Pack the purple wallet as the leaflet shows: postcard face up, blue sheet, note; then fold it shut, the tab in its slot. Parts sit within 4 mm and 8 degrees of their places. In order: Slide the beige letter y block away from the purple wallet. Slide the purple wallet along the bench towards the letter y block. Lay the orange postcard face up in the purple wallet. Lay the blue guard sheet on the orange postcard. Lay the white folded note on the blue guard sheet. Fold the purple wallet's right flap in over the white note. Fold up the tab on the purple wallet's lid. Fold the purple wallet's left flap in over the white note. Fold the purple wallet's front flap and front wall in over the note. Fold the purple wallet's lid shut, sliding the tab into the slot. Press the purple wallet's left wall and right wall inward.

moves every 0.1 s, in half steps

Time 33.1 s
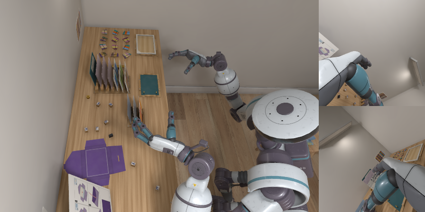C552 R557756525420512442441494580119t521486652i530630654m506630655e680847512 L517709391471500596596498529119t521513652i530370654m506370654e556799277

hold
R500496500 L500496500
R500490500e517482510 L502490500e496504517
R502480500e529466515 L502480500e497504530
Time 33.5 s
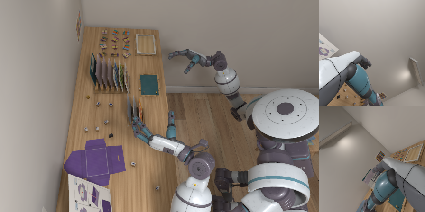C552 R557754524420512442441494580119t521486652i530630654m506630655e681845513 L517707391471500596596498529119t521513652i530370654m506370654e556800279

R502472500e531456515 L502470501e498496532
R502464500e526450514 L502464501e499484527
R500456500e523444517 L502456500e499476527
R500450500e519440518 L500448500e497468528
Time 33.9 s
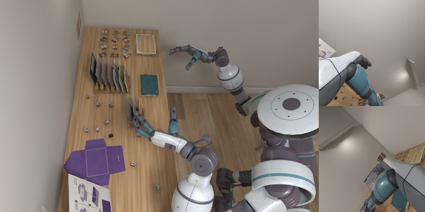C552 R558746524420512442441494580119t521486652i530630654m506630655e687835516 L518699391472500596596498528119t521513652i530370654m506370654e555796285

R500442500500500502500e514436521 L500442500500500502500e493462531
R500448502e512444515 L500448500e496464524
R500456502e509450512 L500456500e499466519
R500460500e508456506 L500460500e502468514
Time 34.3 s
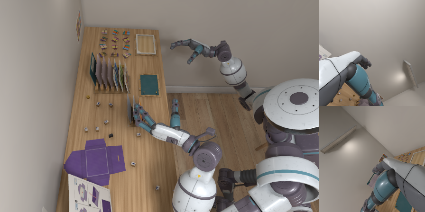C552 R558735525420512442441493580119t521486652i530630654m506630655e689823520 L518688391472499596596499528119t521513652i530370654m506370654e554789290

R500458500e506454507 L500458500e502466514
R500458500e505454505 L500458500e503466514
R500456500e505452505 L500456500e503464514
R500458500e507452502 L500458500e505464511
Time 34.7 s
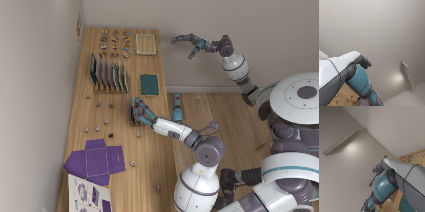C552 R558726525420511442441493580119t521486652i530630654m506630655e690813521 L518679391472499596596499528119t521513652i530370654m506370654e555782293

R502454500e507452504 L502454500e503460512
R501456498e507452502 L502456500e505462511
R500452498e505450503 L502452500e505460511
R500452500e505450503 L500452500e507458513
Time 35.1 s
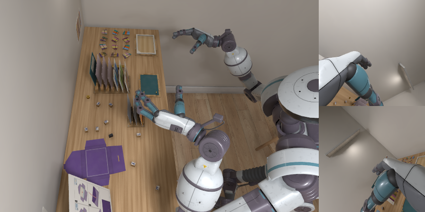C552 R558716524420511442441493580119t521486652i530630654m506630655e691803522 L518669391472499596596499528119t521513652i530370654m506370654e556773295

R500450502e507448502 L500450500e507458513
R502452501e507448502 L502452500e511458512
R502450500500500502500e506448500 L504450499500500502500e511458510
R500454500e506450500 L502452500e513460509
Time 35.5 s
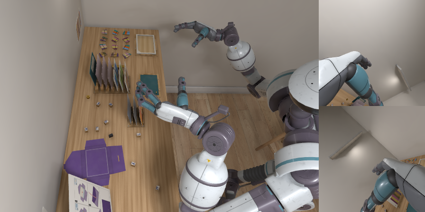C552 R558706524420511442441493580119t521486652i530630654m506630655e693792523 L519658391472499596596500528119t521513652i530370654m506370654e558764297

R500456500e506450500 L500454500e515460511
R502456500e508450498 L500456500e517460510
R502456500e508450498 L502458500e519462510
R502456500e508450498 L502456500e521462511
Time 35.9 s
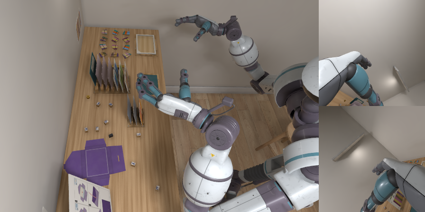C552 R558696524420511442441493580119t521486652i530630654m506630655e694782522 L519649391472499596596500528119t521513652i530370654m506370654e561756300

R500458500e508448500 L502456500e524462512
R500460500e510448499 L500460500e526464512
R500464500e513450501 L498464500e528466513
R498468500e515452500 L496470501e533470514
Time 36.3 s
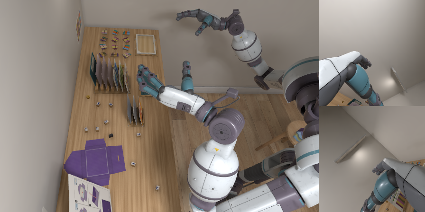C552 R558689524420511442441493580119t521486652i530630654m506630655e696771522 L519642391472499596596500528119t521513652i530370654m506370654e566749302

R498480500500500498500e516456496 L494480501500498498500e540478512
R498492500499500496500e516466498 L494492501e533490516
R496502501e516478504 L492502502500500498500e519502518
R496510501e510490508 L490514502499500496500e505510513
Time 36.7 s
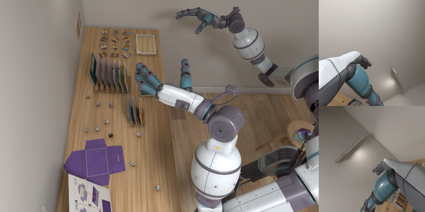C552 R558687524420512441441494580119t521486652i530630654m506630655e699764522 L518640391472500596596499528119t521514652i530370654m506370654e573747305

Le496502507
R500492500
hold
hold
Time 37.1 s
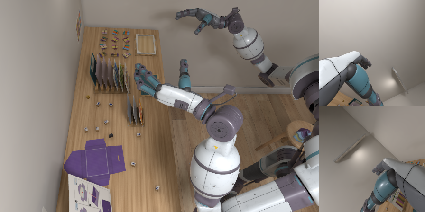C552 R557688525420512442441494580119t521486652i530630654m506630655e700764522 L517641392471500596596498529119t521514652i530370654m506370654e573747306

B504498505
B514494517
B528488533
R489504505500500498500 B542482548
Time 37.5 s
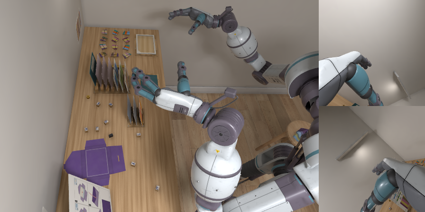C552 R548686521422511438437493578119t521486652i530630654m506630655e689764526 L515639386467499594594499533119t521514652i530370654m506370654e572747304

B552478558
B556477563
R494500501 B555478563
B550480557
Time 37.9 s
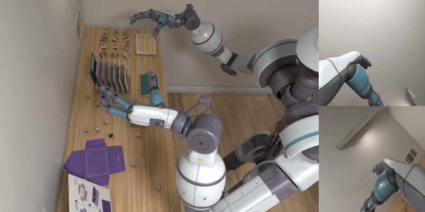C552 R498688508436512424423495564119t521486652i530630654m506630655e644763539 L491641369449500586586498551119t521514652i530370654m506370654e567747300

B541484547
B528489533
B513494516
hold
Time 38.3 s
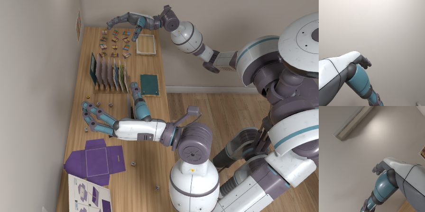C552 R478688498443512419418495557119t521486652i530630654m506630655e616763542 L483641359442500582582498558119t521514652i530370654m506370654e565747296

hold
hold
hold
hold
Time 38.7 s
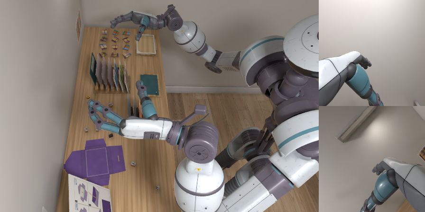C552 R482687498442512419418494557119t521486652i530630654m506630655e617763542 L487640359442500582582498558119t521514652i530370654m506370654e565747296

hold
hold
hold
hold
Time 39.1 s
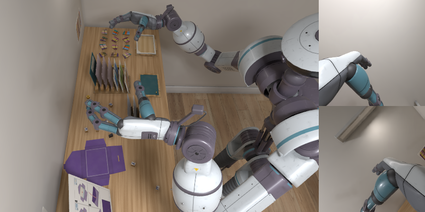C552 R481687498442512419418494557119t521486652i530630654m506630655e617763542 L485640359443500582582498557119t521514652i530370654m506370654e565747296

hold
hold
Ri498500500m500484500
Ri495500500m500452488
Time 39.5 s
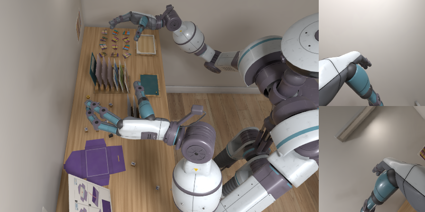C552 R481687498442512419418494557118t521486652i529630654m506619654e617763542 L485640359442500582582498558119t521514652i530370654m506370654e565747296

Ri493500499m502432459
Ri494500499m503447442
Rm503476455
hold
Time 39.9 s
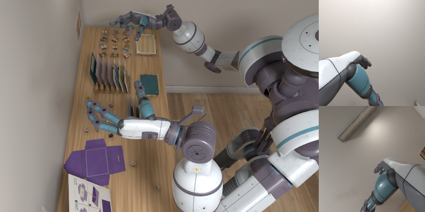C552 R481687498442512419418494557086t521486652i522629653m509555596e617763542 L485640359442500582582498558119t521514652i530370654m506370654e565747296

Rm500499494
hold
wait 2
Li498500500m500515500
Li495500500m500548488
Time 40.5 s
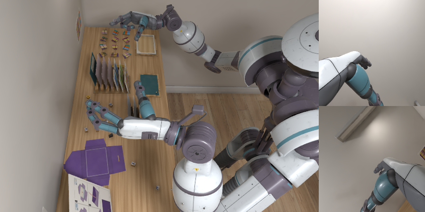C552 R481687498442512419418494557086t521486652i522629653m508555593e617763542 L485640359442500582582498558119t521514652i529370654m506374655e565747296

Li493500499m502568459
Li494500499m503554442
Lm503525455
hold
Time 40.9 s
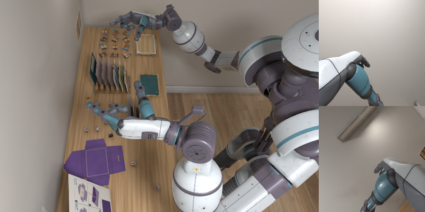C552 R481687498442512419418494557086t521486652i522629653m508555593e617763542 L485640359442500582582498558086t521514652i522371653m508445599e565747296

Lm500501494
hold
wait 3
R500500498498500500500
R502500496496498500500
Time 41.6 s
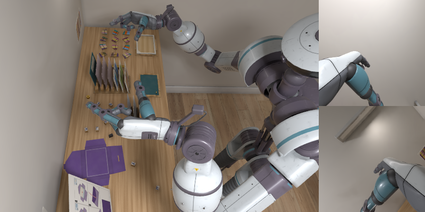C552 R481687498442512419418495557086t521486652i522629653m508555593e617763542 L485640359442500582582498558085t521514652i522371653m509446593e565747296

R502498494492496499500e504500502
R503498492488494497500
R505498488482492497500e506498502
R507494486478492496500e506500500
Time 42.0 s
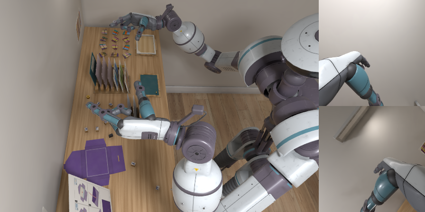C552 R482687496446506416416500554086t521486652i522629653m508555593e617763542 L485640359442500582582498558085t521514652i522371653m509446593e565747296

R509494487474490494500e508500501
R509494485472488494500e508502501
R509492485468488494500e510502501
R511494485463486491500e512502501
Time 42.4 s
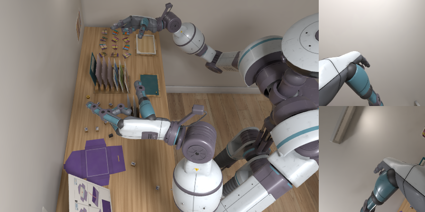C552 R484684493452490413412514546086t521486652i522629653m508555593e619764542 L485640359442500582582498558085t521514652i522371653m509446593e565747296

R513490485459484489500e512502501
R513488487455484489500e512502501
R513486491451482486500e512500501
R512488495449482484500e514500501
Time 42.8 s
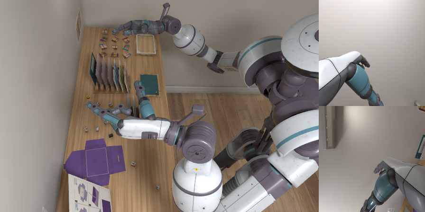C552 R487681490461466415410534527086t521486652i522629653m508555593e622764542 L485640359442500582582498558085t521514652i522371653m509446593e565747296

R512486499445480484500e516500499
R510490503441480480500e516502499
R507490509437478477500e516502501
R507494513436478475500e518502501
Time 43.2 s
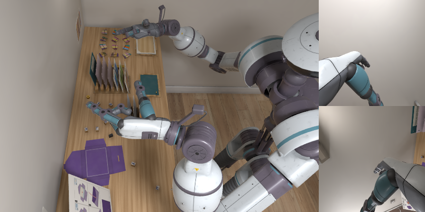C552 R490677491466437430415552496086t521486652i522629653m508555593e625764542 L485640359442500582582498558085t521514652i522371653m509446593e565747296

R505492518432478475500e518502499
R502496524430478473500e518502499
R498504530428476469500e518502499
R493512536424476466500e520502499
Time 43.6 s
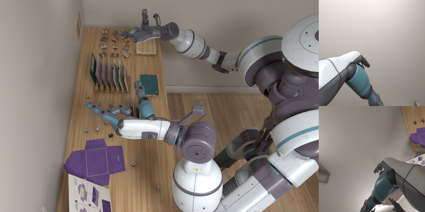C552 R490676498459417462430555454086t521486652i522629653m508555593e629764542 L485640359442500582582498557085t521514652i522371653m509446593e565747296

R489516539422476466500e520500499
R485526541420476464500e520500499
R485534543419476462500e520502499
R483544543419476460500e522500500
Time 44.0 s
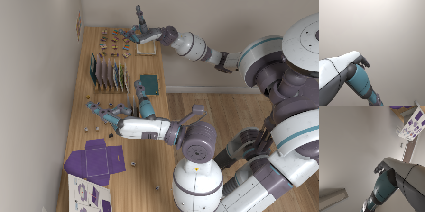C552 R486681508440420502454532417086t521486652i522629653m508555593e634764543 L485640359442500582582498558085t521514652i522371653m509446593e565747296

R481554541417476460500e522498502
R481558539415476460500e522498502
R481574535413476458500e524500500
R482578531413478458500e524500500
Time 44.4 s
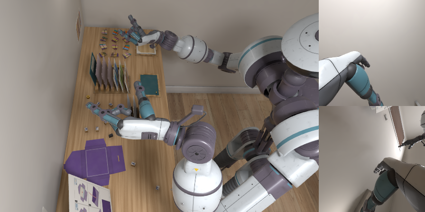C552 R481695517417452530474485405086t521486652i522629653m508555593e639764543 L485640359442500582582498558085t521514652i522371653m509446593e565747296

R484584525411478457500e522496502
R489592519411480457500
R493594512411482457500
R498594506411484455500
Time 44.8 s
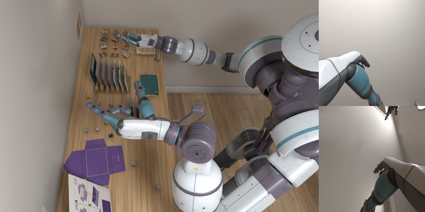C552 R478715522405502531475436427086t521486652i522629653m508555593e643764543 L485640359442500582582498557085t521514652i522371653m509446593e565747296

R502596502413486456500
R506596498417488458500e522496500
R508594499419492458500e520500497
R512588501423496456500e518500497
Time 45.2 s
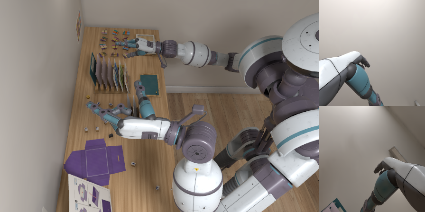C552 R479737521410544507456415472086t521486652i522629653m508555593e648763543 L485640359442500582582498557085t521514652i522371653m509446593e565747296

R516584503429498457500e516498499
R518576503435500459500e514500497
R520572505441500460500e512502497
R524566506447500460500e510504495
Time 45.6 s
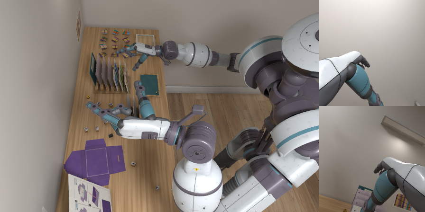C552 R482753520425564482434425507086t521486652i522629653m508555593e651763543 L485640359442500582582498558085t521514652i522371653m509446593e565747296

R526558504451498462500e510504495
R528548500454498465500e508504495
R530544498458496465500e506504494
R532536494460494467500e506504494
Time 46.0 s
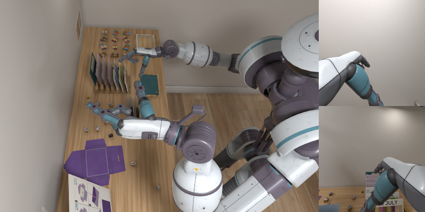C552 R490767519447571454415456530086t521486652i522629653m508555593e653764541 L485640359442500582582498558085t521514652i522371653m509446593e565747296

R533524490462494471500e506502496
R533522488464492473500e506502496
R533514488466490477500e504502496
R533504486467490480500e504502496
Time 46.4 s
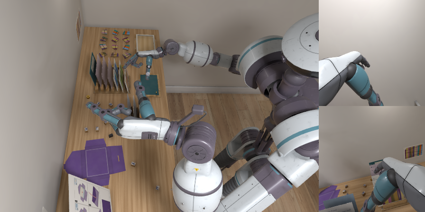C552 R497770516463564433408481533086t521486652i522629653m508555593e654765540 L485640359442500582582498557085t521514652i522371653m509446593e565747296

R533504486471490480500e504502498
R531498486473488484500e504502498
R529494486473488486500e502502498
R529492488475490488500e502502496
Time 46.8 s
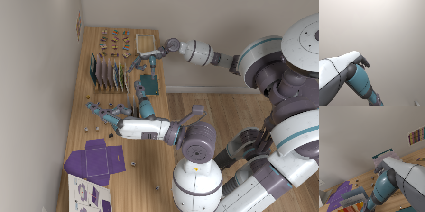C552 R504770512476552418404499528086t521486652i522629653m508555593e655765539 L485640359442500582582498558085t521514652i522371653m509446593e565747296

R527492490479490488500
R523488492481490491500
R521488493482492493500
R518490495486492495500
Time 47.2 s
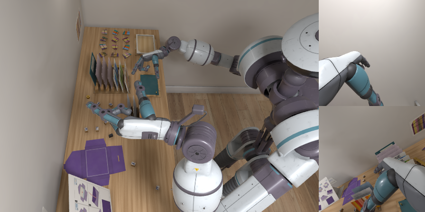C552 R509768510484542411403508522086t521486652i522629653m508555593e656765539 L485640359442500582582498558085t521514652i522371653m509446593e565747296

R514492495488494495500
R510492497490494497500
R508496497492496497500
R506496498
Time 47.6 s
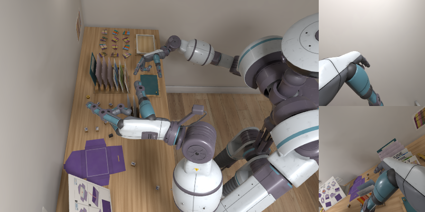C552 R513766509489535407402513517086t521486652i522629653m508555593e656766539 L485640359442500582582498558085t521514652i522371653m509446593e565747296

hold
hold
hold
hold
R496508498t500502501i500491502 L502516502483508513500t500498501i500509502
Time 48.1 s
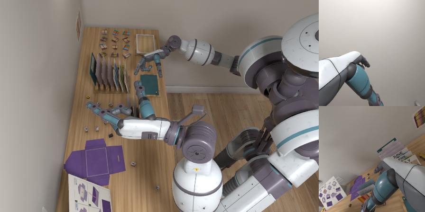C552 R513765509489535407402513516086t521486652i522629653m508555593e657766539 L485640359442500582582498558085t521514652i522371653m509446593e565747296

R494516496t500505501i500487502 L504532506466514526500t500495501i500513502
R494520494t500508501i500486501 L504546504457518533500t500492501i500514501
R494518494t500511501i500489500 L508548505457520535500t500489501i500511500
R494520494t500512501i500490500 L508558507457520533500t500488501i500510500
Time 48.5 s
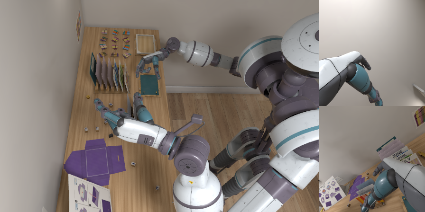C552 R512769508489535407402513516069t522494654i522613654m508555593e656767537 L486649361451512586585530544069t522506654i522387654m509446593e577750285

R494520496t500507499i500490500 L509566513457520533500t500493499i500510500
R494520496t500505498i500489500 L511572517455520533500t500495498i500511500e576486425
R494520496t500506499i500489500 L511576517455520533500t500494499i500511500e572472423
R494518494t500509500i500489500 L513578515457520533500t500491500i500511500e568462425
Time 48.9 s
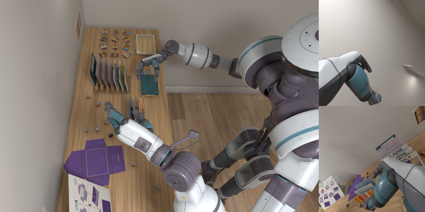C552 R511773507489534407402513516052t522505653i522599654m508555593e655768536 L489664365458530586579559518052t522495653i522401654m509446593e591748271

R494520494t499510500i500490500 L513584517457520533500t499490500i500510500e559456428
R494520496t500511500i501490500 L515584519457518533500t500489500i501510500e551450436
R494520496t500511500i501489500 L514588521457518533500t500489500i500504500e540454449
R494518496t500511500i501489500 L516590523455520533500t500489500i500504500e529468466
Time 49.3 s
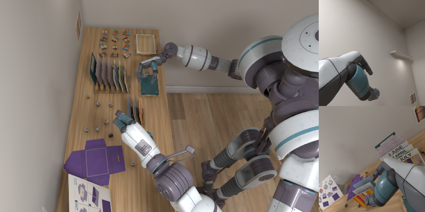C552 R510777506489535407402513516032t521518653i523586655m508555593e654770535 L492682368460546579563577487033t521482653i522412654m509446593e602739258

R494520496t500511500i501489500 L516596523455520533500t500489500
R494520496t500510500i500496500 L518600525456520531500t500501500i500501500
R494520496t500510500i500496500 L518604527456520531500t501493499i502510498m500500498
R494520496t500511500 L520606528456520531500t500499500i500501500m500499500
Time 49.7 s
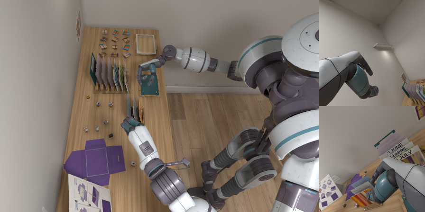C552 R508781505489535407402513516015t521530653i523577655m508555593e653771533 L496703373458560568540580455024t522475653i523416654m509446592e605740257

R494520496t500511500 L522610530456520531500t500496500m500500501
R494520496t500507498i501491498m500500499 L522616530456520531500t500498500i499500500m500500501e509522511
R494518496t500499500i500499500m500499500 L522620530458518531500t501484497i502515497m500500497e509518509
R494518496500500500500t500500501m500500501 L522622528460518529500t499500500i500498500m500499500
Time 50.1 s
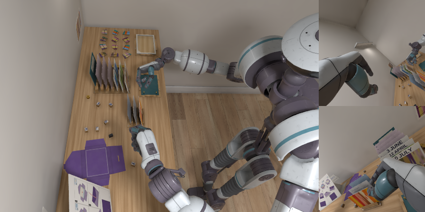C552 R507785504489534407402513516002t521540652i524571654m508554592e652773532 L500727379451568554515568428014t522468652i523421654m509446592e608746260

R494520494t501505499i501496499m500500499 L522624528460516527500t499502501m500500501
R494520494t502520494i503482493m500500496 L520622526462516527500
R494520496t500501500i500502501m500500501 L518622525464516525500i499497501
R496520496m500500502 L518626523466514524500
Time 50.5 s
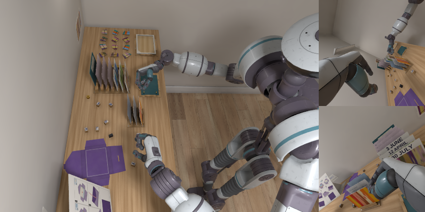C552 R506789503489534407402513516000t522548651i525565652m508554591e650774530 L504753384443571541493546412020t521470653i523414654m509446593e610751263

R494518496 L518624521466512522500
R494520496 L518626521468512520500
R494520494 L516624521470512520500
R494520494 L516626521472512520500
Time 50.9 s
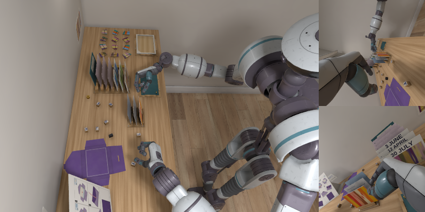C552 R505794502489534407402513516002t522542653i524574655m508554593e649776528 L508779388435569531479523405020t521470653i522414655m509446593e613757267

R494518496 L517626519475510518500
R494518496 L517622517475510516500
R496518496 L515612515477508514500
L509572509485506509500
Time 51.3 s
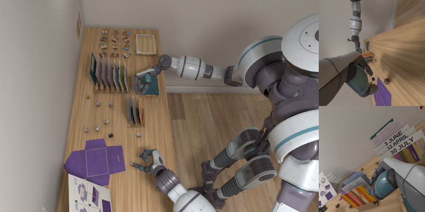C552 R504797501489534407402513516002t522542653i524574655m508554593e648777527 L510802391429565525471505405020t521470653i522414655m509446593e616763272

R498506500 L506532504494502504500
L500506500
hold
hold
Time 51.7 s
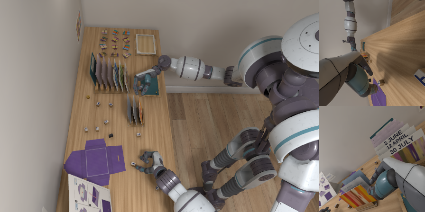C552 R503798501489534407402513516002t522542653i524574655m508554593e648777527 L511809392427564524469500405020t521470653i522414655m509446593e616764273

hold
L488520503
L477540506
R500500500 L473546508
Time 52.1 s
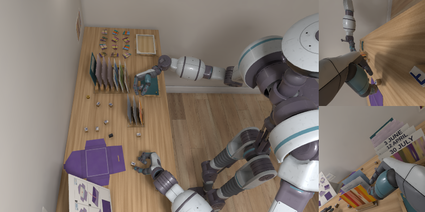C552 R504798501489535407402513516002t522542653i524574655m508554593e648777527 L508814393427564524469500405020t521470653i522414655m509446593e615765274

L475534508
L479524507
L484518505
L492510503
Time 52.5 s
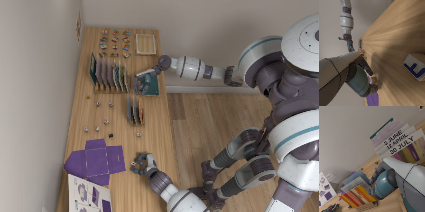C552 R503798501489534407402513516002t522542653i524574655m508554593e648777527 L504819394427564524469500405020t521470653i522414655m509446593e611767278

hold
L500500500
Lt500495500i500504500
Lt501494500i501506500
Lt500494500i501506500
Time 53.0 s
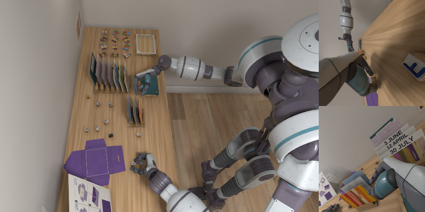C552 R503798501489534407402513516002t522542653i524574655m508554593e648777527 L504819394427564524469500405015t521466653i523417655m509446593e611767278

Lt500495500i501506500
Lt500496500i501506500
Lt500496500i501506500
Lt500495500i501506500
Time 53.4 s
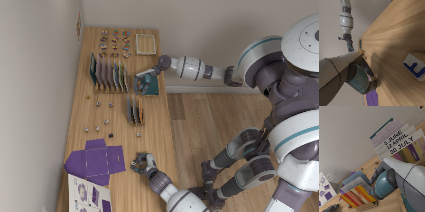C552 R503798501489534407402513516002t522542653i524574655m508554593e648777527 L504819394427564524469500405005t522461653i524425655m509446593e611767278

Lt499495500i500506500
Lt500498499i500503499
Lt501495498i501506498m500500497
Lt501494498m500501496
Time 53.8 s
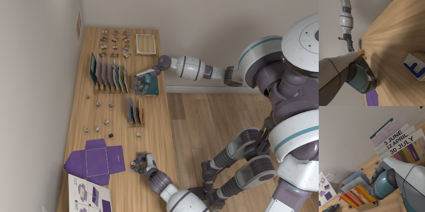C552 R503798501489534407402513516002t522542653i524574655m508554593e648777527 L504819394427564524469500405003t521460654i524427655m509446593e611767278

Lt501492498i501507498m500500496
Lm500500496
Lm500500496
hold
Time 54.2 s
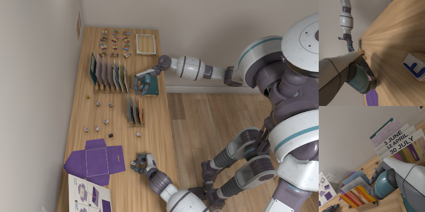C552 R503798501489534407402513516002t522542653i524574655m508554593e648777527 L504819394427564524469500405002t521459653i524427655m509446587e611767278

L500498500t501493499m500500496
L500494500
L502492494
L509492485m500499498
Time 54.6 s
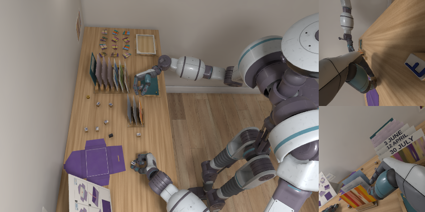C552 R503798501489534407402513516002t522542653i524574655m508554593e648777527 L504818394427564524469500405002t521459654i524427655m509446583e611767278

L516496475
L518498469
L518502467
L514504475
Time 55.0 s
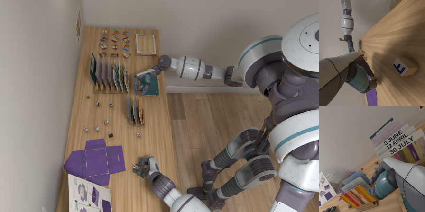C552 R504798501489534407402513516002t522542653i524574655m508554593e648777527 L508818388427564524469500405003t521459654i524427655m509445581e615764272

L509508483
L505508492
L502508498
L500504500
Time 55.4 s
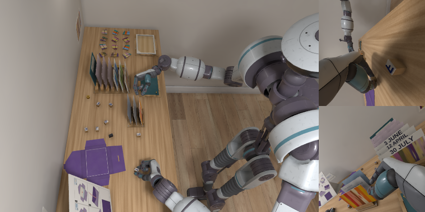C552 R503798501489534407402513516002t522542653i524574655m508554593e648777527 L509819386427564524469500405003t521459654i524427655m509445581e617763271

Lt501497499i501503499
Lt501500500i501500500
Lt500501500i500499500
hold
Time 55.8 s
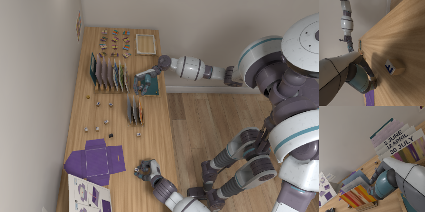C552 R503798501489534407402513516002t522542653i524574655m508554593e648777527 L509819386427564524469500405005t521460654i525426655m509445581e617763271

Lt500501500i499499500
Lt500501500
Lt500505500i499495500m500500501
Lt500507499i499492499m500500503
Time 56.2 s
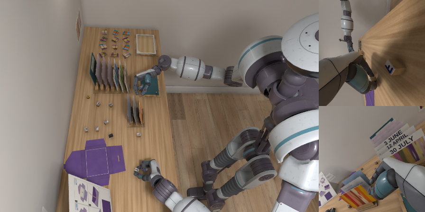C552 R503798501489534407402513516002t522542653i524574655m508554593e648777527 L509819386427564524469500405008t521462654i524424655m509445582e617763271

Li499492499
Lt500503500m500502506
Li500498500m500501506
Lt501500500m500500503
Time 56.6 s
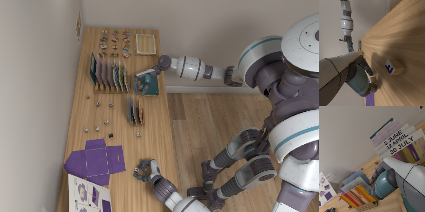C552 R503798501489534407402513516002t522542653i524574655m508554593e648777527 L509819386427564524469500405016t521468653i523416654m509446588e617763271

Lm500500503
Lm500500503
hold
Lm500499502
hold
L504492498t500501500i500499500
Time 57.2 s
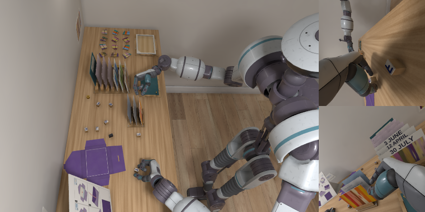C552 R503798501489534407402513516002t522542653i524574655m508554593e648777527 L509819386427564524469500405016t522468653i523416655m509446592e617763271

L510480497
L514464495t500504500i499496500
L514450495t500507500i499493500
L502448500500498496500t500503500i499497500
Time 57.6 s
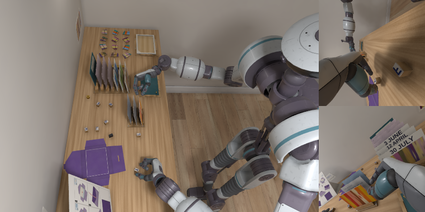C552 R503798501489534407402513516002t522542653i524574655m508554593e648777527 L512812385427564523469500405023t521472653i522412655m509445592e618760268

L486456505501494490500t500504500i499496500
L465470511499490484500t500506500i499494500
L447484516498488478500t500510500i499491500
L432492519498484474500t500511500i500490500
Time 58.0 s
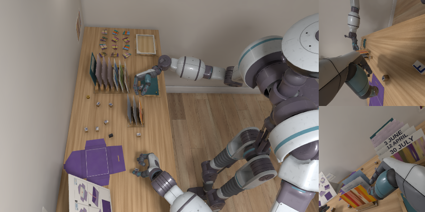C552 R504798501489534407402513516002t522542653i524574655m508554593e648777527 L507806386432570520474502403031t521477653i521407655m509445592e611761272

L426496521498482472500t500511500i500489500
L424496523498482470500t500511500i500489500
L424496521498482470500t500511500i500489500
L426496521498482472500t500511500i500489500
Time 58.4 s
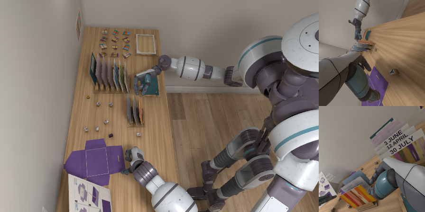C552 R503798501489534407402513516002t522542653i524574655m508554593e648777527 L491806390448585510489505401054t521493653i521391655m509445592e595763283

L426498521498482472500t500511500i500489500
L424498521498482472500t500511500i500490500
L424498521498482472500t500511500i500490499
L424500521498482472500t500510499i500492498
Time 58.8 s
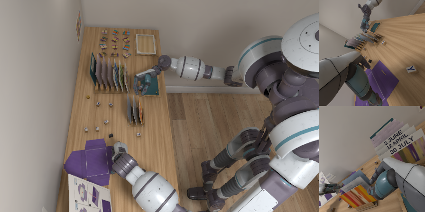C552 R503798501489535407402513516002t522542653i524574655m508554593e648777527 L476806394466594503503505400077t521507653i521376654m509445592e578761297

L424498521498482472500
L426498519498482472500
L428498519498482474500
L443500514497486480500
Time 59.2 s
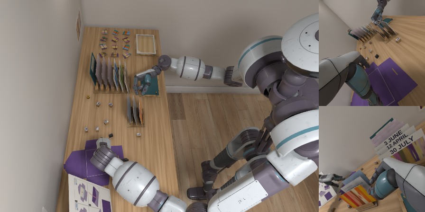C552 R503798501489535407402513516002t522542653i524574655m508554593e648777527 L461807398487599499516501401083t521513652i521373654m509445592e563755312

L469500508499494490500t500501500
L492500501
L500500500500498500500
L500498498
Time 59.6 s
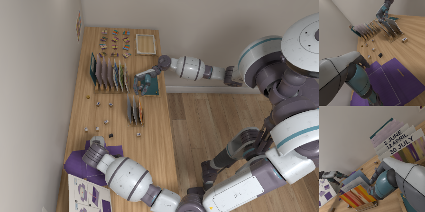C552 R503798501489534407402513516002t522542653i524574655m508554593e648777527 L457807399492600498519500402085t521514652i521373654m509445592e559753316

hold
hold
hold
hold
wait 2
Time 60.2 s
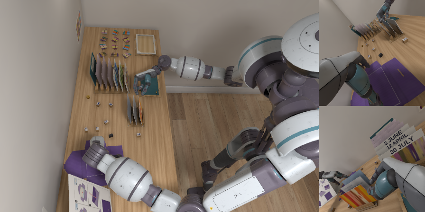C552 R503798501489534407402513516002t522542653i524574655m508554593e648777527 L457807399492600498520500402084t521514652i521373654m509445592e559753316

hold
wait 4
L496532496
L494562494
L498566496
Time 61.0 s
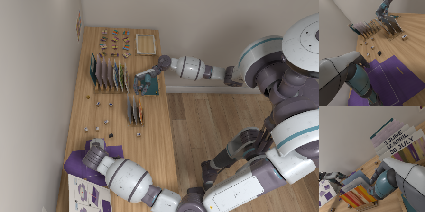C552 R504798501489535407402513516002t522542653i524574655m508554593e648777527 L457813398492600498520500402084t521514652i521373654m509445592e559754318

L496542498500500502500
L498528500
L502524500
L502514500
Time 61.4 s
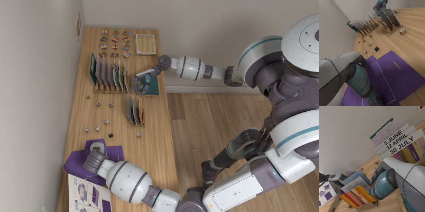C552 R504798501489534407402513516002t522542653i524574655m508554593e648777527 L457820398492600498520500402085t521514652i521373654m509445592e560756320

Li501497499
hold
Li501496499
Lt501499500
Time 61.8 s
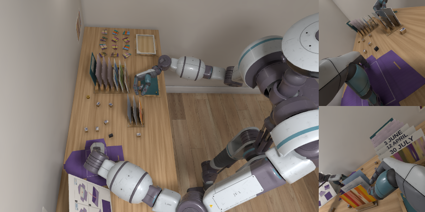C552 R504798501489534407402513516002t522542653i524574655m508554593e648777527 L457820398491600498520500402085t521515652i521373653m509445592e560756320

L500506500i500496499
L500506500i500497499
L502506500500498500500
L506506500500494500500t502498501
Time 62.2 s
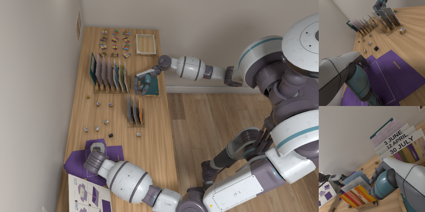C552 R504798501489534407402513516002t522542653i524574655m508554593e648777527 L457821398491600498520499402087t520515651i522370652m509445592e560756320

L512506503500490500500
L518506505502488500500t503498501
L524506506502484500500t504498501i501500500
L526506504502480500500i501501500
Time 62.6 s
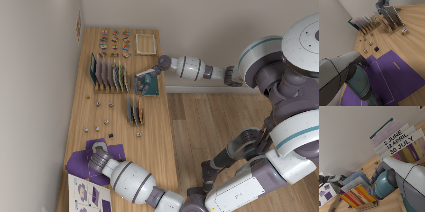C552 R504798501489534407402513516002t522542653i524574655m508554593e648777527 L460821399491600497528499404087t519514651i522369652m509445592e564759317

L528506502502480498500t505498501
L530506502502480498500t505498501i500501501
L530506502502482500500t506498501i500502501
L528506500502484500500t506497501
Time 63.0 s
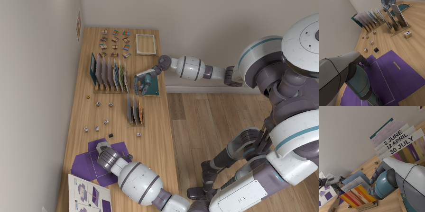C552 R504798501489534407402513516002t522542653i524574655m508554593e648777527 L465820400492600496541499409087t520514652i522369652m509445592e569763313

L522506498502488500500
L518508497502492500500i500503501
Lt504498500
Lt504498500i500503501
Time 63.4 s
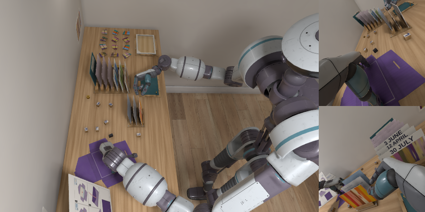C552 R504798501489534407402513516002t522542653i524574655m508554593e648777527 L469820400492600495546499411086t522514651i522370652m509445592e573765311

hold
Lt505495501
Lt506495501i500503501
Lt506496501
L502508500
Lt504497501i500503501
L508508499502498500500i500504501
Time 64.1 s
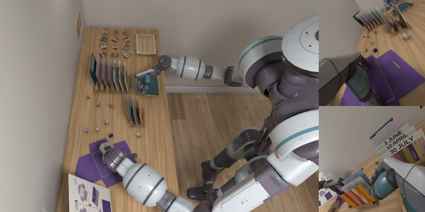C552 R504798501489534407402513516002t522542653i524574655m508554593e648777527 L469820399492600495546499411084t523512651i521370653m509445592e572764311

L514508495i501505501
L521508491i501505501
L525508492i501506501
L528510496i501506502
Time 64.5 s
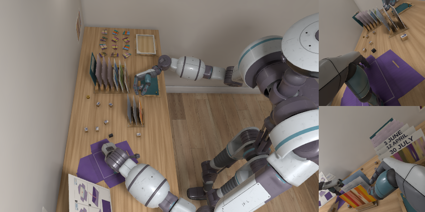C552 R504798501489534407402513516002t522542653i524574655m508554593e648777527 L472820398492600495546499411082t523511652i522374653m509445592e575765309

L532510500t503498500i501507502
L532510504500502500500i501508502
L530510506t502498500i501509502
L525512508t503499500i501509502
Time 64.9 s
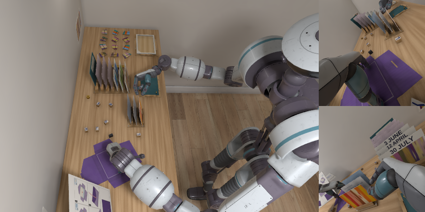C552 R504798501489534407402513516002t522542653i524574655m508554593e648777527 L478820399491600495546500411078t524510652i521378654m509445592e578767306

L523512508t502499500i502508502
L518512507500502498500t502499500i503508502
L512514505t501499500i503507502
L508512503i503507502
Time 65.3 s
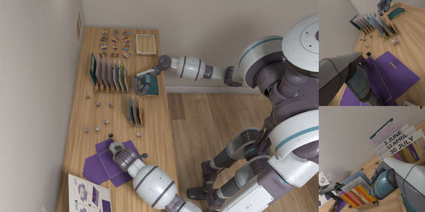C552 R504798501489534407402513516002t522542653i524574655m508554593e648777527 L480820401491600496545501411077t523510651i521381655m509445592e580768306

L508510501
L506504500t502499500
L504496500t502496502
L505474490t498491503i500504500
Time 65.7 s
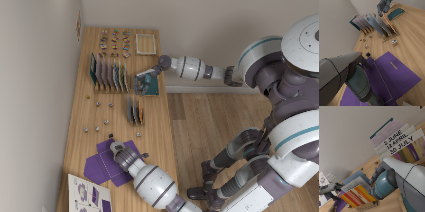C552 R504798501489534407402513516002t522542653i524574655m508554593e648777527 L481819401492600497545501411074t525509652i523384656m509445592e581768305

L508448476t497487503i499502500
L517436459t498478502i499509501m500500497
L528452442t500471500i501522501m500501496
L535468426t499507499i499493499m500500501
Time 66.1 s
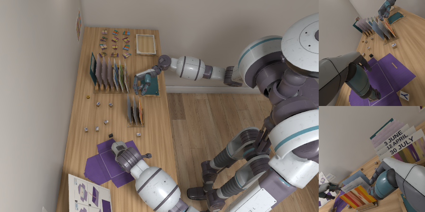C552 R503798501489534407402513516002t522542653i524574655m508554593e648777527 L485808393491600496545500411044t522485655i522397657m509446590e582765297

L538472419t499517498i499485497e540476425
L538474415
L538476413
L538476413
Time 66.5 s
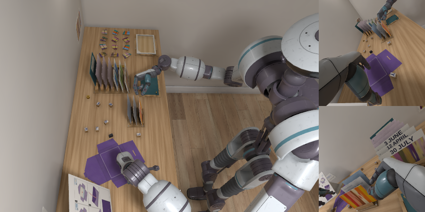C552 R503798501489534407402513516002t522542653i524574655m508554593e648777527 L492802376491600496545500411067t521502653i521382654m509445593e592760282

L538476413
L538476415
L536478418
L527484438
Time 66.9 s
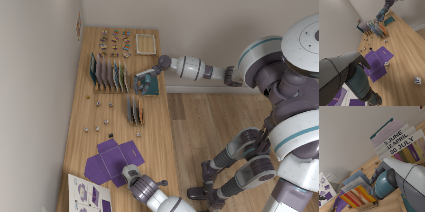C552 R503798501489534407402513516002t522542653i524574655m508554593e648777527 L500798360491600496545500411068t521502653i521382654m509445593e603753268

L514490469
L505500490
hold
hold
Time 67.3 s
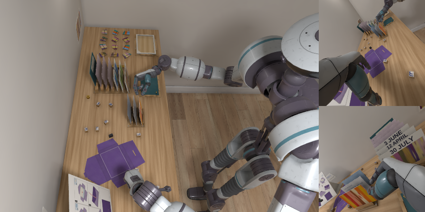C552 R503798501489534407402513516002t522542653i524574655m508554593e648777527 L502796354492600496545500411068t521502653i521382654m509445593e606751265

L500500500
L500500500
R501504486
R502510468
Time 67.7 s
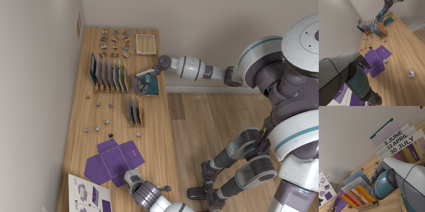C552 R503798500489534407402513516002t522542653i524574655m508554593e648777526 L502796354492600496545500411068t521502653i521382654m509445593e605751265

R503512458498498500500
R503510462
R502508470
R502508476
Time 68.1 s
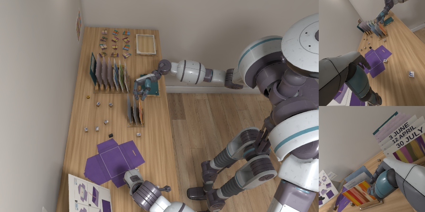C552 R504800492490534406402513515002t522542653i524574655m508554593e649779523 L502796354492600496545500411068t521502653i521382654m509445593e605751265

R501506486
R500502494
hold
Rt500502500i500497500
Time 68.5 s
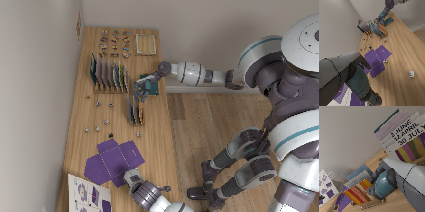C552 R504801490490534406402513515002t522542653i524574655m508554593e649780523 L502796354492600496545500411068t521502653i521382654m509445593e605751265

Rt500505500i500494500
hold
Rt500504500i501494500
Rt500504500i501495500
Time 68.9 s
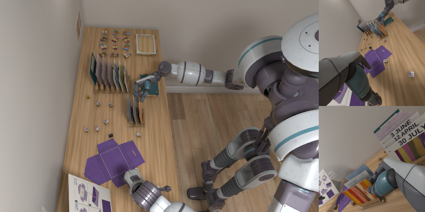C552 R504801490490534406402513515000t522546653i524568656m508554593e649780523 L502796354492600496545500411068t521502653i521382654m509445593e605751265

Rt500504500
Rt499500500
Rt500503498i501494498m500500499
Rt500507497i501490497m500499496
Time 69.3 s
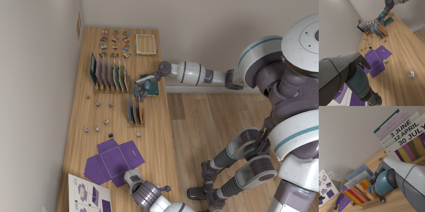C552 R504801490490534406402513515000t522547653i525566656m508554593e649780523 L502796354492600496545500411068t521502653i521382654m509445593e605751265

Rt501509497i501490497
Rm500500496
R500494500t501510497m500500496
R494472500m500500496
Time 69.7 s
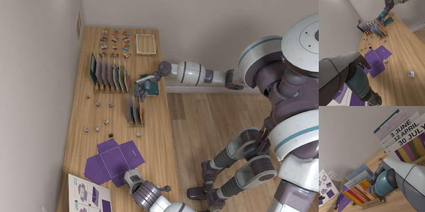C552 R504800490490534406402513515000t522547653i525564655m509554588e649780523 L502796354492600496545500411068t521502653i521382654m509445593e605751265

R490446497502500498500m500500496
R493432489502500496500
R503430480505498492500m500500496
R517428465507496484500
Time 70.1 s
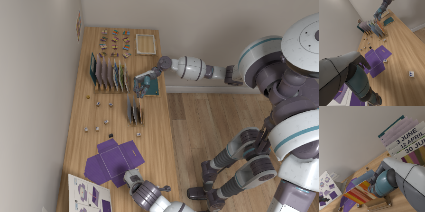C552 R503788488491536407402516515000t521547653i525564655m509554583e648775529 L502796354492600496545500411068t521502653i521382654m509445593e605751265

R523426454508496478500m500500497
R518438445510494475500t502510497m500501498
R506456440512492473500
R486474439512492471500m500502498
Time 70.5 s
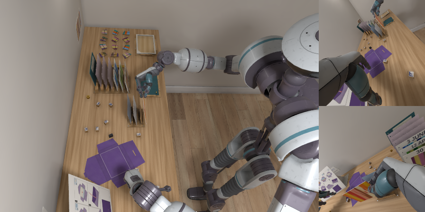C552 R507776479500542409405529513000t521547653i525564655m509555580e644765542 L502796354492600496545500411068t521502653i521382654m509445593e605751265

R470490438512492469500
R460500439514492467500
R456504439514492467500
R454504439514492467500e375496481
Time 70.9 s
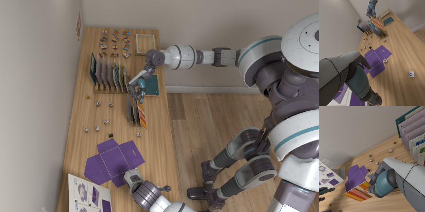C552 R501775464518549415415552512000t521547653i525564655m509556578e621758548 L502796354492600496545500411068t521502653i521382654m509445593e605751265

R454506439514492467500e377510461
R455504437516492469500e375506453
R455508437516492469500
R452506436514494469500
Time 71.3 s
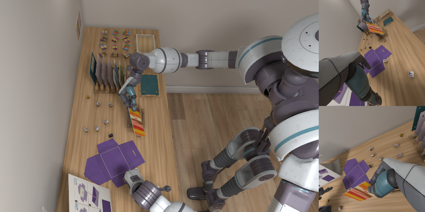C552 R492776452534551421429569514000t521547653i525564655m509556578e595759538 L502796354492600496545500411068t521502653i521382654m509445593e605751265

R453514434514494469500
R449520430514492469500
R445526428514492471500
R441534426514494473500
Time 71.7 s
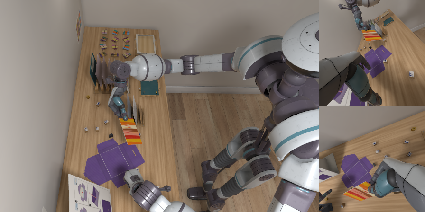C552 R482780438550549428446582518000t521547653i525564655m509556578e571758522 L502796354492600496545500411068t521502653i521382654m509445593e605751265

R441542424514494475500
R440544421512494477500
R440544421512494477500t503511497i501493498
R441544426514494477500
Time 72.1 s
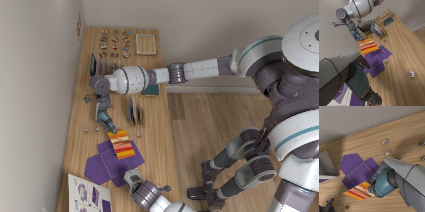C552 R472788424560544434459589522000t521547653i525564655m509556578e552755500 L502796354492600496545500411068t521502653i521382654m509445593e605751265

R447538434512496479500
R467524457509498489500
R487512483504500496500
hold
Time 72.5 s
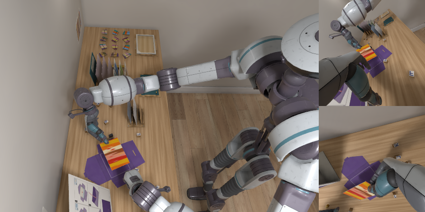C552 R463794412568540438471592527000t521548653i525564655m509556578e541749484 L502796353492600496545500411068t521502653i521382654m509445593e605751265

R502500502
hold
hold
hold
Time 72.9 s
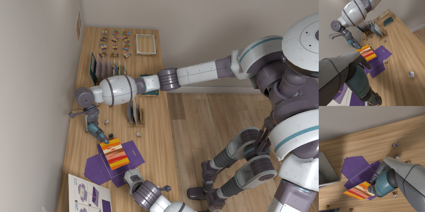C552 R463794413568540438470592527000t521548653i525564655m509556578e541749484 L502796354492600496545500411068t521502653i521382654m509445593e605751265

R502506500
R506532500500504500500
R512562501500506500500
R512570499500506500500
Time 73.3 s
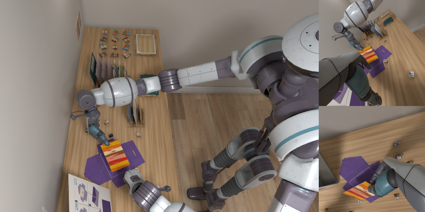C552 R464801413566540437471592528000t521548653i525564655m509556578e543752484 L502796354492600496545500411068t521502653i521382654m509445593e605751265

R506558498500506502500
R498536498507504509500
R498524498515502515500
R496516498519500517500
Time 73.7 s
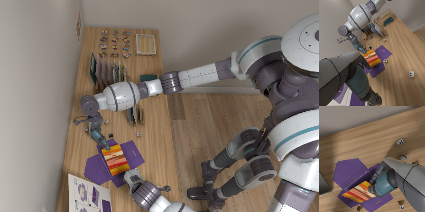C552 R464810412563546437467589533000t521548653i525564655m509556578e545755484 L502796354492600496545500411068t521502653i521382654m509445593e605751265

R496516498519500517500
R496514498517500517500
R498512498515500515500
R498510498511500511500
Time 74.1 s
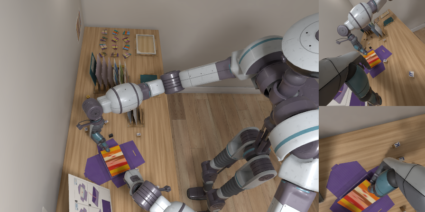C552 R463813412557559443458581542000t521547653i525565655m509556578e547756486 L502796354492600496545500411068t521502653i521382654m509445593e605751265

R498506498508500507500t503508498i501493498
R500504498504500504500t501503499i500497499
Rt500499500i500499500
Ri500499500
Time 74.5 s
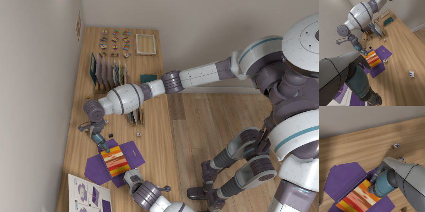C552 R463815412555564446455577545000t521546653i525567656m509556578e547756486 L502796354492600496545500411068t521502653i521382654m509445593e605751265

Ri500501500
Rt501500499
Rt501498500i500503500
Rt500493500i499508500m500499504
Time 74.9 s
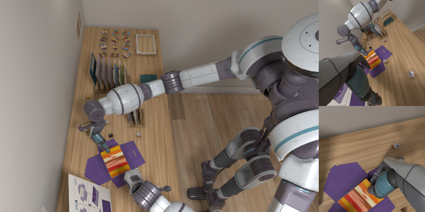C552 R463815412554564446455577545000t522545653i525568656m509556578e547756486 L502796354492600496545500411068t521502653i521382654m509445593e605751265

Rt500491500i499511499m500498509
Rt500495500i499507499
Rt500499500i500502500m500500503
Rt500502500m500500503
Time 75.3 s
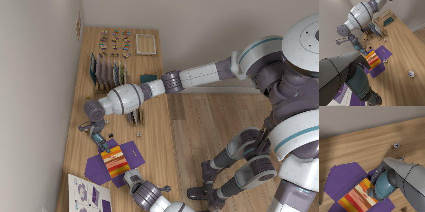C552 R463815412554564446455577545007t521538653i524576655m509555586e547756486 L502796354492600496545500411068t521502653i521382654m509445593e605751265

Rt500503500m500501504
hold
Ri499500500m500500503
R502500500m500500502
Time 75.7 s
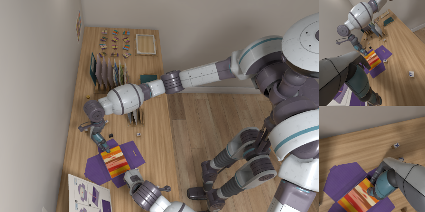C552 R463815412554564446455577546005t521540653i524576655m509555591e547756486 L502796354492600496545500411068t521502653i521382654m509445593e605751265

Rm500500502
Rm500500502
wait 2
R495500508
R491500517
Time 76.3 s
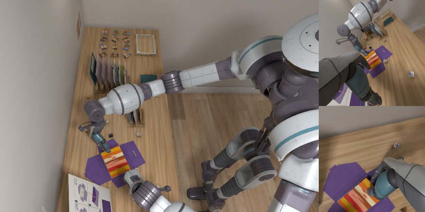C552 R463815413554564446455577545005t521540653i524576655m509555593e547756486 L502796354492600496545500411068t521502653i521382654m509445593e605751265

R482500533
R475496546t500501500i500499500
R480466555e493478536
R494432554500500502500t500501500e500476552
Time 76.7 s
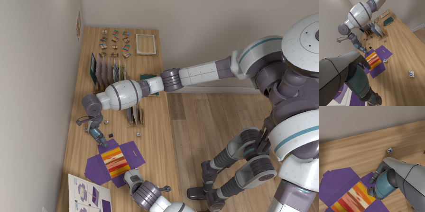C552 R459812421554564446455577545004t522541653i524575655m509555593e546753490 L502796354492600496545500411068t521502653i521382654m509445593e605751265

R508416553498498506500e511480565
R518416551497494510500
R530422554495490514500
R536424553495490518500
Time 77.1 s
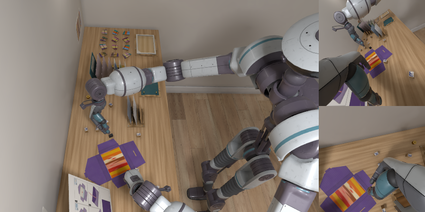C552 R462795432551567447448574543003t522541653i524575655m509555593e550750505 L502796354492600496545500411068t521502653i521382654m509445593e605751265

R538422555493488518500
R540424553493488518500
R538430555493488520500
R538440555492486522500
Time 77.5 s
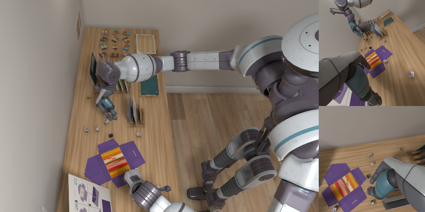C552 R470780443545572448434566535003t522541653i524575655m509555593e560748522 L502796354492600496545500411068t521502653i521382654m509445593e605751265

R534452555490484523500
R532464554490484525500
R532474554490484527500
R530478554490484527500
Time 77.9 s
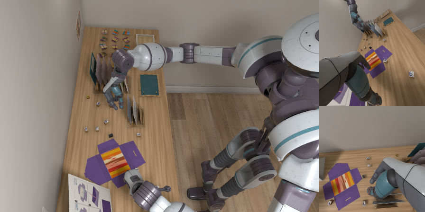C552 R477771455536577448419554523003t522541653i524575655m509555593e573745537 L502796354492600496545500411068t521502653i521382654m509445593e605751265

R530480556490484529500
R530480556490484529500
R530482556490484529500
R526488552490484527500
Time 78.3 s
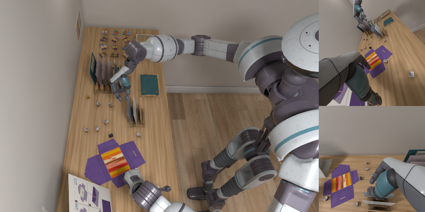C552 R482767466525581447407536510003t522541653i524575655m509555593e590740551 L502796354492600496545500411068t521502653i521382654m509445593e605751265

R520508550490486525500e573474545
R511532545490488521500e566484533
R501558538493490518500e551504516
R494570532495492516500
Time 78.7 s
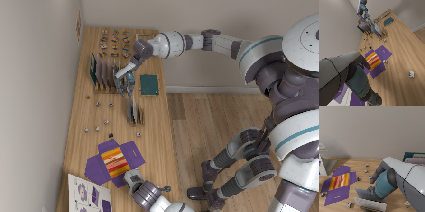C552 R485771475518581445402522500003t522541653i524575655m509555593e604737558 L502796354492600496545500411068t521502653i521382654m509445593e605751265

R495554520497496510500
R495522508498498504500
hold
R500502498500500500500
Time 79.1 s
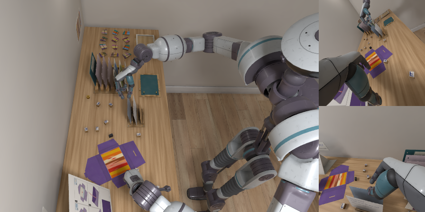C552 R484780478515581444401516496003t522541653i524575655m509555593e606740557 L502796354492600496545500411068t521502653i521382654m509445593e605751265

hold
R500500500
R502504498
R505516488
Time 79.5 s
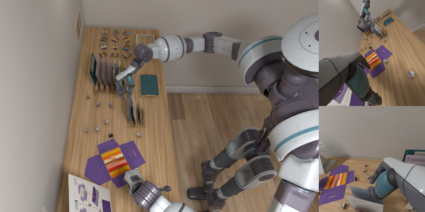C552 R484780478515581444401515496003t522541653i524575655m509555593e607740557 L502796354492600496545500411068t521502653i521382654m509445593e605751265

R510530477500500502500
R510534475
R508528478
R505520484
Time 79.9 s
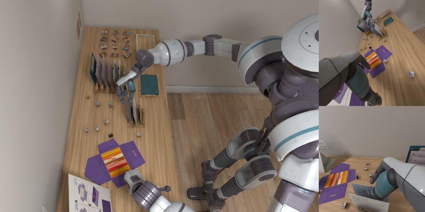C552 R485786473514581444401515496003t522541653i524575655m509555593e608743555 L502796354492600496545500411068t521502653i521382654m509445593e605751265

R505518488
hold
R502504498
R500500500
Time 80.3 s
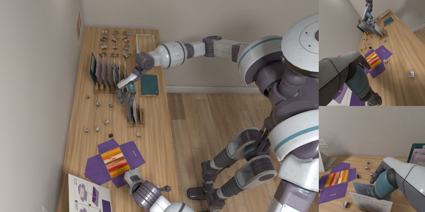C552 R486788472514581444401515496003t522541653i524575655m509555593e608745555 L502796354492600496545500411068t521502653i521382654m509445593e605751265

Rt500503500i501496500
Rt500505500i501494500
Ri501494500
Rt500504500i501494500
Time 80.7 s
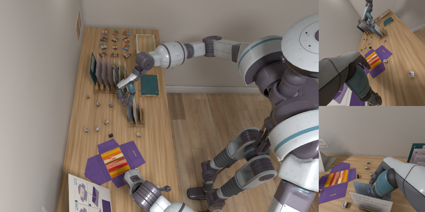C552 R486788472514581444401515496000t522545653i525570655m509555593e608745555 L502796354492600496545500411068t521502653i521382654m509445593e605751265

Rt500504500i501495500
Rt499504500i500496499
Rt500501499
Rt500504498i500495498m500500498
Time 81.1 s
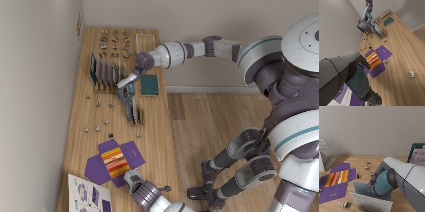C552 R486788472514581444401515496000t521547654i525564655m509555593e608745555 L502796354492600496545500411068t521502653i521382654m509445593e605751265

Rt501509497i501494498m500499496
Rt501512496i501495498
Rm500500496
R498486500t501510497m500500496
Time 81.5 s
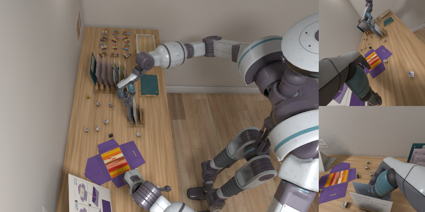C552 R486788472514581444401515496000t522546653i526562654m509554588e608745555 L502796354492600496545500411068t521502653i521382654m509445593e605751265

R492458497t501510497m500500496
R490436493502498500500m500500496
R497428484504498496500
R510428471505498492500m500500496
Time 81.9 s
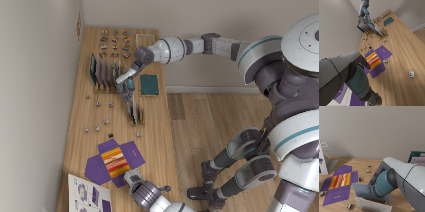C552 R485775470516582445401516496000t522546653i526562654m509554584e604741556 L502796354492600496545500411068t521502653i521382654m509445593e605751265

R521426455507496488500
R522436441511494483500m500500496
R513452431514494479500
R498476422516494475500m500501498
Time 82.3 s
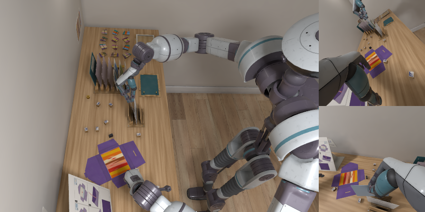C552 R490763457528583452404529495000t521546653i526561654m509554579e593739553 L502796354492600496545500411068t521502653i521382654m509445593e605751265

R480500414518494471500
R469518407518492469500
R465526405520490469500
R463528405520492469500
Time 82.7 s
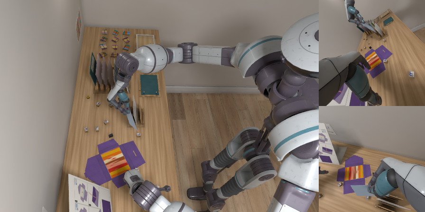C552 R485766442546581463412547495000t521546653i526561654m509555579e569744534 L502796354492600496545499411068t521502653i521382654m509445593e605751265

R463528405520492469500
R465534407520492471500
R462542411520494475500
R462550413518494479500
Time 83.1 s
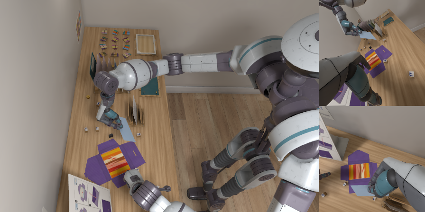C552 R477775421566572478426567499000t521546653i526561654m509555579e548744509 L502796354492600496545500411068t521502653i521382654m509445593e605751265

R462556415513494483500
R462560417511496483500
R460564419511496485500
R462564419513496485500t502511497i500497499m500501500
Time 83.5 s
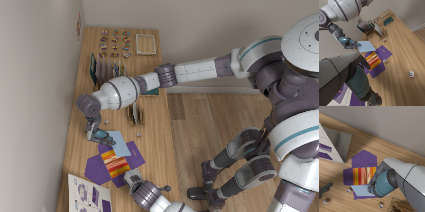C552 R470787404576563487436577503000t521546653i526561654m509555579e536743484 L502796354492600496545500411068t521502653i521382654m509445593e605751265

R464562421513496487500
R470548438509496491500
R484526467504498496500e482476449
R495510492e493484491
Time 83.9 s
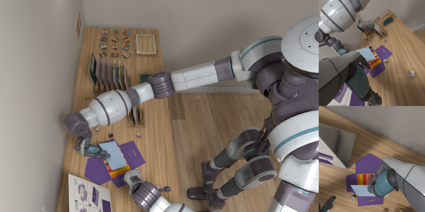C552 R465794393581558492442582506000t521547653i525562654m509556579e530737463 L502796353492600496545500411068t521502653i521382654m509445593e605751265

hold
hold
hold
hold
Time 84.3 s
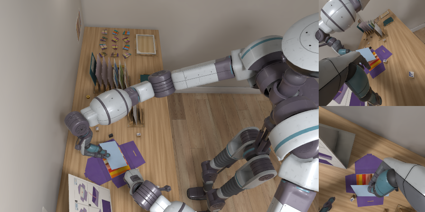C552 R465795393580559492441581506000t521547653i525562654m509556579e530736464 L502796354492600496545500411068t521502653i521382654m509445593e605751265

hold
R508534507490502493500
R515564513483504489500
R519574515483506489500
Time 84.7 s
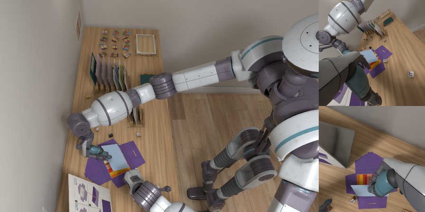C552 R467803395583554486446584501000t521547653i525562654m509556579e531740464 L503796354492600496545500411068t521502653i521382654m509445593e605751265

R509554509488504495500
R500534500498502504500
R496526494507502509500
R495520492511502513500
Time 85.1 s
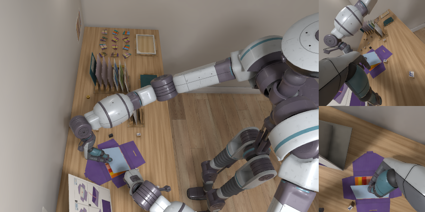C552 R467810394582556485444583502000t521547653i525563654m509556579e534743464 L502796354492600496545500411068t521502653i521382654m509445593e605751265

R494518496511502513500
R494518498511502511500
R496516498509502509500
R498512496505500508500t503511496
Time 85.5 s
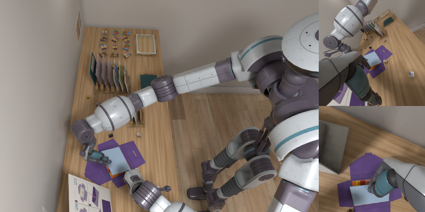C552 R466814394577562488438578508000t521547653i525564655m509556579e534744463 L502796354492600496545500411068t521502653i521382654m509445593e605751265

R500508498504500506500t503509498i501496499
Rt501503499i500498499
R500502498t500499500i500499500
Ri500499500
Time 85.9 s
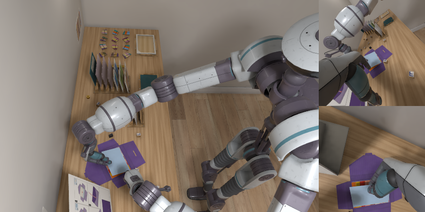C552 R466815394576564489437577509000t521544653i525564655m509556579e534744463 L502796354492600496545500411068t521502653i521382654m509445593e605751265

Ri500501501
R500500498t501500500i500502501
R502498498t500497500i499503501
Rt501493500i499509501m500499504
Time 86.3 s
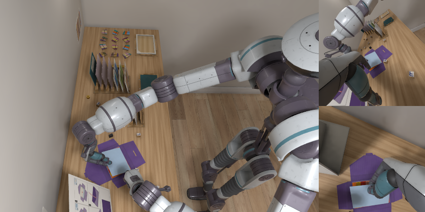C552 R466815393576564489437577509000t521544653i525567656m509556579e534745463 L502796354492600496545500411068t521502653i521382654m509445593e605751265

R500500500t500491500i498512499m500498508
Rt500495500i499509499m500498509
Rt500499500i499505498m500500509
Rt501502500i500502500m500500503
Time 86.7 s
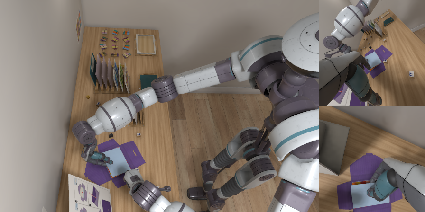C552 R466815393576564489437577509008t521537653i524576655m509554590e534745463 L502796354492600496545500411068t521502653i521382654m509445593e605751265

Rt500503500i500501500m500500503
R494500496t500503500m500500503
R487500491
R469500482
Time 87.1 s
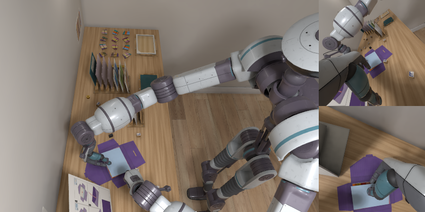C552 R464814392576564489437577509005t521540653i524576655m509554593e534744461 L502796354492600496545500411068t521502653i521382654m509445593e605751265

R457498479t500502500
R466466502t500503499i500499499
R487434535500500504500t501509498i501492498m500500497e490484553
R507420565498502506500t499500500i500501500m499500500e504502609
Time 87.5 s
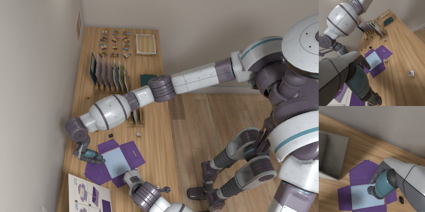C552 R458806394575565489436576509000t522546652i524572653m509554592e530738459 L502796353492600496545500411068t521502653i521382654m509445593e605751265

R521422576495502508500t500501500i500501501m500500501e515510621
R532432579493502510500t501507498i501494499m500500498e529518626
R539432577491502511500t502516495i503485495m500499496e539516629
R544438579489502511500t499495501i499502501m500500501e547514628
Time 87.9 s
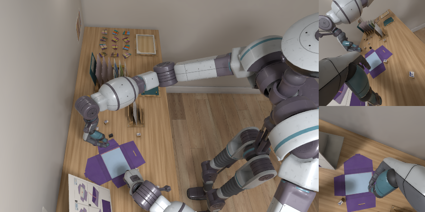C552 R465791410569571484429570506000t523551651i526567653m508554590e536741485 L502796354492600496545500411068t521502653i521382654m509445593e605751265

R546440582489502511500
R546440586489502511500t499491502
R546440586487504513500
R546448588487504515500
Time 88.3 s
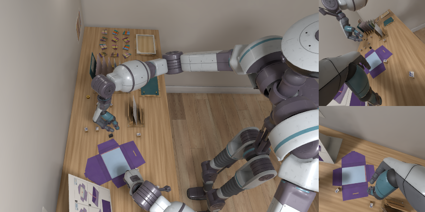C552 R474779427560576477422562503002t521542653i524574655m508554593e547742510 L502796354492600496545500411068t521502653i521382654m509445593e605751265

R545456592485504517500
R547464596482504521500
R547472600480504525500
R549478604480504527500
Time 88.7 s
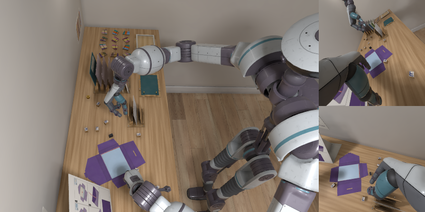C552 R482773446546582466412548498002t521542653i524575655m508554593e566741534 L502796354492600496545500411068t521502653i521382654m509445593e605751265

R549480604478506526500e629460622
R545484598478506526500
R541486591480504525500
R536502583482504523500
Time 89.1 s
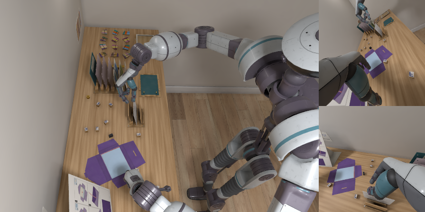C552 R491769466528584453405530496002t521542653i524575655m508554593e592731557 L502796354492600496545500411068t521502653i521382654m509445593e605751265

R527518576482504523500e599426569
R513546563485504519500e575438550
R500568548487504517500
R496564530491504511500
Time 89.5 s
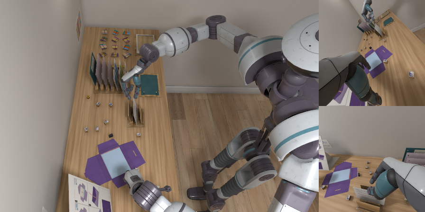C552 R492780477516582445401516496003t521542653i524575655m508554593e608720567 L502796354492600496545500411068t521502653i521382654m509445593e605751265

R497540516
hold
R500502500500500500500
hold
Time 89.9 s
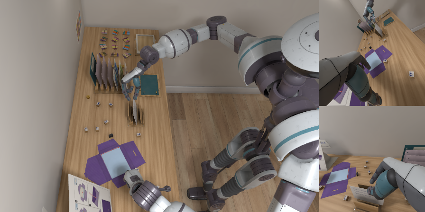C552 R492782478514581444401515496003t521542653i524575655m508554593e610721567 L502796354492600496545500411068t521502653i521382654m509445593e605751265

hold
L498502504502500500500t500499500i500502500
L488510521506500500500t500495500i500505500
L477518540508498501500t500492500i500508500
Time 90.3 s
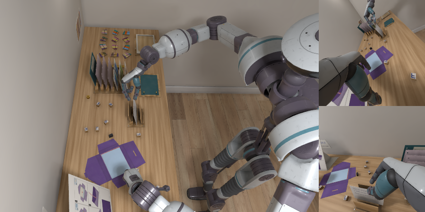C552 R492782478514582444401515496003t521542653i524575655m508554593e610721567 L501797356492600499545502411063t521499653i522386654m509445593e605752266

L470522554510498501500t500490500i500510500
L468522556510498501500t500490499i500510497
L470524554512500501500t501490494i501510491
L472526552510500501500t502489487
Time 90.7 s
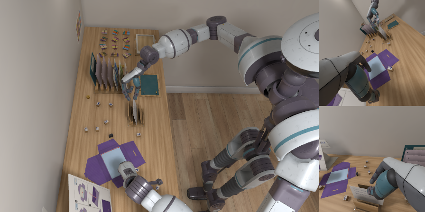C552 R492782478514582444401515496003t521542653i524575655m508554593e610721567 L494802368492600506546509412042t522485649i522400648m509445593e599758275

R500500500 L474528550510498501500t501493490i501504492
L472530550508498501500t500498494i501504493
L472534548508498501500t501496491i502506490
L472534548506500502500t499498496i500501497
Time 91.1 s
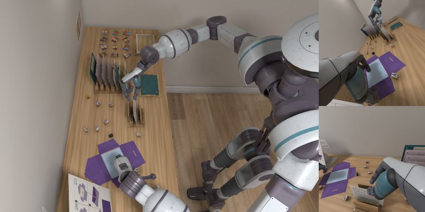C552 R492782478514582444401515496003t521542653i524575655m508554593e610721567 L489808378492599511547513413033t523479639i524406639m509445593e595763284

L475536546506500502500t500500499
L477530544506498502500
L486520529504498500500
L493508514
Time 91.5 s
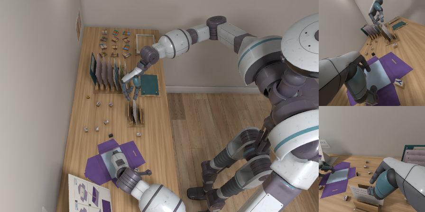C552 R492782478514582444401515496003t521542653i524575655m508554593e610721567 L485814387492599515547517413034t523479638i523405639m509445593e592767291

hold
hold
hold
L498518500
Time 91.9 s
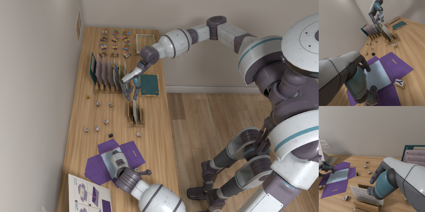C552 R492782478514582444401515496003t521542653i524575655m508554593e610721567 L485814387492599515547517413034t523479638i523405639m509445593e591767292

L498534502
L500538502
L498528502
L498520500
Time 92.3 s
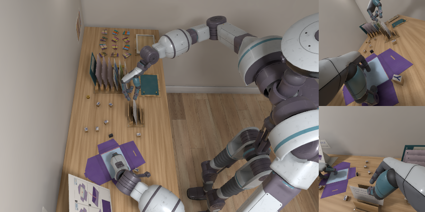C552 R492782478514582444401515496003t521542653i524575655m508554593e610721567 L484821387492599515547517413034t523479638i523405639m509445593e592769294

L500516500
hold
L500510500
L500508500502500500500
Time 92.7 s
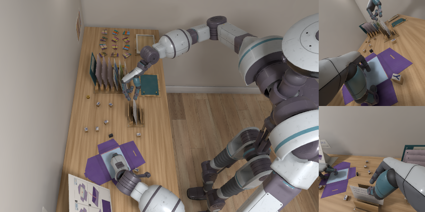C552 R492782478514582444401515496003t521542653i524575655m508554593e610721567 L484822387492599515547517413033t523478637i523405639m509445593e592769294

hold
hold
L500502502
L500498502t501502501
L498498504t501502501
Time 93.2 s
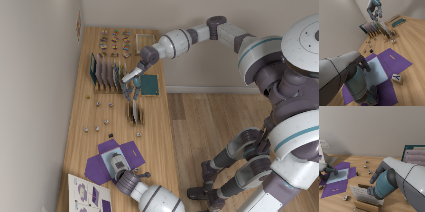C552 R492782478514581444401515496003t521542653i524575655m508554593e610721567 L484822387492599515547517413034t523479638i523405639m509445593e592769294

L496498506
L495498508t501501501
L498500506
L498500504
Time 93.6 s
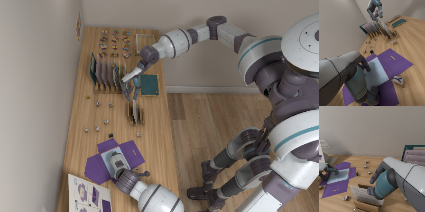C552 R492782478514582444401515496003t521542653i524575655m508554593e610721567 L483821388492598515547518414035t524480638i523405639m509445593e592770295

L498502502
L498502502t500499500
hold
hold
hold
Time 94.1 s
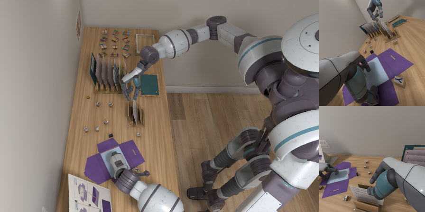C552 R492782478514582444401515496003t521542653i524575655m508554593e610721567 L483821389492598515547518414034t524479638i523405639m509445593e591770295

L500500500t499499499
hold
L500498500
hold
L500500502
L498502504
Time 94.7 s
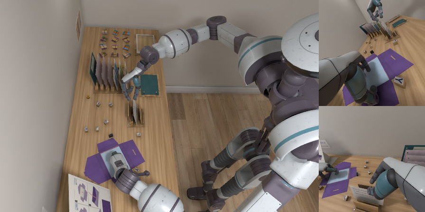C552 R492782478514582444401515496003t521542653i524575655m508554593e610721567 L483821389492598516547518414033t523479637i523405639m509445593e591770295

L498500506
L498500506
hold
hold
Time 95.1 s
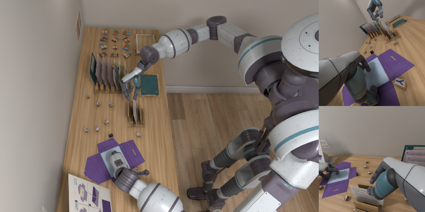C552 R492782478514582444401515496003t521542653i524575655m508554593e610721567 L483821390492598516547518414033t523478637i523405639m509445593e591770296

hold
L498500500
L498500502
L498500504
hold
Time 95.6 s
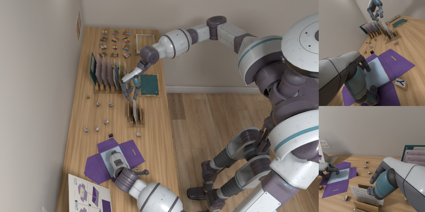C552 R492782478514582444401515496003t521542653i524575655m508554593e610721567 L482821390492598516547518414033t523478637i523405639m509445593e590770296

hold
hold
L502498500
L504498500
L504502496494500498500
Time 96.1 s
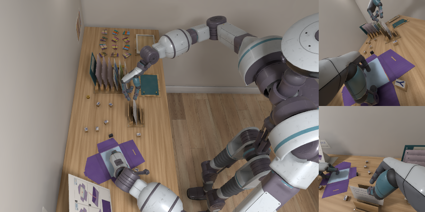C552 R492782478514581444401515496003t521542653i524575655m508554593e610721567 L483821390492598515547517414033t523478637i523405639m509445593e590770296

L505506492490500495500
L502504494490500495500
L500504498494500496500
L498502504
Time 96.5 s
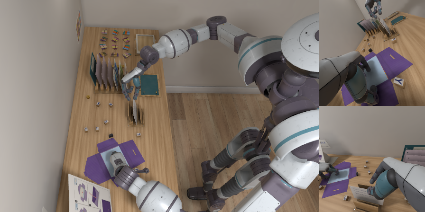C552 R492782478514582444401515496003t521542653i524575655m508554593e610721567 L483822389495599510548511413033t523478637i523405639m509445593e589769296

L498500506
L498500506
L498500506
L498500504
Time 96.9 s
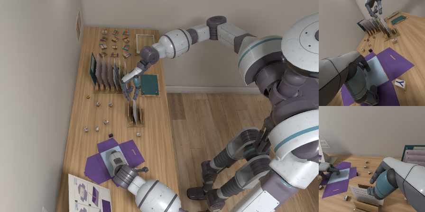C552 R492782478514582444401515496003t521542653i524575655m508554593e610721567 L483822390495599510548511413033t523478637i523405639m509445593e588769297

hold
hold
hold
R505516488 L502500496
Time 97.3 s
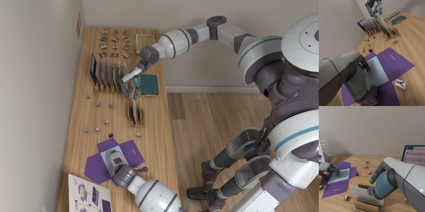C552 R492782478514582444401515496003t521542653i524575655m508554593e610721567 L483822390495599510548511413033t523478637i523405639m509445593e588769297

R510530479500502502500 L502498494
R510536475 L505498492
R508526478 L505492492t500502503i500499503
R505520484 L505480492502500502500t499503506i499496507
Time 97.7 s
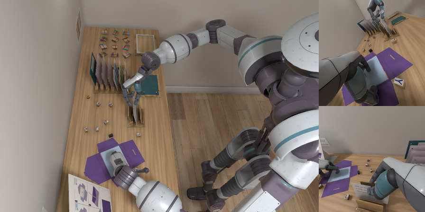C552 R494789473513582444401514497003t521542653i524575655m508554593e610726565 L483821389495599510548511413035t523480639i523404641m509445593e589768296

R505516488 L504468494506500504500
R502510494 L504476496
hold
Lt500501501
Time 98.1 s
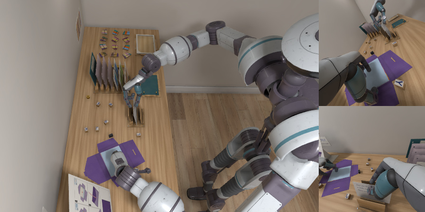C552 R494791472513582444401514497003t521542653i524575655m508554593e610728565 L484817388493599512547514413038t522481643i522400646m509445593e590768294

Rt500502500i500498500 L498500500t500502501
Rt500505500i501494500 Lt500502501
hold
Rt500504500i501494500
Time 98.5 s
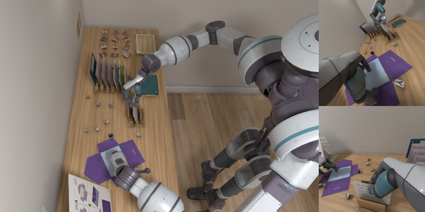C552 R494791472513582444401514497000t521546653i525569655m508554593e610728565 L484817388493599512547514413040t522483645i522401646m509445593e590768294

Rt500504500i501495500
Rt500504500
Rt499500500
Rt500503499i500495498m500500499
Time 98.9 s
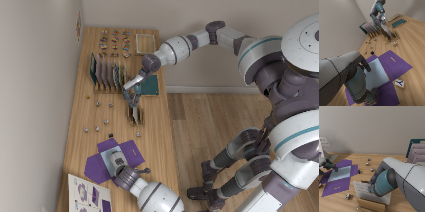C552 R494790473513582444401514497000t521548654i525567656m508554593e610728565 L484817388493599512547514413040t522483645i522401646m509445593e590768294

Rt501506497i501492497m500500496
Rt501509497i501491497
Rm500500496
R498496498m500500496 L500494500t499501503i499499503
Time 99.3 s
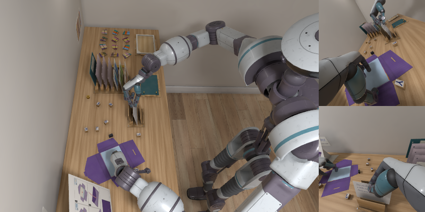C552 R494791472513582444401514497000t522548653i525564655m508554588e610728565 L484817388493599512547514413040t522483645i522400646m509445593e590768294

R494472498m500500496 L504468494496500498500t499503507i499495509
R490446497m500500496 L509442483492500497500t499506507i499494507
R495428490502498498500 L521438465492500499500t501509505i500491504
R506430476505498492500m500500496 L534456448492500499500t500510502i500491500
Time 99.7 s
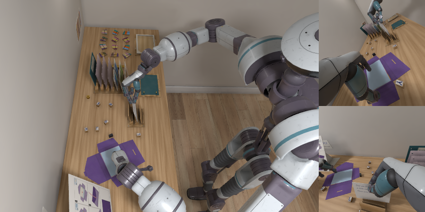C552 R493780471514582444401515497000t521548653i525564655m508554584e608724566 L487806383493600507548510413054t522492653i521391655m509445593e589764289

R517428461507498488500 L541466433492500499500t501512501i500490500
R522428447509496485500m500500496 L542468425490500499500t502509500i500493500
R515444435511494481500 L544474423490500499500t499505500
R501464426514492477500m500501498 L544476425492500499500t499501500
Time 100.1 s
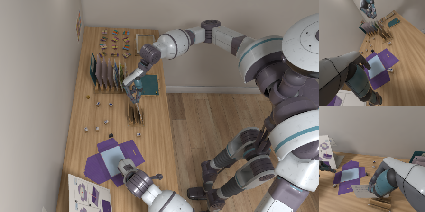C552 R497767460525583450404526496000t521548653i525564655m509555579e600725563 L496800367493600501548504412068t522502653i521382654m509445593e597759277

R482488418516492473500 L539476427492500499500t499500500
R464506413518492471500 L535478432492500501500
R453520408520492469500 L523486454
R451524406522490468500 L512494477
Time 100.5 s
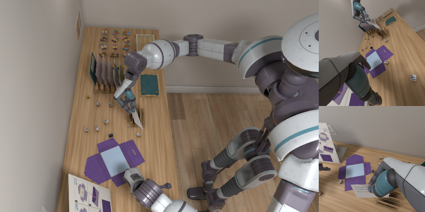C552 R491768443545581463412547496000t521548653i525564655m508555579e576738545 L502796355491600496548501412068t522502653i521382655m509445593e606752266

R449526404522490470500 L502498494500500498500
R449528406520492471500
R451534408520492473500
R452540412518494475500
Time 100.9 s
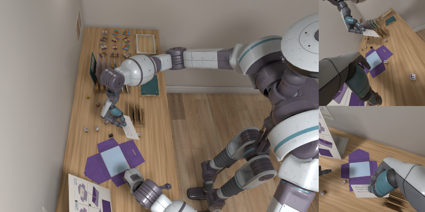C552 R481774424564574477424565498000t521548653i525564655m508555579e552742518 L502796355492600496548500412068t522502653i521382655m509445593e606752266

R452550414516494479500 L500498500500500500500
R450556418513494483500 L500500500
R450560418513496485500
R450560420511496485500
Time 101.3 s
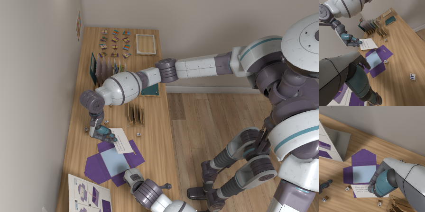C552 R473784409574566485433575502000t521548653i525564655m508555579e537741492 L502796355492600496548500412068t522502653i521382655m509445593e606752266

R452560422511496485500
R453556426511496487500
R470538450509498493500
R486520477
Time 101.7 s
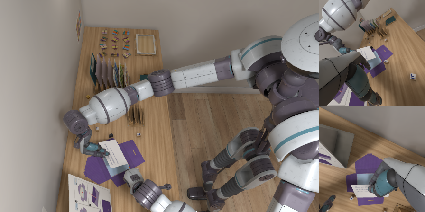C552 R464794395581558491443582506000t521548653i525564655m508555579e529736465 L502796355492600496548500412068t522502653i521382655m509445593e606752266

hold
hold
hold
hold
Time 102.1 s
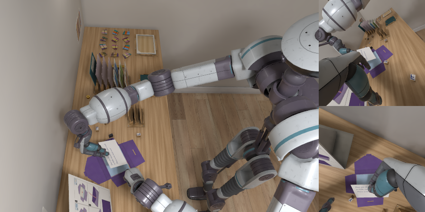C552 R464794395580559491441581506000t521548653i525564655m508555579e529736464 L502796355492600496548500412068t522502653i521382655m509445593e606752266

hold
hold
R508534507492500495500
R515568511485502491500e518528505
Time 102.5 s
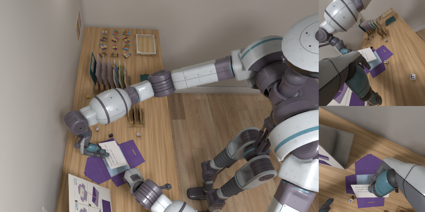C552 R464796395581558491442581505000t521548653i525564655m508555579e529736464 L502796355492600496548500412068t522502653i521382655m509445593e606752266

R517580511485504491500e518532505
R510558507490502495500
R502536502498502502500
R500526496505502508500t502509497
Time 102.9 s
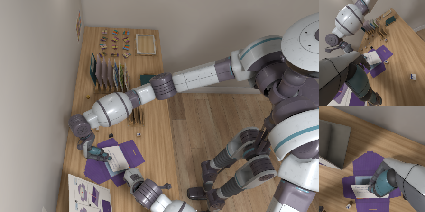C552 R466810396583554485445584500000t521548653i525564655m508555579e532741464 L502796355492600496548500412068t522502653i521382655m509445593e606752266

R496516494509502513500
R494514496509500513500
R496514498509500511500
R496512498507502509500
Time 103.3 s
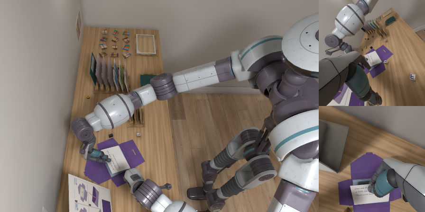C552 R465813396578561488439579505000t521548653i525565655m508555579e533742465 L502796355492600496548500412068t522502653i521382655m509445593e606752266

R498508498506502506500
R500506498504500504500t502506498i501494498
Rt501502499i501498499
R500502500502500502500t501500500i500499500
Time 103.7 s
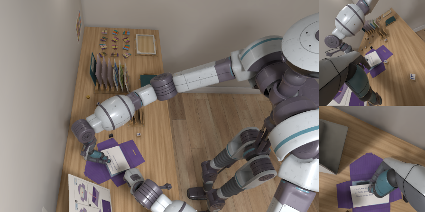C552 R465814395576564490437577508000t521548653i525566655m508555579e533743465 L502796355492600496548500412068t522502653i521382655m509445593e606752266

Rt500499500i499500500
Ri500500499
Rt500499500i500500499
Rt501497500i500503499
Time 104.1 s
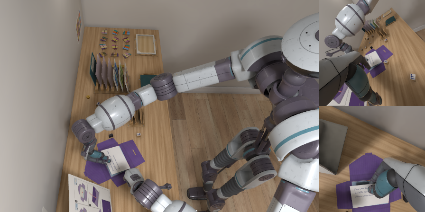C552 R465814395576564490436577508000t521546653i525567655m509555579e533743465 L502796355492600496548500412068t522502653i521382655m509445593e606752266

Rt501492500i499509500m500499503
Rt501492500i499510500m500500505
Rt500496500i499506500m500497507
Rm500499508
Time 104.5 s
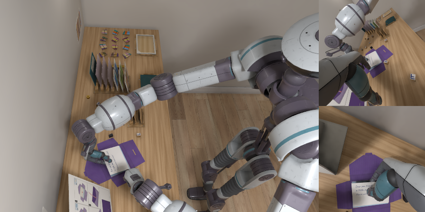C552 R465814395576564490436577508005t522539653i524576654m509553585e533743465 L502796355492600496548500412068t522502653i521382655m509445593e606752266

Rt500502500m500501505
Rm500502505
Rm500500503
Rm500500503
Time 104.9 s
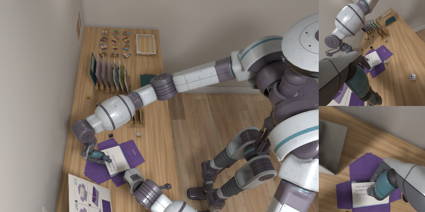C552 R465814395576564490436577508004t522540653i524576654m509554591e533743465 L502796355492600496548500412068t522502653i521382655m509445593e606752266

R498500498m500500502
R492500495
R485500491
R469500482
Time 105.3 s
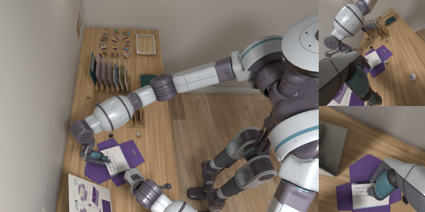C552 R463814394576564490437577508004t522541653i524576654m509554593e532742463 L502796355492600496548500412068t522502653i521382655m509445593e606752266

R458494477
R466470496498498502500
R484446521498494504500
R495442536496490506500
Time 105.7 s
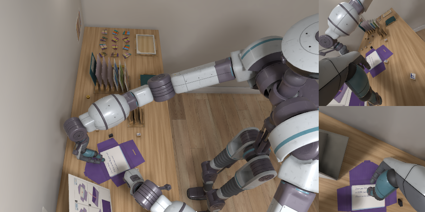C552 R457807395575565491435576506004t522541653i524576654m509554593e529737458 L502796355492600496548500412068t522502653i521382655m509445593e606752266

R500450532492484505500
R500464524487478507500
R499474518485474509500
R499478516483472509500
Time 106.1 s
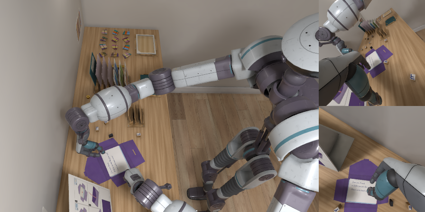C552 R457800400572569498431571488004t522541653i524576654m509554593e530737468 L502796355492600496548500412068t522502653i521382655m509445593e606752266

R501476518483472507500e501496538
R501478520485472509500
R501478518485474509500
R501478518485474509500
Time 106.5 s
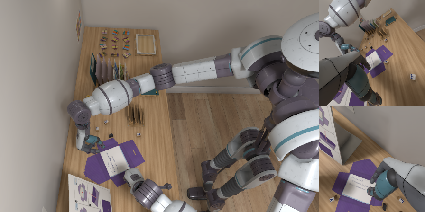C552 R457795404567574504431564467004t522541653i524576654m509554593e531736476 L502796355492600496548500412068t522502653i521382655m509445593e606752266

R499478514485476507500
R499486510490484505500
hold
hold
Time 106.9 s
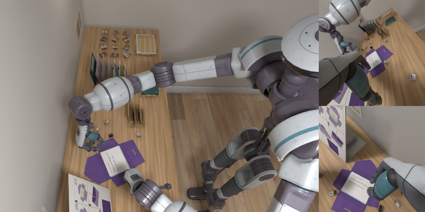C552 R456793406564577506432560457004t522541653i524576654m509554593e532737480 L502796355492600496548500412068t522502653i521382655m509445593e606752266

hold
hold
Rt500498501i500503501
R500500502t499487503i498516503
Rt499468503i498532502
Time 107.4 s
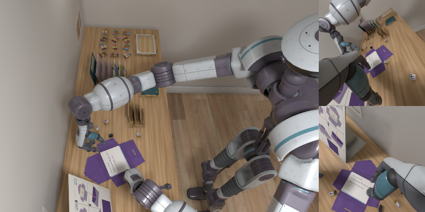C552 R456793406564577506432560457018t521532655i522587657m509554593e532737480 L502796355492600496548500412068t522502653i521382655m509445593e606752266

Rt500459500i498540499
Rt501460496i500536495
hold
hold
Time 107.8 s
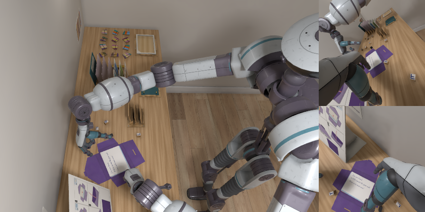C552 R456793406564577506432560457083t522488652i522628653m509554593e532737480 L502796355492600496548500412068t522502653i521382655m509445593e606752266

hold
Ri500501500
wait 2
R502500504494486504500t500506501i500491502
R503498508487474509500t500510501i500487502
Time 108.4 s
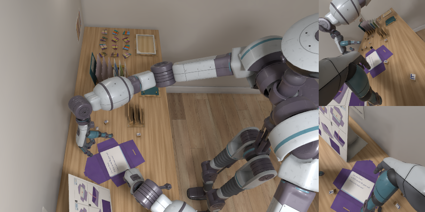C552 R457793407562578508434557451079t522490653i522624654m509554593e532737481 L502796355492600496548500412068t522502653i521382655m509445593e606752266

R503498512483470511500t500512501i500486501
R503498514481470511500t499511500i499489500
R503500512481468511500t499510500i499490500
R503500512483468511500t500510500i500490498
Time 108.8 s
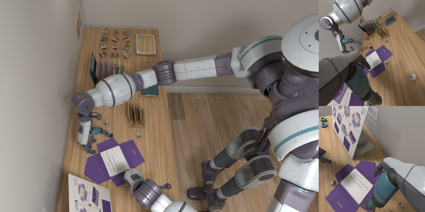C552 R457793409553584511444544430057t521504653i521608654m509554593e534739485 L502796355492600496548500412068t522502653i521382655m509445593e606752266

R503498512483470511500t501509499i501490493
R503498514483470511500t501510494i501493492
R503498512483470511500t502512486i501496492
R503500512483470511500t501507490i501496492 L498500504
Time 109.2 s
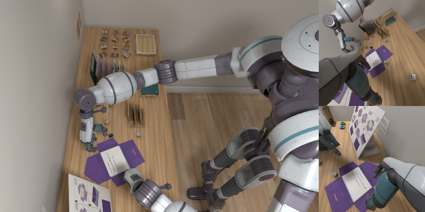C552 R457793412543590511458531415036t523519644i523598645m509554593e536740489 L502796355492600496548500412068t522502653i521382655m509445593e606752266

R503500514483468511500t500501496i501497494 L479500518500500498500
R503500514483468509500t500501496i500499498 L459502537502500496500
R501498514483470509500i500500499e505498512 L446502548502500494500
R503502514483470509500 L444502548502500494500
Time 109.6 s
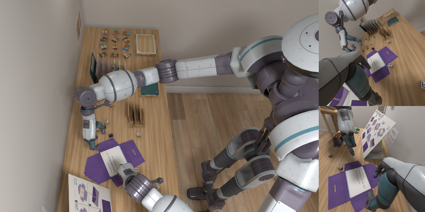C552 R457793415533594509477518404033t524521638i523595640m509554593e538741491 L494796363496600497548500412068t522502653i521382655m509445593e598754272

R503504514481470511500 L446500546502500494500
R505510514481470511500 L449502544502500494500
R505518514483470511500 L449506544502500496500
R501520514483468511500 L449510544502500498500
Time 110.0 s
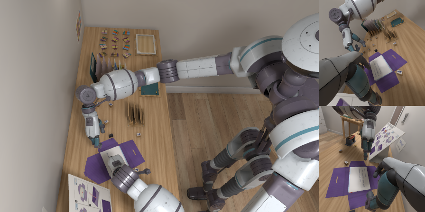C552 R458795417524597503498504400033t523521638i523595640m509554593e539743493 L483797372500600499548500412068t522502653i521382655m509445593e586756283

R501526514483468511500 L451520545
R503530514483470511500 L453526543
R505532514485470511500 L455528541
R503530514483468511500 L455530541
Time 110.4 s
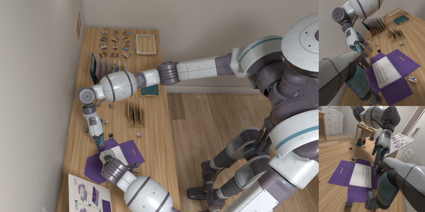C552 R458801420517599497518494402033t523521638i523595640m509554593e540745492 L475802380500600500548500412068t522502653i521382655m509445593e577758294

R503528514483468511500 L455532541
R503530516483470509500 L455532541
R503532516485470509500 L455532541
R501528514487472509500 L459528537
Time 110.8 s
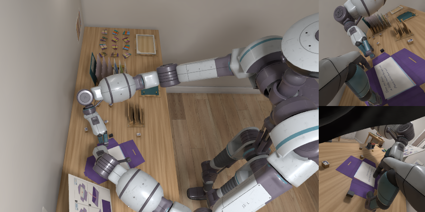C552 R458807423511599488540484410033t523521638i523595640m509554593e540746489 L465809389500600500548500412068t522502653i521382655m509445593e570758305

R499516508491482507500 L472518524
R500506504496492504500 L489508509
hold
L502500500
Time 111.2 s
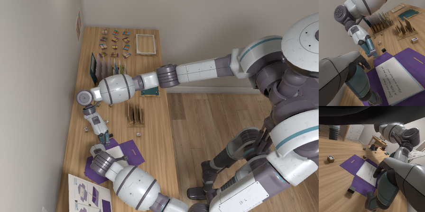C552 R458809424509598484549482414033t523521638i523595640m509554593e540746487 L462811392500600500548500412068t522502653i521382655m509445593e567758309

hold
hold
hold
hold
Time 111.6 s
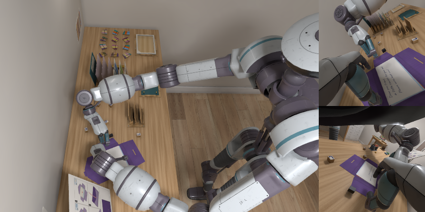C552 R458809424509598484548482414033t523521638i523595640m509554593e540746487 L461811392499600500548500412068t522502653i521382655m509445593e567758309

R506500504 L500516496502498500500
R509500509 L500532496504498500500
R511502511 L504540496
R510500507 L502530500
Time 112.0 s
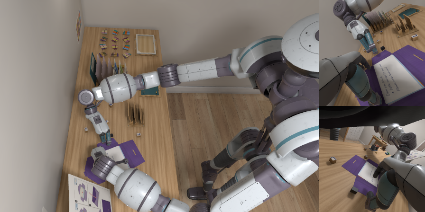C552 R460810425509598485548482414033t523521638i523595640m509554593e541747489 L462817392500600501548501413068t522502653i521382655m509445593e569760310

R506500504 L502518500
L504512500
L504504500
L506500502
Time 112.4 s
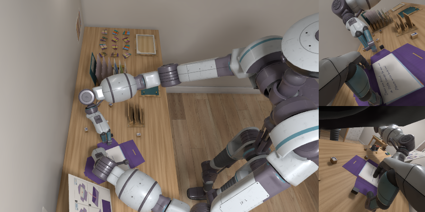C552 R460810426509598484548482414033t523521638i523595640m509554593e542748490 L462819392499600501548501413068t522502653i521382655m509445593e569761311

L508500503
L508502503
L508500501
L506500498
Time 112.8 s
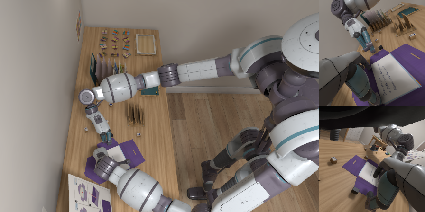C552 R460810426509598484548482414033t523521638i523595640m509554593e542748490 L464819392499600501548501413068t521502653i521382655m509445593e571762310

L504500498
hold
hold
hold
R498506496 L500496500
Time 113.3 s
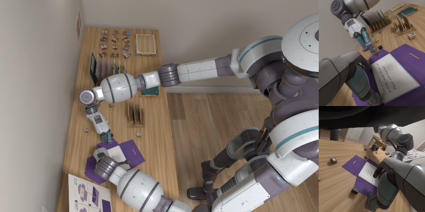C552 R460810426509598484548482414033t523521638i523595640m509554593e542748490 L465819392499600501548501413068t521502653i521382655m509445593e571762309

R496512494502498500500 L500492496500498500500
R495516492 L491484489
R493518491 L479482482
R496522494 L466488473
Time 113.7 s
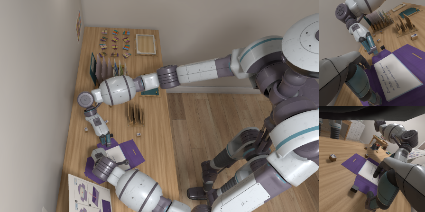C552 R459813424509599485549483415033t523521638i523595640m509554593e540747487 L462816389499600501549501413068t521502653i521382655m509445593e570761309

R498526496 L464504469498500498500
R500530496 L476516478
R502528494 L491522491
R504524494 L500526498
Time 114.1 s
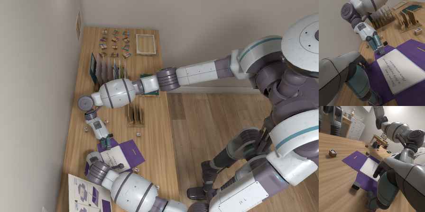C552 R459819423509598485549483415033t523521638i523595640m509554593e540748484 L458819386500600501549500413068t521502653i521382655m509445593e567759311

R502520496 L500520500e500500500
R500514498 L500516500
R500512500 L500516498
hold
hold
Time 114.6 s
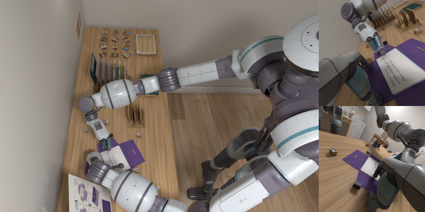C552 R460820423508599486549484414032t523522637i523595640m509554593e540748483 L458820386501600500549499413069t521503653i521382654m509445593e566758311

R502506494t500498502 L500520498
R505504488e502502506 L500526498500500500500
R505504486t501498502 Lt500498500
R503506488 Lt500498501i501500500
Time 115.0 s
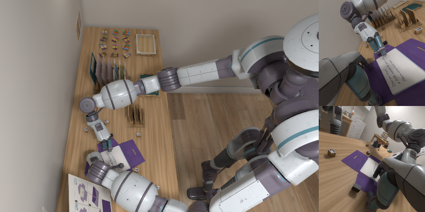C552 R461820421508599486549484414034t523520638i523595640m509554593e540749484 L458820386501600500549499413069t521503653i521382654m509445593e566758311

Lt501497501
hold
hold
R498498496t502501501
R498488496496500498500
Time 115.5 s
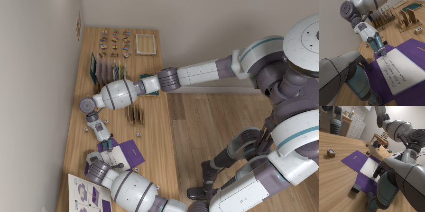C552 R461820421508599486549484414035t523520638i523595640m509554593e541749484 L458820386501600500549499413069t521503653i521382654m509445593e566758311

R498478496490500495500 Lt501496501i501501501
R498472494486500493500
R501472490488500493500t500503499 L502526496
R503478484496500496500t500504499 Lt500498500
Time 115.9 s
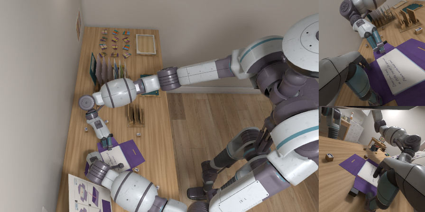C552 R461815420511597480549477416036t525518639i523595640m509554593e541749485 L457820386501600500549500413069t521503653i522383655m509445593e566758311

R508484477508500503500t500504498 Lt500495501i500504501m500500499
R514486469519500509500t499505498 Lt500492501i500507501m500501496
R519490463527498516500 Lt500490501i500509501
R521494459531498518500t498503499 Lm500500496
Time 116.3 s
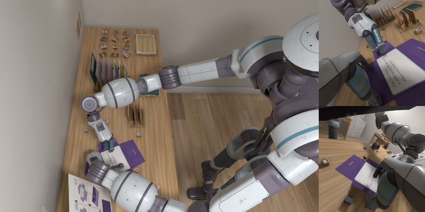C552 R464811416505600492550491414032t524522638i523595640m509554593e542749489 L458820386500600500549500413068t521503653i521383655m509446589e566758311

R521500455531500518500 Lm500500496
R519504457531500518500t499500500 Lm500500496
R516512467527500516500t500498501
R512516475521500512500e494494494 Lm500500496
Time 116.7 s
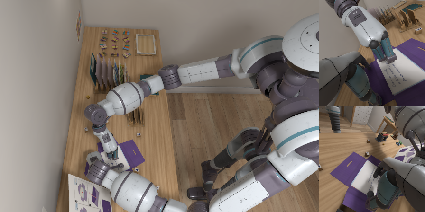C552 R468811409493599512550514414031t523523637i523595640m509554593e542749489 L458820386500600500549500413068t521503653i521383655m509446585e566758311

R507520482
R503518486500500500500 Lm500500496
R503520492490500493500
R500518496485500491500 Lm500499498
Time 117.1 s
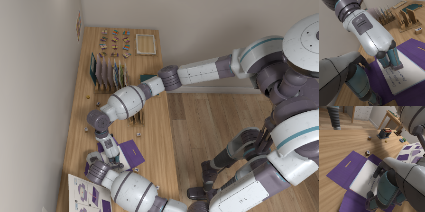C552 R469814406489598518549521415033t523521638i523595640m509554593e542750487 L457820386500600500549500413068t521503653i521383655m509446581e566758311

R496514502483500491500
R494514504485500491500
R496510502490500493500
R496506504494500496500
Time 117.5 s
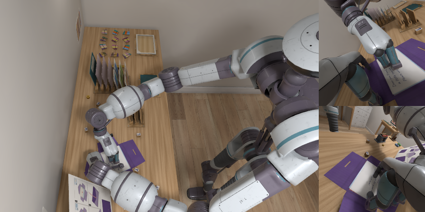C552 R470817406496600507550508414033t523521638i523595640m509554593e544752487 L457820386500600500549500413069t521503653i521383655m509445579e566758311

R487494519492500495500
R475490540486500493500
R470500548481500489500
R473514540479500486500
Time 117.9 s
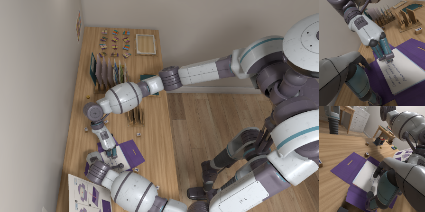C552 R466815412501600497550497413033t523521638i523595640m509554593e543751488 L457820386500600500549500413069t521503653i521383655m509445579e566758311

R484516521487500491500
hold
R496504500500500500500
hold
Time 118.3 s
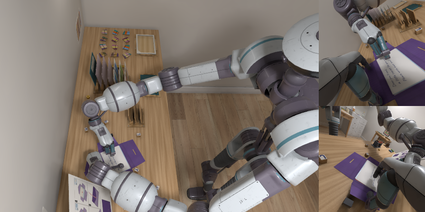C552 R465817414505599491550490414033t523521638i523595640m509554593e543751487 L457820386500600500549500413069t522503653i521383655m509445579e566758311

hold
hold
hold
R496504500
R494506502
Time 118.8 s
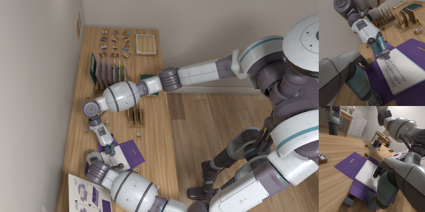C552 R464817415505599491550490414033t523521638i523595640m509554593e543751487 L457820386500600500549500413069t521503653i521383655m509445579e566758311

R494506500
hold
hold
hold
R494492506498500498500
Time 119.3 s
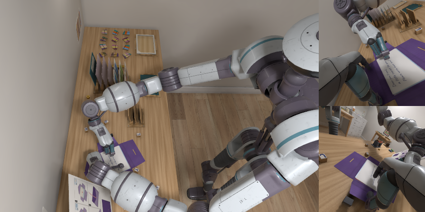C552 R464817415505599491550490414033t523521638i523595640m509554593e543751486 L457820386500600500549500413069t521503653i521383655m509445579e566758311

R489480509496500496500
R485472515492500495500
R485474519490500493500
R484480525489500491500
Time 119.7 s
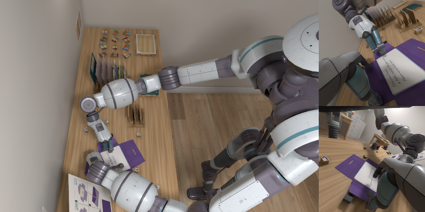C552 R462812417508599486549484415033t523521638i523595640m509554593e541749487 L457820386500600500549500413069t521503653i521383655m509445579e566758311

R484484523489500491500
R489494515
R494500506498500498500
hold
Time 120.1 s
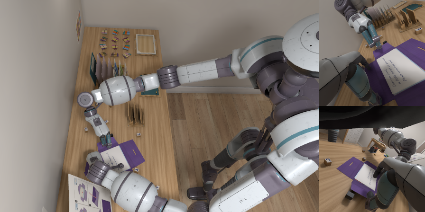C552 R461809420511597481549478416033t523521638i523595640m509554593e540747486 L457820386500600500549500413069t521503653i521383655m509445579e566758311

hold
R491518507494500498500
R487532515490500495500
R489546513490500493500
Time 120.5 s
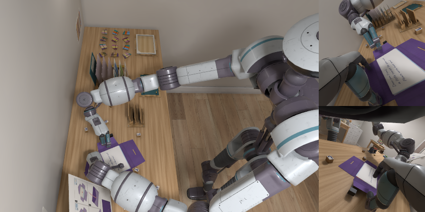C552 R460812422513596477548474417033t523521638i523595640m509554593e539747484 L457820386500600500549500413069t521503653i521384655m509445579e566758311

R494546504492500493500
R500536494492500493500
R503516488492500495500
R505494486490500495500
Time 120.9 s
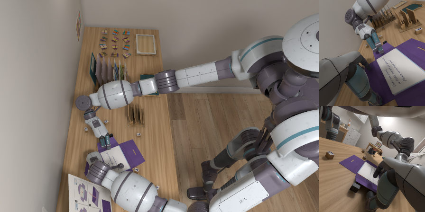C552 R460818421517594470547465419033t523521638i523595640m509554593e537746477 L457820386500600500549500413069t522503653i521384655m509445579e566758311

R507486484490500493500
R510488479490500493500
R512494473490500493500
R514502471
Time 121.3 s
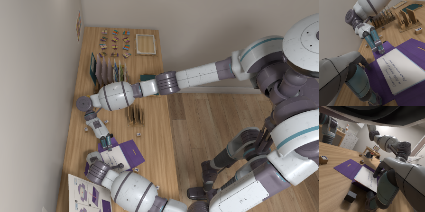C552 R463815416521591464545458421033t523521638i523595640m509554593e538748476 L457820386500600500549500413069t521503653i521384655m509445579e566758311

R512508473
R510510477e509512509
R509508481e507510509
R507506484t500501499e508508505
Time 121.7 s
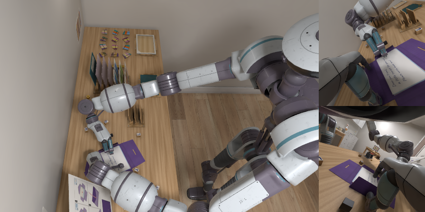C552 R466816412521591464545458421035t523520638i523595640m509554593e540751477 L457820386500600500549500413069t521503653i521384655m509445579e566758311

R505504486t501502499e508508501
R503502490e504504500
R498502498502500500500
R489500509512500507500
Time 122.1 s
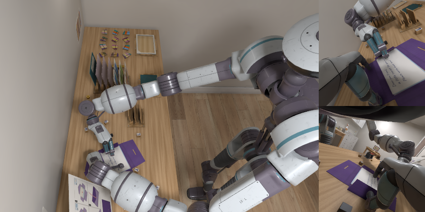C552 R466815411520591465546460421033t524522637i523595640m509554593e541752478 L457820386500600500549500413069t521503653i521384655m509445579e566758311

R485496519521500514500
R484474521529500516500
R486456521529500516500
R491464511519500511500t500499501
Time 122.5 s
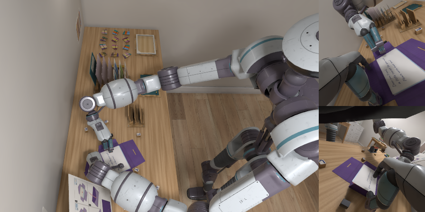C552 R463809416509598484549481415033t524522637i523595640m509554593e541749486 L457820386500600500549500413068t521503653i521384655m509445579e566758311

R496490504
hold
hold
hold
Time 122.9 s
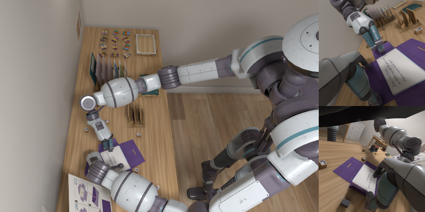C552 R463809416509598485549483415034t524521638i523595640m509554593e542749488 L457820386500600500549500413069t521503653i521384655m509445579e566758311

hold
R496522504494500498500
R494542506490500493500
R498554500491500491500
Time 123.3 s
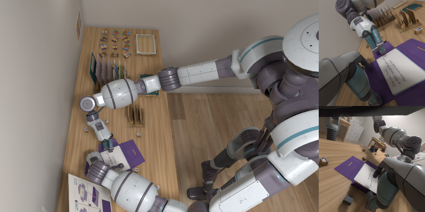C552 R463812416511598481549479415034t524521638i523595640m509554593e541750485 L457820386500600500549500413068t521503653i521384655m509445579e566758311

R501548490492500495500
R503536488494500498500
R500522494496500498500
R501510492
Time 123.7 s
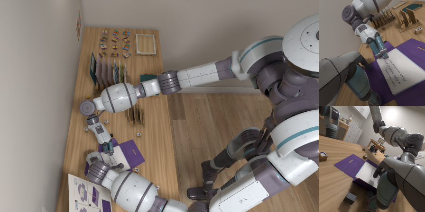C552 R464819414513596477548473417034t524521638i523595640m509554593e541751481 L457820386500600500549500413068t521503653i521384655m509445579e566758311

R503508492498500498500
R500504494492500495500
R498498498487500491500
R498494498485500491500
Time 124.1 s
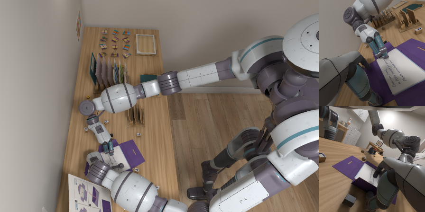C552 R465818413517594471547467418034t524521638i523595640m509554593e541751479 L457820386500600500549500413068t521503653i521384655m509445579e566758311

R498494498487500491500
R496496500t500501500
R496498498496500498500
Rt499502499
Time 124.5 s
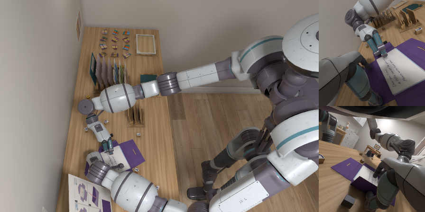C552 R465817413519592466546461420034t524520638i523595640m509554593e540751477 L457820386500600500549500413068t521503653i521384655m509445579e566758311

hold
R498506500502500500500
R498510502512500507500
R496514502523500512500
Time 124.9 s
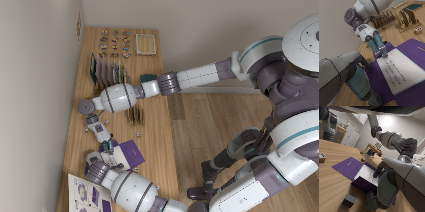C552 R465818413516594471547467418033t523522638i523595640m509554593e541751478 L457820386500600500549500413068t521503653i521384655m509445579e566758311

R496516502523500514500e506500527
R496516500517500511500
R500514498510500505500t500499500
R503508492
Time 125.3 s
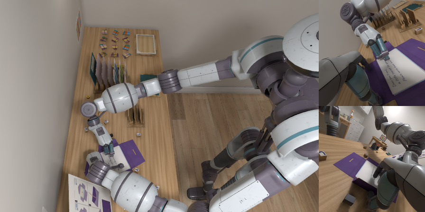C552 R464820414510598482549479415033t522522637i523595640m509554593e542751482 L457820386500600500549500413068t521503653i521384655m509445579e566758311

R503508490t501499501
R503508490t501499501
Rt501499501
hold
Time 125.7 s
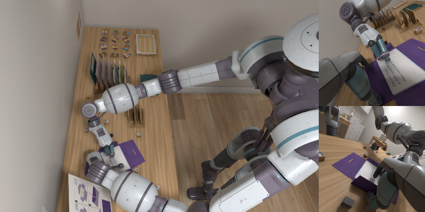C552 R465820413510598482549480415033t523521637i523595640m509554593e542752482 L457820386500600500549500413068t521503653i521384655m509445579e566758311

R500508498
hold
hold
R498502498496500496500
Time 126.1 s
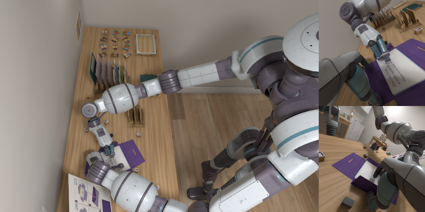C552 R465820413510598482549480415034t523521637i523595640m509554593e542752482 L457820386500600500549500413068t521503653i521384655m509445579e566758311

R498498498492500495500t501499501
R498494500486500493500
R498492500485500491500t501501501
R498494498t501501500
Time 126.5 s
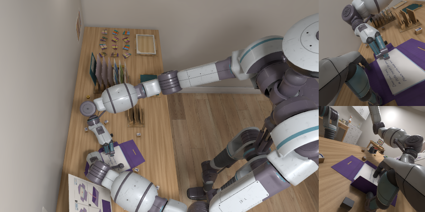C552 R465818412515595474548470418035t523519639i523595640m509554593e542752481 L457820386500600500549500413068t521503653i521384655m509445579e566758311

R498498498496500496500
Rt501502499
Rt501503499
hold
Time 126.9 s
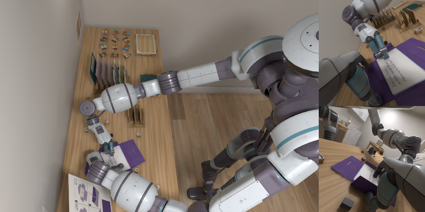C552 R465817412515595473548469418035t524520639i523595640m509554593e542751480 L457820386500600500549500413068t521503653i521384655m509445579e566758311

Rt501503498
Rt501503498
hold
Rt500503498
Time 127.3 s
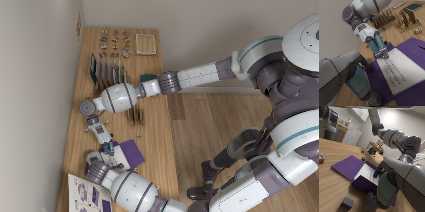C552 R465817412515595473548469418034t524520638i523595640m509554593e542751480 L457820386500600500549500413069t521503653i521384655m509445579e566758311

hold
hold
Rt500503499
hold
hold
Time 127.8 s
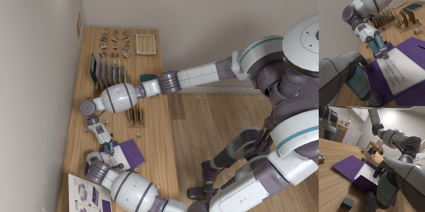C552 R465817413515595473548469418034t523521638i523595640m509554593e542751480 L457820386500600500549500413069t521503653i521384655m509445579e566758311

R500498496492500495500
R500494494485500491500
R498496494487500491500t501504499
hold
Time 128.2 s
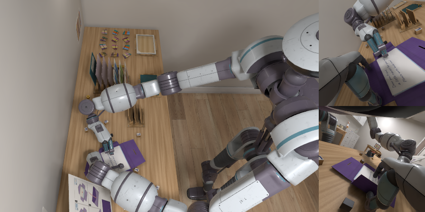C552 R465816412519593467546462420034t524521638i523595640m509554593e541751478 L457820386500600500549500413068t521503653i521385655m509445579e566758311

hold
R500504496500500500500
Rt499503499 Lm500499499
hold
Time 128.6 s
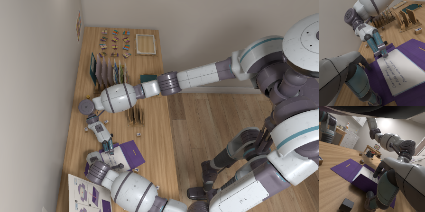C552 R466816412519592466546461420033t524522637i523595640m509554593e541751478 L457820386500600500549500413068t520503653i521385655m509445579e566758311

Li500506500
Lt501491501
hold
R500502494496502498500t499502500 Lt501493501i500504501
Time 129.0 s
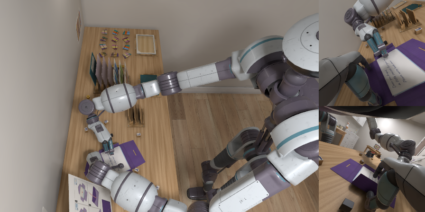C552 R466816412519592466546461420033t524522637i523595640m509554593e541751479 L457820386500600500549500413068t520503653i521384655m509444579e566758311

R505500490494504496500 Lt501494501i500503501m500501502
R507500488 Lt501495501i500502501m500501504
R505504486 Lt501496501i500501500m500501505
R503506488498500498500t500501501 Lm500501505
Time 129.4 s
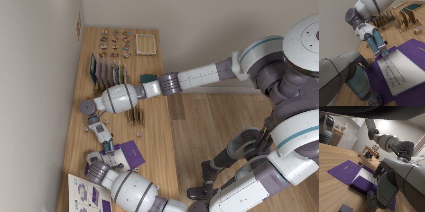C552 R467815410520591464544459420032t523523637i523595640m509554593e542753479 L458820386500600500549500413067t520502653i521384655m509445582e566758311

Lt501493501i500505501m500500503
Rt500499501 Lt501492501m500500499
Rt501498501 Lt501493501m500500497
Lt501490501i500508501m500500496
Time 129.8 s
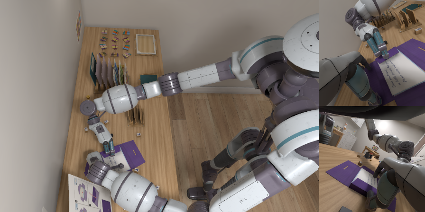C552 R467815409520591463544458421031t523523637i523595640m509554593e543753479 L458820386500600500549500413067t520502653i521384655m509445583e566758311

Rt501498501
Rt501497501 Lt501489501i500509501m500499497
R498506502502500500500
R491506511510500505500t500496501
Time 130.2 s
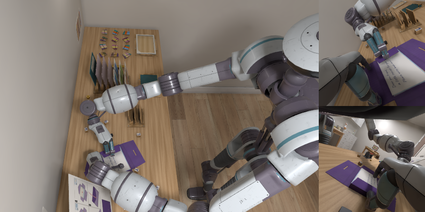C552 R467815409520591464544458420032t523523637i523595640m509554593e543753479 L458820386500600500549500413067t520502653i521384655m509445579e566758311

R484502523521500512500 L502528498498498502500
R482482527529500516500t501496501 L504526498493498510500
R480458525531500516500t501500500 L508526499486500521500
R458460531521508514500t500501500e486468533 L510526501484500527500
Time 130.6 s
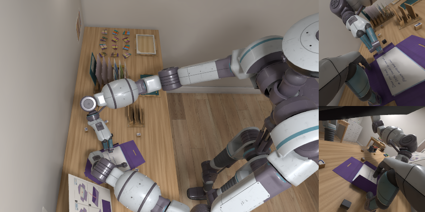C552 R463809416509598483547481414035t524520638i523595640m509554593e543750487 L458819386490599494549500413066t521501653i521385655m509444579e568759309

R431480537507518509500t500503497i501499498e479466511 L512526501482498529500t501492501i500507500
R412498530497524508500t499503499i500498500 L510526501484498527500t501494501i501505500m500500499
R407502505495524512500t500509498i501492498m500500498 L508526501486500525500t502496500i501503500m500499500
R411506478497522518500t500502497i500498497m500500501 L504526498491500517500t502497501i501502501m500500502
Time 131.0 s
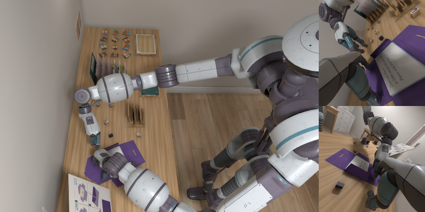C552 R448808420501598482535483408029t523524637i524592639m509554592e538744485 L459819387473595484549500413065t520500653i521386655m509444579e574763305

R421508456499518520500t501504500i501496499m500500499 Lt502498500i501500500m500501504
R441514432505508518500t501509498i501491497m500500496 L500524494t502499500m500501505
R460516415509500515500t500498500i500502500m500500501 Li501499500m500501505
R481516398513494511500t500496498i500504499m500500502 Lm500501504
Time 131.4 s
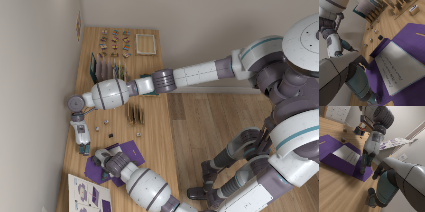C552 R434809406488598485531490406022t524529635i525588636m509554591e532740472 L459819387470594483550500413065t519500653i521385655m509446585e576764305

R498518392515488509500t500493499i499507500 Lt502500500m500500504
R506518390512484507500i500503499 Lm500500503
R512522395506482502500 Li501499500m500500503
R513522401504482500500
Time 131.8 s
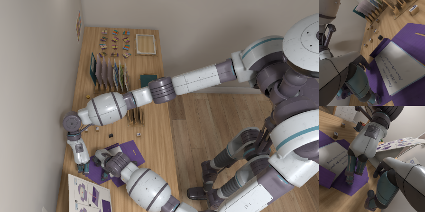C552 R436813384486598490542497409029t524524634i525592635m509554593e529736453 L459819387470594483550500413064t519500653i521385655m509446589e576764305

R515522409502482500500 Li501498500
R509516434500488500500 Lm500500501
R504510466500494500500
Lt502501501m500500501
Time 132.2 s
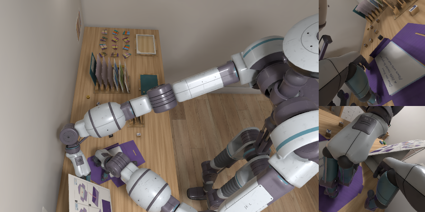C552 R438815373486598490549498413029t524524634i525593635m509554593e528728434 L459819386470594483550500413064t519499653i521384655m509446590e576764305

hold
hold
hold
hold
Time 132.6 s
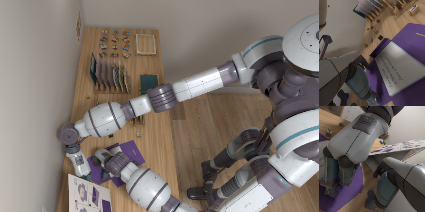C552 R438815373486598490549498413029t524524634i525593635m509554593e528728434 L459819387470594482550500413064t519500654i521385655m509446591e576764305

hold
R496502500e497502510 L498522496
Re496516526 L498520494
R496502500e495532544 Li501499500
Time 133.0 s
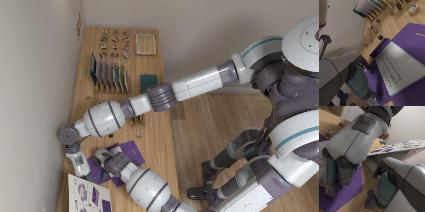C552 R438814373486598490549498413029t524524634i525593635m509554593e527729436 L459819387470594482550500413064t519500654i521385655m509446591e575764305

Re494546552 Lt503500500i501500500e499518492
Re492550554 Lm500500499e497524490
Re490548549 Le497528490
R496502500e491544543 L498520496e497528490
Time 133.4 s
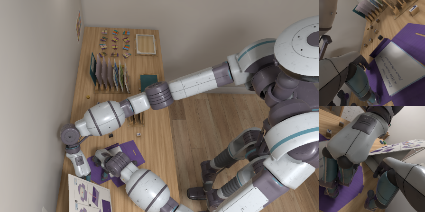C552 R438815373486598490549498413029t524524634i525593635m509554593e526739446 L459819387470594482550499413064t519500653i520384655m509446590e574768303

Re491538535 L498522496t503501500i501499500e499526492
R496504500e492530525 Le500524494
Re495520516 L500524494
R498504500
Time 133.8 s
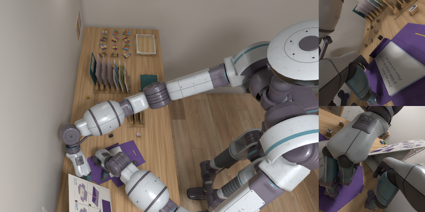C552 R438815373486598490549498413029t524524634i525593635m509554593e524745452 L459819387470594482550500413064t518500653i520384655m509446590e573772302

Lm500500501
L498524496
hold
hold
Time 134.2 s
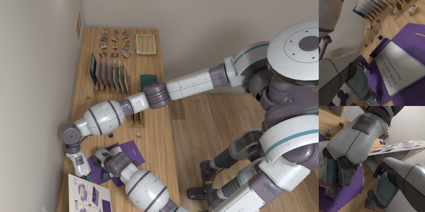C552 R438815373486598490549498413029t524524634i525593635m509554593e524745452 L459819387470594482550500413064t519500653i520384655m509446591e573772302

R496510500
R498528498 L500522496
R500544496 L500520496
R502546496
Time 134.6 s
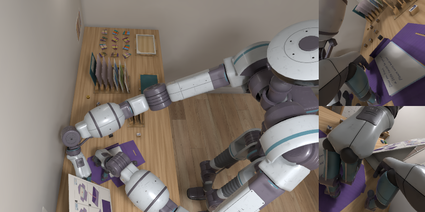C552 R439819372486598489549498413029t524524634i525593635m509554593e525746450 L459819387470594482550500413064t519500653i520384655m509446591e573772302

R502536500
R506522504
R510514507 L500520496
R512512507
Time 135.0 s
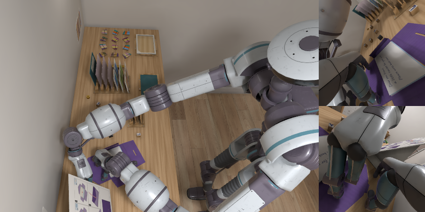C552 R440822373486598489549498413029t523524633i525592634m509554593e526748450 L459819387470594482550499413064t519499653i520384655m509446591e573772302

R510512507
R506512506
Rt502499500
Rt503499500
Rt504499500i500501501
hold
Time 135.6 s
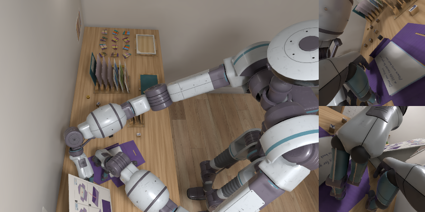C552 R441822373486598489549497413029t522524633i525592634m509554593e526749452 L459819387470594482550499413064t519499653i520384655m509446591e573772302

R500508502t505499501i500501502
R498504502
R500504502t505499501
R502504504t505499500
R502504504t505499500i499502501
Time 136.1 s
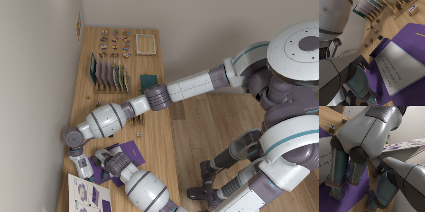C552 R441822373486598489549497413029t523524634i525592635m509554593e526749452 L459819387470594482550500413064t519499653i520384655m509446591e573772301

R504502504t506499500
R506502506
R507504509
R510504507t506500499i500499499
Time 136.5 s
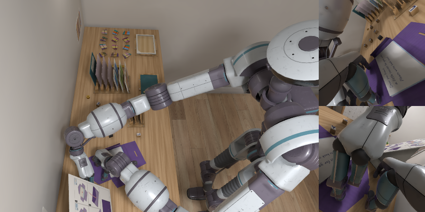C552 R441822374486598489549498413031t523523634i524594636m509554593e527750454 L459819387470594482550499413066t519500653i521383655m509446591e573772301

R510506507t507500499
R510506507
R510506505t506501499
R508506505t504501499
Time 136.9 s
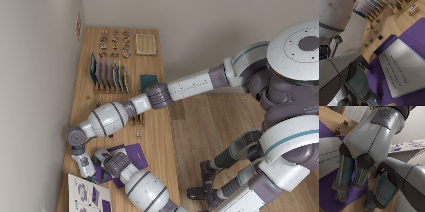C552 R443822375486598490549498413030t527523633i524593635m509554593e528751457 L459820386470594482550500413069t519503653i520382654m509446591e573772301

hold
R500498502t501500500
R496492498t499500500
R488484495
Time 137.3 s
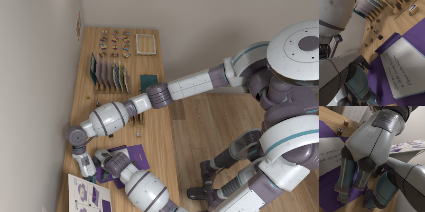C552 R443821375486598490549498413030t529524633i524592635m509554593e528752458 L459820386470594482550500413069t518503653i520382654m509446591e573772301

R484482493t496500501
R488490493
R496500496
Rt499500500
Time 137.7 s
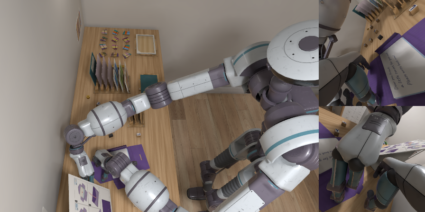C552 R442818374486598490549498413029t525524634i524592635m509554593e527749456 L459820386470594482550500413069t518503653i520382654m509446591e573772301

hold
hold
hold
R500504500
hold
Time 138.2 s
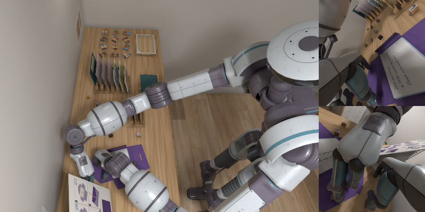C552 R442818374486598490549498413029t524524633i524592635m509554593e527750456 L459820386470594482550500413069t518503653i520382654m509446591e573772301

R500504500
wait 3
L500506498t503499501i501501501m500500501
R498504500500498500500 L502494498500502498500
R502504504496494498500 L510486507500510500500t503504500i501497500m500500502
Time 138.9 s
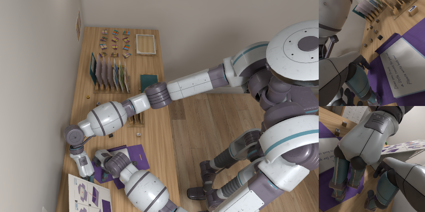C552 R442819374486598489550498413029t524524633i524592635m509554593e527750456 L459819386471594483549499413068t521502653i521382655m509446591e573772301

R508502507494490496500 L517482513500520504500t502507500i501493499
R511504509492488495500 L523492518500526506500
R511508509492488495500 L521502516500526504500t500503500
R507514509 L513514511500516502500
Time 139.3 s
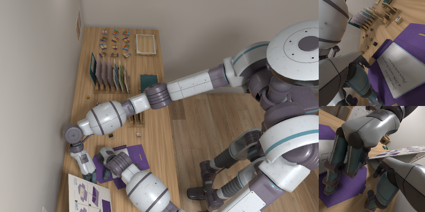C552 R444819375490598484556492417029t524524633i524592635m509554593e527749455 L463817389465593487534500406078t522509653i522375654m509446593e573770298

R504520504 L504520504500506500500
R504522502500500498500 L500524500
R504520500 L500520500
R502512500 L500514500
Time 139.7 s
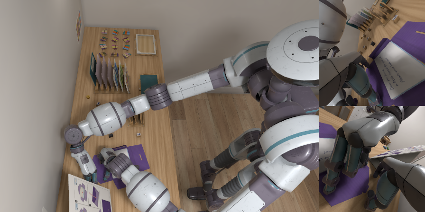C552 R444822376491598483556491418029t524524633i524592635m509554593e527750454 L463820390464593488532500405079t520510653i521375654m509446593e573770298

hold
L500512498
Lt502499500
R502510500
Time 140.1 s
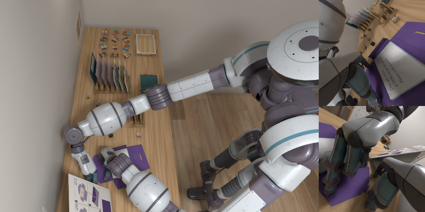C552 R444822376490598483557492418029t523524633i524592635m509554593e527750453 L463820390464593487532500405079t519510653i520375654m509446593e573770298

R506510500 L498520498t503499500
R508510501 L498526498t504499501
R510510503t502499501 L498528498t504498501i502500500
R510508505 Lt505497501
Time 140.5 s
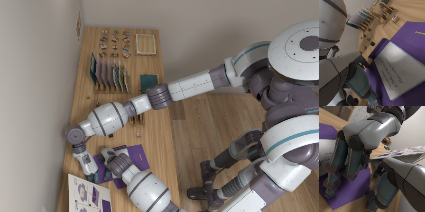C552 R446822377490598483557492418029t521524633i524592635m509554593e528751455 L463820391464592488532500405080t518511652i520375654m509446593e573771299

R506504504t504499501 Lt506497501i503500500
R502502502t506499501 Lt507497502i504502501
R502498502t508500501 Lt507496502i504503502
R502498502t509500501e499502516 Lt508496502i505505502
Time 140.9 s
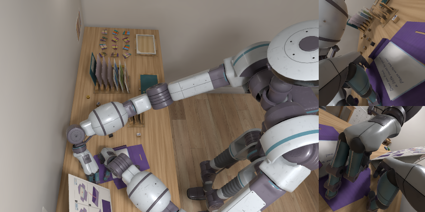C552 R447821377491598483557491418030t520523634i524592635m509554593e528752457 L463820391464592488532500405079t519511653i520376654m509446593e573771299

Rt509500500 Lt508496502i504507502
Rt510500499 Li504508502
Rt510500499 Lt508495502i504509503
Rt511500498 Lt508494502i504510503
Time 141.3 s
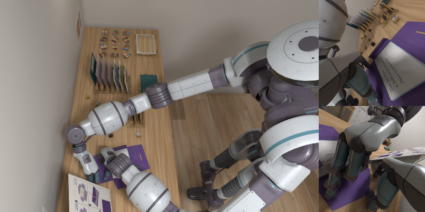C552 R447821376491598483557491419030t521523634i524592635m509554593e528751457 L463820391464592489532501405080t520511652i521377655m509446593e573771298

Rt511501498 Li504511503
Rt511501498 Lt509493502i504511503
Rt511501498 Li503512502
Rt511501498 Lt508491502i503512502
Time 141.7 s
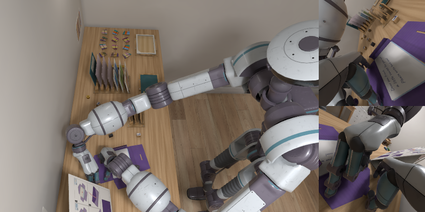C552 R446821377491598483558491419029t523524633i524592635m509554593e527751457 L463820391464592489531501405081t522513652i522377655m509446593e573771298

Rt511500499
Rt511500499 Lt507489503i502513503
Li502515503
Rt507499501 Lt507488503
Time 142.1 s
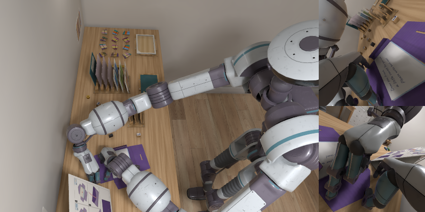C552 R447821377491598483557491418028t532525631i524592635m509554593e528751458 L463820391464592488531500405081t521512652i522377655m509446593e573771299

Rt503498502 L498530494t508488503
Lt508487503
Rt497498502 Lt508486504
Rt495499501 Li503515503
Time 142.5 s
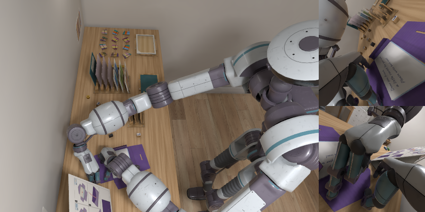C552 R447821377491598483556491418029t533524633i524592635m509554593e528752459 L463820391464592488531500405080t521512652i522377655m509446593e573771298

Rt494499501 Lt508485504
Rt496499501
R500504500t495499500 Lt508485504
R504504502t495499500 L498530494
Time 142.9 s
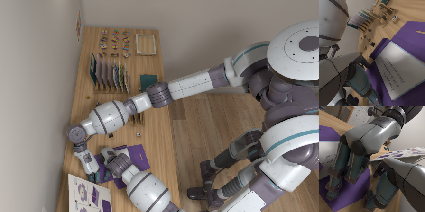C552 R447821377491598483556491418030t527523634i524592635m509554593e528752459 L463820391464592488531500405079t522511653i522377655m509446593e573771298

R506504502t496500500
R504504502 Lt508485503
R504506500t500501500 Lt507485503
R504508500
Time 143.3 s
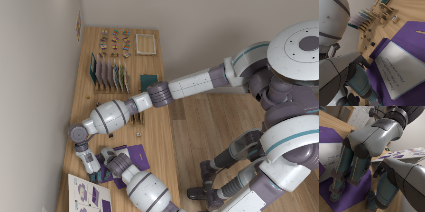C552 R449821378491598483557491418030t522523634i524592635m509554593e529753461 L463820391464592488532500405078t522510653i522378655m509446593e573771298

R504510500
Rt502501500
R498508502 Lt507484503
R496506502t502500500
R494500500t502500500
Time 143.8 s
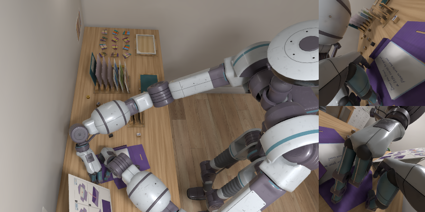C552 R450821378491598483557491418028t523525633i524592635m509554593e530754462 L463820391464592488532500405078t522510653i522378655m509446593e573771298

R490492497t503499500
R484484495 Lt507483504
R484482495t500499500
R488492497
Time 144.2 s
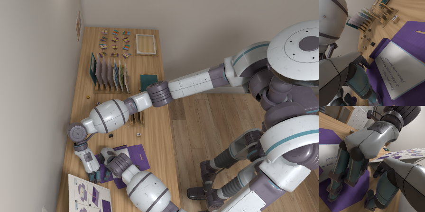C552 R448818377491598483556491418029t525524633i524592635m509554593e528752461 L463820391464592488532500405078t522510653i522378655m509446593e573771298

Rt499500500
R496504500
hold
hold
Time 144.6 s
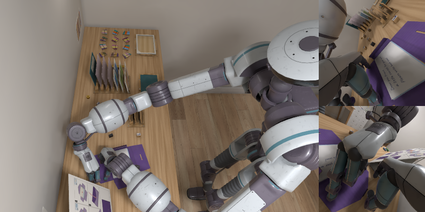C552 R448817377491598483556491418030t524524633i524592635m509554593e528752461 L463820391464592488532500405077t522510653i522378655m509446593e573771298

hold
Lt506483504
R496504500t499498503i499502503 L498528496
R494500502500502500500t496495510i499503508 L498512496t506484503
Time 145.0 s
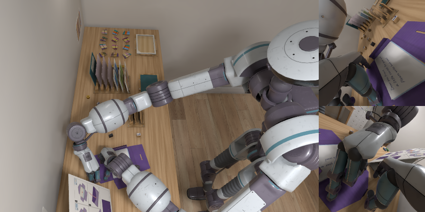C552 R448817377491598483556491418030t524523634i524593636m509554593e528752461 L463820391464592488532500405076t522508653i522378655m509446593e573771298

R492494503500504498500t495492515i497508514 L498496496i502514503
R493492508500504498500t498492514i498510515 L498484498500500496500
R495490508502504498500t501490510 L500472496502500494500t500500499i499500500
R497492508502506500500t503489505i500509504 L505458486507500490500t496507498i498494498
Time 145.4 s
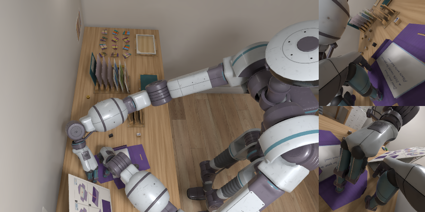C552 R446815378491598484554491416047t521512651i521605653m509554593e528752462 L463816390466593488532500405057t526495656i523391658m509446593e572769297

R498490506500506498500t502490502i500510501 L516456473511502485500t495505497i498496497
R503496508502506498500t500489500i500512500 L525468462515502481500t497498499i499502498
R507496511504506496500t500488500i500511500 L531480454518502479500t498493499i499506499
R513498513504508496500t499490500i500508500 L538492449522502478500t500491500i500508499
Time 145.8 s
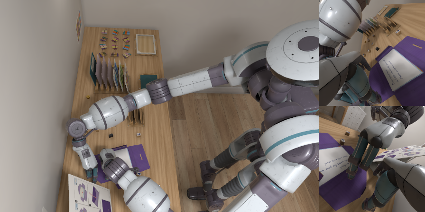C552 R446813380491598485551492414065t522500653i521617654m509554593e528752465 L467809384475597496531504405061t522498654i522389655m509446593e574765290

R517496515506508494500t499494500i500505500 L542494449524502478500t500491499i500509494
R523498518506508494500 L546500449522502480500t500491494i501510488
R525498518506510494500 L548506453519502481500t501489487i501504492
R527498520508510495500 L553512464513502487500t502491486i502503492
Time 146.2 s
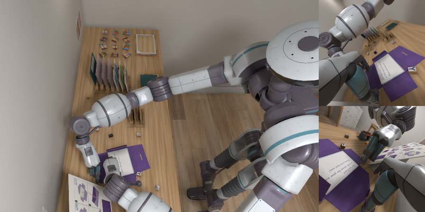C552 R450812383493599490545494411077t521492653i521625654m509554593e530754472 L476807374489599511531514406041t522485650i522403646m509446593e582765282

R525496520509510493500 L558518472509502491500t501496497i501503496
R525496518509508493500 L558520478t500500502i501503494
R525498520507508492500e506500531 L553522482t500500497i500500498
R523496518506508494500 L535516491
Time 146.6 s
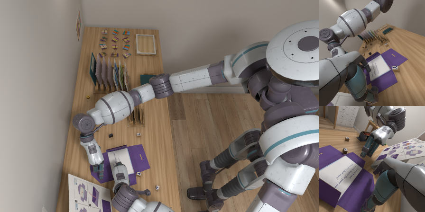C552 R456810388498600497538498407077t521492653i521624654m509554593e532755478 L489811369494598517531518407033t523479642i524406639m509446593e592766276

R519496517506508494500 L514508497
R513500509504506496500 L502504500
hold
hold
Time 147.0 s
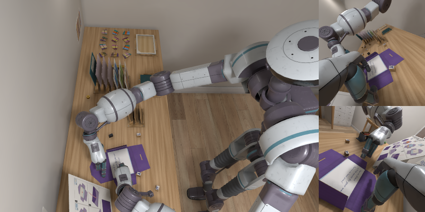C552 R459810390500600500534500406077t521492653i521624654m509554593e533755482 L491812368495598517531518407033t523479638i524405639m509446593e594767275

R500502500
hold
hold
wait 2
R502500500
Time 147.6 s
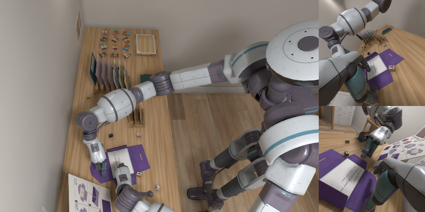C552 R459810390500600500534500406077t521492653i521624654m509554593e533755482 L491812368495598517531518407033t523479638i524405639m509446593e594767275

hold
hold
R502504502 L502504502
R502522502 L504520504500498500500
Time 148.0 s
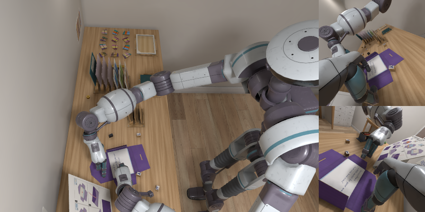C552 R459810391500600500534500406077t521492653i521624654m509554593e533755482 L491812368495598517531518407033t523479638i524405639m509446593e594767275

R504538502500502500500 L507538509
R504542502 L505546508
R500532502 L499542508
R500526500 L498530506
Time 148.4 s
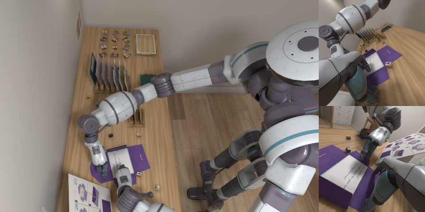C552 R459817391500600500533500406077t521492653i521624654m509554593e535758481 L492821370495598517532518407033t523479638i524405639m509446593e595770277

R500522498 L500522504
R502516500 L500512502
hold
hold
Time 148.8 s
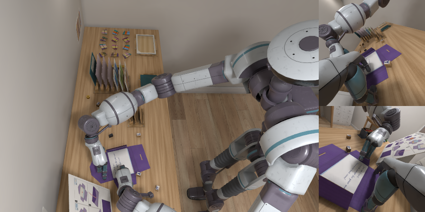C552 R459818391499600500533500406078t521491653i521624654m509554593e535758481 L492822370494598517532518407033t523479637i524405639m509446593e595770278

hold
R500522500t501502500i501499500 L498504506500500500500
R500530500 L495506510
R500532502502500498500t501503501 L493506514t501501501
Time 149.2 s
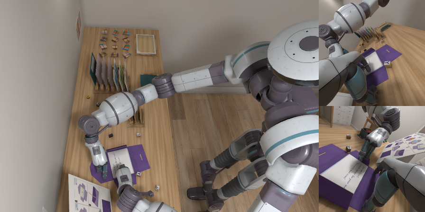C552 R459818391499600499533499406079t521490652i521625654m509554593e535758480 L492822371494599516532517407033t523478637i524405639m509446593e595771279

Ri501499501 L491506511
Ri502498501
Rt502504501 Lt501500501
L496506504
Ri502498501
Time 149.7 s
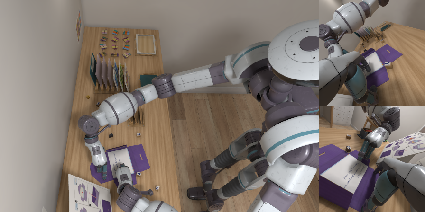C552 R459818391500600499533500405079t521491653i521625654m509554593e535758480 L492822372494599516532517407034t523479637i524405639m509446593e594771279

L494504504
Rt502505501 L494496504
Ri502497501 L494488504t501500501
Rt502505502 L494478506510500503500t501499501
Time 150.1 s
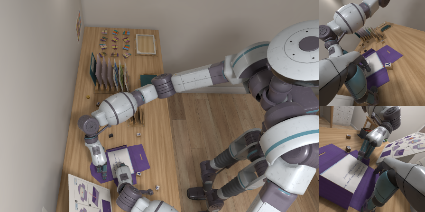C552 R459818391500600500533500405079t521491653i521625654m509554593e535758480 L492821373495599516532517407035t524481639i524405639m509446593e594771279

L494472506514500505500t501498500
L493474508512500503500
Rt501505501 L491478513t500496499
Ri501497501 L488484521494500498500t500496498
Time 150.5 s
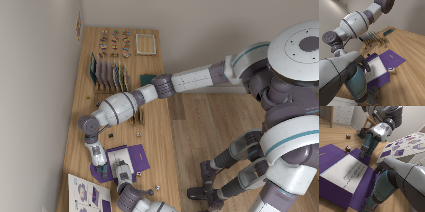C552 R459818391500600500533500405078t522491653i522624654m509554593e535758480 L491815374493597522532523408036t524481639i524405639m509446593e595771279

Rt501506501 L488490527486500495500t500495498e463484507
Ri501496501 L488494529484500495500t500495498
L488498521484500495500t500497499
L496498502496500498500t499498499
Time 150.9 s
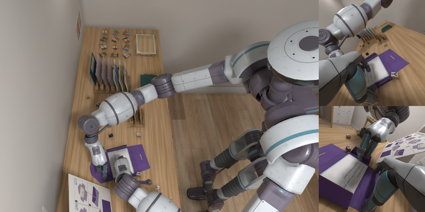C552 R459818391500600500533500405078t521491653i522626654m509554593e535758480 L490814379496599511532512406032t524477637i524405639m509446593e587768281

L501496480512500503500
Ri501494502 L509510461522500506500
L509524457525500508500t500501501
Ri500493502 L506536468522500508500t500502501
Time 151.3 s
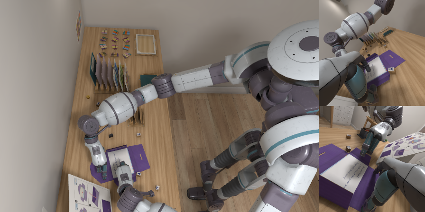C552 R459818391500600500533500405078t521491653i522625654m509554593e535758480 L492816372491596525531527409032t523477637i524405639m509446593e596770277

L499536488518500507500t500502501
Rt501507502 L494526500
Ri501494501
L496502500
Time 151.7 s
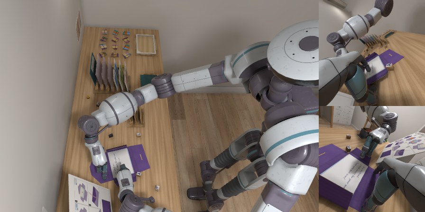C552 R459818391499600500533500406078t521491653i521625654m509554593e535758480 L492820372489594531530533410033t523478638i524405639m509446593e600773278

hold
Ri501493502
Ri501491502
Rt501508502i501489503 L494504500
Ri501488503 L492506499
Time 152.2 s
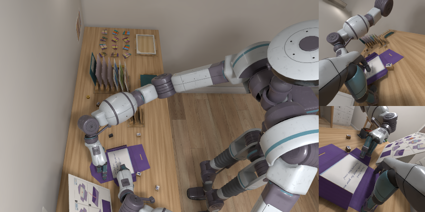C552 R459818391500600500533500406078t521491653i521625654m509554593e535758480 L492820372489595531530532410033t523478638i524405639m509446593e600773278

Ri501487503
R502532502i501486503
Rt501509501i501485503 L496504500
Ri501485503
Ri501484503 L496502502502500500500
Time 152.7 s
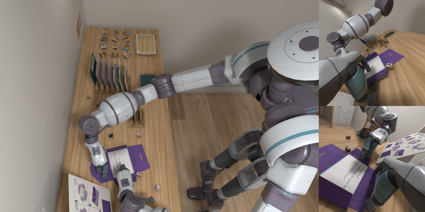C552 R459818391500600499533499406079t521490653i521624654m509554593e535758480 L491820372489595531530532410033t523478638i524405639m509446593e600773278

Rt501510502i501483503 L493500510508500501500
L491498515512500503500
Rt501511502 L491494519512500503500
Rt501512503 L489490519510500503500
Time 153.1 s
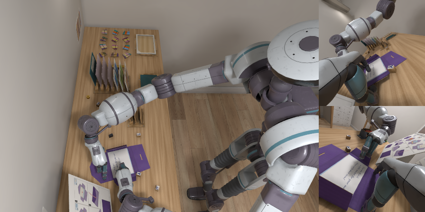C552 R459818390500600499533499406079t521489652i521623655m509554593e535758480 L491819374488593536530538412033t523478638i524405639m509446593e601775281

Rt501513503 L488492523
L488498525504500500500
Rt501514503 L488506525
L490510523
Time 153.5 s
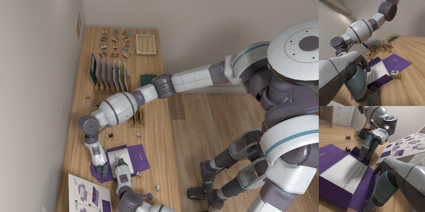C552 R459818390500600499533499406078t521490653i521623655m509554593e535758480 L489817380487591540529542414033t523479638i524405639m509446593e599777284

Rt501514503 L490510521
L491506519
Rt501515503 L491504517
L491502511
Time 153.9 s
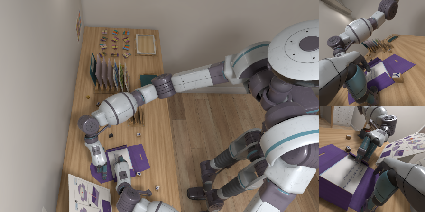C552 R459818390500600499533499406078t521490653i521623655m509554593e535758480 L488818384487591540529542414034t523480638i524405639m509446593e597778286

Rt501515503
Ri502483503 L496504498496500500500
Rt502516503 L501506486486500495500t500499500
L504508478478500492500
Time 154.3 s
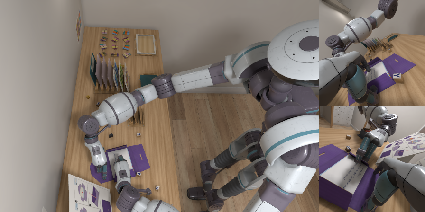C552 R459818391500600499533499406078t521490653i521623654m509554593e535758480 L488818384487592538529540413033t523479638i524405639m509446593e596776285

L502516478477500490500t501499500
Rt501516503 L501522488478500492500t501500500
Rt501517503 L498522498484500495500t500501500
L496518504490500495500
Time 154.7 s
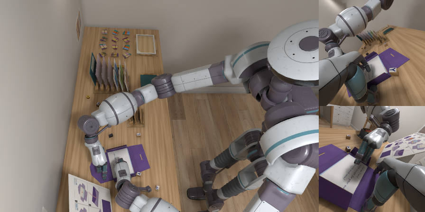C552 R459818391500600499533499406078t522491653i522623655m509554593e535758480 L489821379492597523531524408033t524478638i524405639m509446593e592773283

Ri501483503 L494510504
hold
Rt501518503 L498506500500500500500
hold
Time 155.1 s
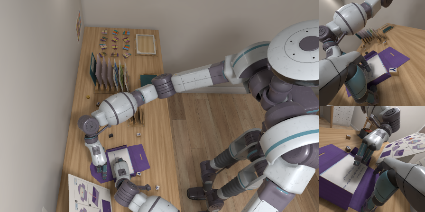C552 R459818391500600499533499406078t521491653i521623654m509554593e535758480 L489822380493598520532521407033t523479637i524405639m509446593e591772284

hold
L494506506e494496500
Rt501518504 L493508510
L493508512
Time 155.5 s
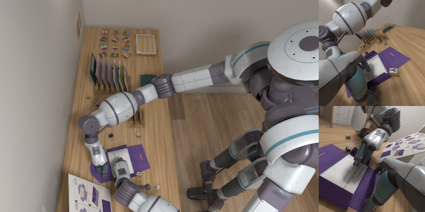C552 R459818391500600499533499406078t521491653i521623654m509554593e535758480 L488822381493598519532521407033t523479637i524405639m509446593e590772283

Rt501519503 L493506512
L493502508504500500500
L494496504508500503500
Rt502518503 L496492500514500505500
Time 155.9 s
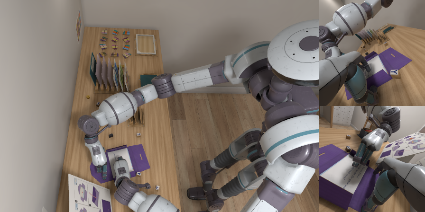C552 R459818391500600500533500406077t521492653i521624654m509554593e535758480 L488821382492597521532523408034t523480638i524405639m509446593e590772284

L496490500518500505500
L496492500518500505500
L494492502516500505500t501499500
L496496504514500503500t500498500
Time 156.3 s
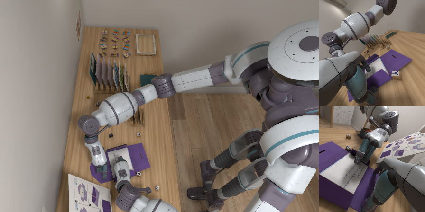C552 R459818391500600500533500406077t521492653i522623654m509554593e535758480 L488819382489594532530534411035t524481639i524405639m509446593e594775284

L496498506512500503500
L493498508510500503500t500497499
L493498510508500503500t500496498
L493500514506500502500t500495497
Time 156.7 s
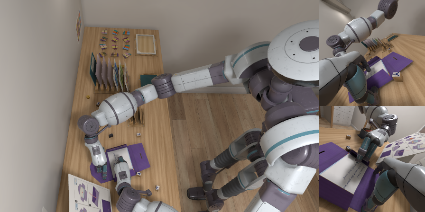C552 R459818391500600499533500406077t521492653i522623655m509554593e535758480 L488817383487591539529541414036t524482639i524405639m509446593e597776285

L493502516t499494497
L491502511
Rt503510502
Rt503507501
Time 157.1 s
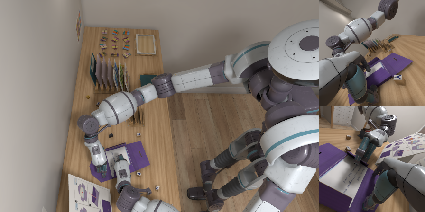C552 R459817391500600499533500406064t521500655i522614656m509554593e535758480 L487817385486591540529542414032t524477637i524405639m509446593e596777286

Rt503505500i501493501
Rt503504500 L494504502t499499500
Rt503503500i501494501 Lt498499500
Rt503502501 Lt498499500
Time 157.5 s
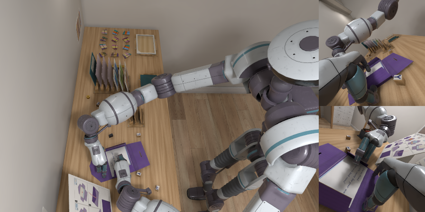C552 R459817390500600499533499406065t521499654i522613657m509554593e535758480 L487817385486591540529542414033t523478637i524405639m509446593e596777286

Rt503500501i501495501 Lt499499500
Rt503499501i501496501 L494504500
Rt503498500 L492506501500496498500
Rt503497499i501499500 L492506505500492498500
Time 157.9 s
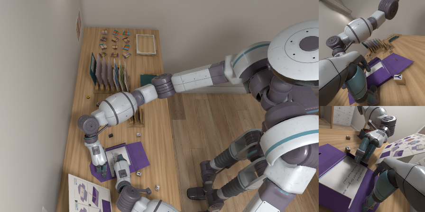C552 R459817390500600498533499406065t521498655i522612657m509554593e535758480 L487817385486591540530542414033t523479637i524405639m509446593e596777286

Rt503496499i501500500 L491506509t499499500
Rt503495499i501501500 L491506509
Rt503494499i501502500 L491506507
Rt503494498i501503499 L494506506
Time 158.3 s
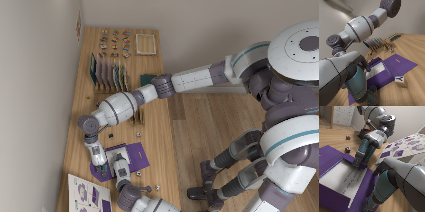C552 R459817390500600498533499406067t522496654i522613657m509554593e535758480 L486818386485591539532542415033t523479637i524405639m509446593e596778287

Rt502494498i501504499 Lt500499500
Rt502494498i501504499 Lt500499501
hold
Rt501496500i501503500 Lt501499501
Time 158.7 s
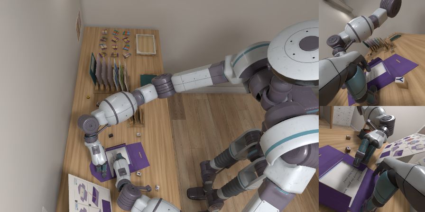C552 R459817391500600498533498406073t523491653i522615656m509554593e535758480 L486818387485591539532542415033t523479638i524405639m509446593e596778287

hold
Rt500498500
R502534500 L496506500500500500500t501500500
R502518500t499498499i501504499 L501504490490500495500
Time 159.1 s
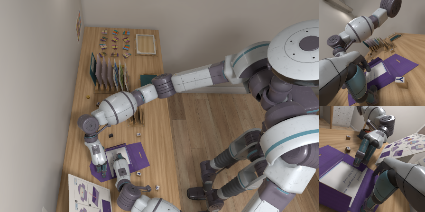C552 R459817391500600498533498406073t523491653i522615657m509554593e535758480 L486818387485591539532542415033t523478638i524405639m509446593e596778287

R502500500t499499499 L506498478477500490500
R502484500t499504500i500502499 L506472472469500488500
R502470498t500508500i500497499 L510450477467498488500
R506472496498502500500t499511500i499493499 L529454494477488490500
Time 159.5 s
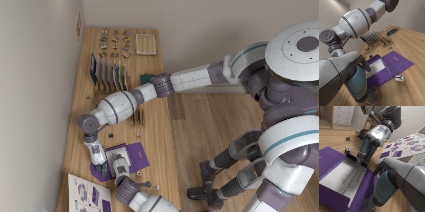C552 R459814391500600500533500406070t522495653i522616655m509554593e534757481 L487813381491598520535522409033t524478638i524405639m509446593e590770281

R513490493492504497500t500511500i500491499 L549476514490474493500t500501500
R515502491490504495500t500510500i500491499 L558494524498464496500
R511498489490504497500t500510500i500490494 L554490526500462500500
R509498489490504497500t500510495i501490488 L548494530500464500500
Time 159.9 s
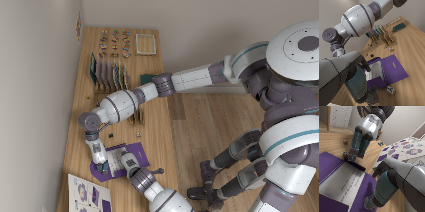C552 R461811389501600494530494405050t522509653i522603653m509554593e536759483 L497808384490599514556517419033t524479638i524405639m509446593e597771278

R513504491490504495500t501511487i500495492 L544504533500464498500
R513502491490504495500t502509486i501497492 L535510537500462500500
R511500491490504497500t502512496i502491496m500500499 L531512540500462500500
R511504491492502497500t500499503i502495492m500500501 L529518544500464500500
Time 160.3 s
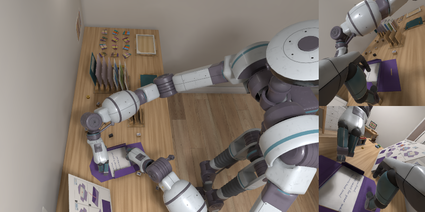C552 R463811386504599487527487405031t523523641i523594641m509554592e539761484 L505808391487598511575517437033t524479638i524405639m509446593e607782286

R511506493492502497500t500498497i500501498m500500501 L527526546500466500500
R508508497t500496495i499505500 L524540550498466500500
R506512500t500499495 L522554554498468500500
R504514500 L513556539498480500500
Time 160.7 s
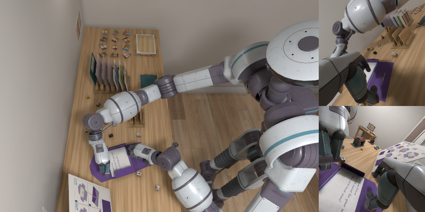C552 R465811385504599484526483405034t524521638i524595639m509554593e541763484 L509814401485598508589517457033t524479638i524405639m509446593e616794303

R504516500 L505550516
R504518498 L498540500
R504518498 L498532498
R504516500 L500520500500500500500
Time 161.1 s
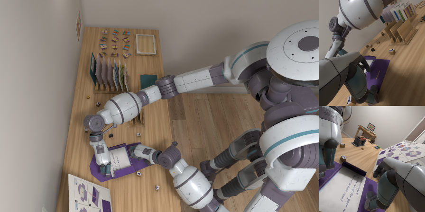C552 R466814385504599484526483405034t524521638i524595639m509554593e541764484 L510821403484598507590517460033t524478637i524405639m509446593e619796307

R504516504e502502506
R502520504 Lt499501502
R500522502 L498516500t500502502
R502524498 Lt500502502
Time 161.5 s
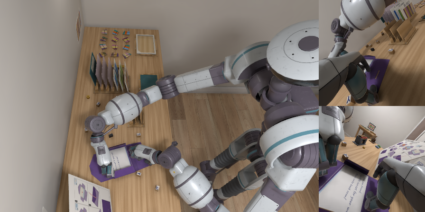C552 R467817386504599484526483405034t524521638i524595639m509554593e542765485 L510821403485599507590517460032t523478636i524405639m509446593e619796307

R500520500
R500512500
R498508500
Lt500503503
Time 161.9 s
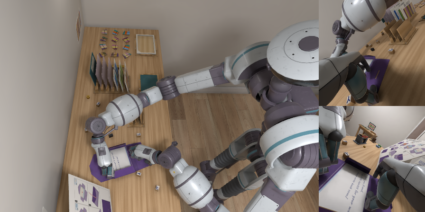C552 R467820386504599484526483405033t524521637i524595639m509554593e542766484 L510821403485599507590517460032t523478637i524405639m509446593e619796307

hold
R498506500 Lt500503503
R498502502
R498500502498502498500
R500498502t500499501 Lt500504503
R502500502
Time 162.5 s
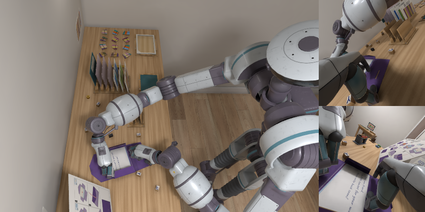C552 R467819386505599483525483405034t523521638i524595639m509554593e543766485 L510821403485599507590517460032t523478637i524405639m509446593e619797307

R504500502
R506502502 Lt500504503
R506502502 Lt500504504
R504502502 Lt500505504
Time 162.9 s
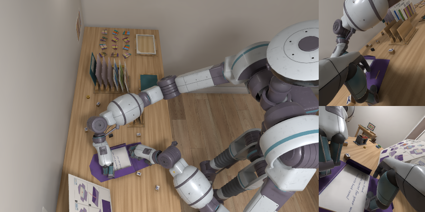C552 R468819386505598483525483405034t523521638i524595639m509554593e544766486 L510821403485599507590517460033t523478637i524405639m509446593e619797307

R502502502
Lt499505503
hold
Rt500501499
hold
Lt500505502
R496502500
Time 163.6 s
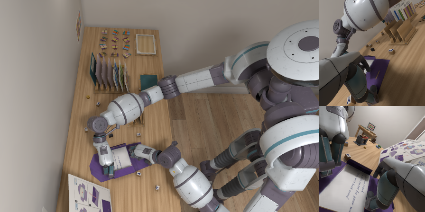C552 R469819387505598483525483405033t523522637i524595639m509554593e544767486 L510821403485599506590517460033t523478638i524405639m509446593e618797307

hold
R496500500 Lt500505502
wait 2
Lt500505502
hold
R502504500
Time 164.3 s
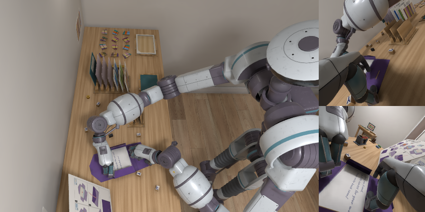C552 R468819387505598483525483405033t523522637i524595639m509554593e544766486 L510821403485599506590517460033t523479637i524405639m509446593e618797307

Lt500504501
R502502502 Lt499504501
R498500500 Lt499504502
R494500498
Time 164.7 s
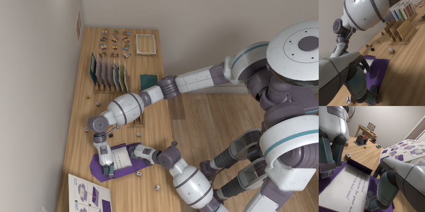C552 R469819387505598483525483405033t523522637i524595639m509554593e544767487 L510822403485599507590517460033t523479636i524405639m509446593e619797307

R490500495 Lt499503502
R488496497 L500516498
R488488497t499497505i499503505
R492476497t498493511i498503509 Lt499502502
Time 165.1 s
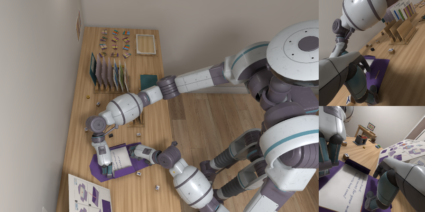C552 R467818386505598483525483405033t523521637i523595639m509554593e543766485 L510822403485599507590517460033t523479636i524405639m509446593e619797307

R496472498t498493513i498508514
R498476500t502491510
R500480500t502491505i500511505 Lt498502501
R500482500t502490502i500511501
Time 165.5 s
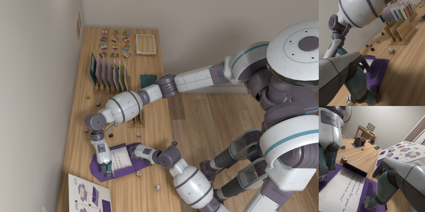C552 R467813386505598483525483405049t523511652i521605654m509554593e542764486 L510822403485599507590517460033t523478636i524405639m509446593e619797307

R500482500t501488501i500512500
R500482502t501487500i500511500
R500484502t498488499i501510499
R502486504502498498500t497489498i500509498 Lt498501502
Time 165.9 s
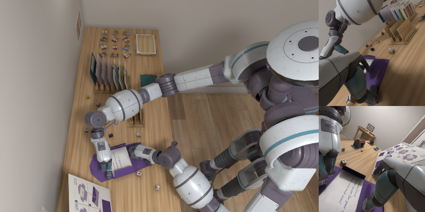C552 R467808386505598483525483405074t524494653i521623655m509554593e541763487 L510822403485599507590517460033t523478635i524405639m509446593e619797307

R504488506506496496500t498492498i501507498
R505490508508496497500t499495499i500504499
R507492511508496495500 Lt498501501
R507494513508496495500
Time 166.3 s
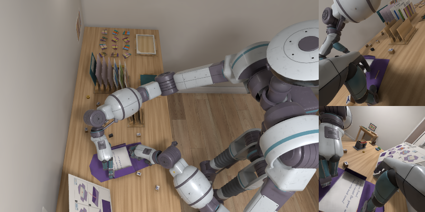C552 R469806388507599488527487405086t521486652i522630653m509554593e540761488 L510822403485599507590517460032t522478636i524405639m509446593e619797307

R507494513508496495500
R509494513509496493500
R509494513509496493500
R507494513508494495500
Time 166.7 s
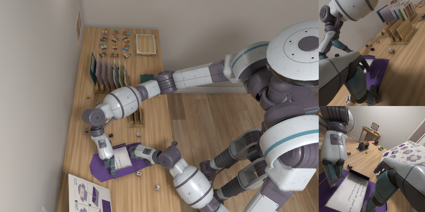C552 R471804391512599494530491405086t521486652i522629653m509554593e538759488 L510822403485599507590517460032t522478635i524405639m509446593e619797307

R507494513508494495500
R507492513509496493500e488482503
R509494513509496493500
R507494515508496495500 Lt497501501
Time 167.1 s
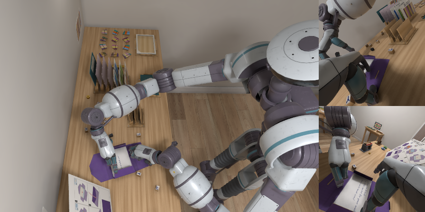C552 R473802394516599501533495406086t521486652i521629653m509554593e536756489 L510822403485599507590517460032t522478635i524405639m509446593e619797307

R507494515508496495500
R507492513508496495500
R507496509508496495500
R504500504
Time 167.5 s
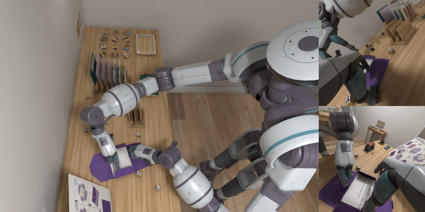C552 R475801397519598507535500406086t521486652i521629653m509554593e535754489 L510822403485599507590517460032t522478635i524405639m509446593e619797307

R500500502502498498500
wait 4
Lt498500501
hold
hold
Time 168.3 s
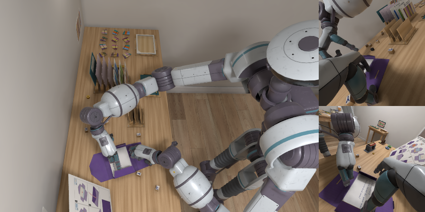C552 R476800398520598508536500407086t521486652i521629653m509554593e535754489 L510822403485599507590517460032t522477635i524405639m509446593e619797307

hold
hold
Lt498501502
hold
hold
hold
hold
Lt497501501
hold
hold
hold
hold
Lt498502502
hold
hold
hold
hold
hold
hold
hold
hold
Lt497502502
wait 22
Lt498502502
hold
hold
hold
hold
R496506506488500495500
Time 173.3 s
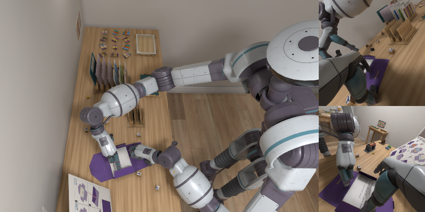C552 R476800398520598508536500407086t521486652i521629653m509554593e535754489 L510822403485599507590517460032t522478636i524405639m509446593e619797307

R493508512478500492500
R491512517475500490500
R491510515477500490500
R495516508484500493500
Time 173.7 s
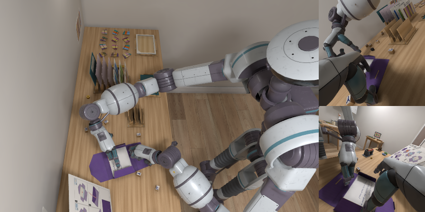C552 R474802400525596492536483408086t521486652i521629653m509554593e537757490 L510822403485599507590517460032t521477636i524405639m509446593e619797307

R500524500
R501522492
R501518490
R503514488 Lt499503502
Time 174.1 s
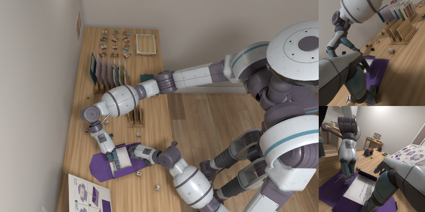C552 R475806399527596490535480409086t521486652i521629653m509554593e538759489 L510822403485599507590517460032t521477636i524405639m509446593e619797307

R505512486
R503510484
R503512486
R503512488 Lt500502501
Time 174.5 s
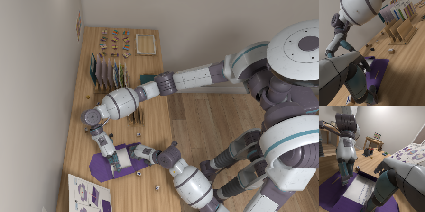C552 R476808396527596490535480409086t521486652i521629653m509554593e539760487 L510822403485599507590517460032t521478636i524405639m509446593e619797307

R503512490
R503512492
R502512494
R500512494506500502500 Lt500503502
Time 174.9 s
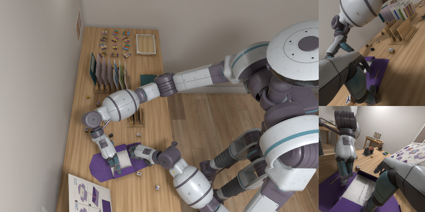C552 R477810394527596490536481409086t521486652i521629653m509554593e539761486 L510822403485599507590517460032t521478635i524405639m509446593e619797307

R500510496510500505500t500506502i500498501
R498506502510500505500i500496502
R495506508506500502500t500507501
R495506510506500502500i500496501 Lt500502502
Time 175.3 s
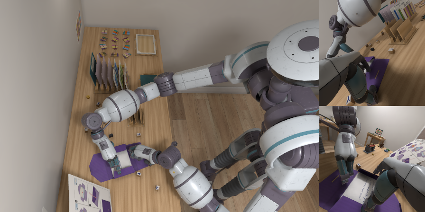C552 R476812395524597496536487408076t521493653i522624654m509554593e538760486 L510822403485599507590517460032t522478635i524405639m509446593e619796307

R495506508t500501500m500500499
R496504504506500502500t500503501i500497501m500500497
R496504504506500502500i500499500m500499496
R498504502506500502500m500500496
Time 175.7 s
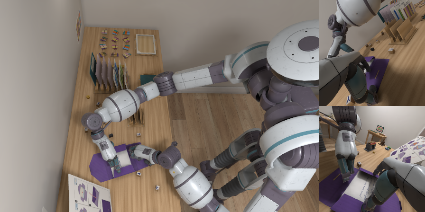C552 R476812396522598500536492407071t522496654i522620656m509554590e538760486 L510822403485599507590517460032t522478636i524405639m509446593e619796307

R498506504506500502500t500502500m500500496
R498506502508500503500m500500497
R498506502508500503500m500500498
R498506500508500503500i500499500
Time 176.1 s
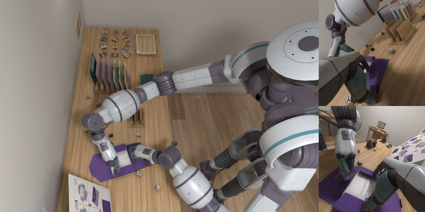C552 R476813397520598505536498407069t522497654i522620655m509554586e537759486 L510822403485599507590517460032t522478636i524405639m509446593e619796307

R498506502506500502500m500500499
R498508500t500501500
R498512500502500500500i500499500
R500514500 Lt500502501
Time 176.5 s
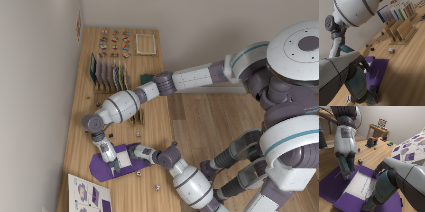C552 R475815397519598508536500407069t522498654i522619655m509554586e537759485 L510822403485599506590517460032t522478636i524405639m509446593e619796307

R500512500
R500510502i500498500
R500512502
Rt500501500
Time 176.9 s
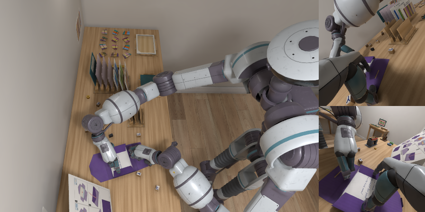C552 R475815397519598507536500407069t522497654i522620655m509554586e537759485 L510822403485599507590517460032t522477635i524405639m509446593e619796307

Rt500502500
Lt501502502
hold
L498512500
L498504500
R498514502 L500496502t500503502
L510490505
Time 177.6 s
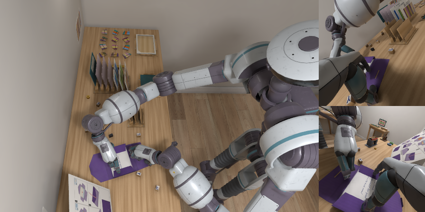C552 R475815397519598507536500407069t522497654i522620655m509554586e537759485 L510821403485599507590517460033t522478636i524405639m509446593e619796307

L520490507
L529498512t501500501
L531508514
L519516509
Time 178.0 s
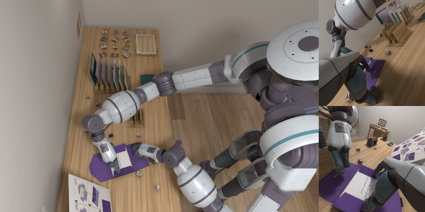C552 R475815397519598507536500407070t523497654i523620655m509554586e537759485 L516821405484598507590517460034t523479638i524405639m509446593e623798308

L504518502
L492514497t501500500
L486512495
L482512493t501501501e491496491
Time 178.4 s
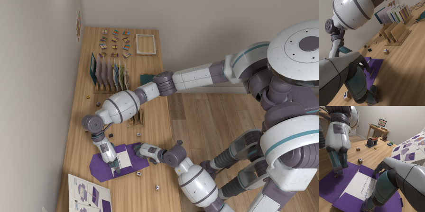C552 R475815397519598507536500407070t522497654i522620655m509554586e537759485 L516822405484599507590517460033t523478636i524405639m509446593e623798308

L482512493
L486510495t500501502
Lt499501502
hold
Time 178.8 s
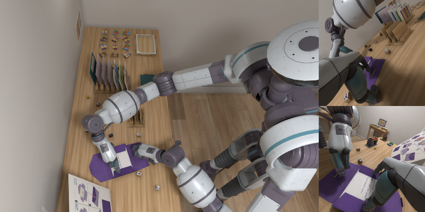C552 R475815397519598507536500407070t522497654i522620655m509554586e537759485 L514822405485599507590517460033t525478637i524405639m509446593e621797307

Lt498501502
hold
L494500498500500504500t498501503
L492488495500500506500
L494476498495500516500t498502502
L496466498490500527500
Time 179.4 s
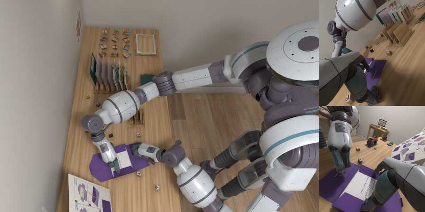C552 R475815397519598507536500407070t523497654i522620655m509554586e537759485 L513819404480598505589521460035t524481640i524405639m509446593e622797307

L496462500488502533500t498499499
L490460497487502535500t497498499
L482462493485500537500t497497499
L477468490485500537500t496496498e520502501
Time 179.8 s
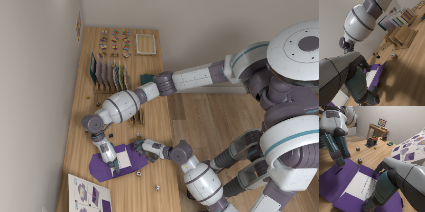C552 R475815397519598507536500407069t522497654i521620655m509554586e537759485 L512811404460591498583536457036t525482639i524405639m509446593e628798308

L469476490488500533500e512500497
L463484487490502529500t497497498
R502514500500500498500 L459494487491510519500
L461502487493516512500t501500500
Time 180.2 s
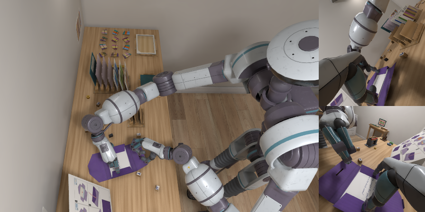C552 R475815397519598507536500407069t521497653i521619655m509554586e537759485 L504805401440579491572549451032t521478637i524405639m509446593e628798306

L473500488t502501501
hold
L500500500500502500500
R504512504
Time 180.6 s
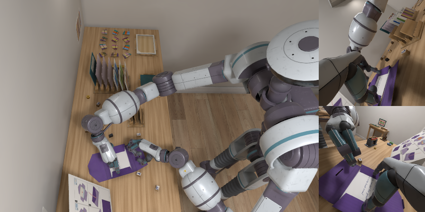C552 R475815397519598507536500407070t521496653i522619655m509554586e537759485 L501805400438578493569550447033t523479638i524405639m509446593e625795302

hold
L498502500
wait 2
L500500502
hold
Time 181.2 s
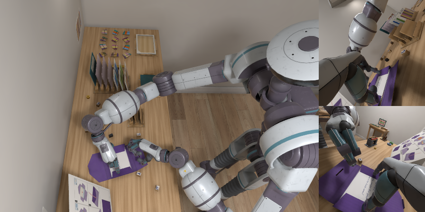C552 R475815397519598508536500407070t521497653i521619655m509554586e537759485 L501805400438578493568550447033t523479638i524405639m509446593e625795302

hold
L500502500
hold
L506504504496506496500
L519510513489516489500
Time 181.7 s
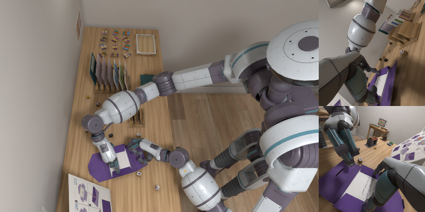C552 R475815397519598508536500407070t520497653i521619655m509554586e537759485 L502805401439579493568548444033t523479638i524405639m509446593e624795301

L527514520483524487500
L530516524483526485500
L532516524483528483500
L532516524481528483500
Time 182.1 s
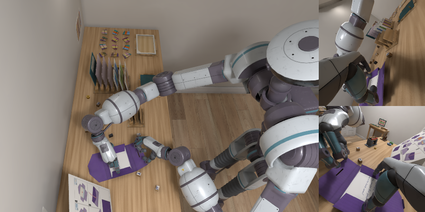C552 R475815397519598508536500407070t521497653i521619655m509554586e537759485 L509808405445583494561535429033t523479638i524405639m509446593e614789294

L528518522481528483500
L526522522481528483500
L523524520479526484500
L521526518477526486500
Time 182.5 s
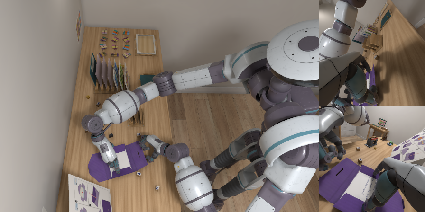C552 R475815397519598508536500407070t521497653i521619655m509554586e537759485 L515813410453588490547515413033t523479638i524405639m509446593e602783290

L517528515481524489500e442472496
L511528513483522491500e452476499
L503530508487516491500e466484504
L496530504492510493500
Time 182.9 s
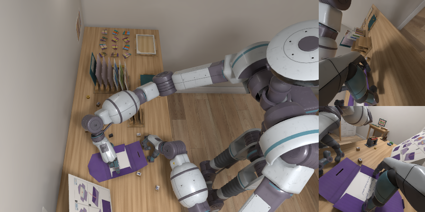C552 R475815397519598508536500407070t521497653i521619655m509554586e537759485 L517818412456589486535503407033t523479638i524405639m509446593e593778290

L490526499496504498500
L486512495498502502500
L484494495500500504500
L480482493500500504500
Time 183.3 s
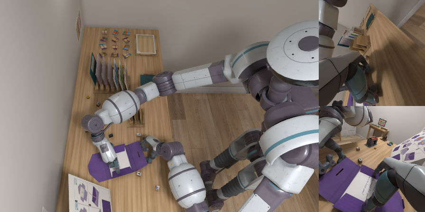C552 R475815397519598508536500407070t521497653i521619655m509554586e537759485 L515821411455588485534501406033t523479638i524405639m509446593e591778290

L478474492500500504500
L473472490498500504500
L471474490498500504500t498502503i499498504
L469476490t497502503
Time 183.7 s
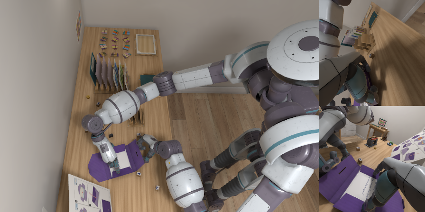C552 R475815397519598508536500407070t521497653i521619655m509554586e537759485 L510815409452586484534501406035t523480640i523403642m509446593e588775290

L469480490500500500500t497504505i499498504
L469480490t496504506i499497505
L469482490
L467484490t498504507i499498507
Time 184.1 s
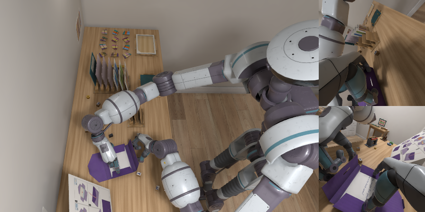C552 R475815397519598508536500407070t521497653i521619655m509554586e537759485 L503811407453586483534501406041t520484646i522399648m509446593e585772289

L473490490t500500505i499497506
L484494495498500500500t501497502
L496500498
Lt501500500i501500500
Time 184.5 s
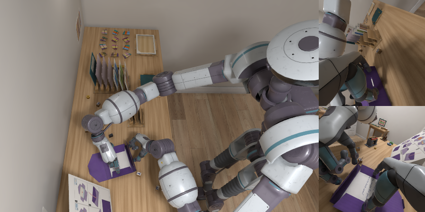C552 R475815397519598508536500407070t521497653i521619655m509554586e537759485 L501809406453586483534500406040t521482650i521397653m509446593e582771289

Lt501504501
Lt500505502
Lt499504501
L492502497t501507503i499497502
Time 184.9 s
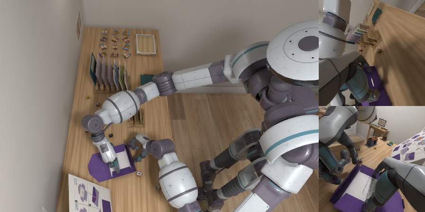C552 R475815397519598508536500407070t521497653i521619655m509554586e537759485 L501809406453586483534500406045t522486652i522397653m509446593e582771289

L482500495t503507503
L475502490t502507502i500497501
L471508490t498503500i500496500
L473514490t497500499
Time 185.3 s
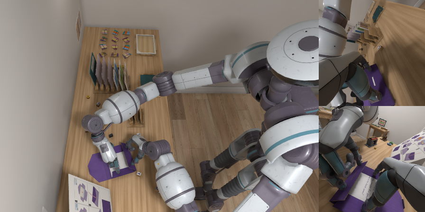C552 R475815397519598508536500407070t521497653i521619655m509554586e537759485 L496810404453586483534499406055t524494654i521392655m509446593e581770289

L478516492t496502499i500495500
L482518495t497504499i500495500
L486518495t497506500i500496500
L488516495t498504500
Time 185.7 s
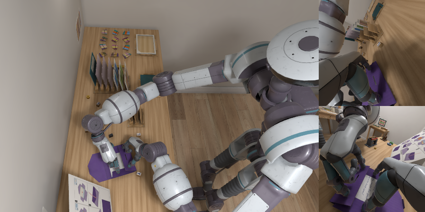C552 R475815397519598508536500407070t521497653i521619655m509554586e537759485 L493814403453586483534500406062t520499653i521387655m509446593e581770289

L492514497t500504500i500495500
L494512500t501501500i500496500
L496512500t501504500i500493500
L496514498t502503500i500496500
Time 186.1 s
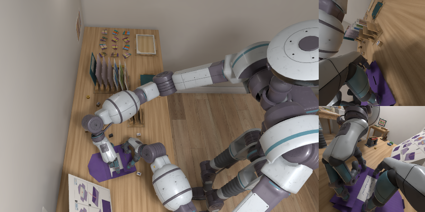C552 R475815397519598508536500407070t520496653i521619655m509554586e537759485 L492815403453586483534499406068t519501653i521380655m509446593e581770289

L496514498t503507500i501494499
Lt504508500i500498500
Lt504507500i501497500
Lt504504500
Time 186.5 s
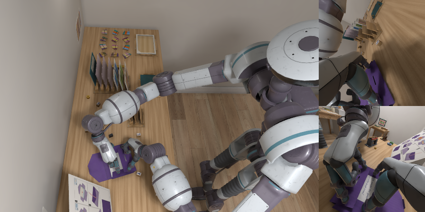C552 R475816397519598508536500407070t521496653i522619655m509554586e537759485 L492816403453586483534499406077t521509653i521377655m509446593e581770289

L498506498
Lt501498501i500503501m500500499
L498508498t500496501i500504501m500500497
L496512498m500500496
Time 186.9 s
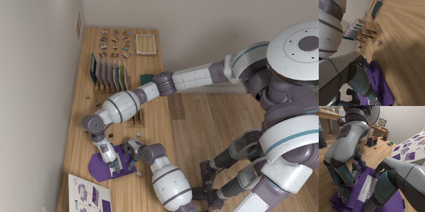C552 R475816397519598508536500407070t521496653i522619655m509554586e537759485 L492816403453586483534500406076t521507654i521378655m509446591e581770289

L494516498m500500496
Rt501504501i500497501 L490516495m500500496
L488512495
L484510493
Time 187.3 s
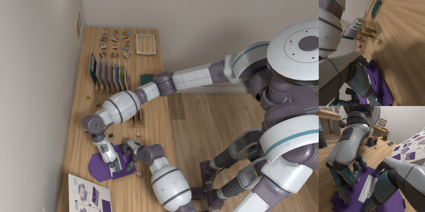C552 R475816397519598508536500407069t521497654i522618655m509554586e537759485 L491817403453586483534500406076t521508654i521378655m509446586e581770289

Rt500503500i500498500 L482508493e490492497
L480508493
L486508493
hold
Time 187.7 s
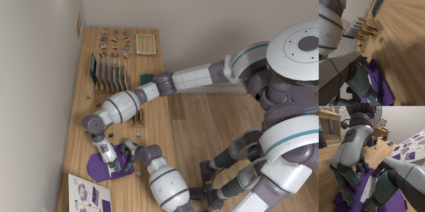C552 R475816397519598508536500407067t520499653i521617655m509554586e537759485 L488817402453586483534500406075t521507654i521378655m509446586e579769289

hold
L496508498
hold
R500504500
R500494500
R496484500e494488506
R488474497t501498500i500503500m500500503
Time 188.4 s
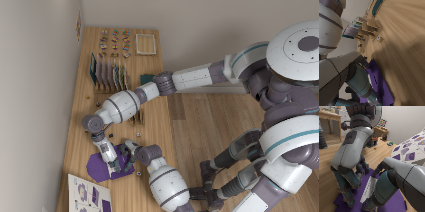C552 R475814397519598508536500407065t521500654i522617655m509554586e537758486 L488817402453586483534500406075t521507654i521378655m509446586e579769289

R473478492498500504500t501494500i500506500m500500506
R457492487495502512500t500493499i500506499m500500507
R443502486493504518500t500495500
R439508486493504520500
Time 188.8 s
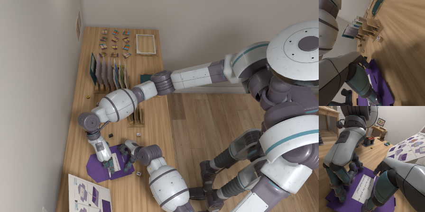C552 R467811395513599504535500406076t521492653i521623655m509554593e534756483 L488817401453586483534500406075t521507654i521378655m509446586e579769289

R439512486493502520500i500501500
R441518484495500518500
R455524487497500514500
R477526492
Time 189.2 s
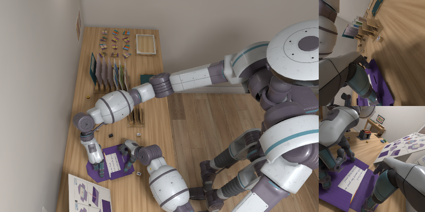C552 R455814392501600500534500406077t521492653i521624654m509554593e532755477 L488817401452586483534500406075t521507654i521378655m509446586e579769289

R494528500
R500526500
R500520500
R500516500
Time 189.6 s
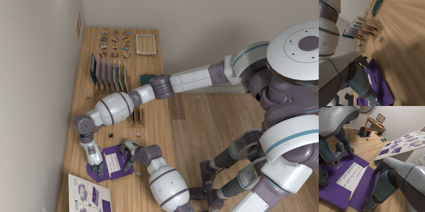C552 R454818391500600500534500406078t521491653i521624654m509554593e532755476 L488817401452586482534500406075t520507654i521378655m509446586e579769289

Rt500501500
hold
hold
R500522500t500502500 L498502500496498498500
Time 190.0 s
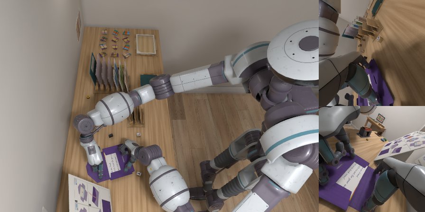C552 R454818391500600500534500406078t521491653i521624654m509554593e532755476 L488817401452586482534500406075t520507654i520378655m509446586e579769289

R500528500 L500500502492496495500t501499500i501500500m500500503
Rt500503500 L506500506492484495500t501501500i501499500m500500506
Ri500499500 L509502511494472496500t500503499i501498500m500500506
L513502515496464496500
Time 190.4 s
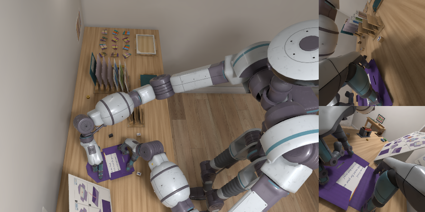C552 R454818391500600499534499406079t521490652i521624654m509554593e532756476 L489817402456586476541496409075t521507654i520377655m509446591e579772294

Rt500504501 L511502515498462498500i502499500
Rt500505502 L511504517498462500500
Ri501498501 L511506517500462502500i502498500
L511508517502464504500i502498500
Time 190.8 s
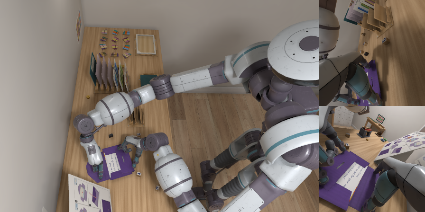C552 R454818391500600499534499406079t521490653i521625654m509554593e532756476 L493817405464587465564495423077t521508653i520377655m509446593e582780305

Rt501505502 L509510513506468506500
Rt501506501 L504512506507480509500i503499500
L500512502507492511500e522512496
L496510496505504508500
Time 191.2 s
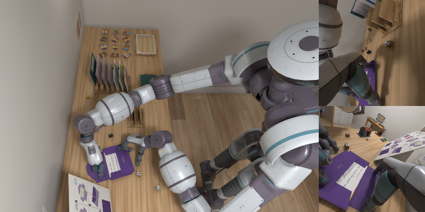C552 R454818391500600500534500406078t521491653i521624654m509554593e532756476 L495818407466587464577503436077t521508653i521377655m509446593e587786309

L494508494502510504500
Rt500506502i500498501 L492506493500512500500
L492506493500512498500t501499500
Rt500507502 L494506496500508498500
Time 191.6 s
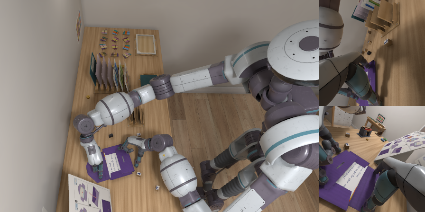C552 R454818391500600500534500406078t521491653i521624655m509554593e532756476 L494818406461586468572507431077t521509653i522377655m509446593e588784305

Li501497499
Lt501499501
hold
Rt500508502 Li500497499
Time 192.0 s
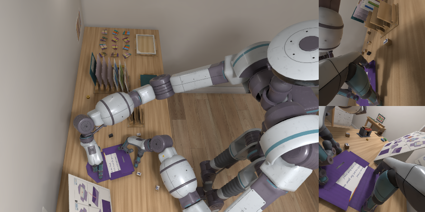C552 R454818391500600500534500406078t521491653i521624655m509554593e532756476 L494818405460586468571507430076t521508653i522377655m509446593e588784304

L494500498
L490496497t501499500
L486494497500502500500
L486496495502502500500t500501499i500496498
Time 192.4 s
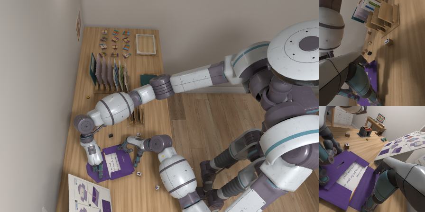C552 R454818391499600500534500406077t521491653i521624655m509554593e532756476 L493817405460586469571507430075t522507654i522378655m509446593e587783304

Rt500505501i500498501 L486498495502502500500
Rt500506501i500494501m500500498 L486500495502502502500t499501500i500495498
Rt500510502i500489502m500499496 L484502495502502502500
Rt500512503i500488503 L486506493i499493497
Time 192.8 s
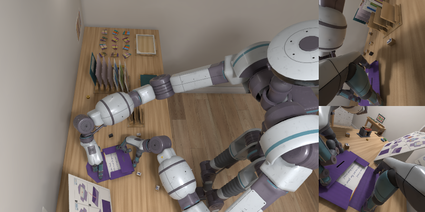C552 R454818391500600500534500406078t521491653i521624654m509554591e532756476 L491816405459586471570509429078t524510653i522378655m509446593e587782302

Rt500509502i500491503m500500496 L486506493t496497500
Rt500507502i501494502m500500496 L488508495500502500500i499492496
Rt500509502i501492502m500500496 L490508495t494496500i499491496
Rt500514503i501489503m500500496 Lt494494501i500491496
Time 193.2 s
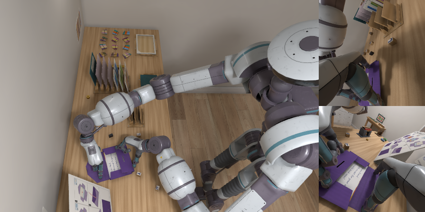C552 R454818391499600500534500406077t521491653i520623655m509554586e532756476 L491816405459586471570509429081t525512652i521376654m509446593e586782303

Ri501488503m500500496 Lt493494501i500492496
Rm500500496 Lt492493501i500493496
Rt500514503i501488503m500500497 Li500493497
Rt500515503i501487503m500501497 Lt492492502
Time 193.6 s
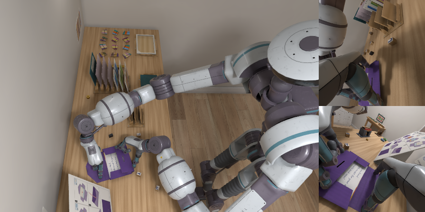C552 R454818391499600500534500406076t521491653i520622655m509554581e532756476 L491816404459586470570509429081t523511652i521373653m509446593e586782303

Rt500516503
Rm500502498 Lt495492502i501497499
Lt498488502i501508502m500500498
Lt499478503i501520504m500500496
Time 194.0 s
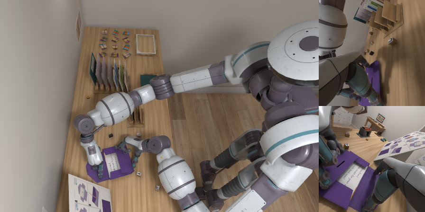C552 R454818391499600500534500406077t521492653i520621655m509556578e532756476 L491816405459586470570509429079t523510653i521375654m509446592e586782303

L496508498500500500500t499467503i501529504
Rt501514502i502489502 L502508502498496498500t499472503i501518502m500500496
L508512505498492498500t500487501i501500500m500500496
L510516507500492500500t501501500i500487499m500500496
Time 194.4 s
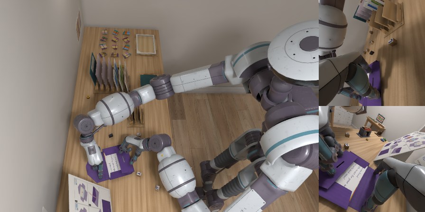C552 R454818391499600500534500406077t521492653i520622655m509556578e532756476 L492815405461586468572507431042t520488656i522404659m509446587e586783305

Rt500510502i501491502 L510518507502496502500t502510499i499483498m500500496
Rt500508502i501493502 L506520502504500504500t504513499i500484498m500500496
R500530502t500506501i501495501m500500501 L498516498504504504500t502511499i501487498m500500496
R500532502t500504501i501497501m500499503 L494512496502506500500t501508499i501489498m500499498
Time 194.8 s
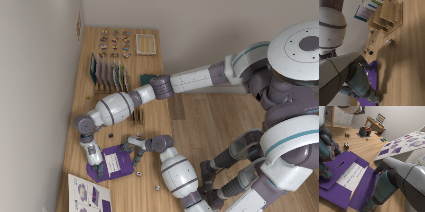C552 R454818391499600500534500406077t521492653i520622655m509556578e532756476 L494817405459586469573511433062t520498655i521387657m509446582e590785305

Rt500503501i501498501m500499504 L490508495500508498500t501506499i500493498m500499501
Ri501498501m500499505 L488508495500506498500t501505499i500495499m500500504
Rt500502500i501499500m500499505 L490508497500504500500t500504499i500495499m500501505
Rt500505501i501495501 L492508497t500503499i500494498m500501504
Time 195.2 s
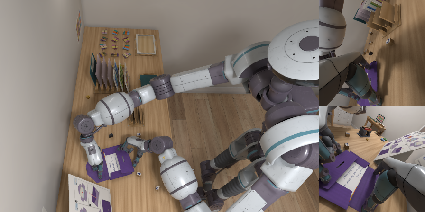C552 R454818391499600500534500406076t521492653i520623655m509554584e532756476 L493817405458586470571510430070t522504654i521381656m509446585e589784303

Rt500509502i501492502m500500499 Li500496499m500500504
R500532502i501494502m500500497
Rt500507501i501496501m500500496 Lt499502500m500500503
Rt500508501m500501497
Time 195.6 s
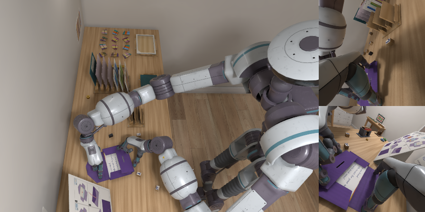C552 R454818391499600499534500406076t521492653i520622655m509554583e532756476 L493817405458586470571510430073t522505654i521378655m509446589e589784303

Rt500509502i501494502m500501497 L492508495500502500500t499502500
Rt500507502i501494502m500501498 L490508493502504500500m500500501
Rt500505501i501496501m500501500 L488506493e493490485
Rt500504501i501497501m500500502 L486506493500504500500t499498500i501501500e491488487
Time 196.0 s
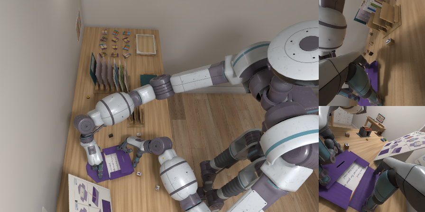C552 R454818391499600500534500406077t521492653i520622655m509556580e532756476 L492817405458586472570511429075t523507654i521378655m509446590e588783302

Rt500506501i501495501 L484504493t498497501i501502501m500500498e493490491
Rt500505501i501496501 L482504493500504500500t497496501i500502501m500500496e495492492
Rt500504501i501497501m500499502 L484506493500504500500i500501500e497494492
Rt500503501i501497501m500499502 Li500502500m500500497e498496494
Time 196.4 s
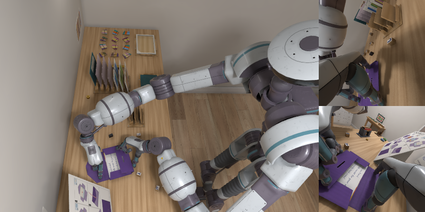C552 R454818391499600500534500406077t521492653i520623655m509555582e532756476 L491816405458586472569511428075t527508654i522381656m509446587e587781301

Ri502498501m500500503 Lt494490501i500504501m500499498
Rm500500503 Lt494485502i500507501m500500497
Rt500506501i501496501m500500502 L490510495500504500500t494486502i500505501m500500496
Rt500509502i501493502m500500498 Lt494490501i500502500
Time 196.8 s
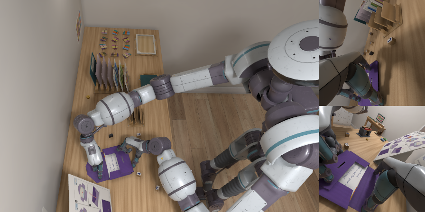C552 R454818391499600500534500406076t521492653i520623655m509554586e532756476 L491816404458586472569510428068t527506654i522388657m509446583e586781301

Rm500500496 Lt495494501i500496499m500500497
Lt496496501i500494499m500499497
Rt501507502i502494502m500500497 Lt497498500i500491498m500499499
Rt500508502m500501497 Lt497499500i500491498m500500502
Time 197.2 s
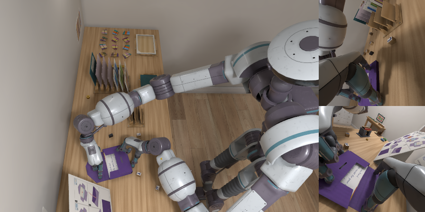C552 R454818391499600500534500406076t521492654i520622655m509555582e532756476 L490817404458586472569510428068t525505654i521387657m509445580e586781301

Rt500509502i501493502 Lt497500500m500500504
Rt500514502i501488502 Lt497501500i500493499m500500504
Rt500515502i501487502 L492504497500504500500m500500504
Rm500500499 L488504495500506500500t497499500m500501504
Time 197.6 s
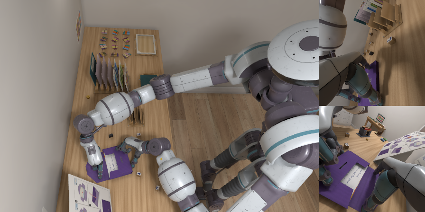C552 R454818391499600500534500406076t521492653i520623655m509556579e532756476 L490817404457586472568511427074t525506654i521380655m509445585e586781300

Rt501512502i502489503 L486504493500508500500t497498500i500499500m500501502
Rt501509502i502492503 L488504493500508500500t496498500
Rt500506502i501494502 L488504495t496499500i500499500
Rt500505501i501497501m500500501 L490504495500506500500t496500500m500500501
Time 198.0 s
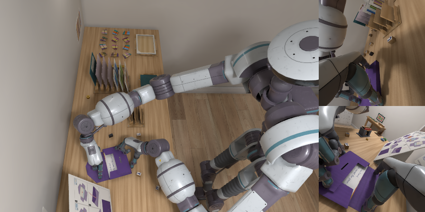C552 R454818391499600500534500406076t521492653i520622655m509556579e532756476 L489816404456586474565511425074t526506654i521379655m509446587e586780299

Rt500504501m500500503 Lt495502499i500498499m500500506
Rt500508501i501494501m500499504 L492506495t494502499
Rt500512502i502489502m500500502 L492506497t492502499
Rt500515502i502486503m500500499 Lt492501499
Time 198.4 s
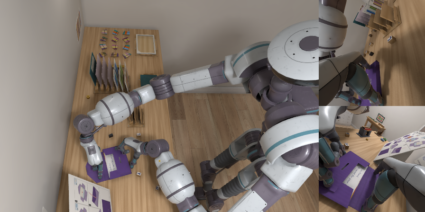C552 R454818391499600500534500406076t521492654i520623655m509555582e532756476 L489816404456586475564511424074t526508654i521381656m509446592e585779298

Rt500510502i502491503m500501497 Lt491501499
Rt500507501i501493502 L496506498498500498500t491501499
Rt500505501i501495501m500500499 L498508500494500496500t490500499
Rt500504501i502497501m500499502 L500508500492500493500i500494498
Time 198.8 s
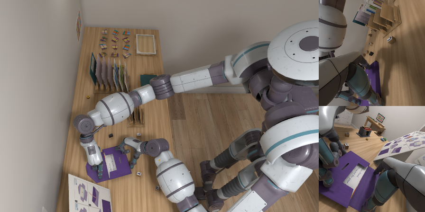C552 R454818391499600500534500406077t521492653i520623655m509556579e532756476 L489817404457586473565509425075t522509653i521381656m509446593e585779299

R502532502t500503501i502498501m500499504 L502508500490502493500t492500499i500493498
R500524502502500498500m500499505 L502510500492502493500i501493498
R498514500500502498500t500502500i502499500m500500505 L500510502494502494500t496499500i501494498
R498506500i501498501m500500504 Lt498499500
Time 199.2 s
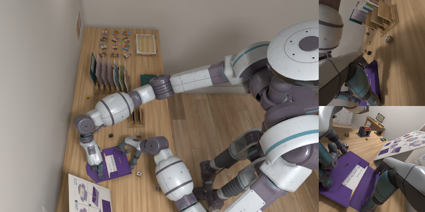C552 R454818391500600500533500406076t521492653i521622655m509554585e532756476 L490817404460586469566503425077t517509652i519378655m509446593e583779301

R498498500t500503501m500500502 L498506502496502496500t500499501i503495499
R500488500t500503501 L500506500i504494499
R498480500t500505501i500495501m500500501e493486508 Lt501499501
R490486495500500502500t500516502i501483502m500499500 Lt503500500
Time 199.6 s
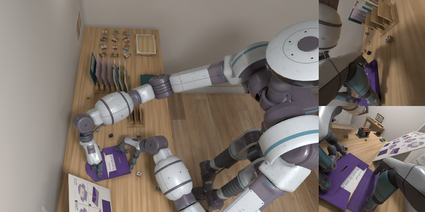C552 R453815391500600500533500406071t521495654i521620656m509554587e532755477 L490817404461586469565502424078t517508653i521373654m509446593e582779301

R483498491498500504500t501530502i502470502m500500498 Lt504500500i503499500
R481506487496500504500t500496498i500506498m500500506
R479504488496500506500t500489497i499514497 Li503501500
R479504488496500506500t499489497i499512497
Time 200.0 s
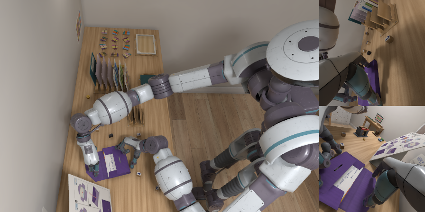C552 R449814389496600498533499406060t522503654i521613656m509554592e530753475 L490817404461586469565502424078t521508653i522373653m509446593e582778301

R479506490496500506500t500502499i500496499 Li502502501
R486506493t500508500i500491500 Li502503502
Rt500509500i500490498 Li502504502
R500504500t500510496i500490492
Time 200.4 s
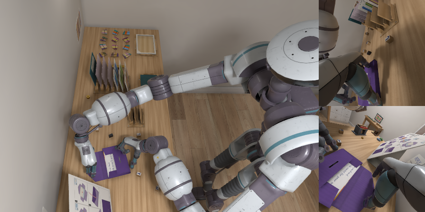C552 R446814387494600496533498406051t521508653i521606654m509554593e530753472 L490817404461586469565502424078t521508653i522373654m509446593e582778301

Rt502511488i502490487 Li502504501
R500500500t502510483i503491483 L500500500500500500500i502504501
Rt502507486i502497492 Li502505501
R500502500t501504491i501498494
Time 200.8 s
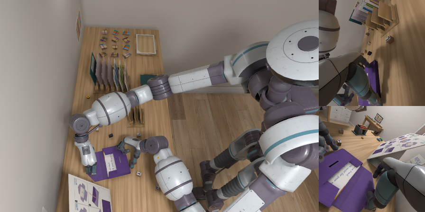C552 R446814387494600496533498406032t524521639i524593638m509554593e530753473 L490817404460586469565503424077t521508653i523375654m509446593e582779300

Rt501511494i500493502m500500498 Li500504501
Rt501518494i502484499m500499496
R494504500t501516495i502485499 L500502502494500494500
R484504497500502502500t500494502i500505497m500500502 L498498502487500487500i500503501
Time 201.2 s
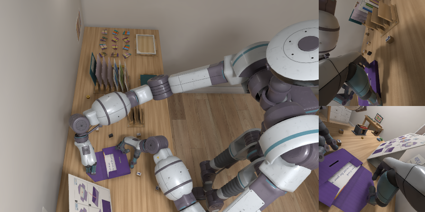C552 R446814387494600496533498406008t525538630i526579637m509553590e530753472 L490816404461586468565502424076t521508653i522376654m509446593e582778301

R476504494498502504500t499490504i499509499 L494496500483508485500
R474508496498502504500t499487503i499511499 L490500493487520489500i500503501
R472508498500502504500t499493501i499506500 L487504487492528493500
R472504496500502506500 L487506483498532496500
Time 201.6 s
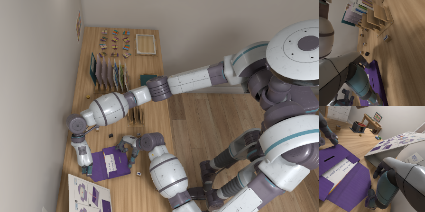C552 R440815387491599495532498405026t524526633i525591635m509554593e528751468 L488815403462586466555491417076t521508653i521377655m509446593e575773300

R472502494498502506500t500498500 L489508485502526498500
R474504496498502506500 L493512489506516500500i502502500
R480504499500502504500 L498514496508506503500
R490504499 L502516496508502503500
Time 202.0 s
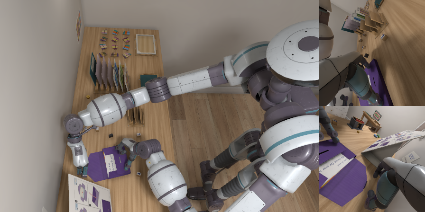C552 R435815386488599494530498405029t524524633i524593635m509554593e527749465 L486816401457587475544496410076t521508653i520377654m509446593e577770293

R496502498 L502514498506500502500i502504501
Li503506502
Li503508502
Li503509503
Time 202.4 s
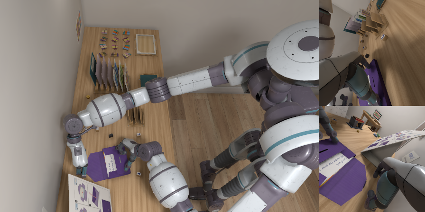C552 R435815385487599494530498405029t524524633i524593635m509554593e526749464 L486816402455586477544499410077t520509653i521378654m509446593e578771293

Lt503499501i503510503
R500502500 Li503511503
Lt503498501i503511503
R502502500 Li503511502
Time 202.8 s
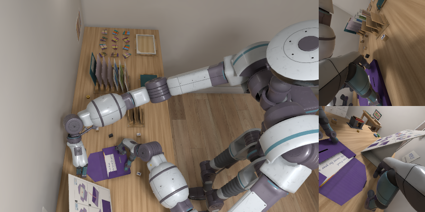C552 R435815385487599494530498405029t524524633i524593635m509554593e526749464 L486816402455586478544500410075t521509653i521381656m509446593e579771293

L502512496
Lt503498500i503508501
Lt503497500
hold
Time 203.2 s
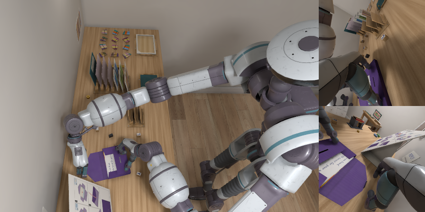C552 R435815386487599494530498405029t524524633i524593635m509554593e527749465 L486816402455586478544500410075t521509653i521382655m509446593e579771292

R498504500 Li503508502
R498518500500502500500 Li503509502
R498534500 Lt503496501
R500540500
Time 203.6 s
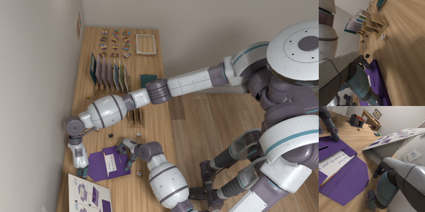C552 R435820385488599494529498404029t524524633i524593635m509554593e527750463 L486816402455586478544500410075t521509652i521382656m509446593e579771292

R502534500 Lt504496502i504510502
R508520503 Lt504495502
R514510507 Li503510502
R517510509
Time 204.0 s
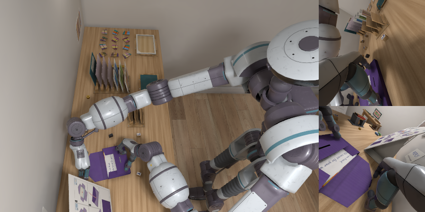C552 R437822386487599494529498404029t524524633i525592635m509554593e528752464 L486816402455586478544500410074t521509653i522382656m509446593e579771292

R516510507
R510510505
R506510502t502500500
hold
Rt502500500 Lt504495502
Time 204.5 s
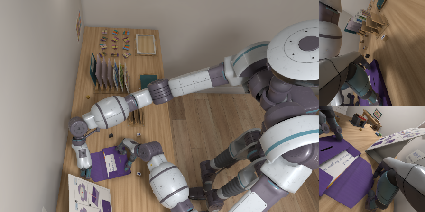C552 R439822386487599493529497404029t523524633i525592634m509554593e530754466 L486816402455586478544500410074t521509653i522383656m509446593e579771292

hold
R502506502i500501502
R502502502t503500501
R502496502
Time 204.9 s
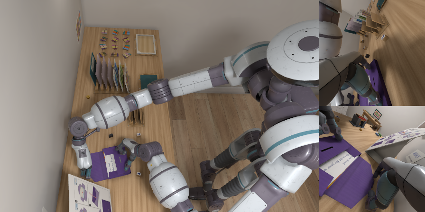C552 R439822386488599493529497404029t523524633i524592635m509554593e530754467 L486816402455586478544500410073t522508654i522383656m509446593e579771292

R504490502 Lt503495501
R504480502 Lt503495500i503508501
R506472504i500501500e498492524 Lt503495500
R510468505t504499499
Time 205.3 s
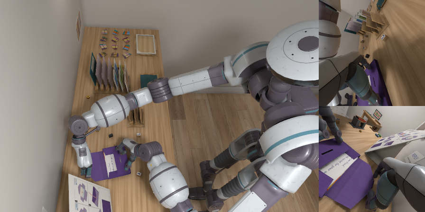C552 R439818387487599494530498405029t523524634i524593636m509554593e530753469 L486816402455586478544499410073t521508653i522383656m509446593e579771292

R512470505 Li502508502
R508482503t505499499i500500499 Li502509502
R504494502
hold
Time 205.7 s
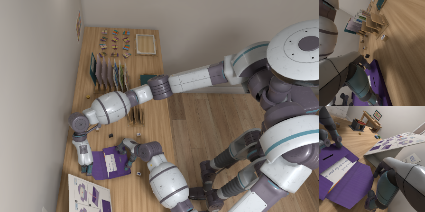C552 R441814387487599494530498405030t524523633i524593635m509554593e530752472 L486816402455586478543499410072t521507653i522384656m509446593e579771292

Ri500499500 Lt503497502
R504502502
R506492502t504500501 Li502508501
R510482505 Li502507501
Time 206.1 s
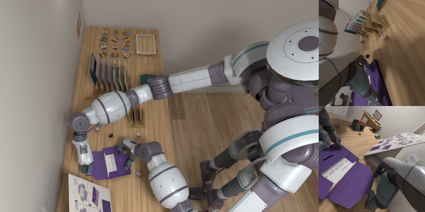C552 R441813387487599494530498405030t524523633i524593635m509554593e530752473 L486816402455586478543500410072t521507654i522384656m509446593e579771292

R518472505 Li502506501
R525468508
R533466510t503500500 Lt503498500
R531472510
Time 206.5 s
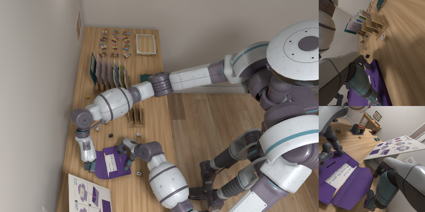C552 R446806389487599494530498405029t526524634i524592635m509554593e531753480 L486816402455586478543500410072t521507654i522384656m509446593e579771292

R498496500 Lt503499500
R459526489t500501500
R441548480t499500500
R447560480
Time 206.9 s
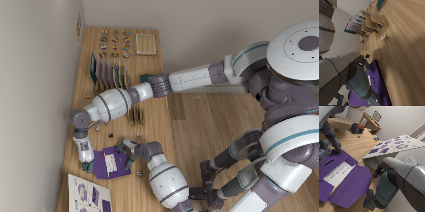C552 R442808388487599494530498405029t527524634i524592635m509554593e529752473 L486816402455586478543500410072t521507653i522384656m509446593e579771292

R467562490t498500500
R484556497t498500500 Li501506501
R494536500t498500500
R498518500
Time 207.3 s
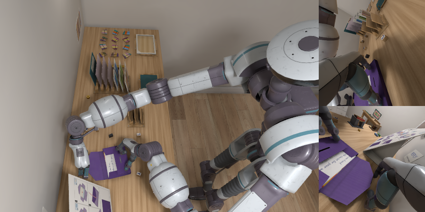C552 R437820386488599494530498404029t525524633i524592635m509554593e528752464 L486816402455586478543499410072t521507653i522384656m509446593e579771292

R498506498 Lt503499500
hold
hold
Lt503500501
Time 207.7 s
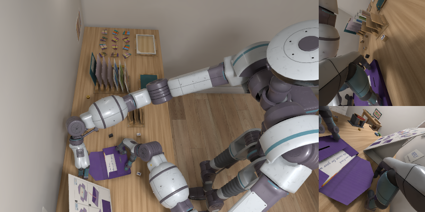C552 R436820386487599494529498404029t524524633i524592635m509554593e528752464 L486816402455586478543499410072t521508653i522384656m509446593e578771292

R500502500500500498500
R508504503500500494500 Li502506501
R516504503503500488500t499498503i499502503
R524494506507500484500t499497504i499503504
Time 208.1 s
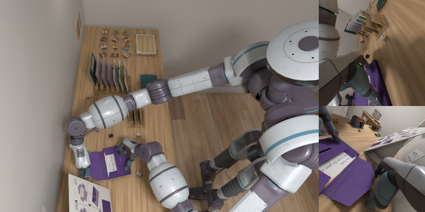C552 R438821386491599495529497404030t524523634i524593636m509554593e528752464 L486816402455586478543500410072t521507654i521384656m509446593e579771292

R525478508509500483500t500498502i500501502
R527466510509500481500t497498505i499503505e489480511
R527460508508500477500t500499502i499501502
R529464510508500475500t499495508i498504507
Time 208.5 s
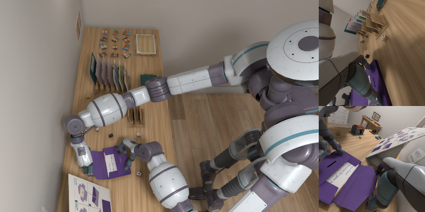C552 R445814388505600501529499404035t522520639i523597642m509554593e526748466 L486816402455586478543500410072t522508654i522384656m509446593e579771292

R531476510510500473500t500498503i500501502 Lt502501499
R529490510510500475500t497496507i498504507
R527502508508500477500t499498504i500501503 Li503506501
R524512506505500482500t500497505i499504507
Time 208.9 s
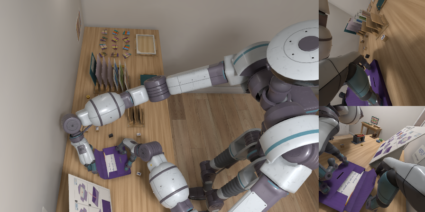C552 R452810391522597506529500404042t521515647i521601648m509554593e525746463 L486816402455586478543500410073t521509653i522384656m509446593e579771292

R518514505505498488500t501501501i500501504
R512512505505498490500t501498504i500503507
R510510503503500492500i500501503 Li502507502
R510502503502500494500t498497503i501504503 Lt502499501
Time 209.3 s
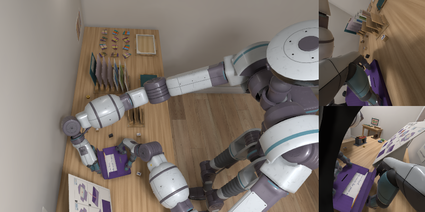C552 R455813391529595509529500404046t521513651i521606656m509554593e525746461 L486816402455586478543500410073t521509653i522384656m509446593e579771292

R512498503502500496500t500495502i501504501
R516494505500500496500t502490502i501508501 Lt503499501
R520494505500500496500t504487501i501509499 Li502505501
R522494508500500500500t503486500i502512498 Li502503500
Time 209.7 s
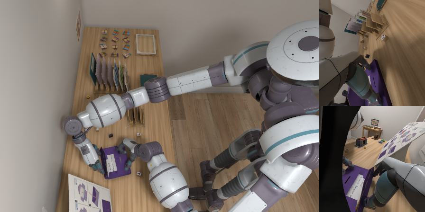C552 R459811393532594510529500404059t521504654i521613657m509554593e526748464 L486816402455586478543500410072t522508653i522385657m509446593e579771292

R522496506498500504500t503488499i502511498 Li502502500
R516498505t500502500i500502500m500500499 Lt502499500i502501500
Rt500520501i500485502m500500497
R498502500500500500500t501535500i501469502m500499496
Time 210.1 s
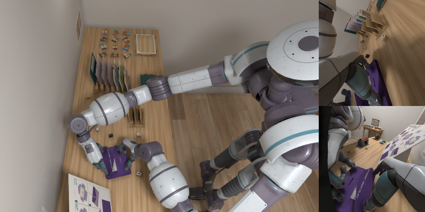C552 R462810393529595509529500404069t521497653i522620655m509554592e528751470 L486816402455586478544499410073t521508653i522384656m509446593e579771292

Rt502540497i503462499m500500496
Rt501521498i502476497m500500496
Rt499471500i499527497m500501504 Li502503501
Ri498542497m500500503
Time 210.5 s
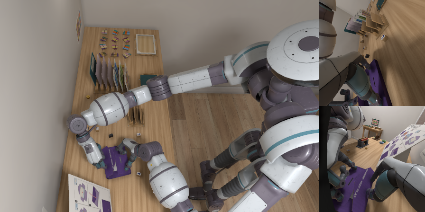C552 R462810393529595509529500404014t523535652i523584655m509554587e528751469 L486816402455586478544499410073t521508653i522383656m509446593e579771292

Ri498541495m500500505 Li502504501
Rt501487498i500511497m500500502
Rt501493498i500494501
Rt502495499i500490503
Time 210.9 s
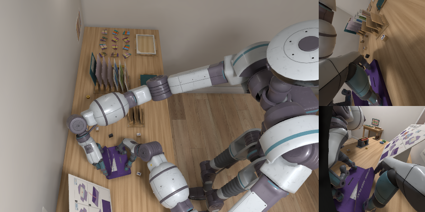C552 R462810393529595509529500404071t520498653i521624652m509554593e528751469 L486816402455586478544499410073t521508653i522384656m509446593e579771292

Ri500493502 Li503503501
R500502500i500495501
R508504503t502497500i501499501
R516504505500500502500t502499501i501498501 Li502502501
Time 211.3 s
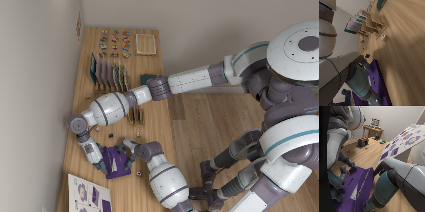C552 R462810393529595509529500404071t522495652i521618654m509554593e528751470 L486816402455586478544500410073t522508653i522384656m509446593e579771292

R520506507498500504500t501497501i501503501 Lt502500500
R520506505498500506500t499502501i501501501 Li502501500
R516508505t499499500i501505499 Li502500500
R512508505500498504500t499499500i501505499 Li502498500
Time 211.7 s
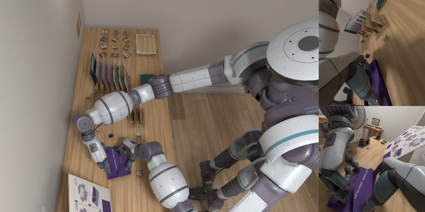C552 R466811395526596508528500404074t522494653i521621655m509554593e532755476 L486816402455586478544499410073t521508653i522384656m509446593e579771292

R508508501i501505499 Li502498500
R502506500i501503499
R498504500 Li502497499
Li502495499
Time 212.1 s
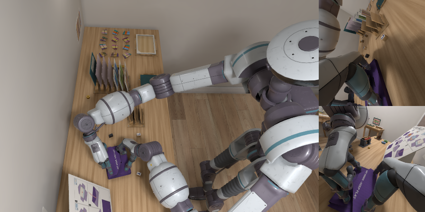C552 R467812395525597508529500404077t521492653i522624655m509554593e533756477 L486816401455586477544499410073t521508653i522384657m509446593e578771292

Ri500502499 Li502493498
Ri499503499 Li502492498
Li502491498
R496504502 Li502490497
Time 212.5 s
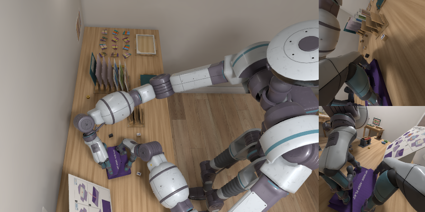C552 R467812395525597508529500404077t521492653i522624655m509554593e533756477 L486816401455586477544499410075t521508653i522380656m509446593e578771293

R494506500i499503499 L500512500i502490497
L500510500i501492498
R496506498 L500508500t503500501
R496506498 Li501492498
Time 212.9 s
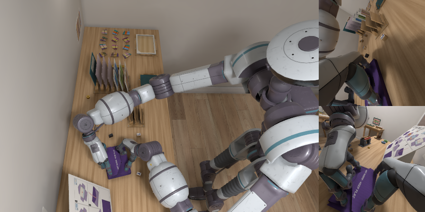C552 R466812395525597508529500404078t522492653i521626654m509554593e532755477 L486816401456587476544498410077t521507654i522374654m509446593e578771293

Rt499504501i500496501m500500498 Li501495498
Rt499504501m500500496
Ri500495502 Lt503500500i500498500
R500504500i500497501m500500496 Li500500501
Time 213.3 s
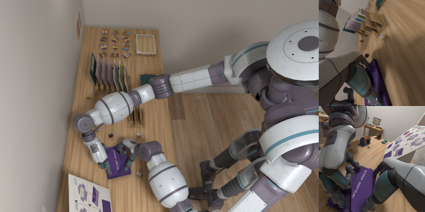C552 R466812395525597508529500404075t522494654i521624655m509554589e532755476 L486816401456587476544498410079t521507654i522371653m509446593e578771293

Rt499501500 Li500501501
Rt500502500 Li500503501
Rm500500499 Lt503500500i499503501
Li499504501
R506504500t499500500e501498510
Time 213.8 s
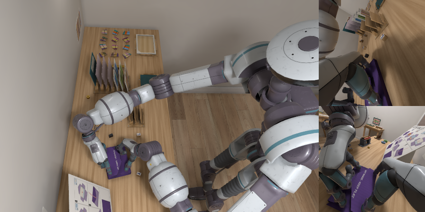C552 R466812395525597508529500404074t522495654i521623655m509554587e532755476 L486816401456587476544498410078t521508653i521373654m509446593e578771293

R512502503i500499500 Lt504500500i500504501
R516500505m500500501 L500508500
R518500505t500499500m500500502 Li501503501
R516502505i500503499
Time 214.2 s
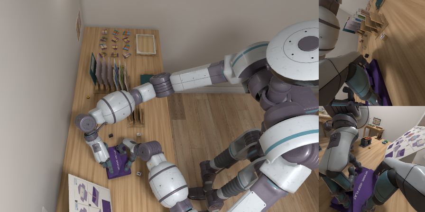C552 R469812396525597508529500404072t521494654i521619656m509554587e533756480 L486816402456587476544498410078t521509653i521375654m509446593e578771293

R512502503m500500502 L502508498
R508502503t500501500i500503499 L504508498t504498501i501503501
Rt500502501i500502500 L504508500i501504501
Rt500498500i500506499m500500504 L504508500i501505501
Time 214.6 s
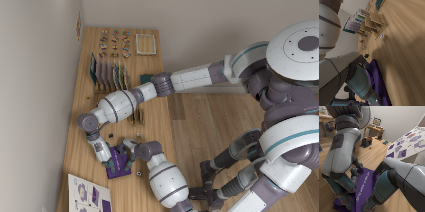C552 R471812396525597508529500404072t521494654i521619656m509554589e534757482 L487816402456587476544498410078t521509653i521376654m509446593e578771293

R500502500500500500500i501507498 L504508500i501505501
Ri501506498 Li501505501
Li501506502
Rt501499499 L502508498i501508502
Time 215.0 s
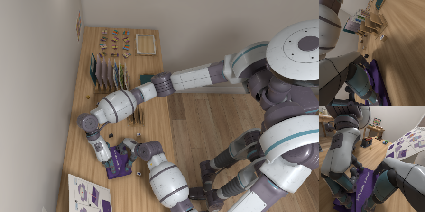C552 R471812396525597508529500404076t521492653i522622655m509554593e534757482 L487816402456587477543498410078t522509653i521377654m509446593e578771293

Ri500506498 Lt503497501i501509502
Li501509502
Ri500506498 Lt503496501i501509502
Li501510502
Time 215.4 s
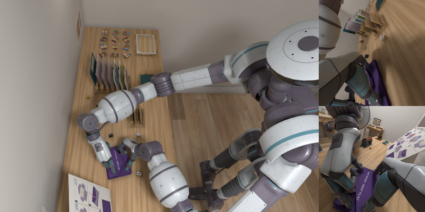C552 R471812396525597508529500404077t522491653i522623655m509554593e534757482 L487816402456587477543498410078t522510653i521378655m509446593e578771293

R498502500t500500501 Li501511502
R496504498 Lt503495501
Lt503495502i501511503
Rt499501500i499504498 Lt503494502i502512503
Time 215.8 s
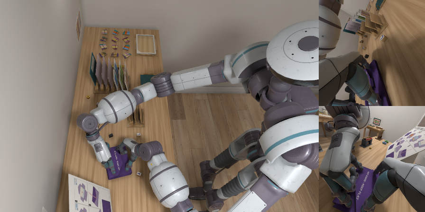C552 R470812396525597508529500404078t522491653i522624655m509554593e534757481 L487816402455587477543498410076t522509653i521380655m509446593e579771293

Li502512502
Rt499501500 L500500500500500500500i502509501
Li502504501
Li501498500
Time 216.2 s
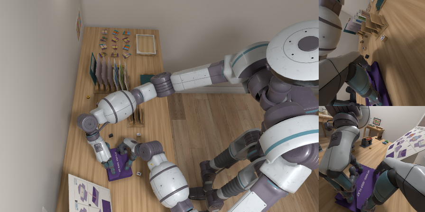C552 R470813396525597508529500404076t521493654i521624654m509554593e534757481 L487816402455586477543499410067t523505654i523390658m509446593e578771293

Ri500505497 L500506498t501499500i500494499
Ri500506497 Lt500499500i500492498
Ri500506497 Lt500500499i500491498
Rt500499499i500507497 Lt500501499i500489497
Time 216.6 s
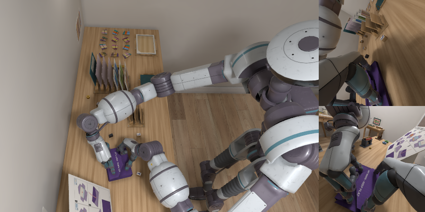C552 R470812396525597508529500404076t521493654i521624654m509554593e534757481 L487816402455586477543498410068t523505654i523387657m509446593e578771293

Ri500507496 Lt499500500i499492498
R498502496i500507496 L498510500t499500500
R497504492 L498512500t499497500i499497499m500500498
R495504488i500494502 L496512500m500500497
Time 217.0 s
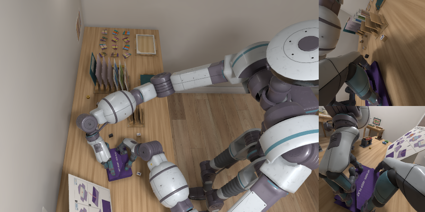C552 R470812395525597508529500404081t522491652i521631651m509554593e534756480 L487816402455586477544498410071t521506653i521383656m509446592e578771293

R493506487i500493504 Lm500500496
R489508489t499502501i500492504 L494510498t501496501m500500496
R486508493i500494502 L494510498
R486508495i500498501 L494510498
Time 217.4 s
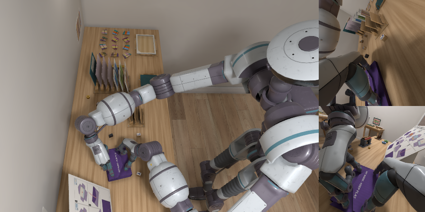C552 R469813393525597508529500404077t522491653i522623655m509554593e533756477 L486816402455586477543498410071t520506653i521383656m509446587e578771293

R488506497 Lt502496501m500500498
Ri499500500
Rt497501501i498500500
hold
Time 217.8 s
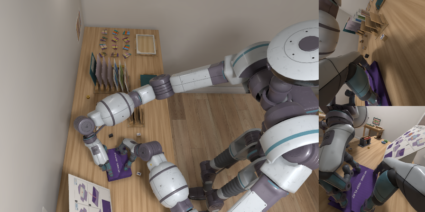C552 R468813393525597508529500404077t523492653i522623655m509554593e532755476 L486816402455586477543498410070t520505653i521383656m509446585e578771293

hold
Rt497501500i498501500
hold
Ri498501499 L496512500
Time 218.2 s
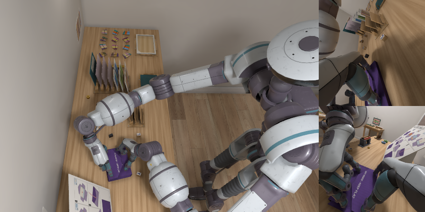C552 R468813393525597508529500404076t522492654i522623655m509554593e532755476 L486816402455586477543498410070t520505653i521383656m509446585e578771293

L496516500
R496508500 L496518500
R494508500t497501499i499499500 L496518498
R492508499i499500500 L496518498
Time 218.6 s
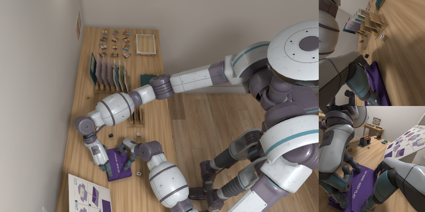C552 R468813393525597508529500404077t522492653i521624654m509554593e532755476 L486817402455586477543498410071t519506653i520384656m509446585e578771293

R492508499 L496518498
hold
R494508500i499499500
hold
Rt496502501i499497501
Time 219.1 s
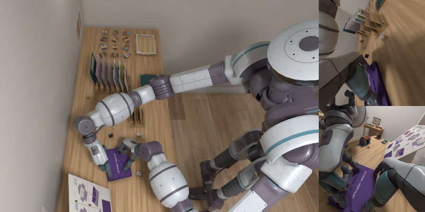C552 R467813393525597508529500404078t522491652i521624654m509554593e532755475 L487817402455586476544498410071t518506653i520384656m509446585e578771293

Ri499495501
hold
R496512502t496502500 L496516498
R498516502i500495501 L496514498
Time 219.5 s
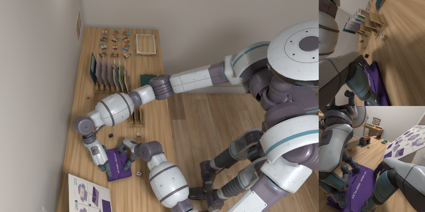C552 R467813392525597508529500404077t521491653i521623654m509554593e532755475 L487817402455586476544498410071t518505653i520384656m509446585e578771293

R498520502t497503500i500493502 L498514498
R500524502i500491502 L498512498
L498510500
R500524504t497505501 L498508500
hold
Rt497506502i500491502
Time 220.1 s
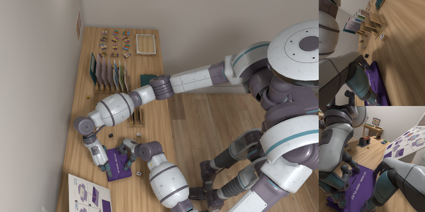C552 R467814392524597507529500404078t521489652i522621655m509554593e532756475 L487816402455586477544498410070t518504653i520383656m509446585e578771293

Rt497507502
Ri500490502
R500522504t496507501
R500516504t496506501
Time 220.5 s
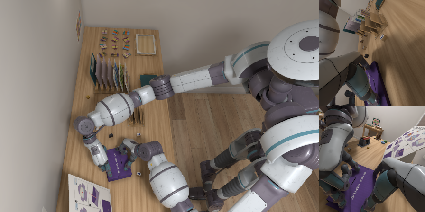C552 R467814392524597507529499404077t522490653i522621655m509554593e532756475 L487816402455586477544498410070t518504653i520383656m509446585e578771293

R500510504t496507501
R498506502
R498502502t497505501i500493501
R498498500
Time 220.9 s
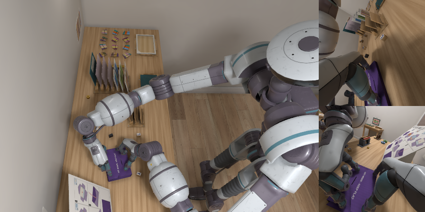C552 R467813392525597507529500404071t519494654i522617656m509554593e532756476 L487816402455586477544498410070t519505653i520383656m509446585e578771293

R500498502t499501500
R500498500t501497500i499501500
Rt503495499i500509498
Rt503495499i500511498
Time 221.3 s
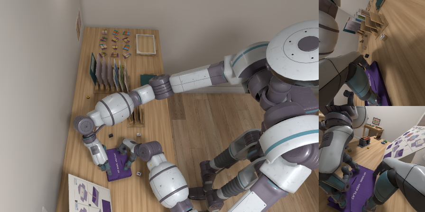C552 R467812392524597508529500404073t519493653i521617656m509554593e532755476 L486816402455586477543498410070t519505653i521383656m509446585e578771293

Ri500509498
Ri500504499
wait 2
R500506500
hold
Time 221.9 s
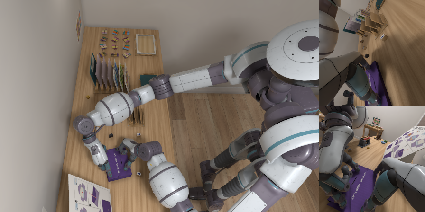C552 R467812392525597508529500404080t521490653i521626654m509554593e532755476 L486816402455586477543498410070t519505653i521383656m509446585e578771293

hold
hold
L500502500
L500494498502502500500
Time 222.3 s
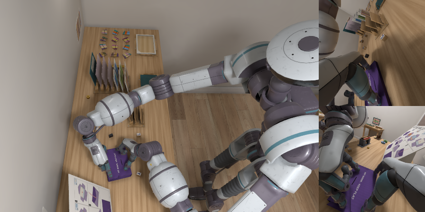C552 R467813392525597508529500404080t521490653i521626654m509554593e532755476 L486816402455586477543498410069t520504654i521383656m509446585e578771293

L503484486510510503500t502499501i501494499m500500502
R500498504498500500500t500502501i500498501 L504476472518518505500t500503500i500493498m500500505
R505488520486504499500 L505476458522522508500t500504499i500493498m500500507
R511480537474508500500 L505482452522522508500t500503499
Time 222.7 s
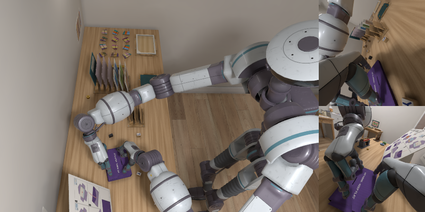C552 R467811394525597501528494404077t521491653i521623655m509554593e533756478 L487811396450586493532510406072t521505654i521380656m509446591e582766283

R514480553468508502500 L506490450522522508500i500495498
R518484555466508502500 L503492452522524508500t500501500
R518492549468506500500 L501498454522520508500
R517500539474506500500 L501502458518516505500i500494498
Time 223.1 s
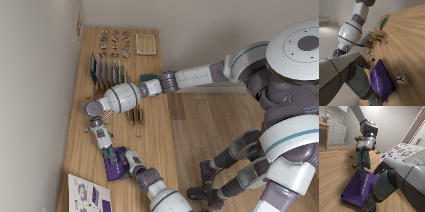C552 R471807404523595479523473407076t521492653i521622655m509554593e543763493 L488810388446583513516525405073t521507653i521381656m509446593e587754268

R512508525482504499500 L502512472512512503500
R509516517488502499500e519510517 L497516484508508503500
R504524506 L498522496
R502524502 L498520500
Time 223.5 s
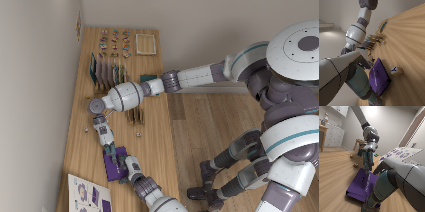C552 R472811406522593471522467408076t521492653i521622655m509554593e548766497 L487813385445581519511530405073t521507653i522380656m509446593e586746263

R502516496 L500516504
R500506498500500500500
hold
hold
hold
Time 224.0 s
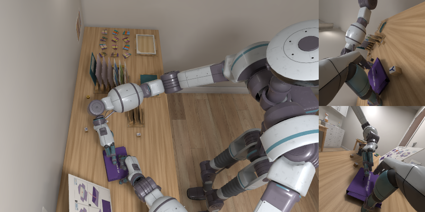C552 R472812406522593471522467408076t521492653i521622655m509554593e548766496 L487815385445581519511530405074t521507653i522380656m509446593e585747264

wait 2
L502500498
R502500500
hold
R500500500
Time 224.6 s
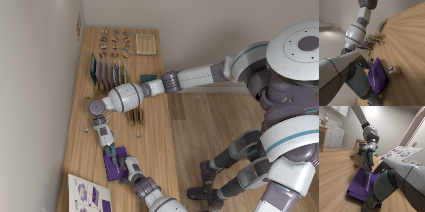C552 R472812406522593471522467408076t521492653i521622655m509554593e548766496 L488815385445582519511530405073t521507653i522380656m509446593e586747264

hold
hold
R504500496 L500502506
R506500494 L497502512
R507502492 L497502512
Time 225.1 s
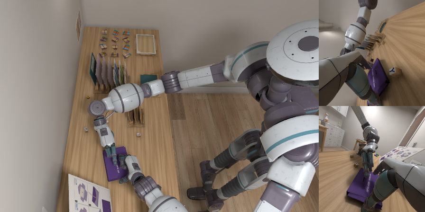C552 R473812405522593471522467408076t521492653i521622655m509554593e548767496 L487815387445582519511530405074t521507653i522380656m509446593e585748264

R503502490 L497500510t501500500
R503500490 L497500508
R503498492 L497500508
R503500492t500501500 L497500508t501499500
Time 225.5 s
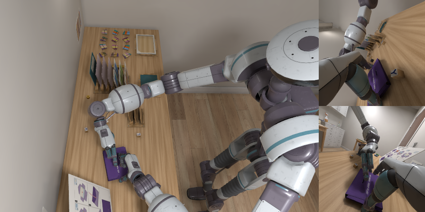C552 R474811403522593472522467408077t521491653i521622655m509554593e548767496 L487815388445582519511529405075t521508653i522380656m509446593e585749266

L497500508
R500502496t500502500 Lt501498500
R500500496t500503499 L498502504
L500502502t501497501
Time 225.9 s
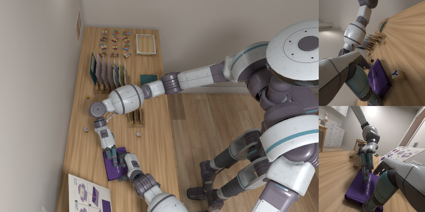C552 R474812403522593472522467408077t521491653i521622655m509554593e548767495 L486815389445582519511529405075t521508653i522380656m509446593e584750266

hold
hold
Rt500502501
hold
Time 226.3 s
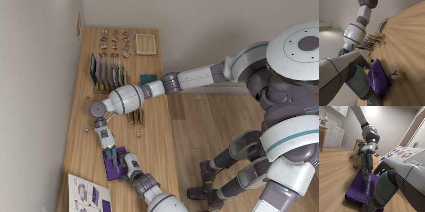C552 R474811402522593471522467408076t521491652i521622655m509554593e548767495 L487815389445582519511529405074t521507653i522380656m509446593e584750266

R500502498t500502502 L498500502
R502500496 L498500504t501497501
R502500496t501503501
hold
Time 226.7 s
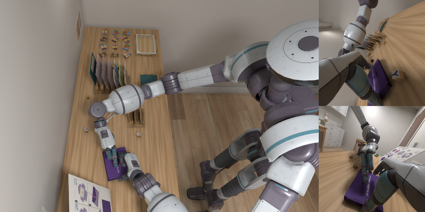C552 R474812402522593472522467408078t521490653i521622655m509554593e548767495 L486814389445582519511529405075t521508653i522380656m509446593e584750267

R498500506t501505501 L502500496t501496501
R495496514t501504501i500503499 L505498488t501498500i500498499
R494482522498500500500t501499500i500506498 L509490485t500499500i500501499
R494464524498500502500t500495499i500507498 L511482485t500502500i500504499
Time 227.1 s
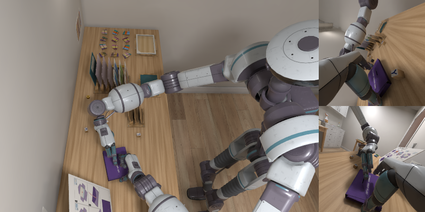C552 R473809405522593471522466409077t522491653i521624655m509554593e548767496 L488813387445582519511530405071t522506653i522384657m509446593e585749265

R496450528498500504500t500494499 L515480487498504502500t499502500i499505498
R498442528496500506500 L519482487494508504500i500504498
R498436532495500510500 L521488489490514505500t500501500i500505499
R498430532493500512500 L525494492488520505500i500507500e473438480
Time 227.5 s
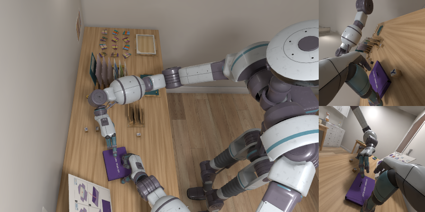C552 R472796411516593468524465409084t522487652i521629653m509554593e549764503 L492810385444581519503525403070t521509653i521390655m509446593e586743261

R498428534493500512500e507480543 L525498492485524507500i500509496
R500436530493500510500e507482539 L527500490483524507500t500501500i501510490
R499458520496500506500 L529502490483526507500i502509485
R499482508 L527500492483526507500i503509485
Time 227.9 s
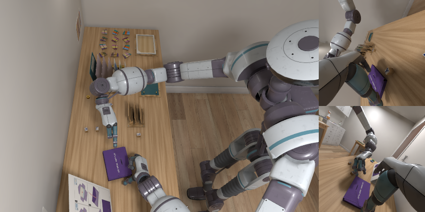C552 R472785416511593465526463411085t522487652i521629653m509554593e551761510 L497810383443580520487515402065t521510653i523403644m509446593e580731258

L525500492485524507500i502509491
L527504494488520505500t500496501i500500501
L528506496490516503500t500484502i501505499m500500497
L528508498494510502500t500497500i501501498m499500500e500490494
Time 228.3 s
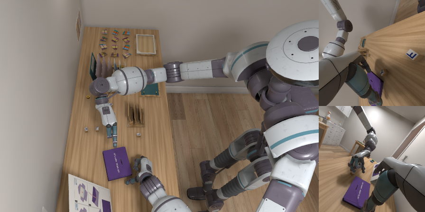C552 R472785416511593465526463411085t522487652i521629653m509554593e551761510 L503810381442579521471504404052t521500655i525411637m509446591e579726256

L528510498t500499499m500500501
L528514498t500500498i500501499
L528512498t500493499
L526512498t500491500
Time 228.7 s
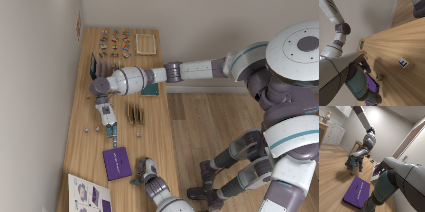C552 R472785416511593465526463411085t522487652i521629653m509554593e551761510 L509813381442579521470504405048t522498653i525413635m509446593e581726255

L516508499t500490500
L506502500t500491499
Lt500490493
Lt502489485
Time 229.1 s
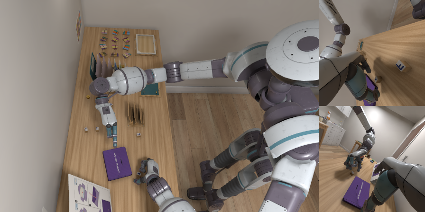C552 R472785416511593465526463411085t522487652i521629653m509554593e551761510 L510814381442579521470504405035t522484649i525413635m509446593e583727254

Lt502489482
Lt501490487
Lt499497501i500504499m500500499
Lt500493503i501510497m500500497
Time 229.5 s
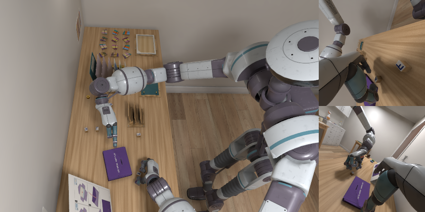C552 R472785416511593465526463411085t522487652i521629653m509554593e551761510 L510814381442579521470504405024t523474637i525415634m509446592e583727254

Lt501501498i500499501m499500500
L500502500t501499495i499497502m500500501
L496514504i499496502
L489528507500502500500t500498499i500501500
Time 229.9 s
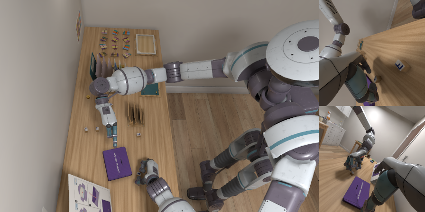C552 R472785416511593465526463411085t522487652i521629653m509554593e551761510 L510816381442579521470504405022t524472633i525415635m509446592e582727255

L487534507t500495500
L488532503t500495500i501503500
L494526500i500501500
L498518500t500498499i500503499m500500497
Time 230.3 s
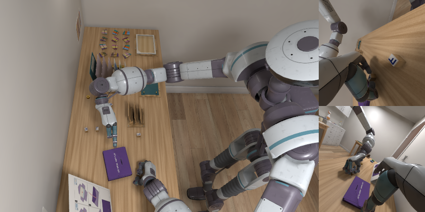C552 R472785416511593465526463411085t522487652i521629653m509554593e551761510 L508822382443579522469504405016t524467633i526417635m509446592e580730257

L500508500t500501500i500501500m500500501
Lt500501500
Lt500499500i500501500m500500501
Lt500499500i500501500m499500500
Lt500496500i501504500
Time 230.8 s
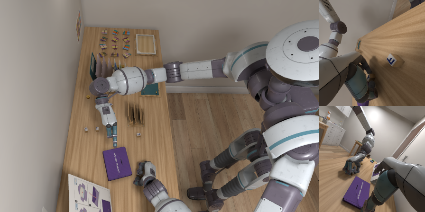C552 R472785416511593465526463411085t522487652i521629653m509554593e551761510 L508822382443579522469504405014t524467633i526419635m509446593e580730258

Lt500495500i501505500
hold
Li500505500m501500500
Lt500498500i500504500
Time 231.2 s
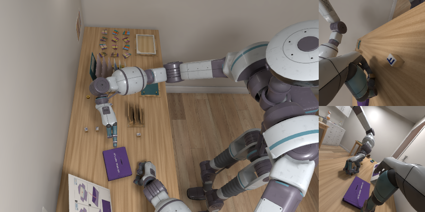C552 R472785416511593465526463411085t522487652i521629653m509554593e551761510 L508822382443579522469504405006t525462633i527425635m508446593e580730258

Li500505500
Lt500497500i501505500
Lt500500499i500501499
Lt500498498i500501498m500500497
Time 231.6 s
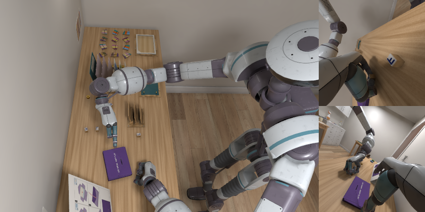C552 R472785416511593465526463411085t522487652i521629653m509554593e551761510 L508822382443579522469504405004t524461633i527428635m509446593e580730258

Lm500501496
L500496500t500496499i500503499m500500496
L500492500m500500496
L500488500m500500496
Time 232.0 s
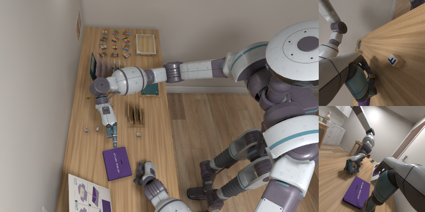C552 R472785416511593465526463411085t522487652i521629653m509554593e551761510 L508821382443579522469504405003t524460633i527428635m509446587e580730257

L500488500m500500496
L500492502m500500496
hold
Lm500499497
hold
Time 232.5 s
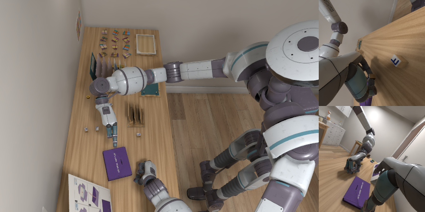C552 R472785416511593465526463411085t522487652i521629653m509554593e551761510 L508820382443579522470504405003t524460633i527428635m509445581e580729257

hold
L501500516
L500500534
L498502550
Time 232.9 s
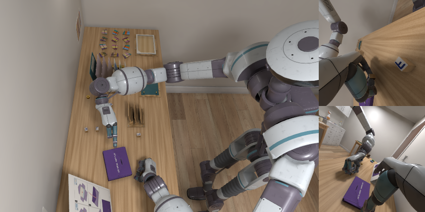C552 R472785416511593465526463411085t522487652i521629653m509554593e551761510 L508820387443579522469504405004t524460633i527428635m509445581e579731259

L494502554
L494506550
L493508536
L496510522
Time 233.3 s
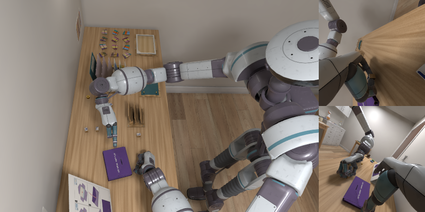C552 R472785416511593465526463411085t522487652i521629653m509554593e551761510 L506821396443579522470504405004t524460633i527428635m509445581e575738265

L497508510
L498506504
hold
Lt500499500i500501500
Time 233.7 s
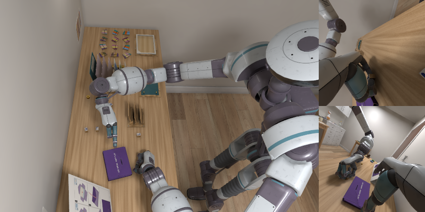C552 R472785416511593465526463411085t522487652i521629653m509554593e551761510 L506822397442579522470504405004t524460633i527428635m509445581e574739266

Lt500501500i500499500
hold
Lt500501500i500499500
Lt500501500i500499500
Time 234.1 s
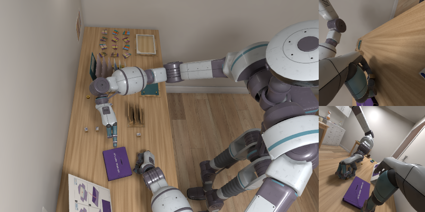C552 R472785416511593465526463411085t522487652i521629653m509554593e551761510 L506822397442579522470504405006t524461633i527426635m509445581e574739266

Lt500503500i499497500
Lt500506500i499492500m500500503
Lm500501507
Lt500502500m500500508
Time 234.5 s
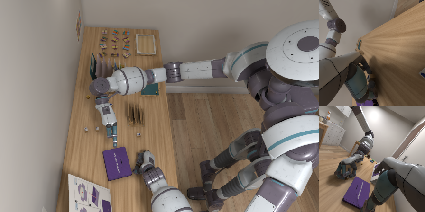C552 R472785416511593465526463411085t522487652i521629653m509554593e551761510 L506822397442579522470504405014t524467633i526419635m509446586e574739266

Li500498500m500500507
L500494500t501500500i500498500m500500505
L500484500t501501500
L502468498t500503500i499497500
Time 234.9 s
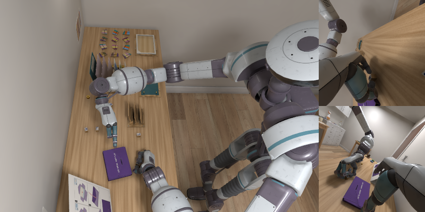C552 R472785416511593465526463411085t522487652i521629653m509554593e551761510 L506820397442579522470504405016t524467633i526417635m509446592e574739266

L504456496t500502500i500499500
L511444485t500504500i500496500m499500501
L518438471t500507501i499493500e517454465
L525438456t499509505i498490504
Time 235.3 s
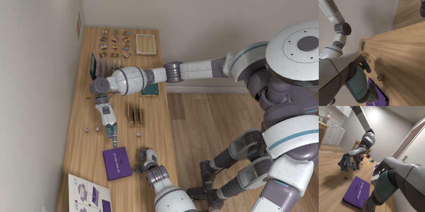C552 R472785416511593464526463411085t522487652i521629653m509554593e551761510 L509808393442579522470504405025t524473634i525410636m508446593e577733261

L528440446t497510510i497492508
L533450438t496510514i497490514
L531452436t498509514i498494514
L529456436t501509509i499491509
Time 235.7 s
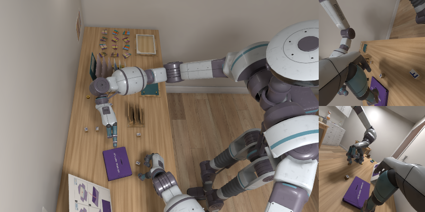C552 R472785416511593464526463411085t522487652i521629653m509554593e551761510 L515797380442579522470504405044t521486650i521398652m508446593e587722250

L526458440t502509504i500490504
L519472459t502512502i500488501
L509486483t502512501i500488501
L500498496t502513500i500489500
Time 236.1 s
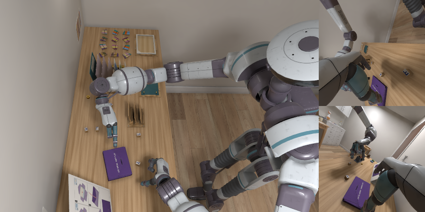C552 R472785416511593465526463411085t522487652i521629653m509554593e551761510 L519792373442579522470504405066t524500654i521382655m508446593e595715244

Lt498511499i500490499
Lt497511498i500491498
Li501494498
hold
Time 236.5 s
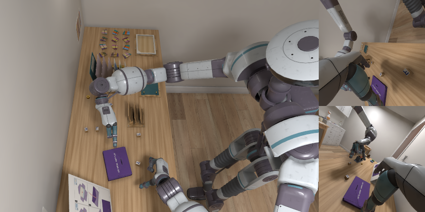C552 R472785416511593465526463411085t522487652i521629653m509554593e551761510 L519792372443579522470504405083t521513652i522373654m508446593e595715244

Lt500502500
hold
hold
hold
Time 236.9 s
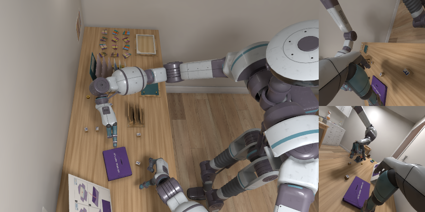C552 R472785416511593465526463411085t522487652i521629653m509554593e551761510 L519792373443579522470504405083t521514652i522376655m508446593e595715244

hold
hold
hold
hold
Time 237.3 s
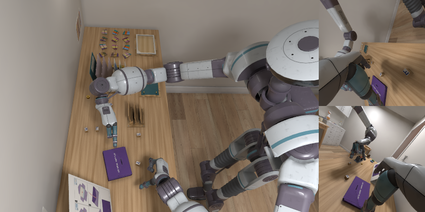C552 R472785416511593465526463411085t522487652i521629653m509554593e551761510 L519792372443579522470504405083t521514652i522376655m508446593e595715244

hold
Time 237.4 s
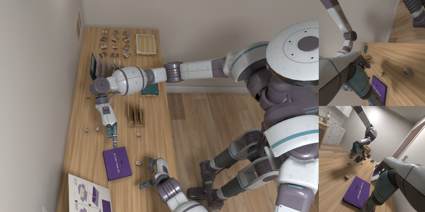C552 R472785416511593465526463411085t522487652i521629653m509554593e551761510 L519792372443579522470504405083t521514652i522376655m508446593e595715244

hold
hold
hold
hold
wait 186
done
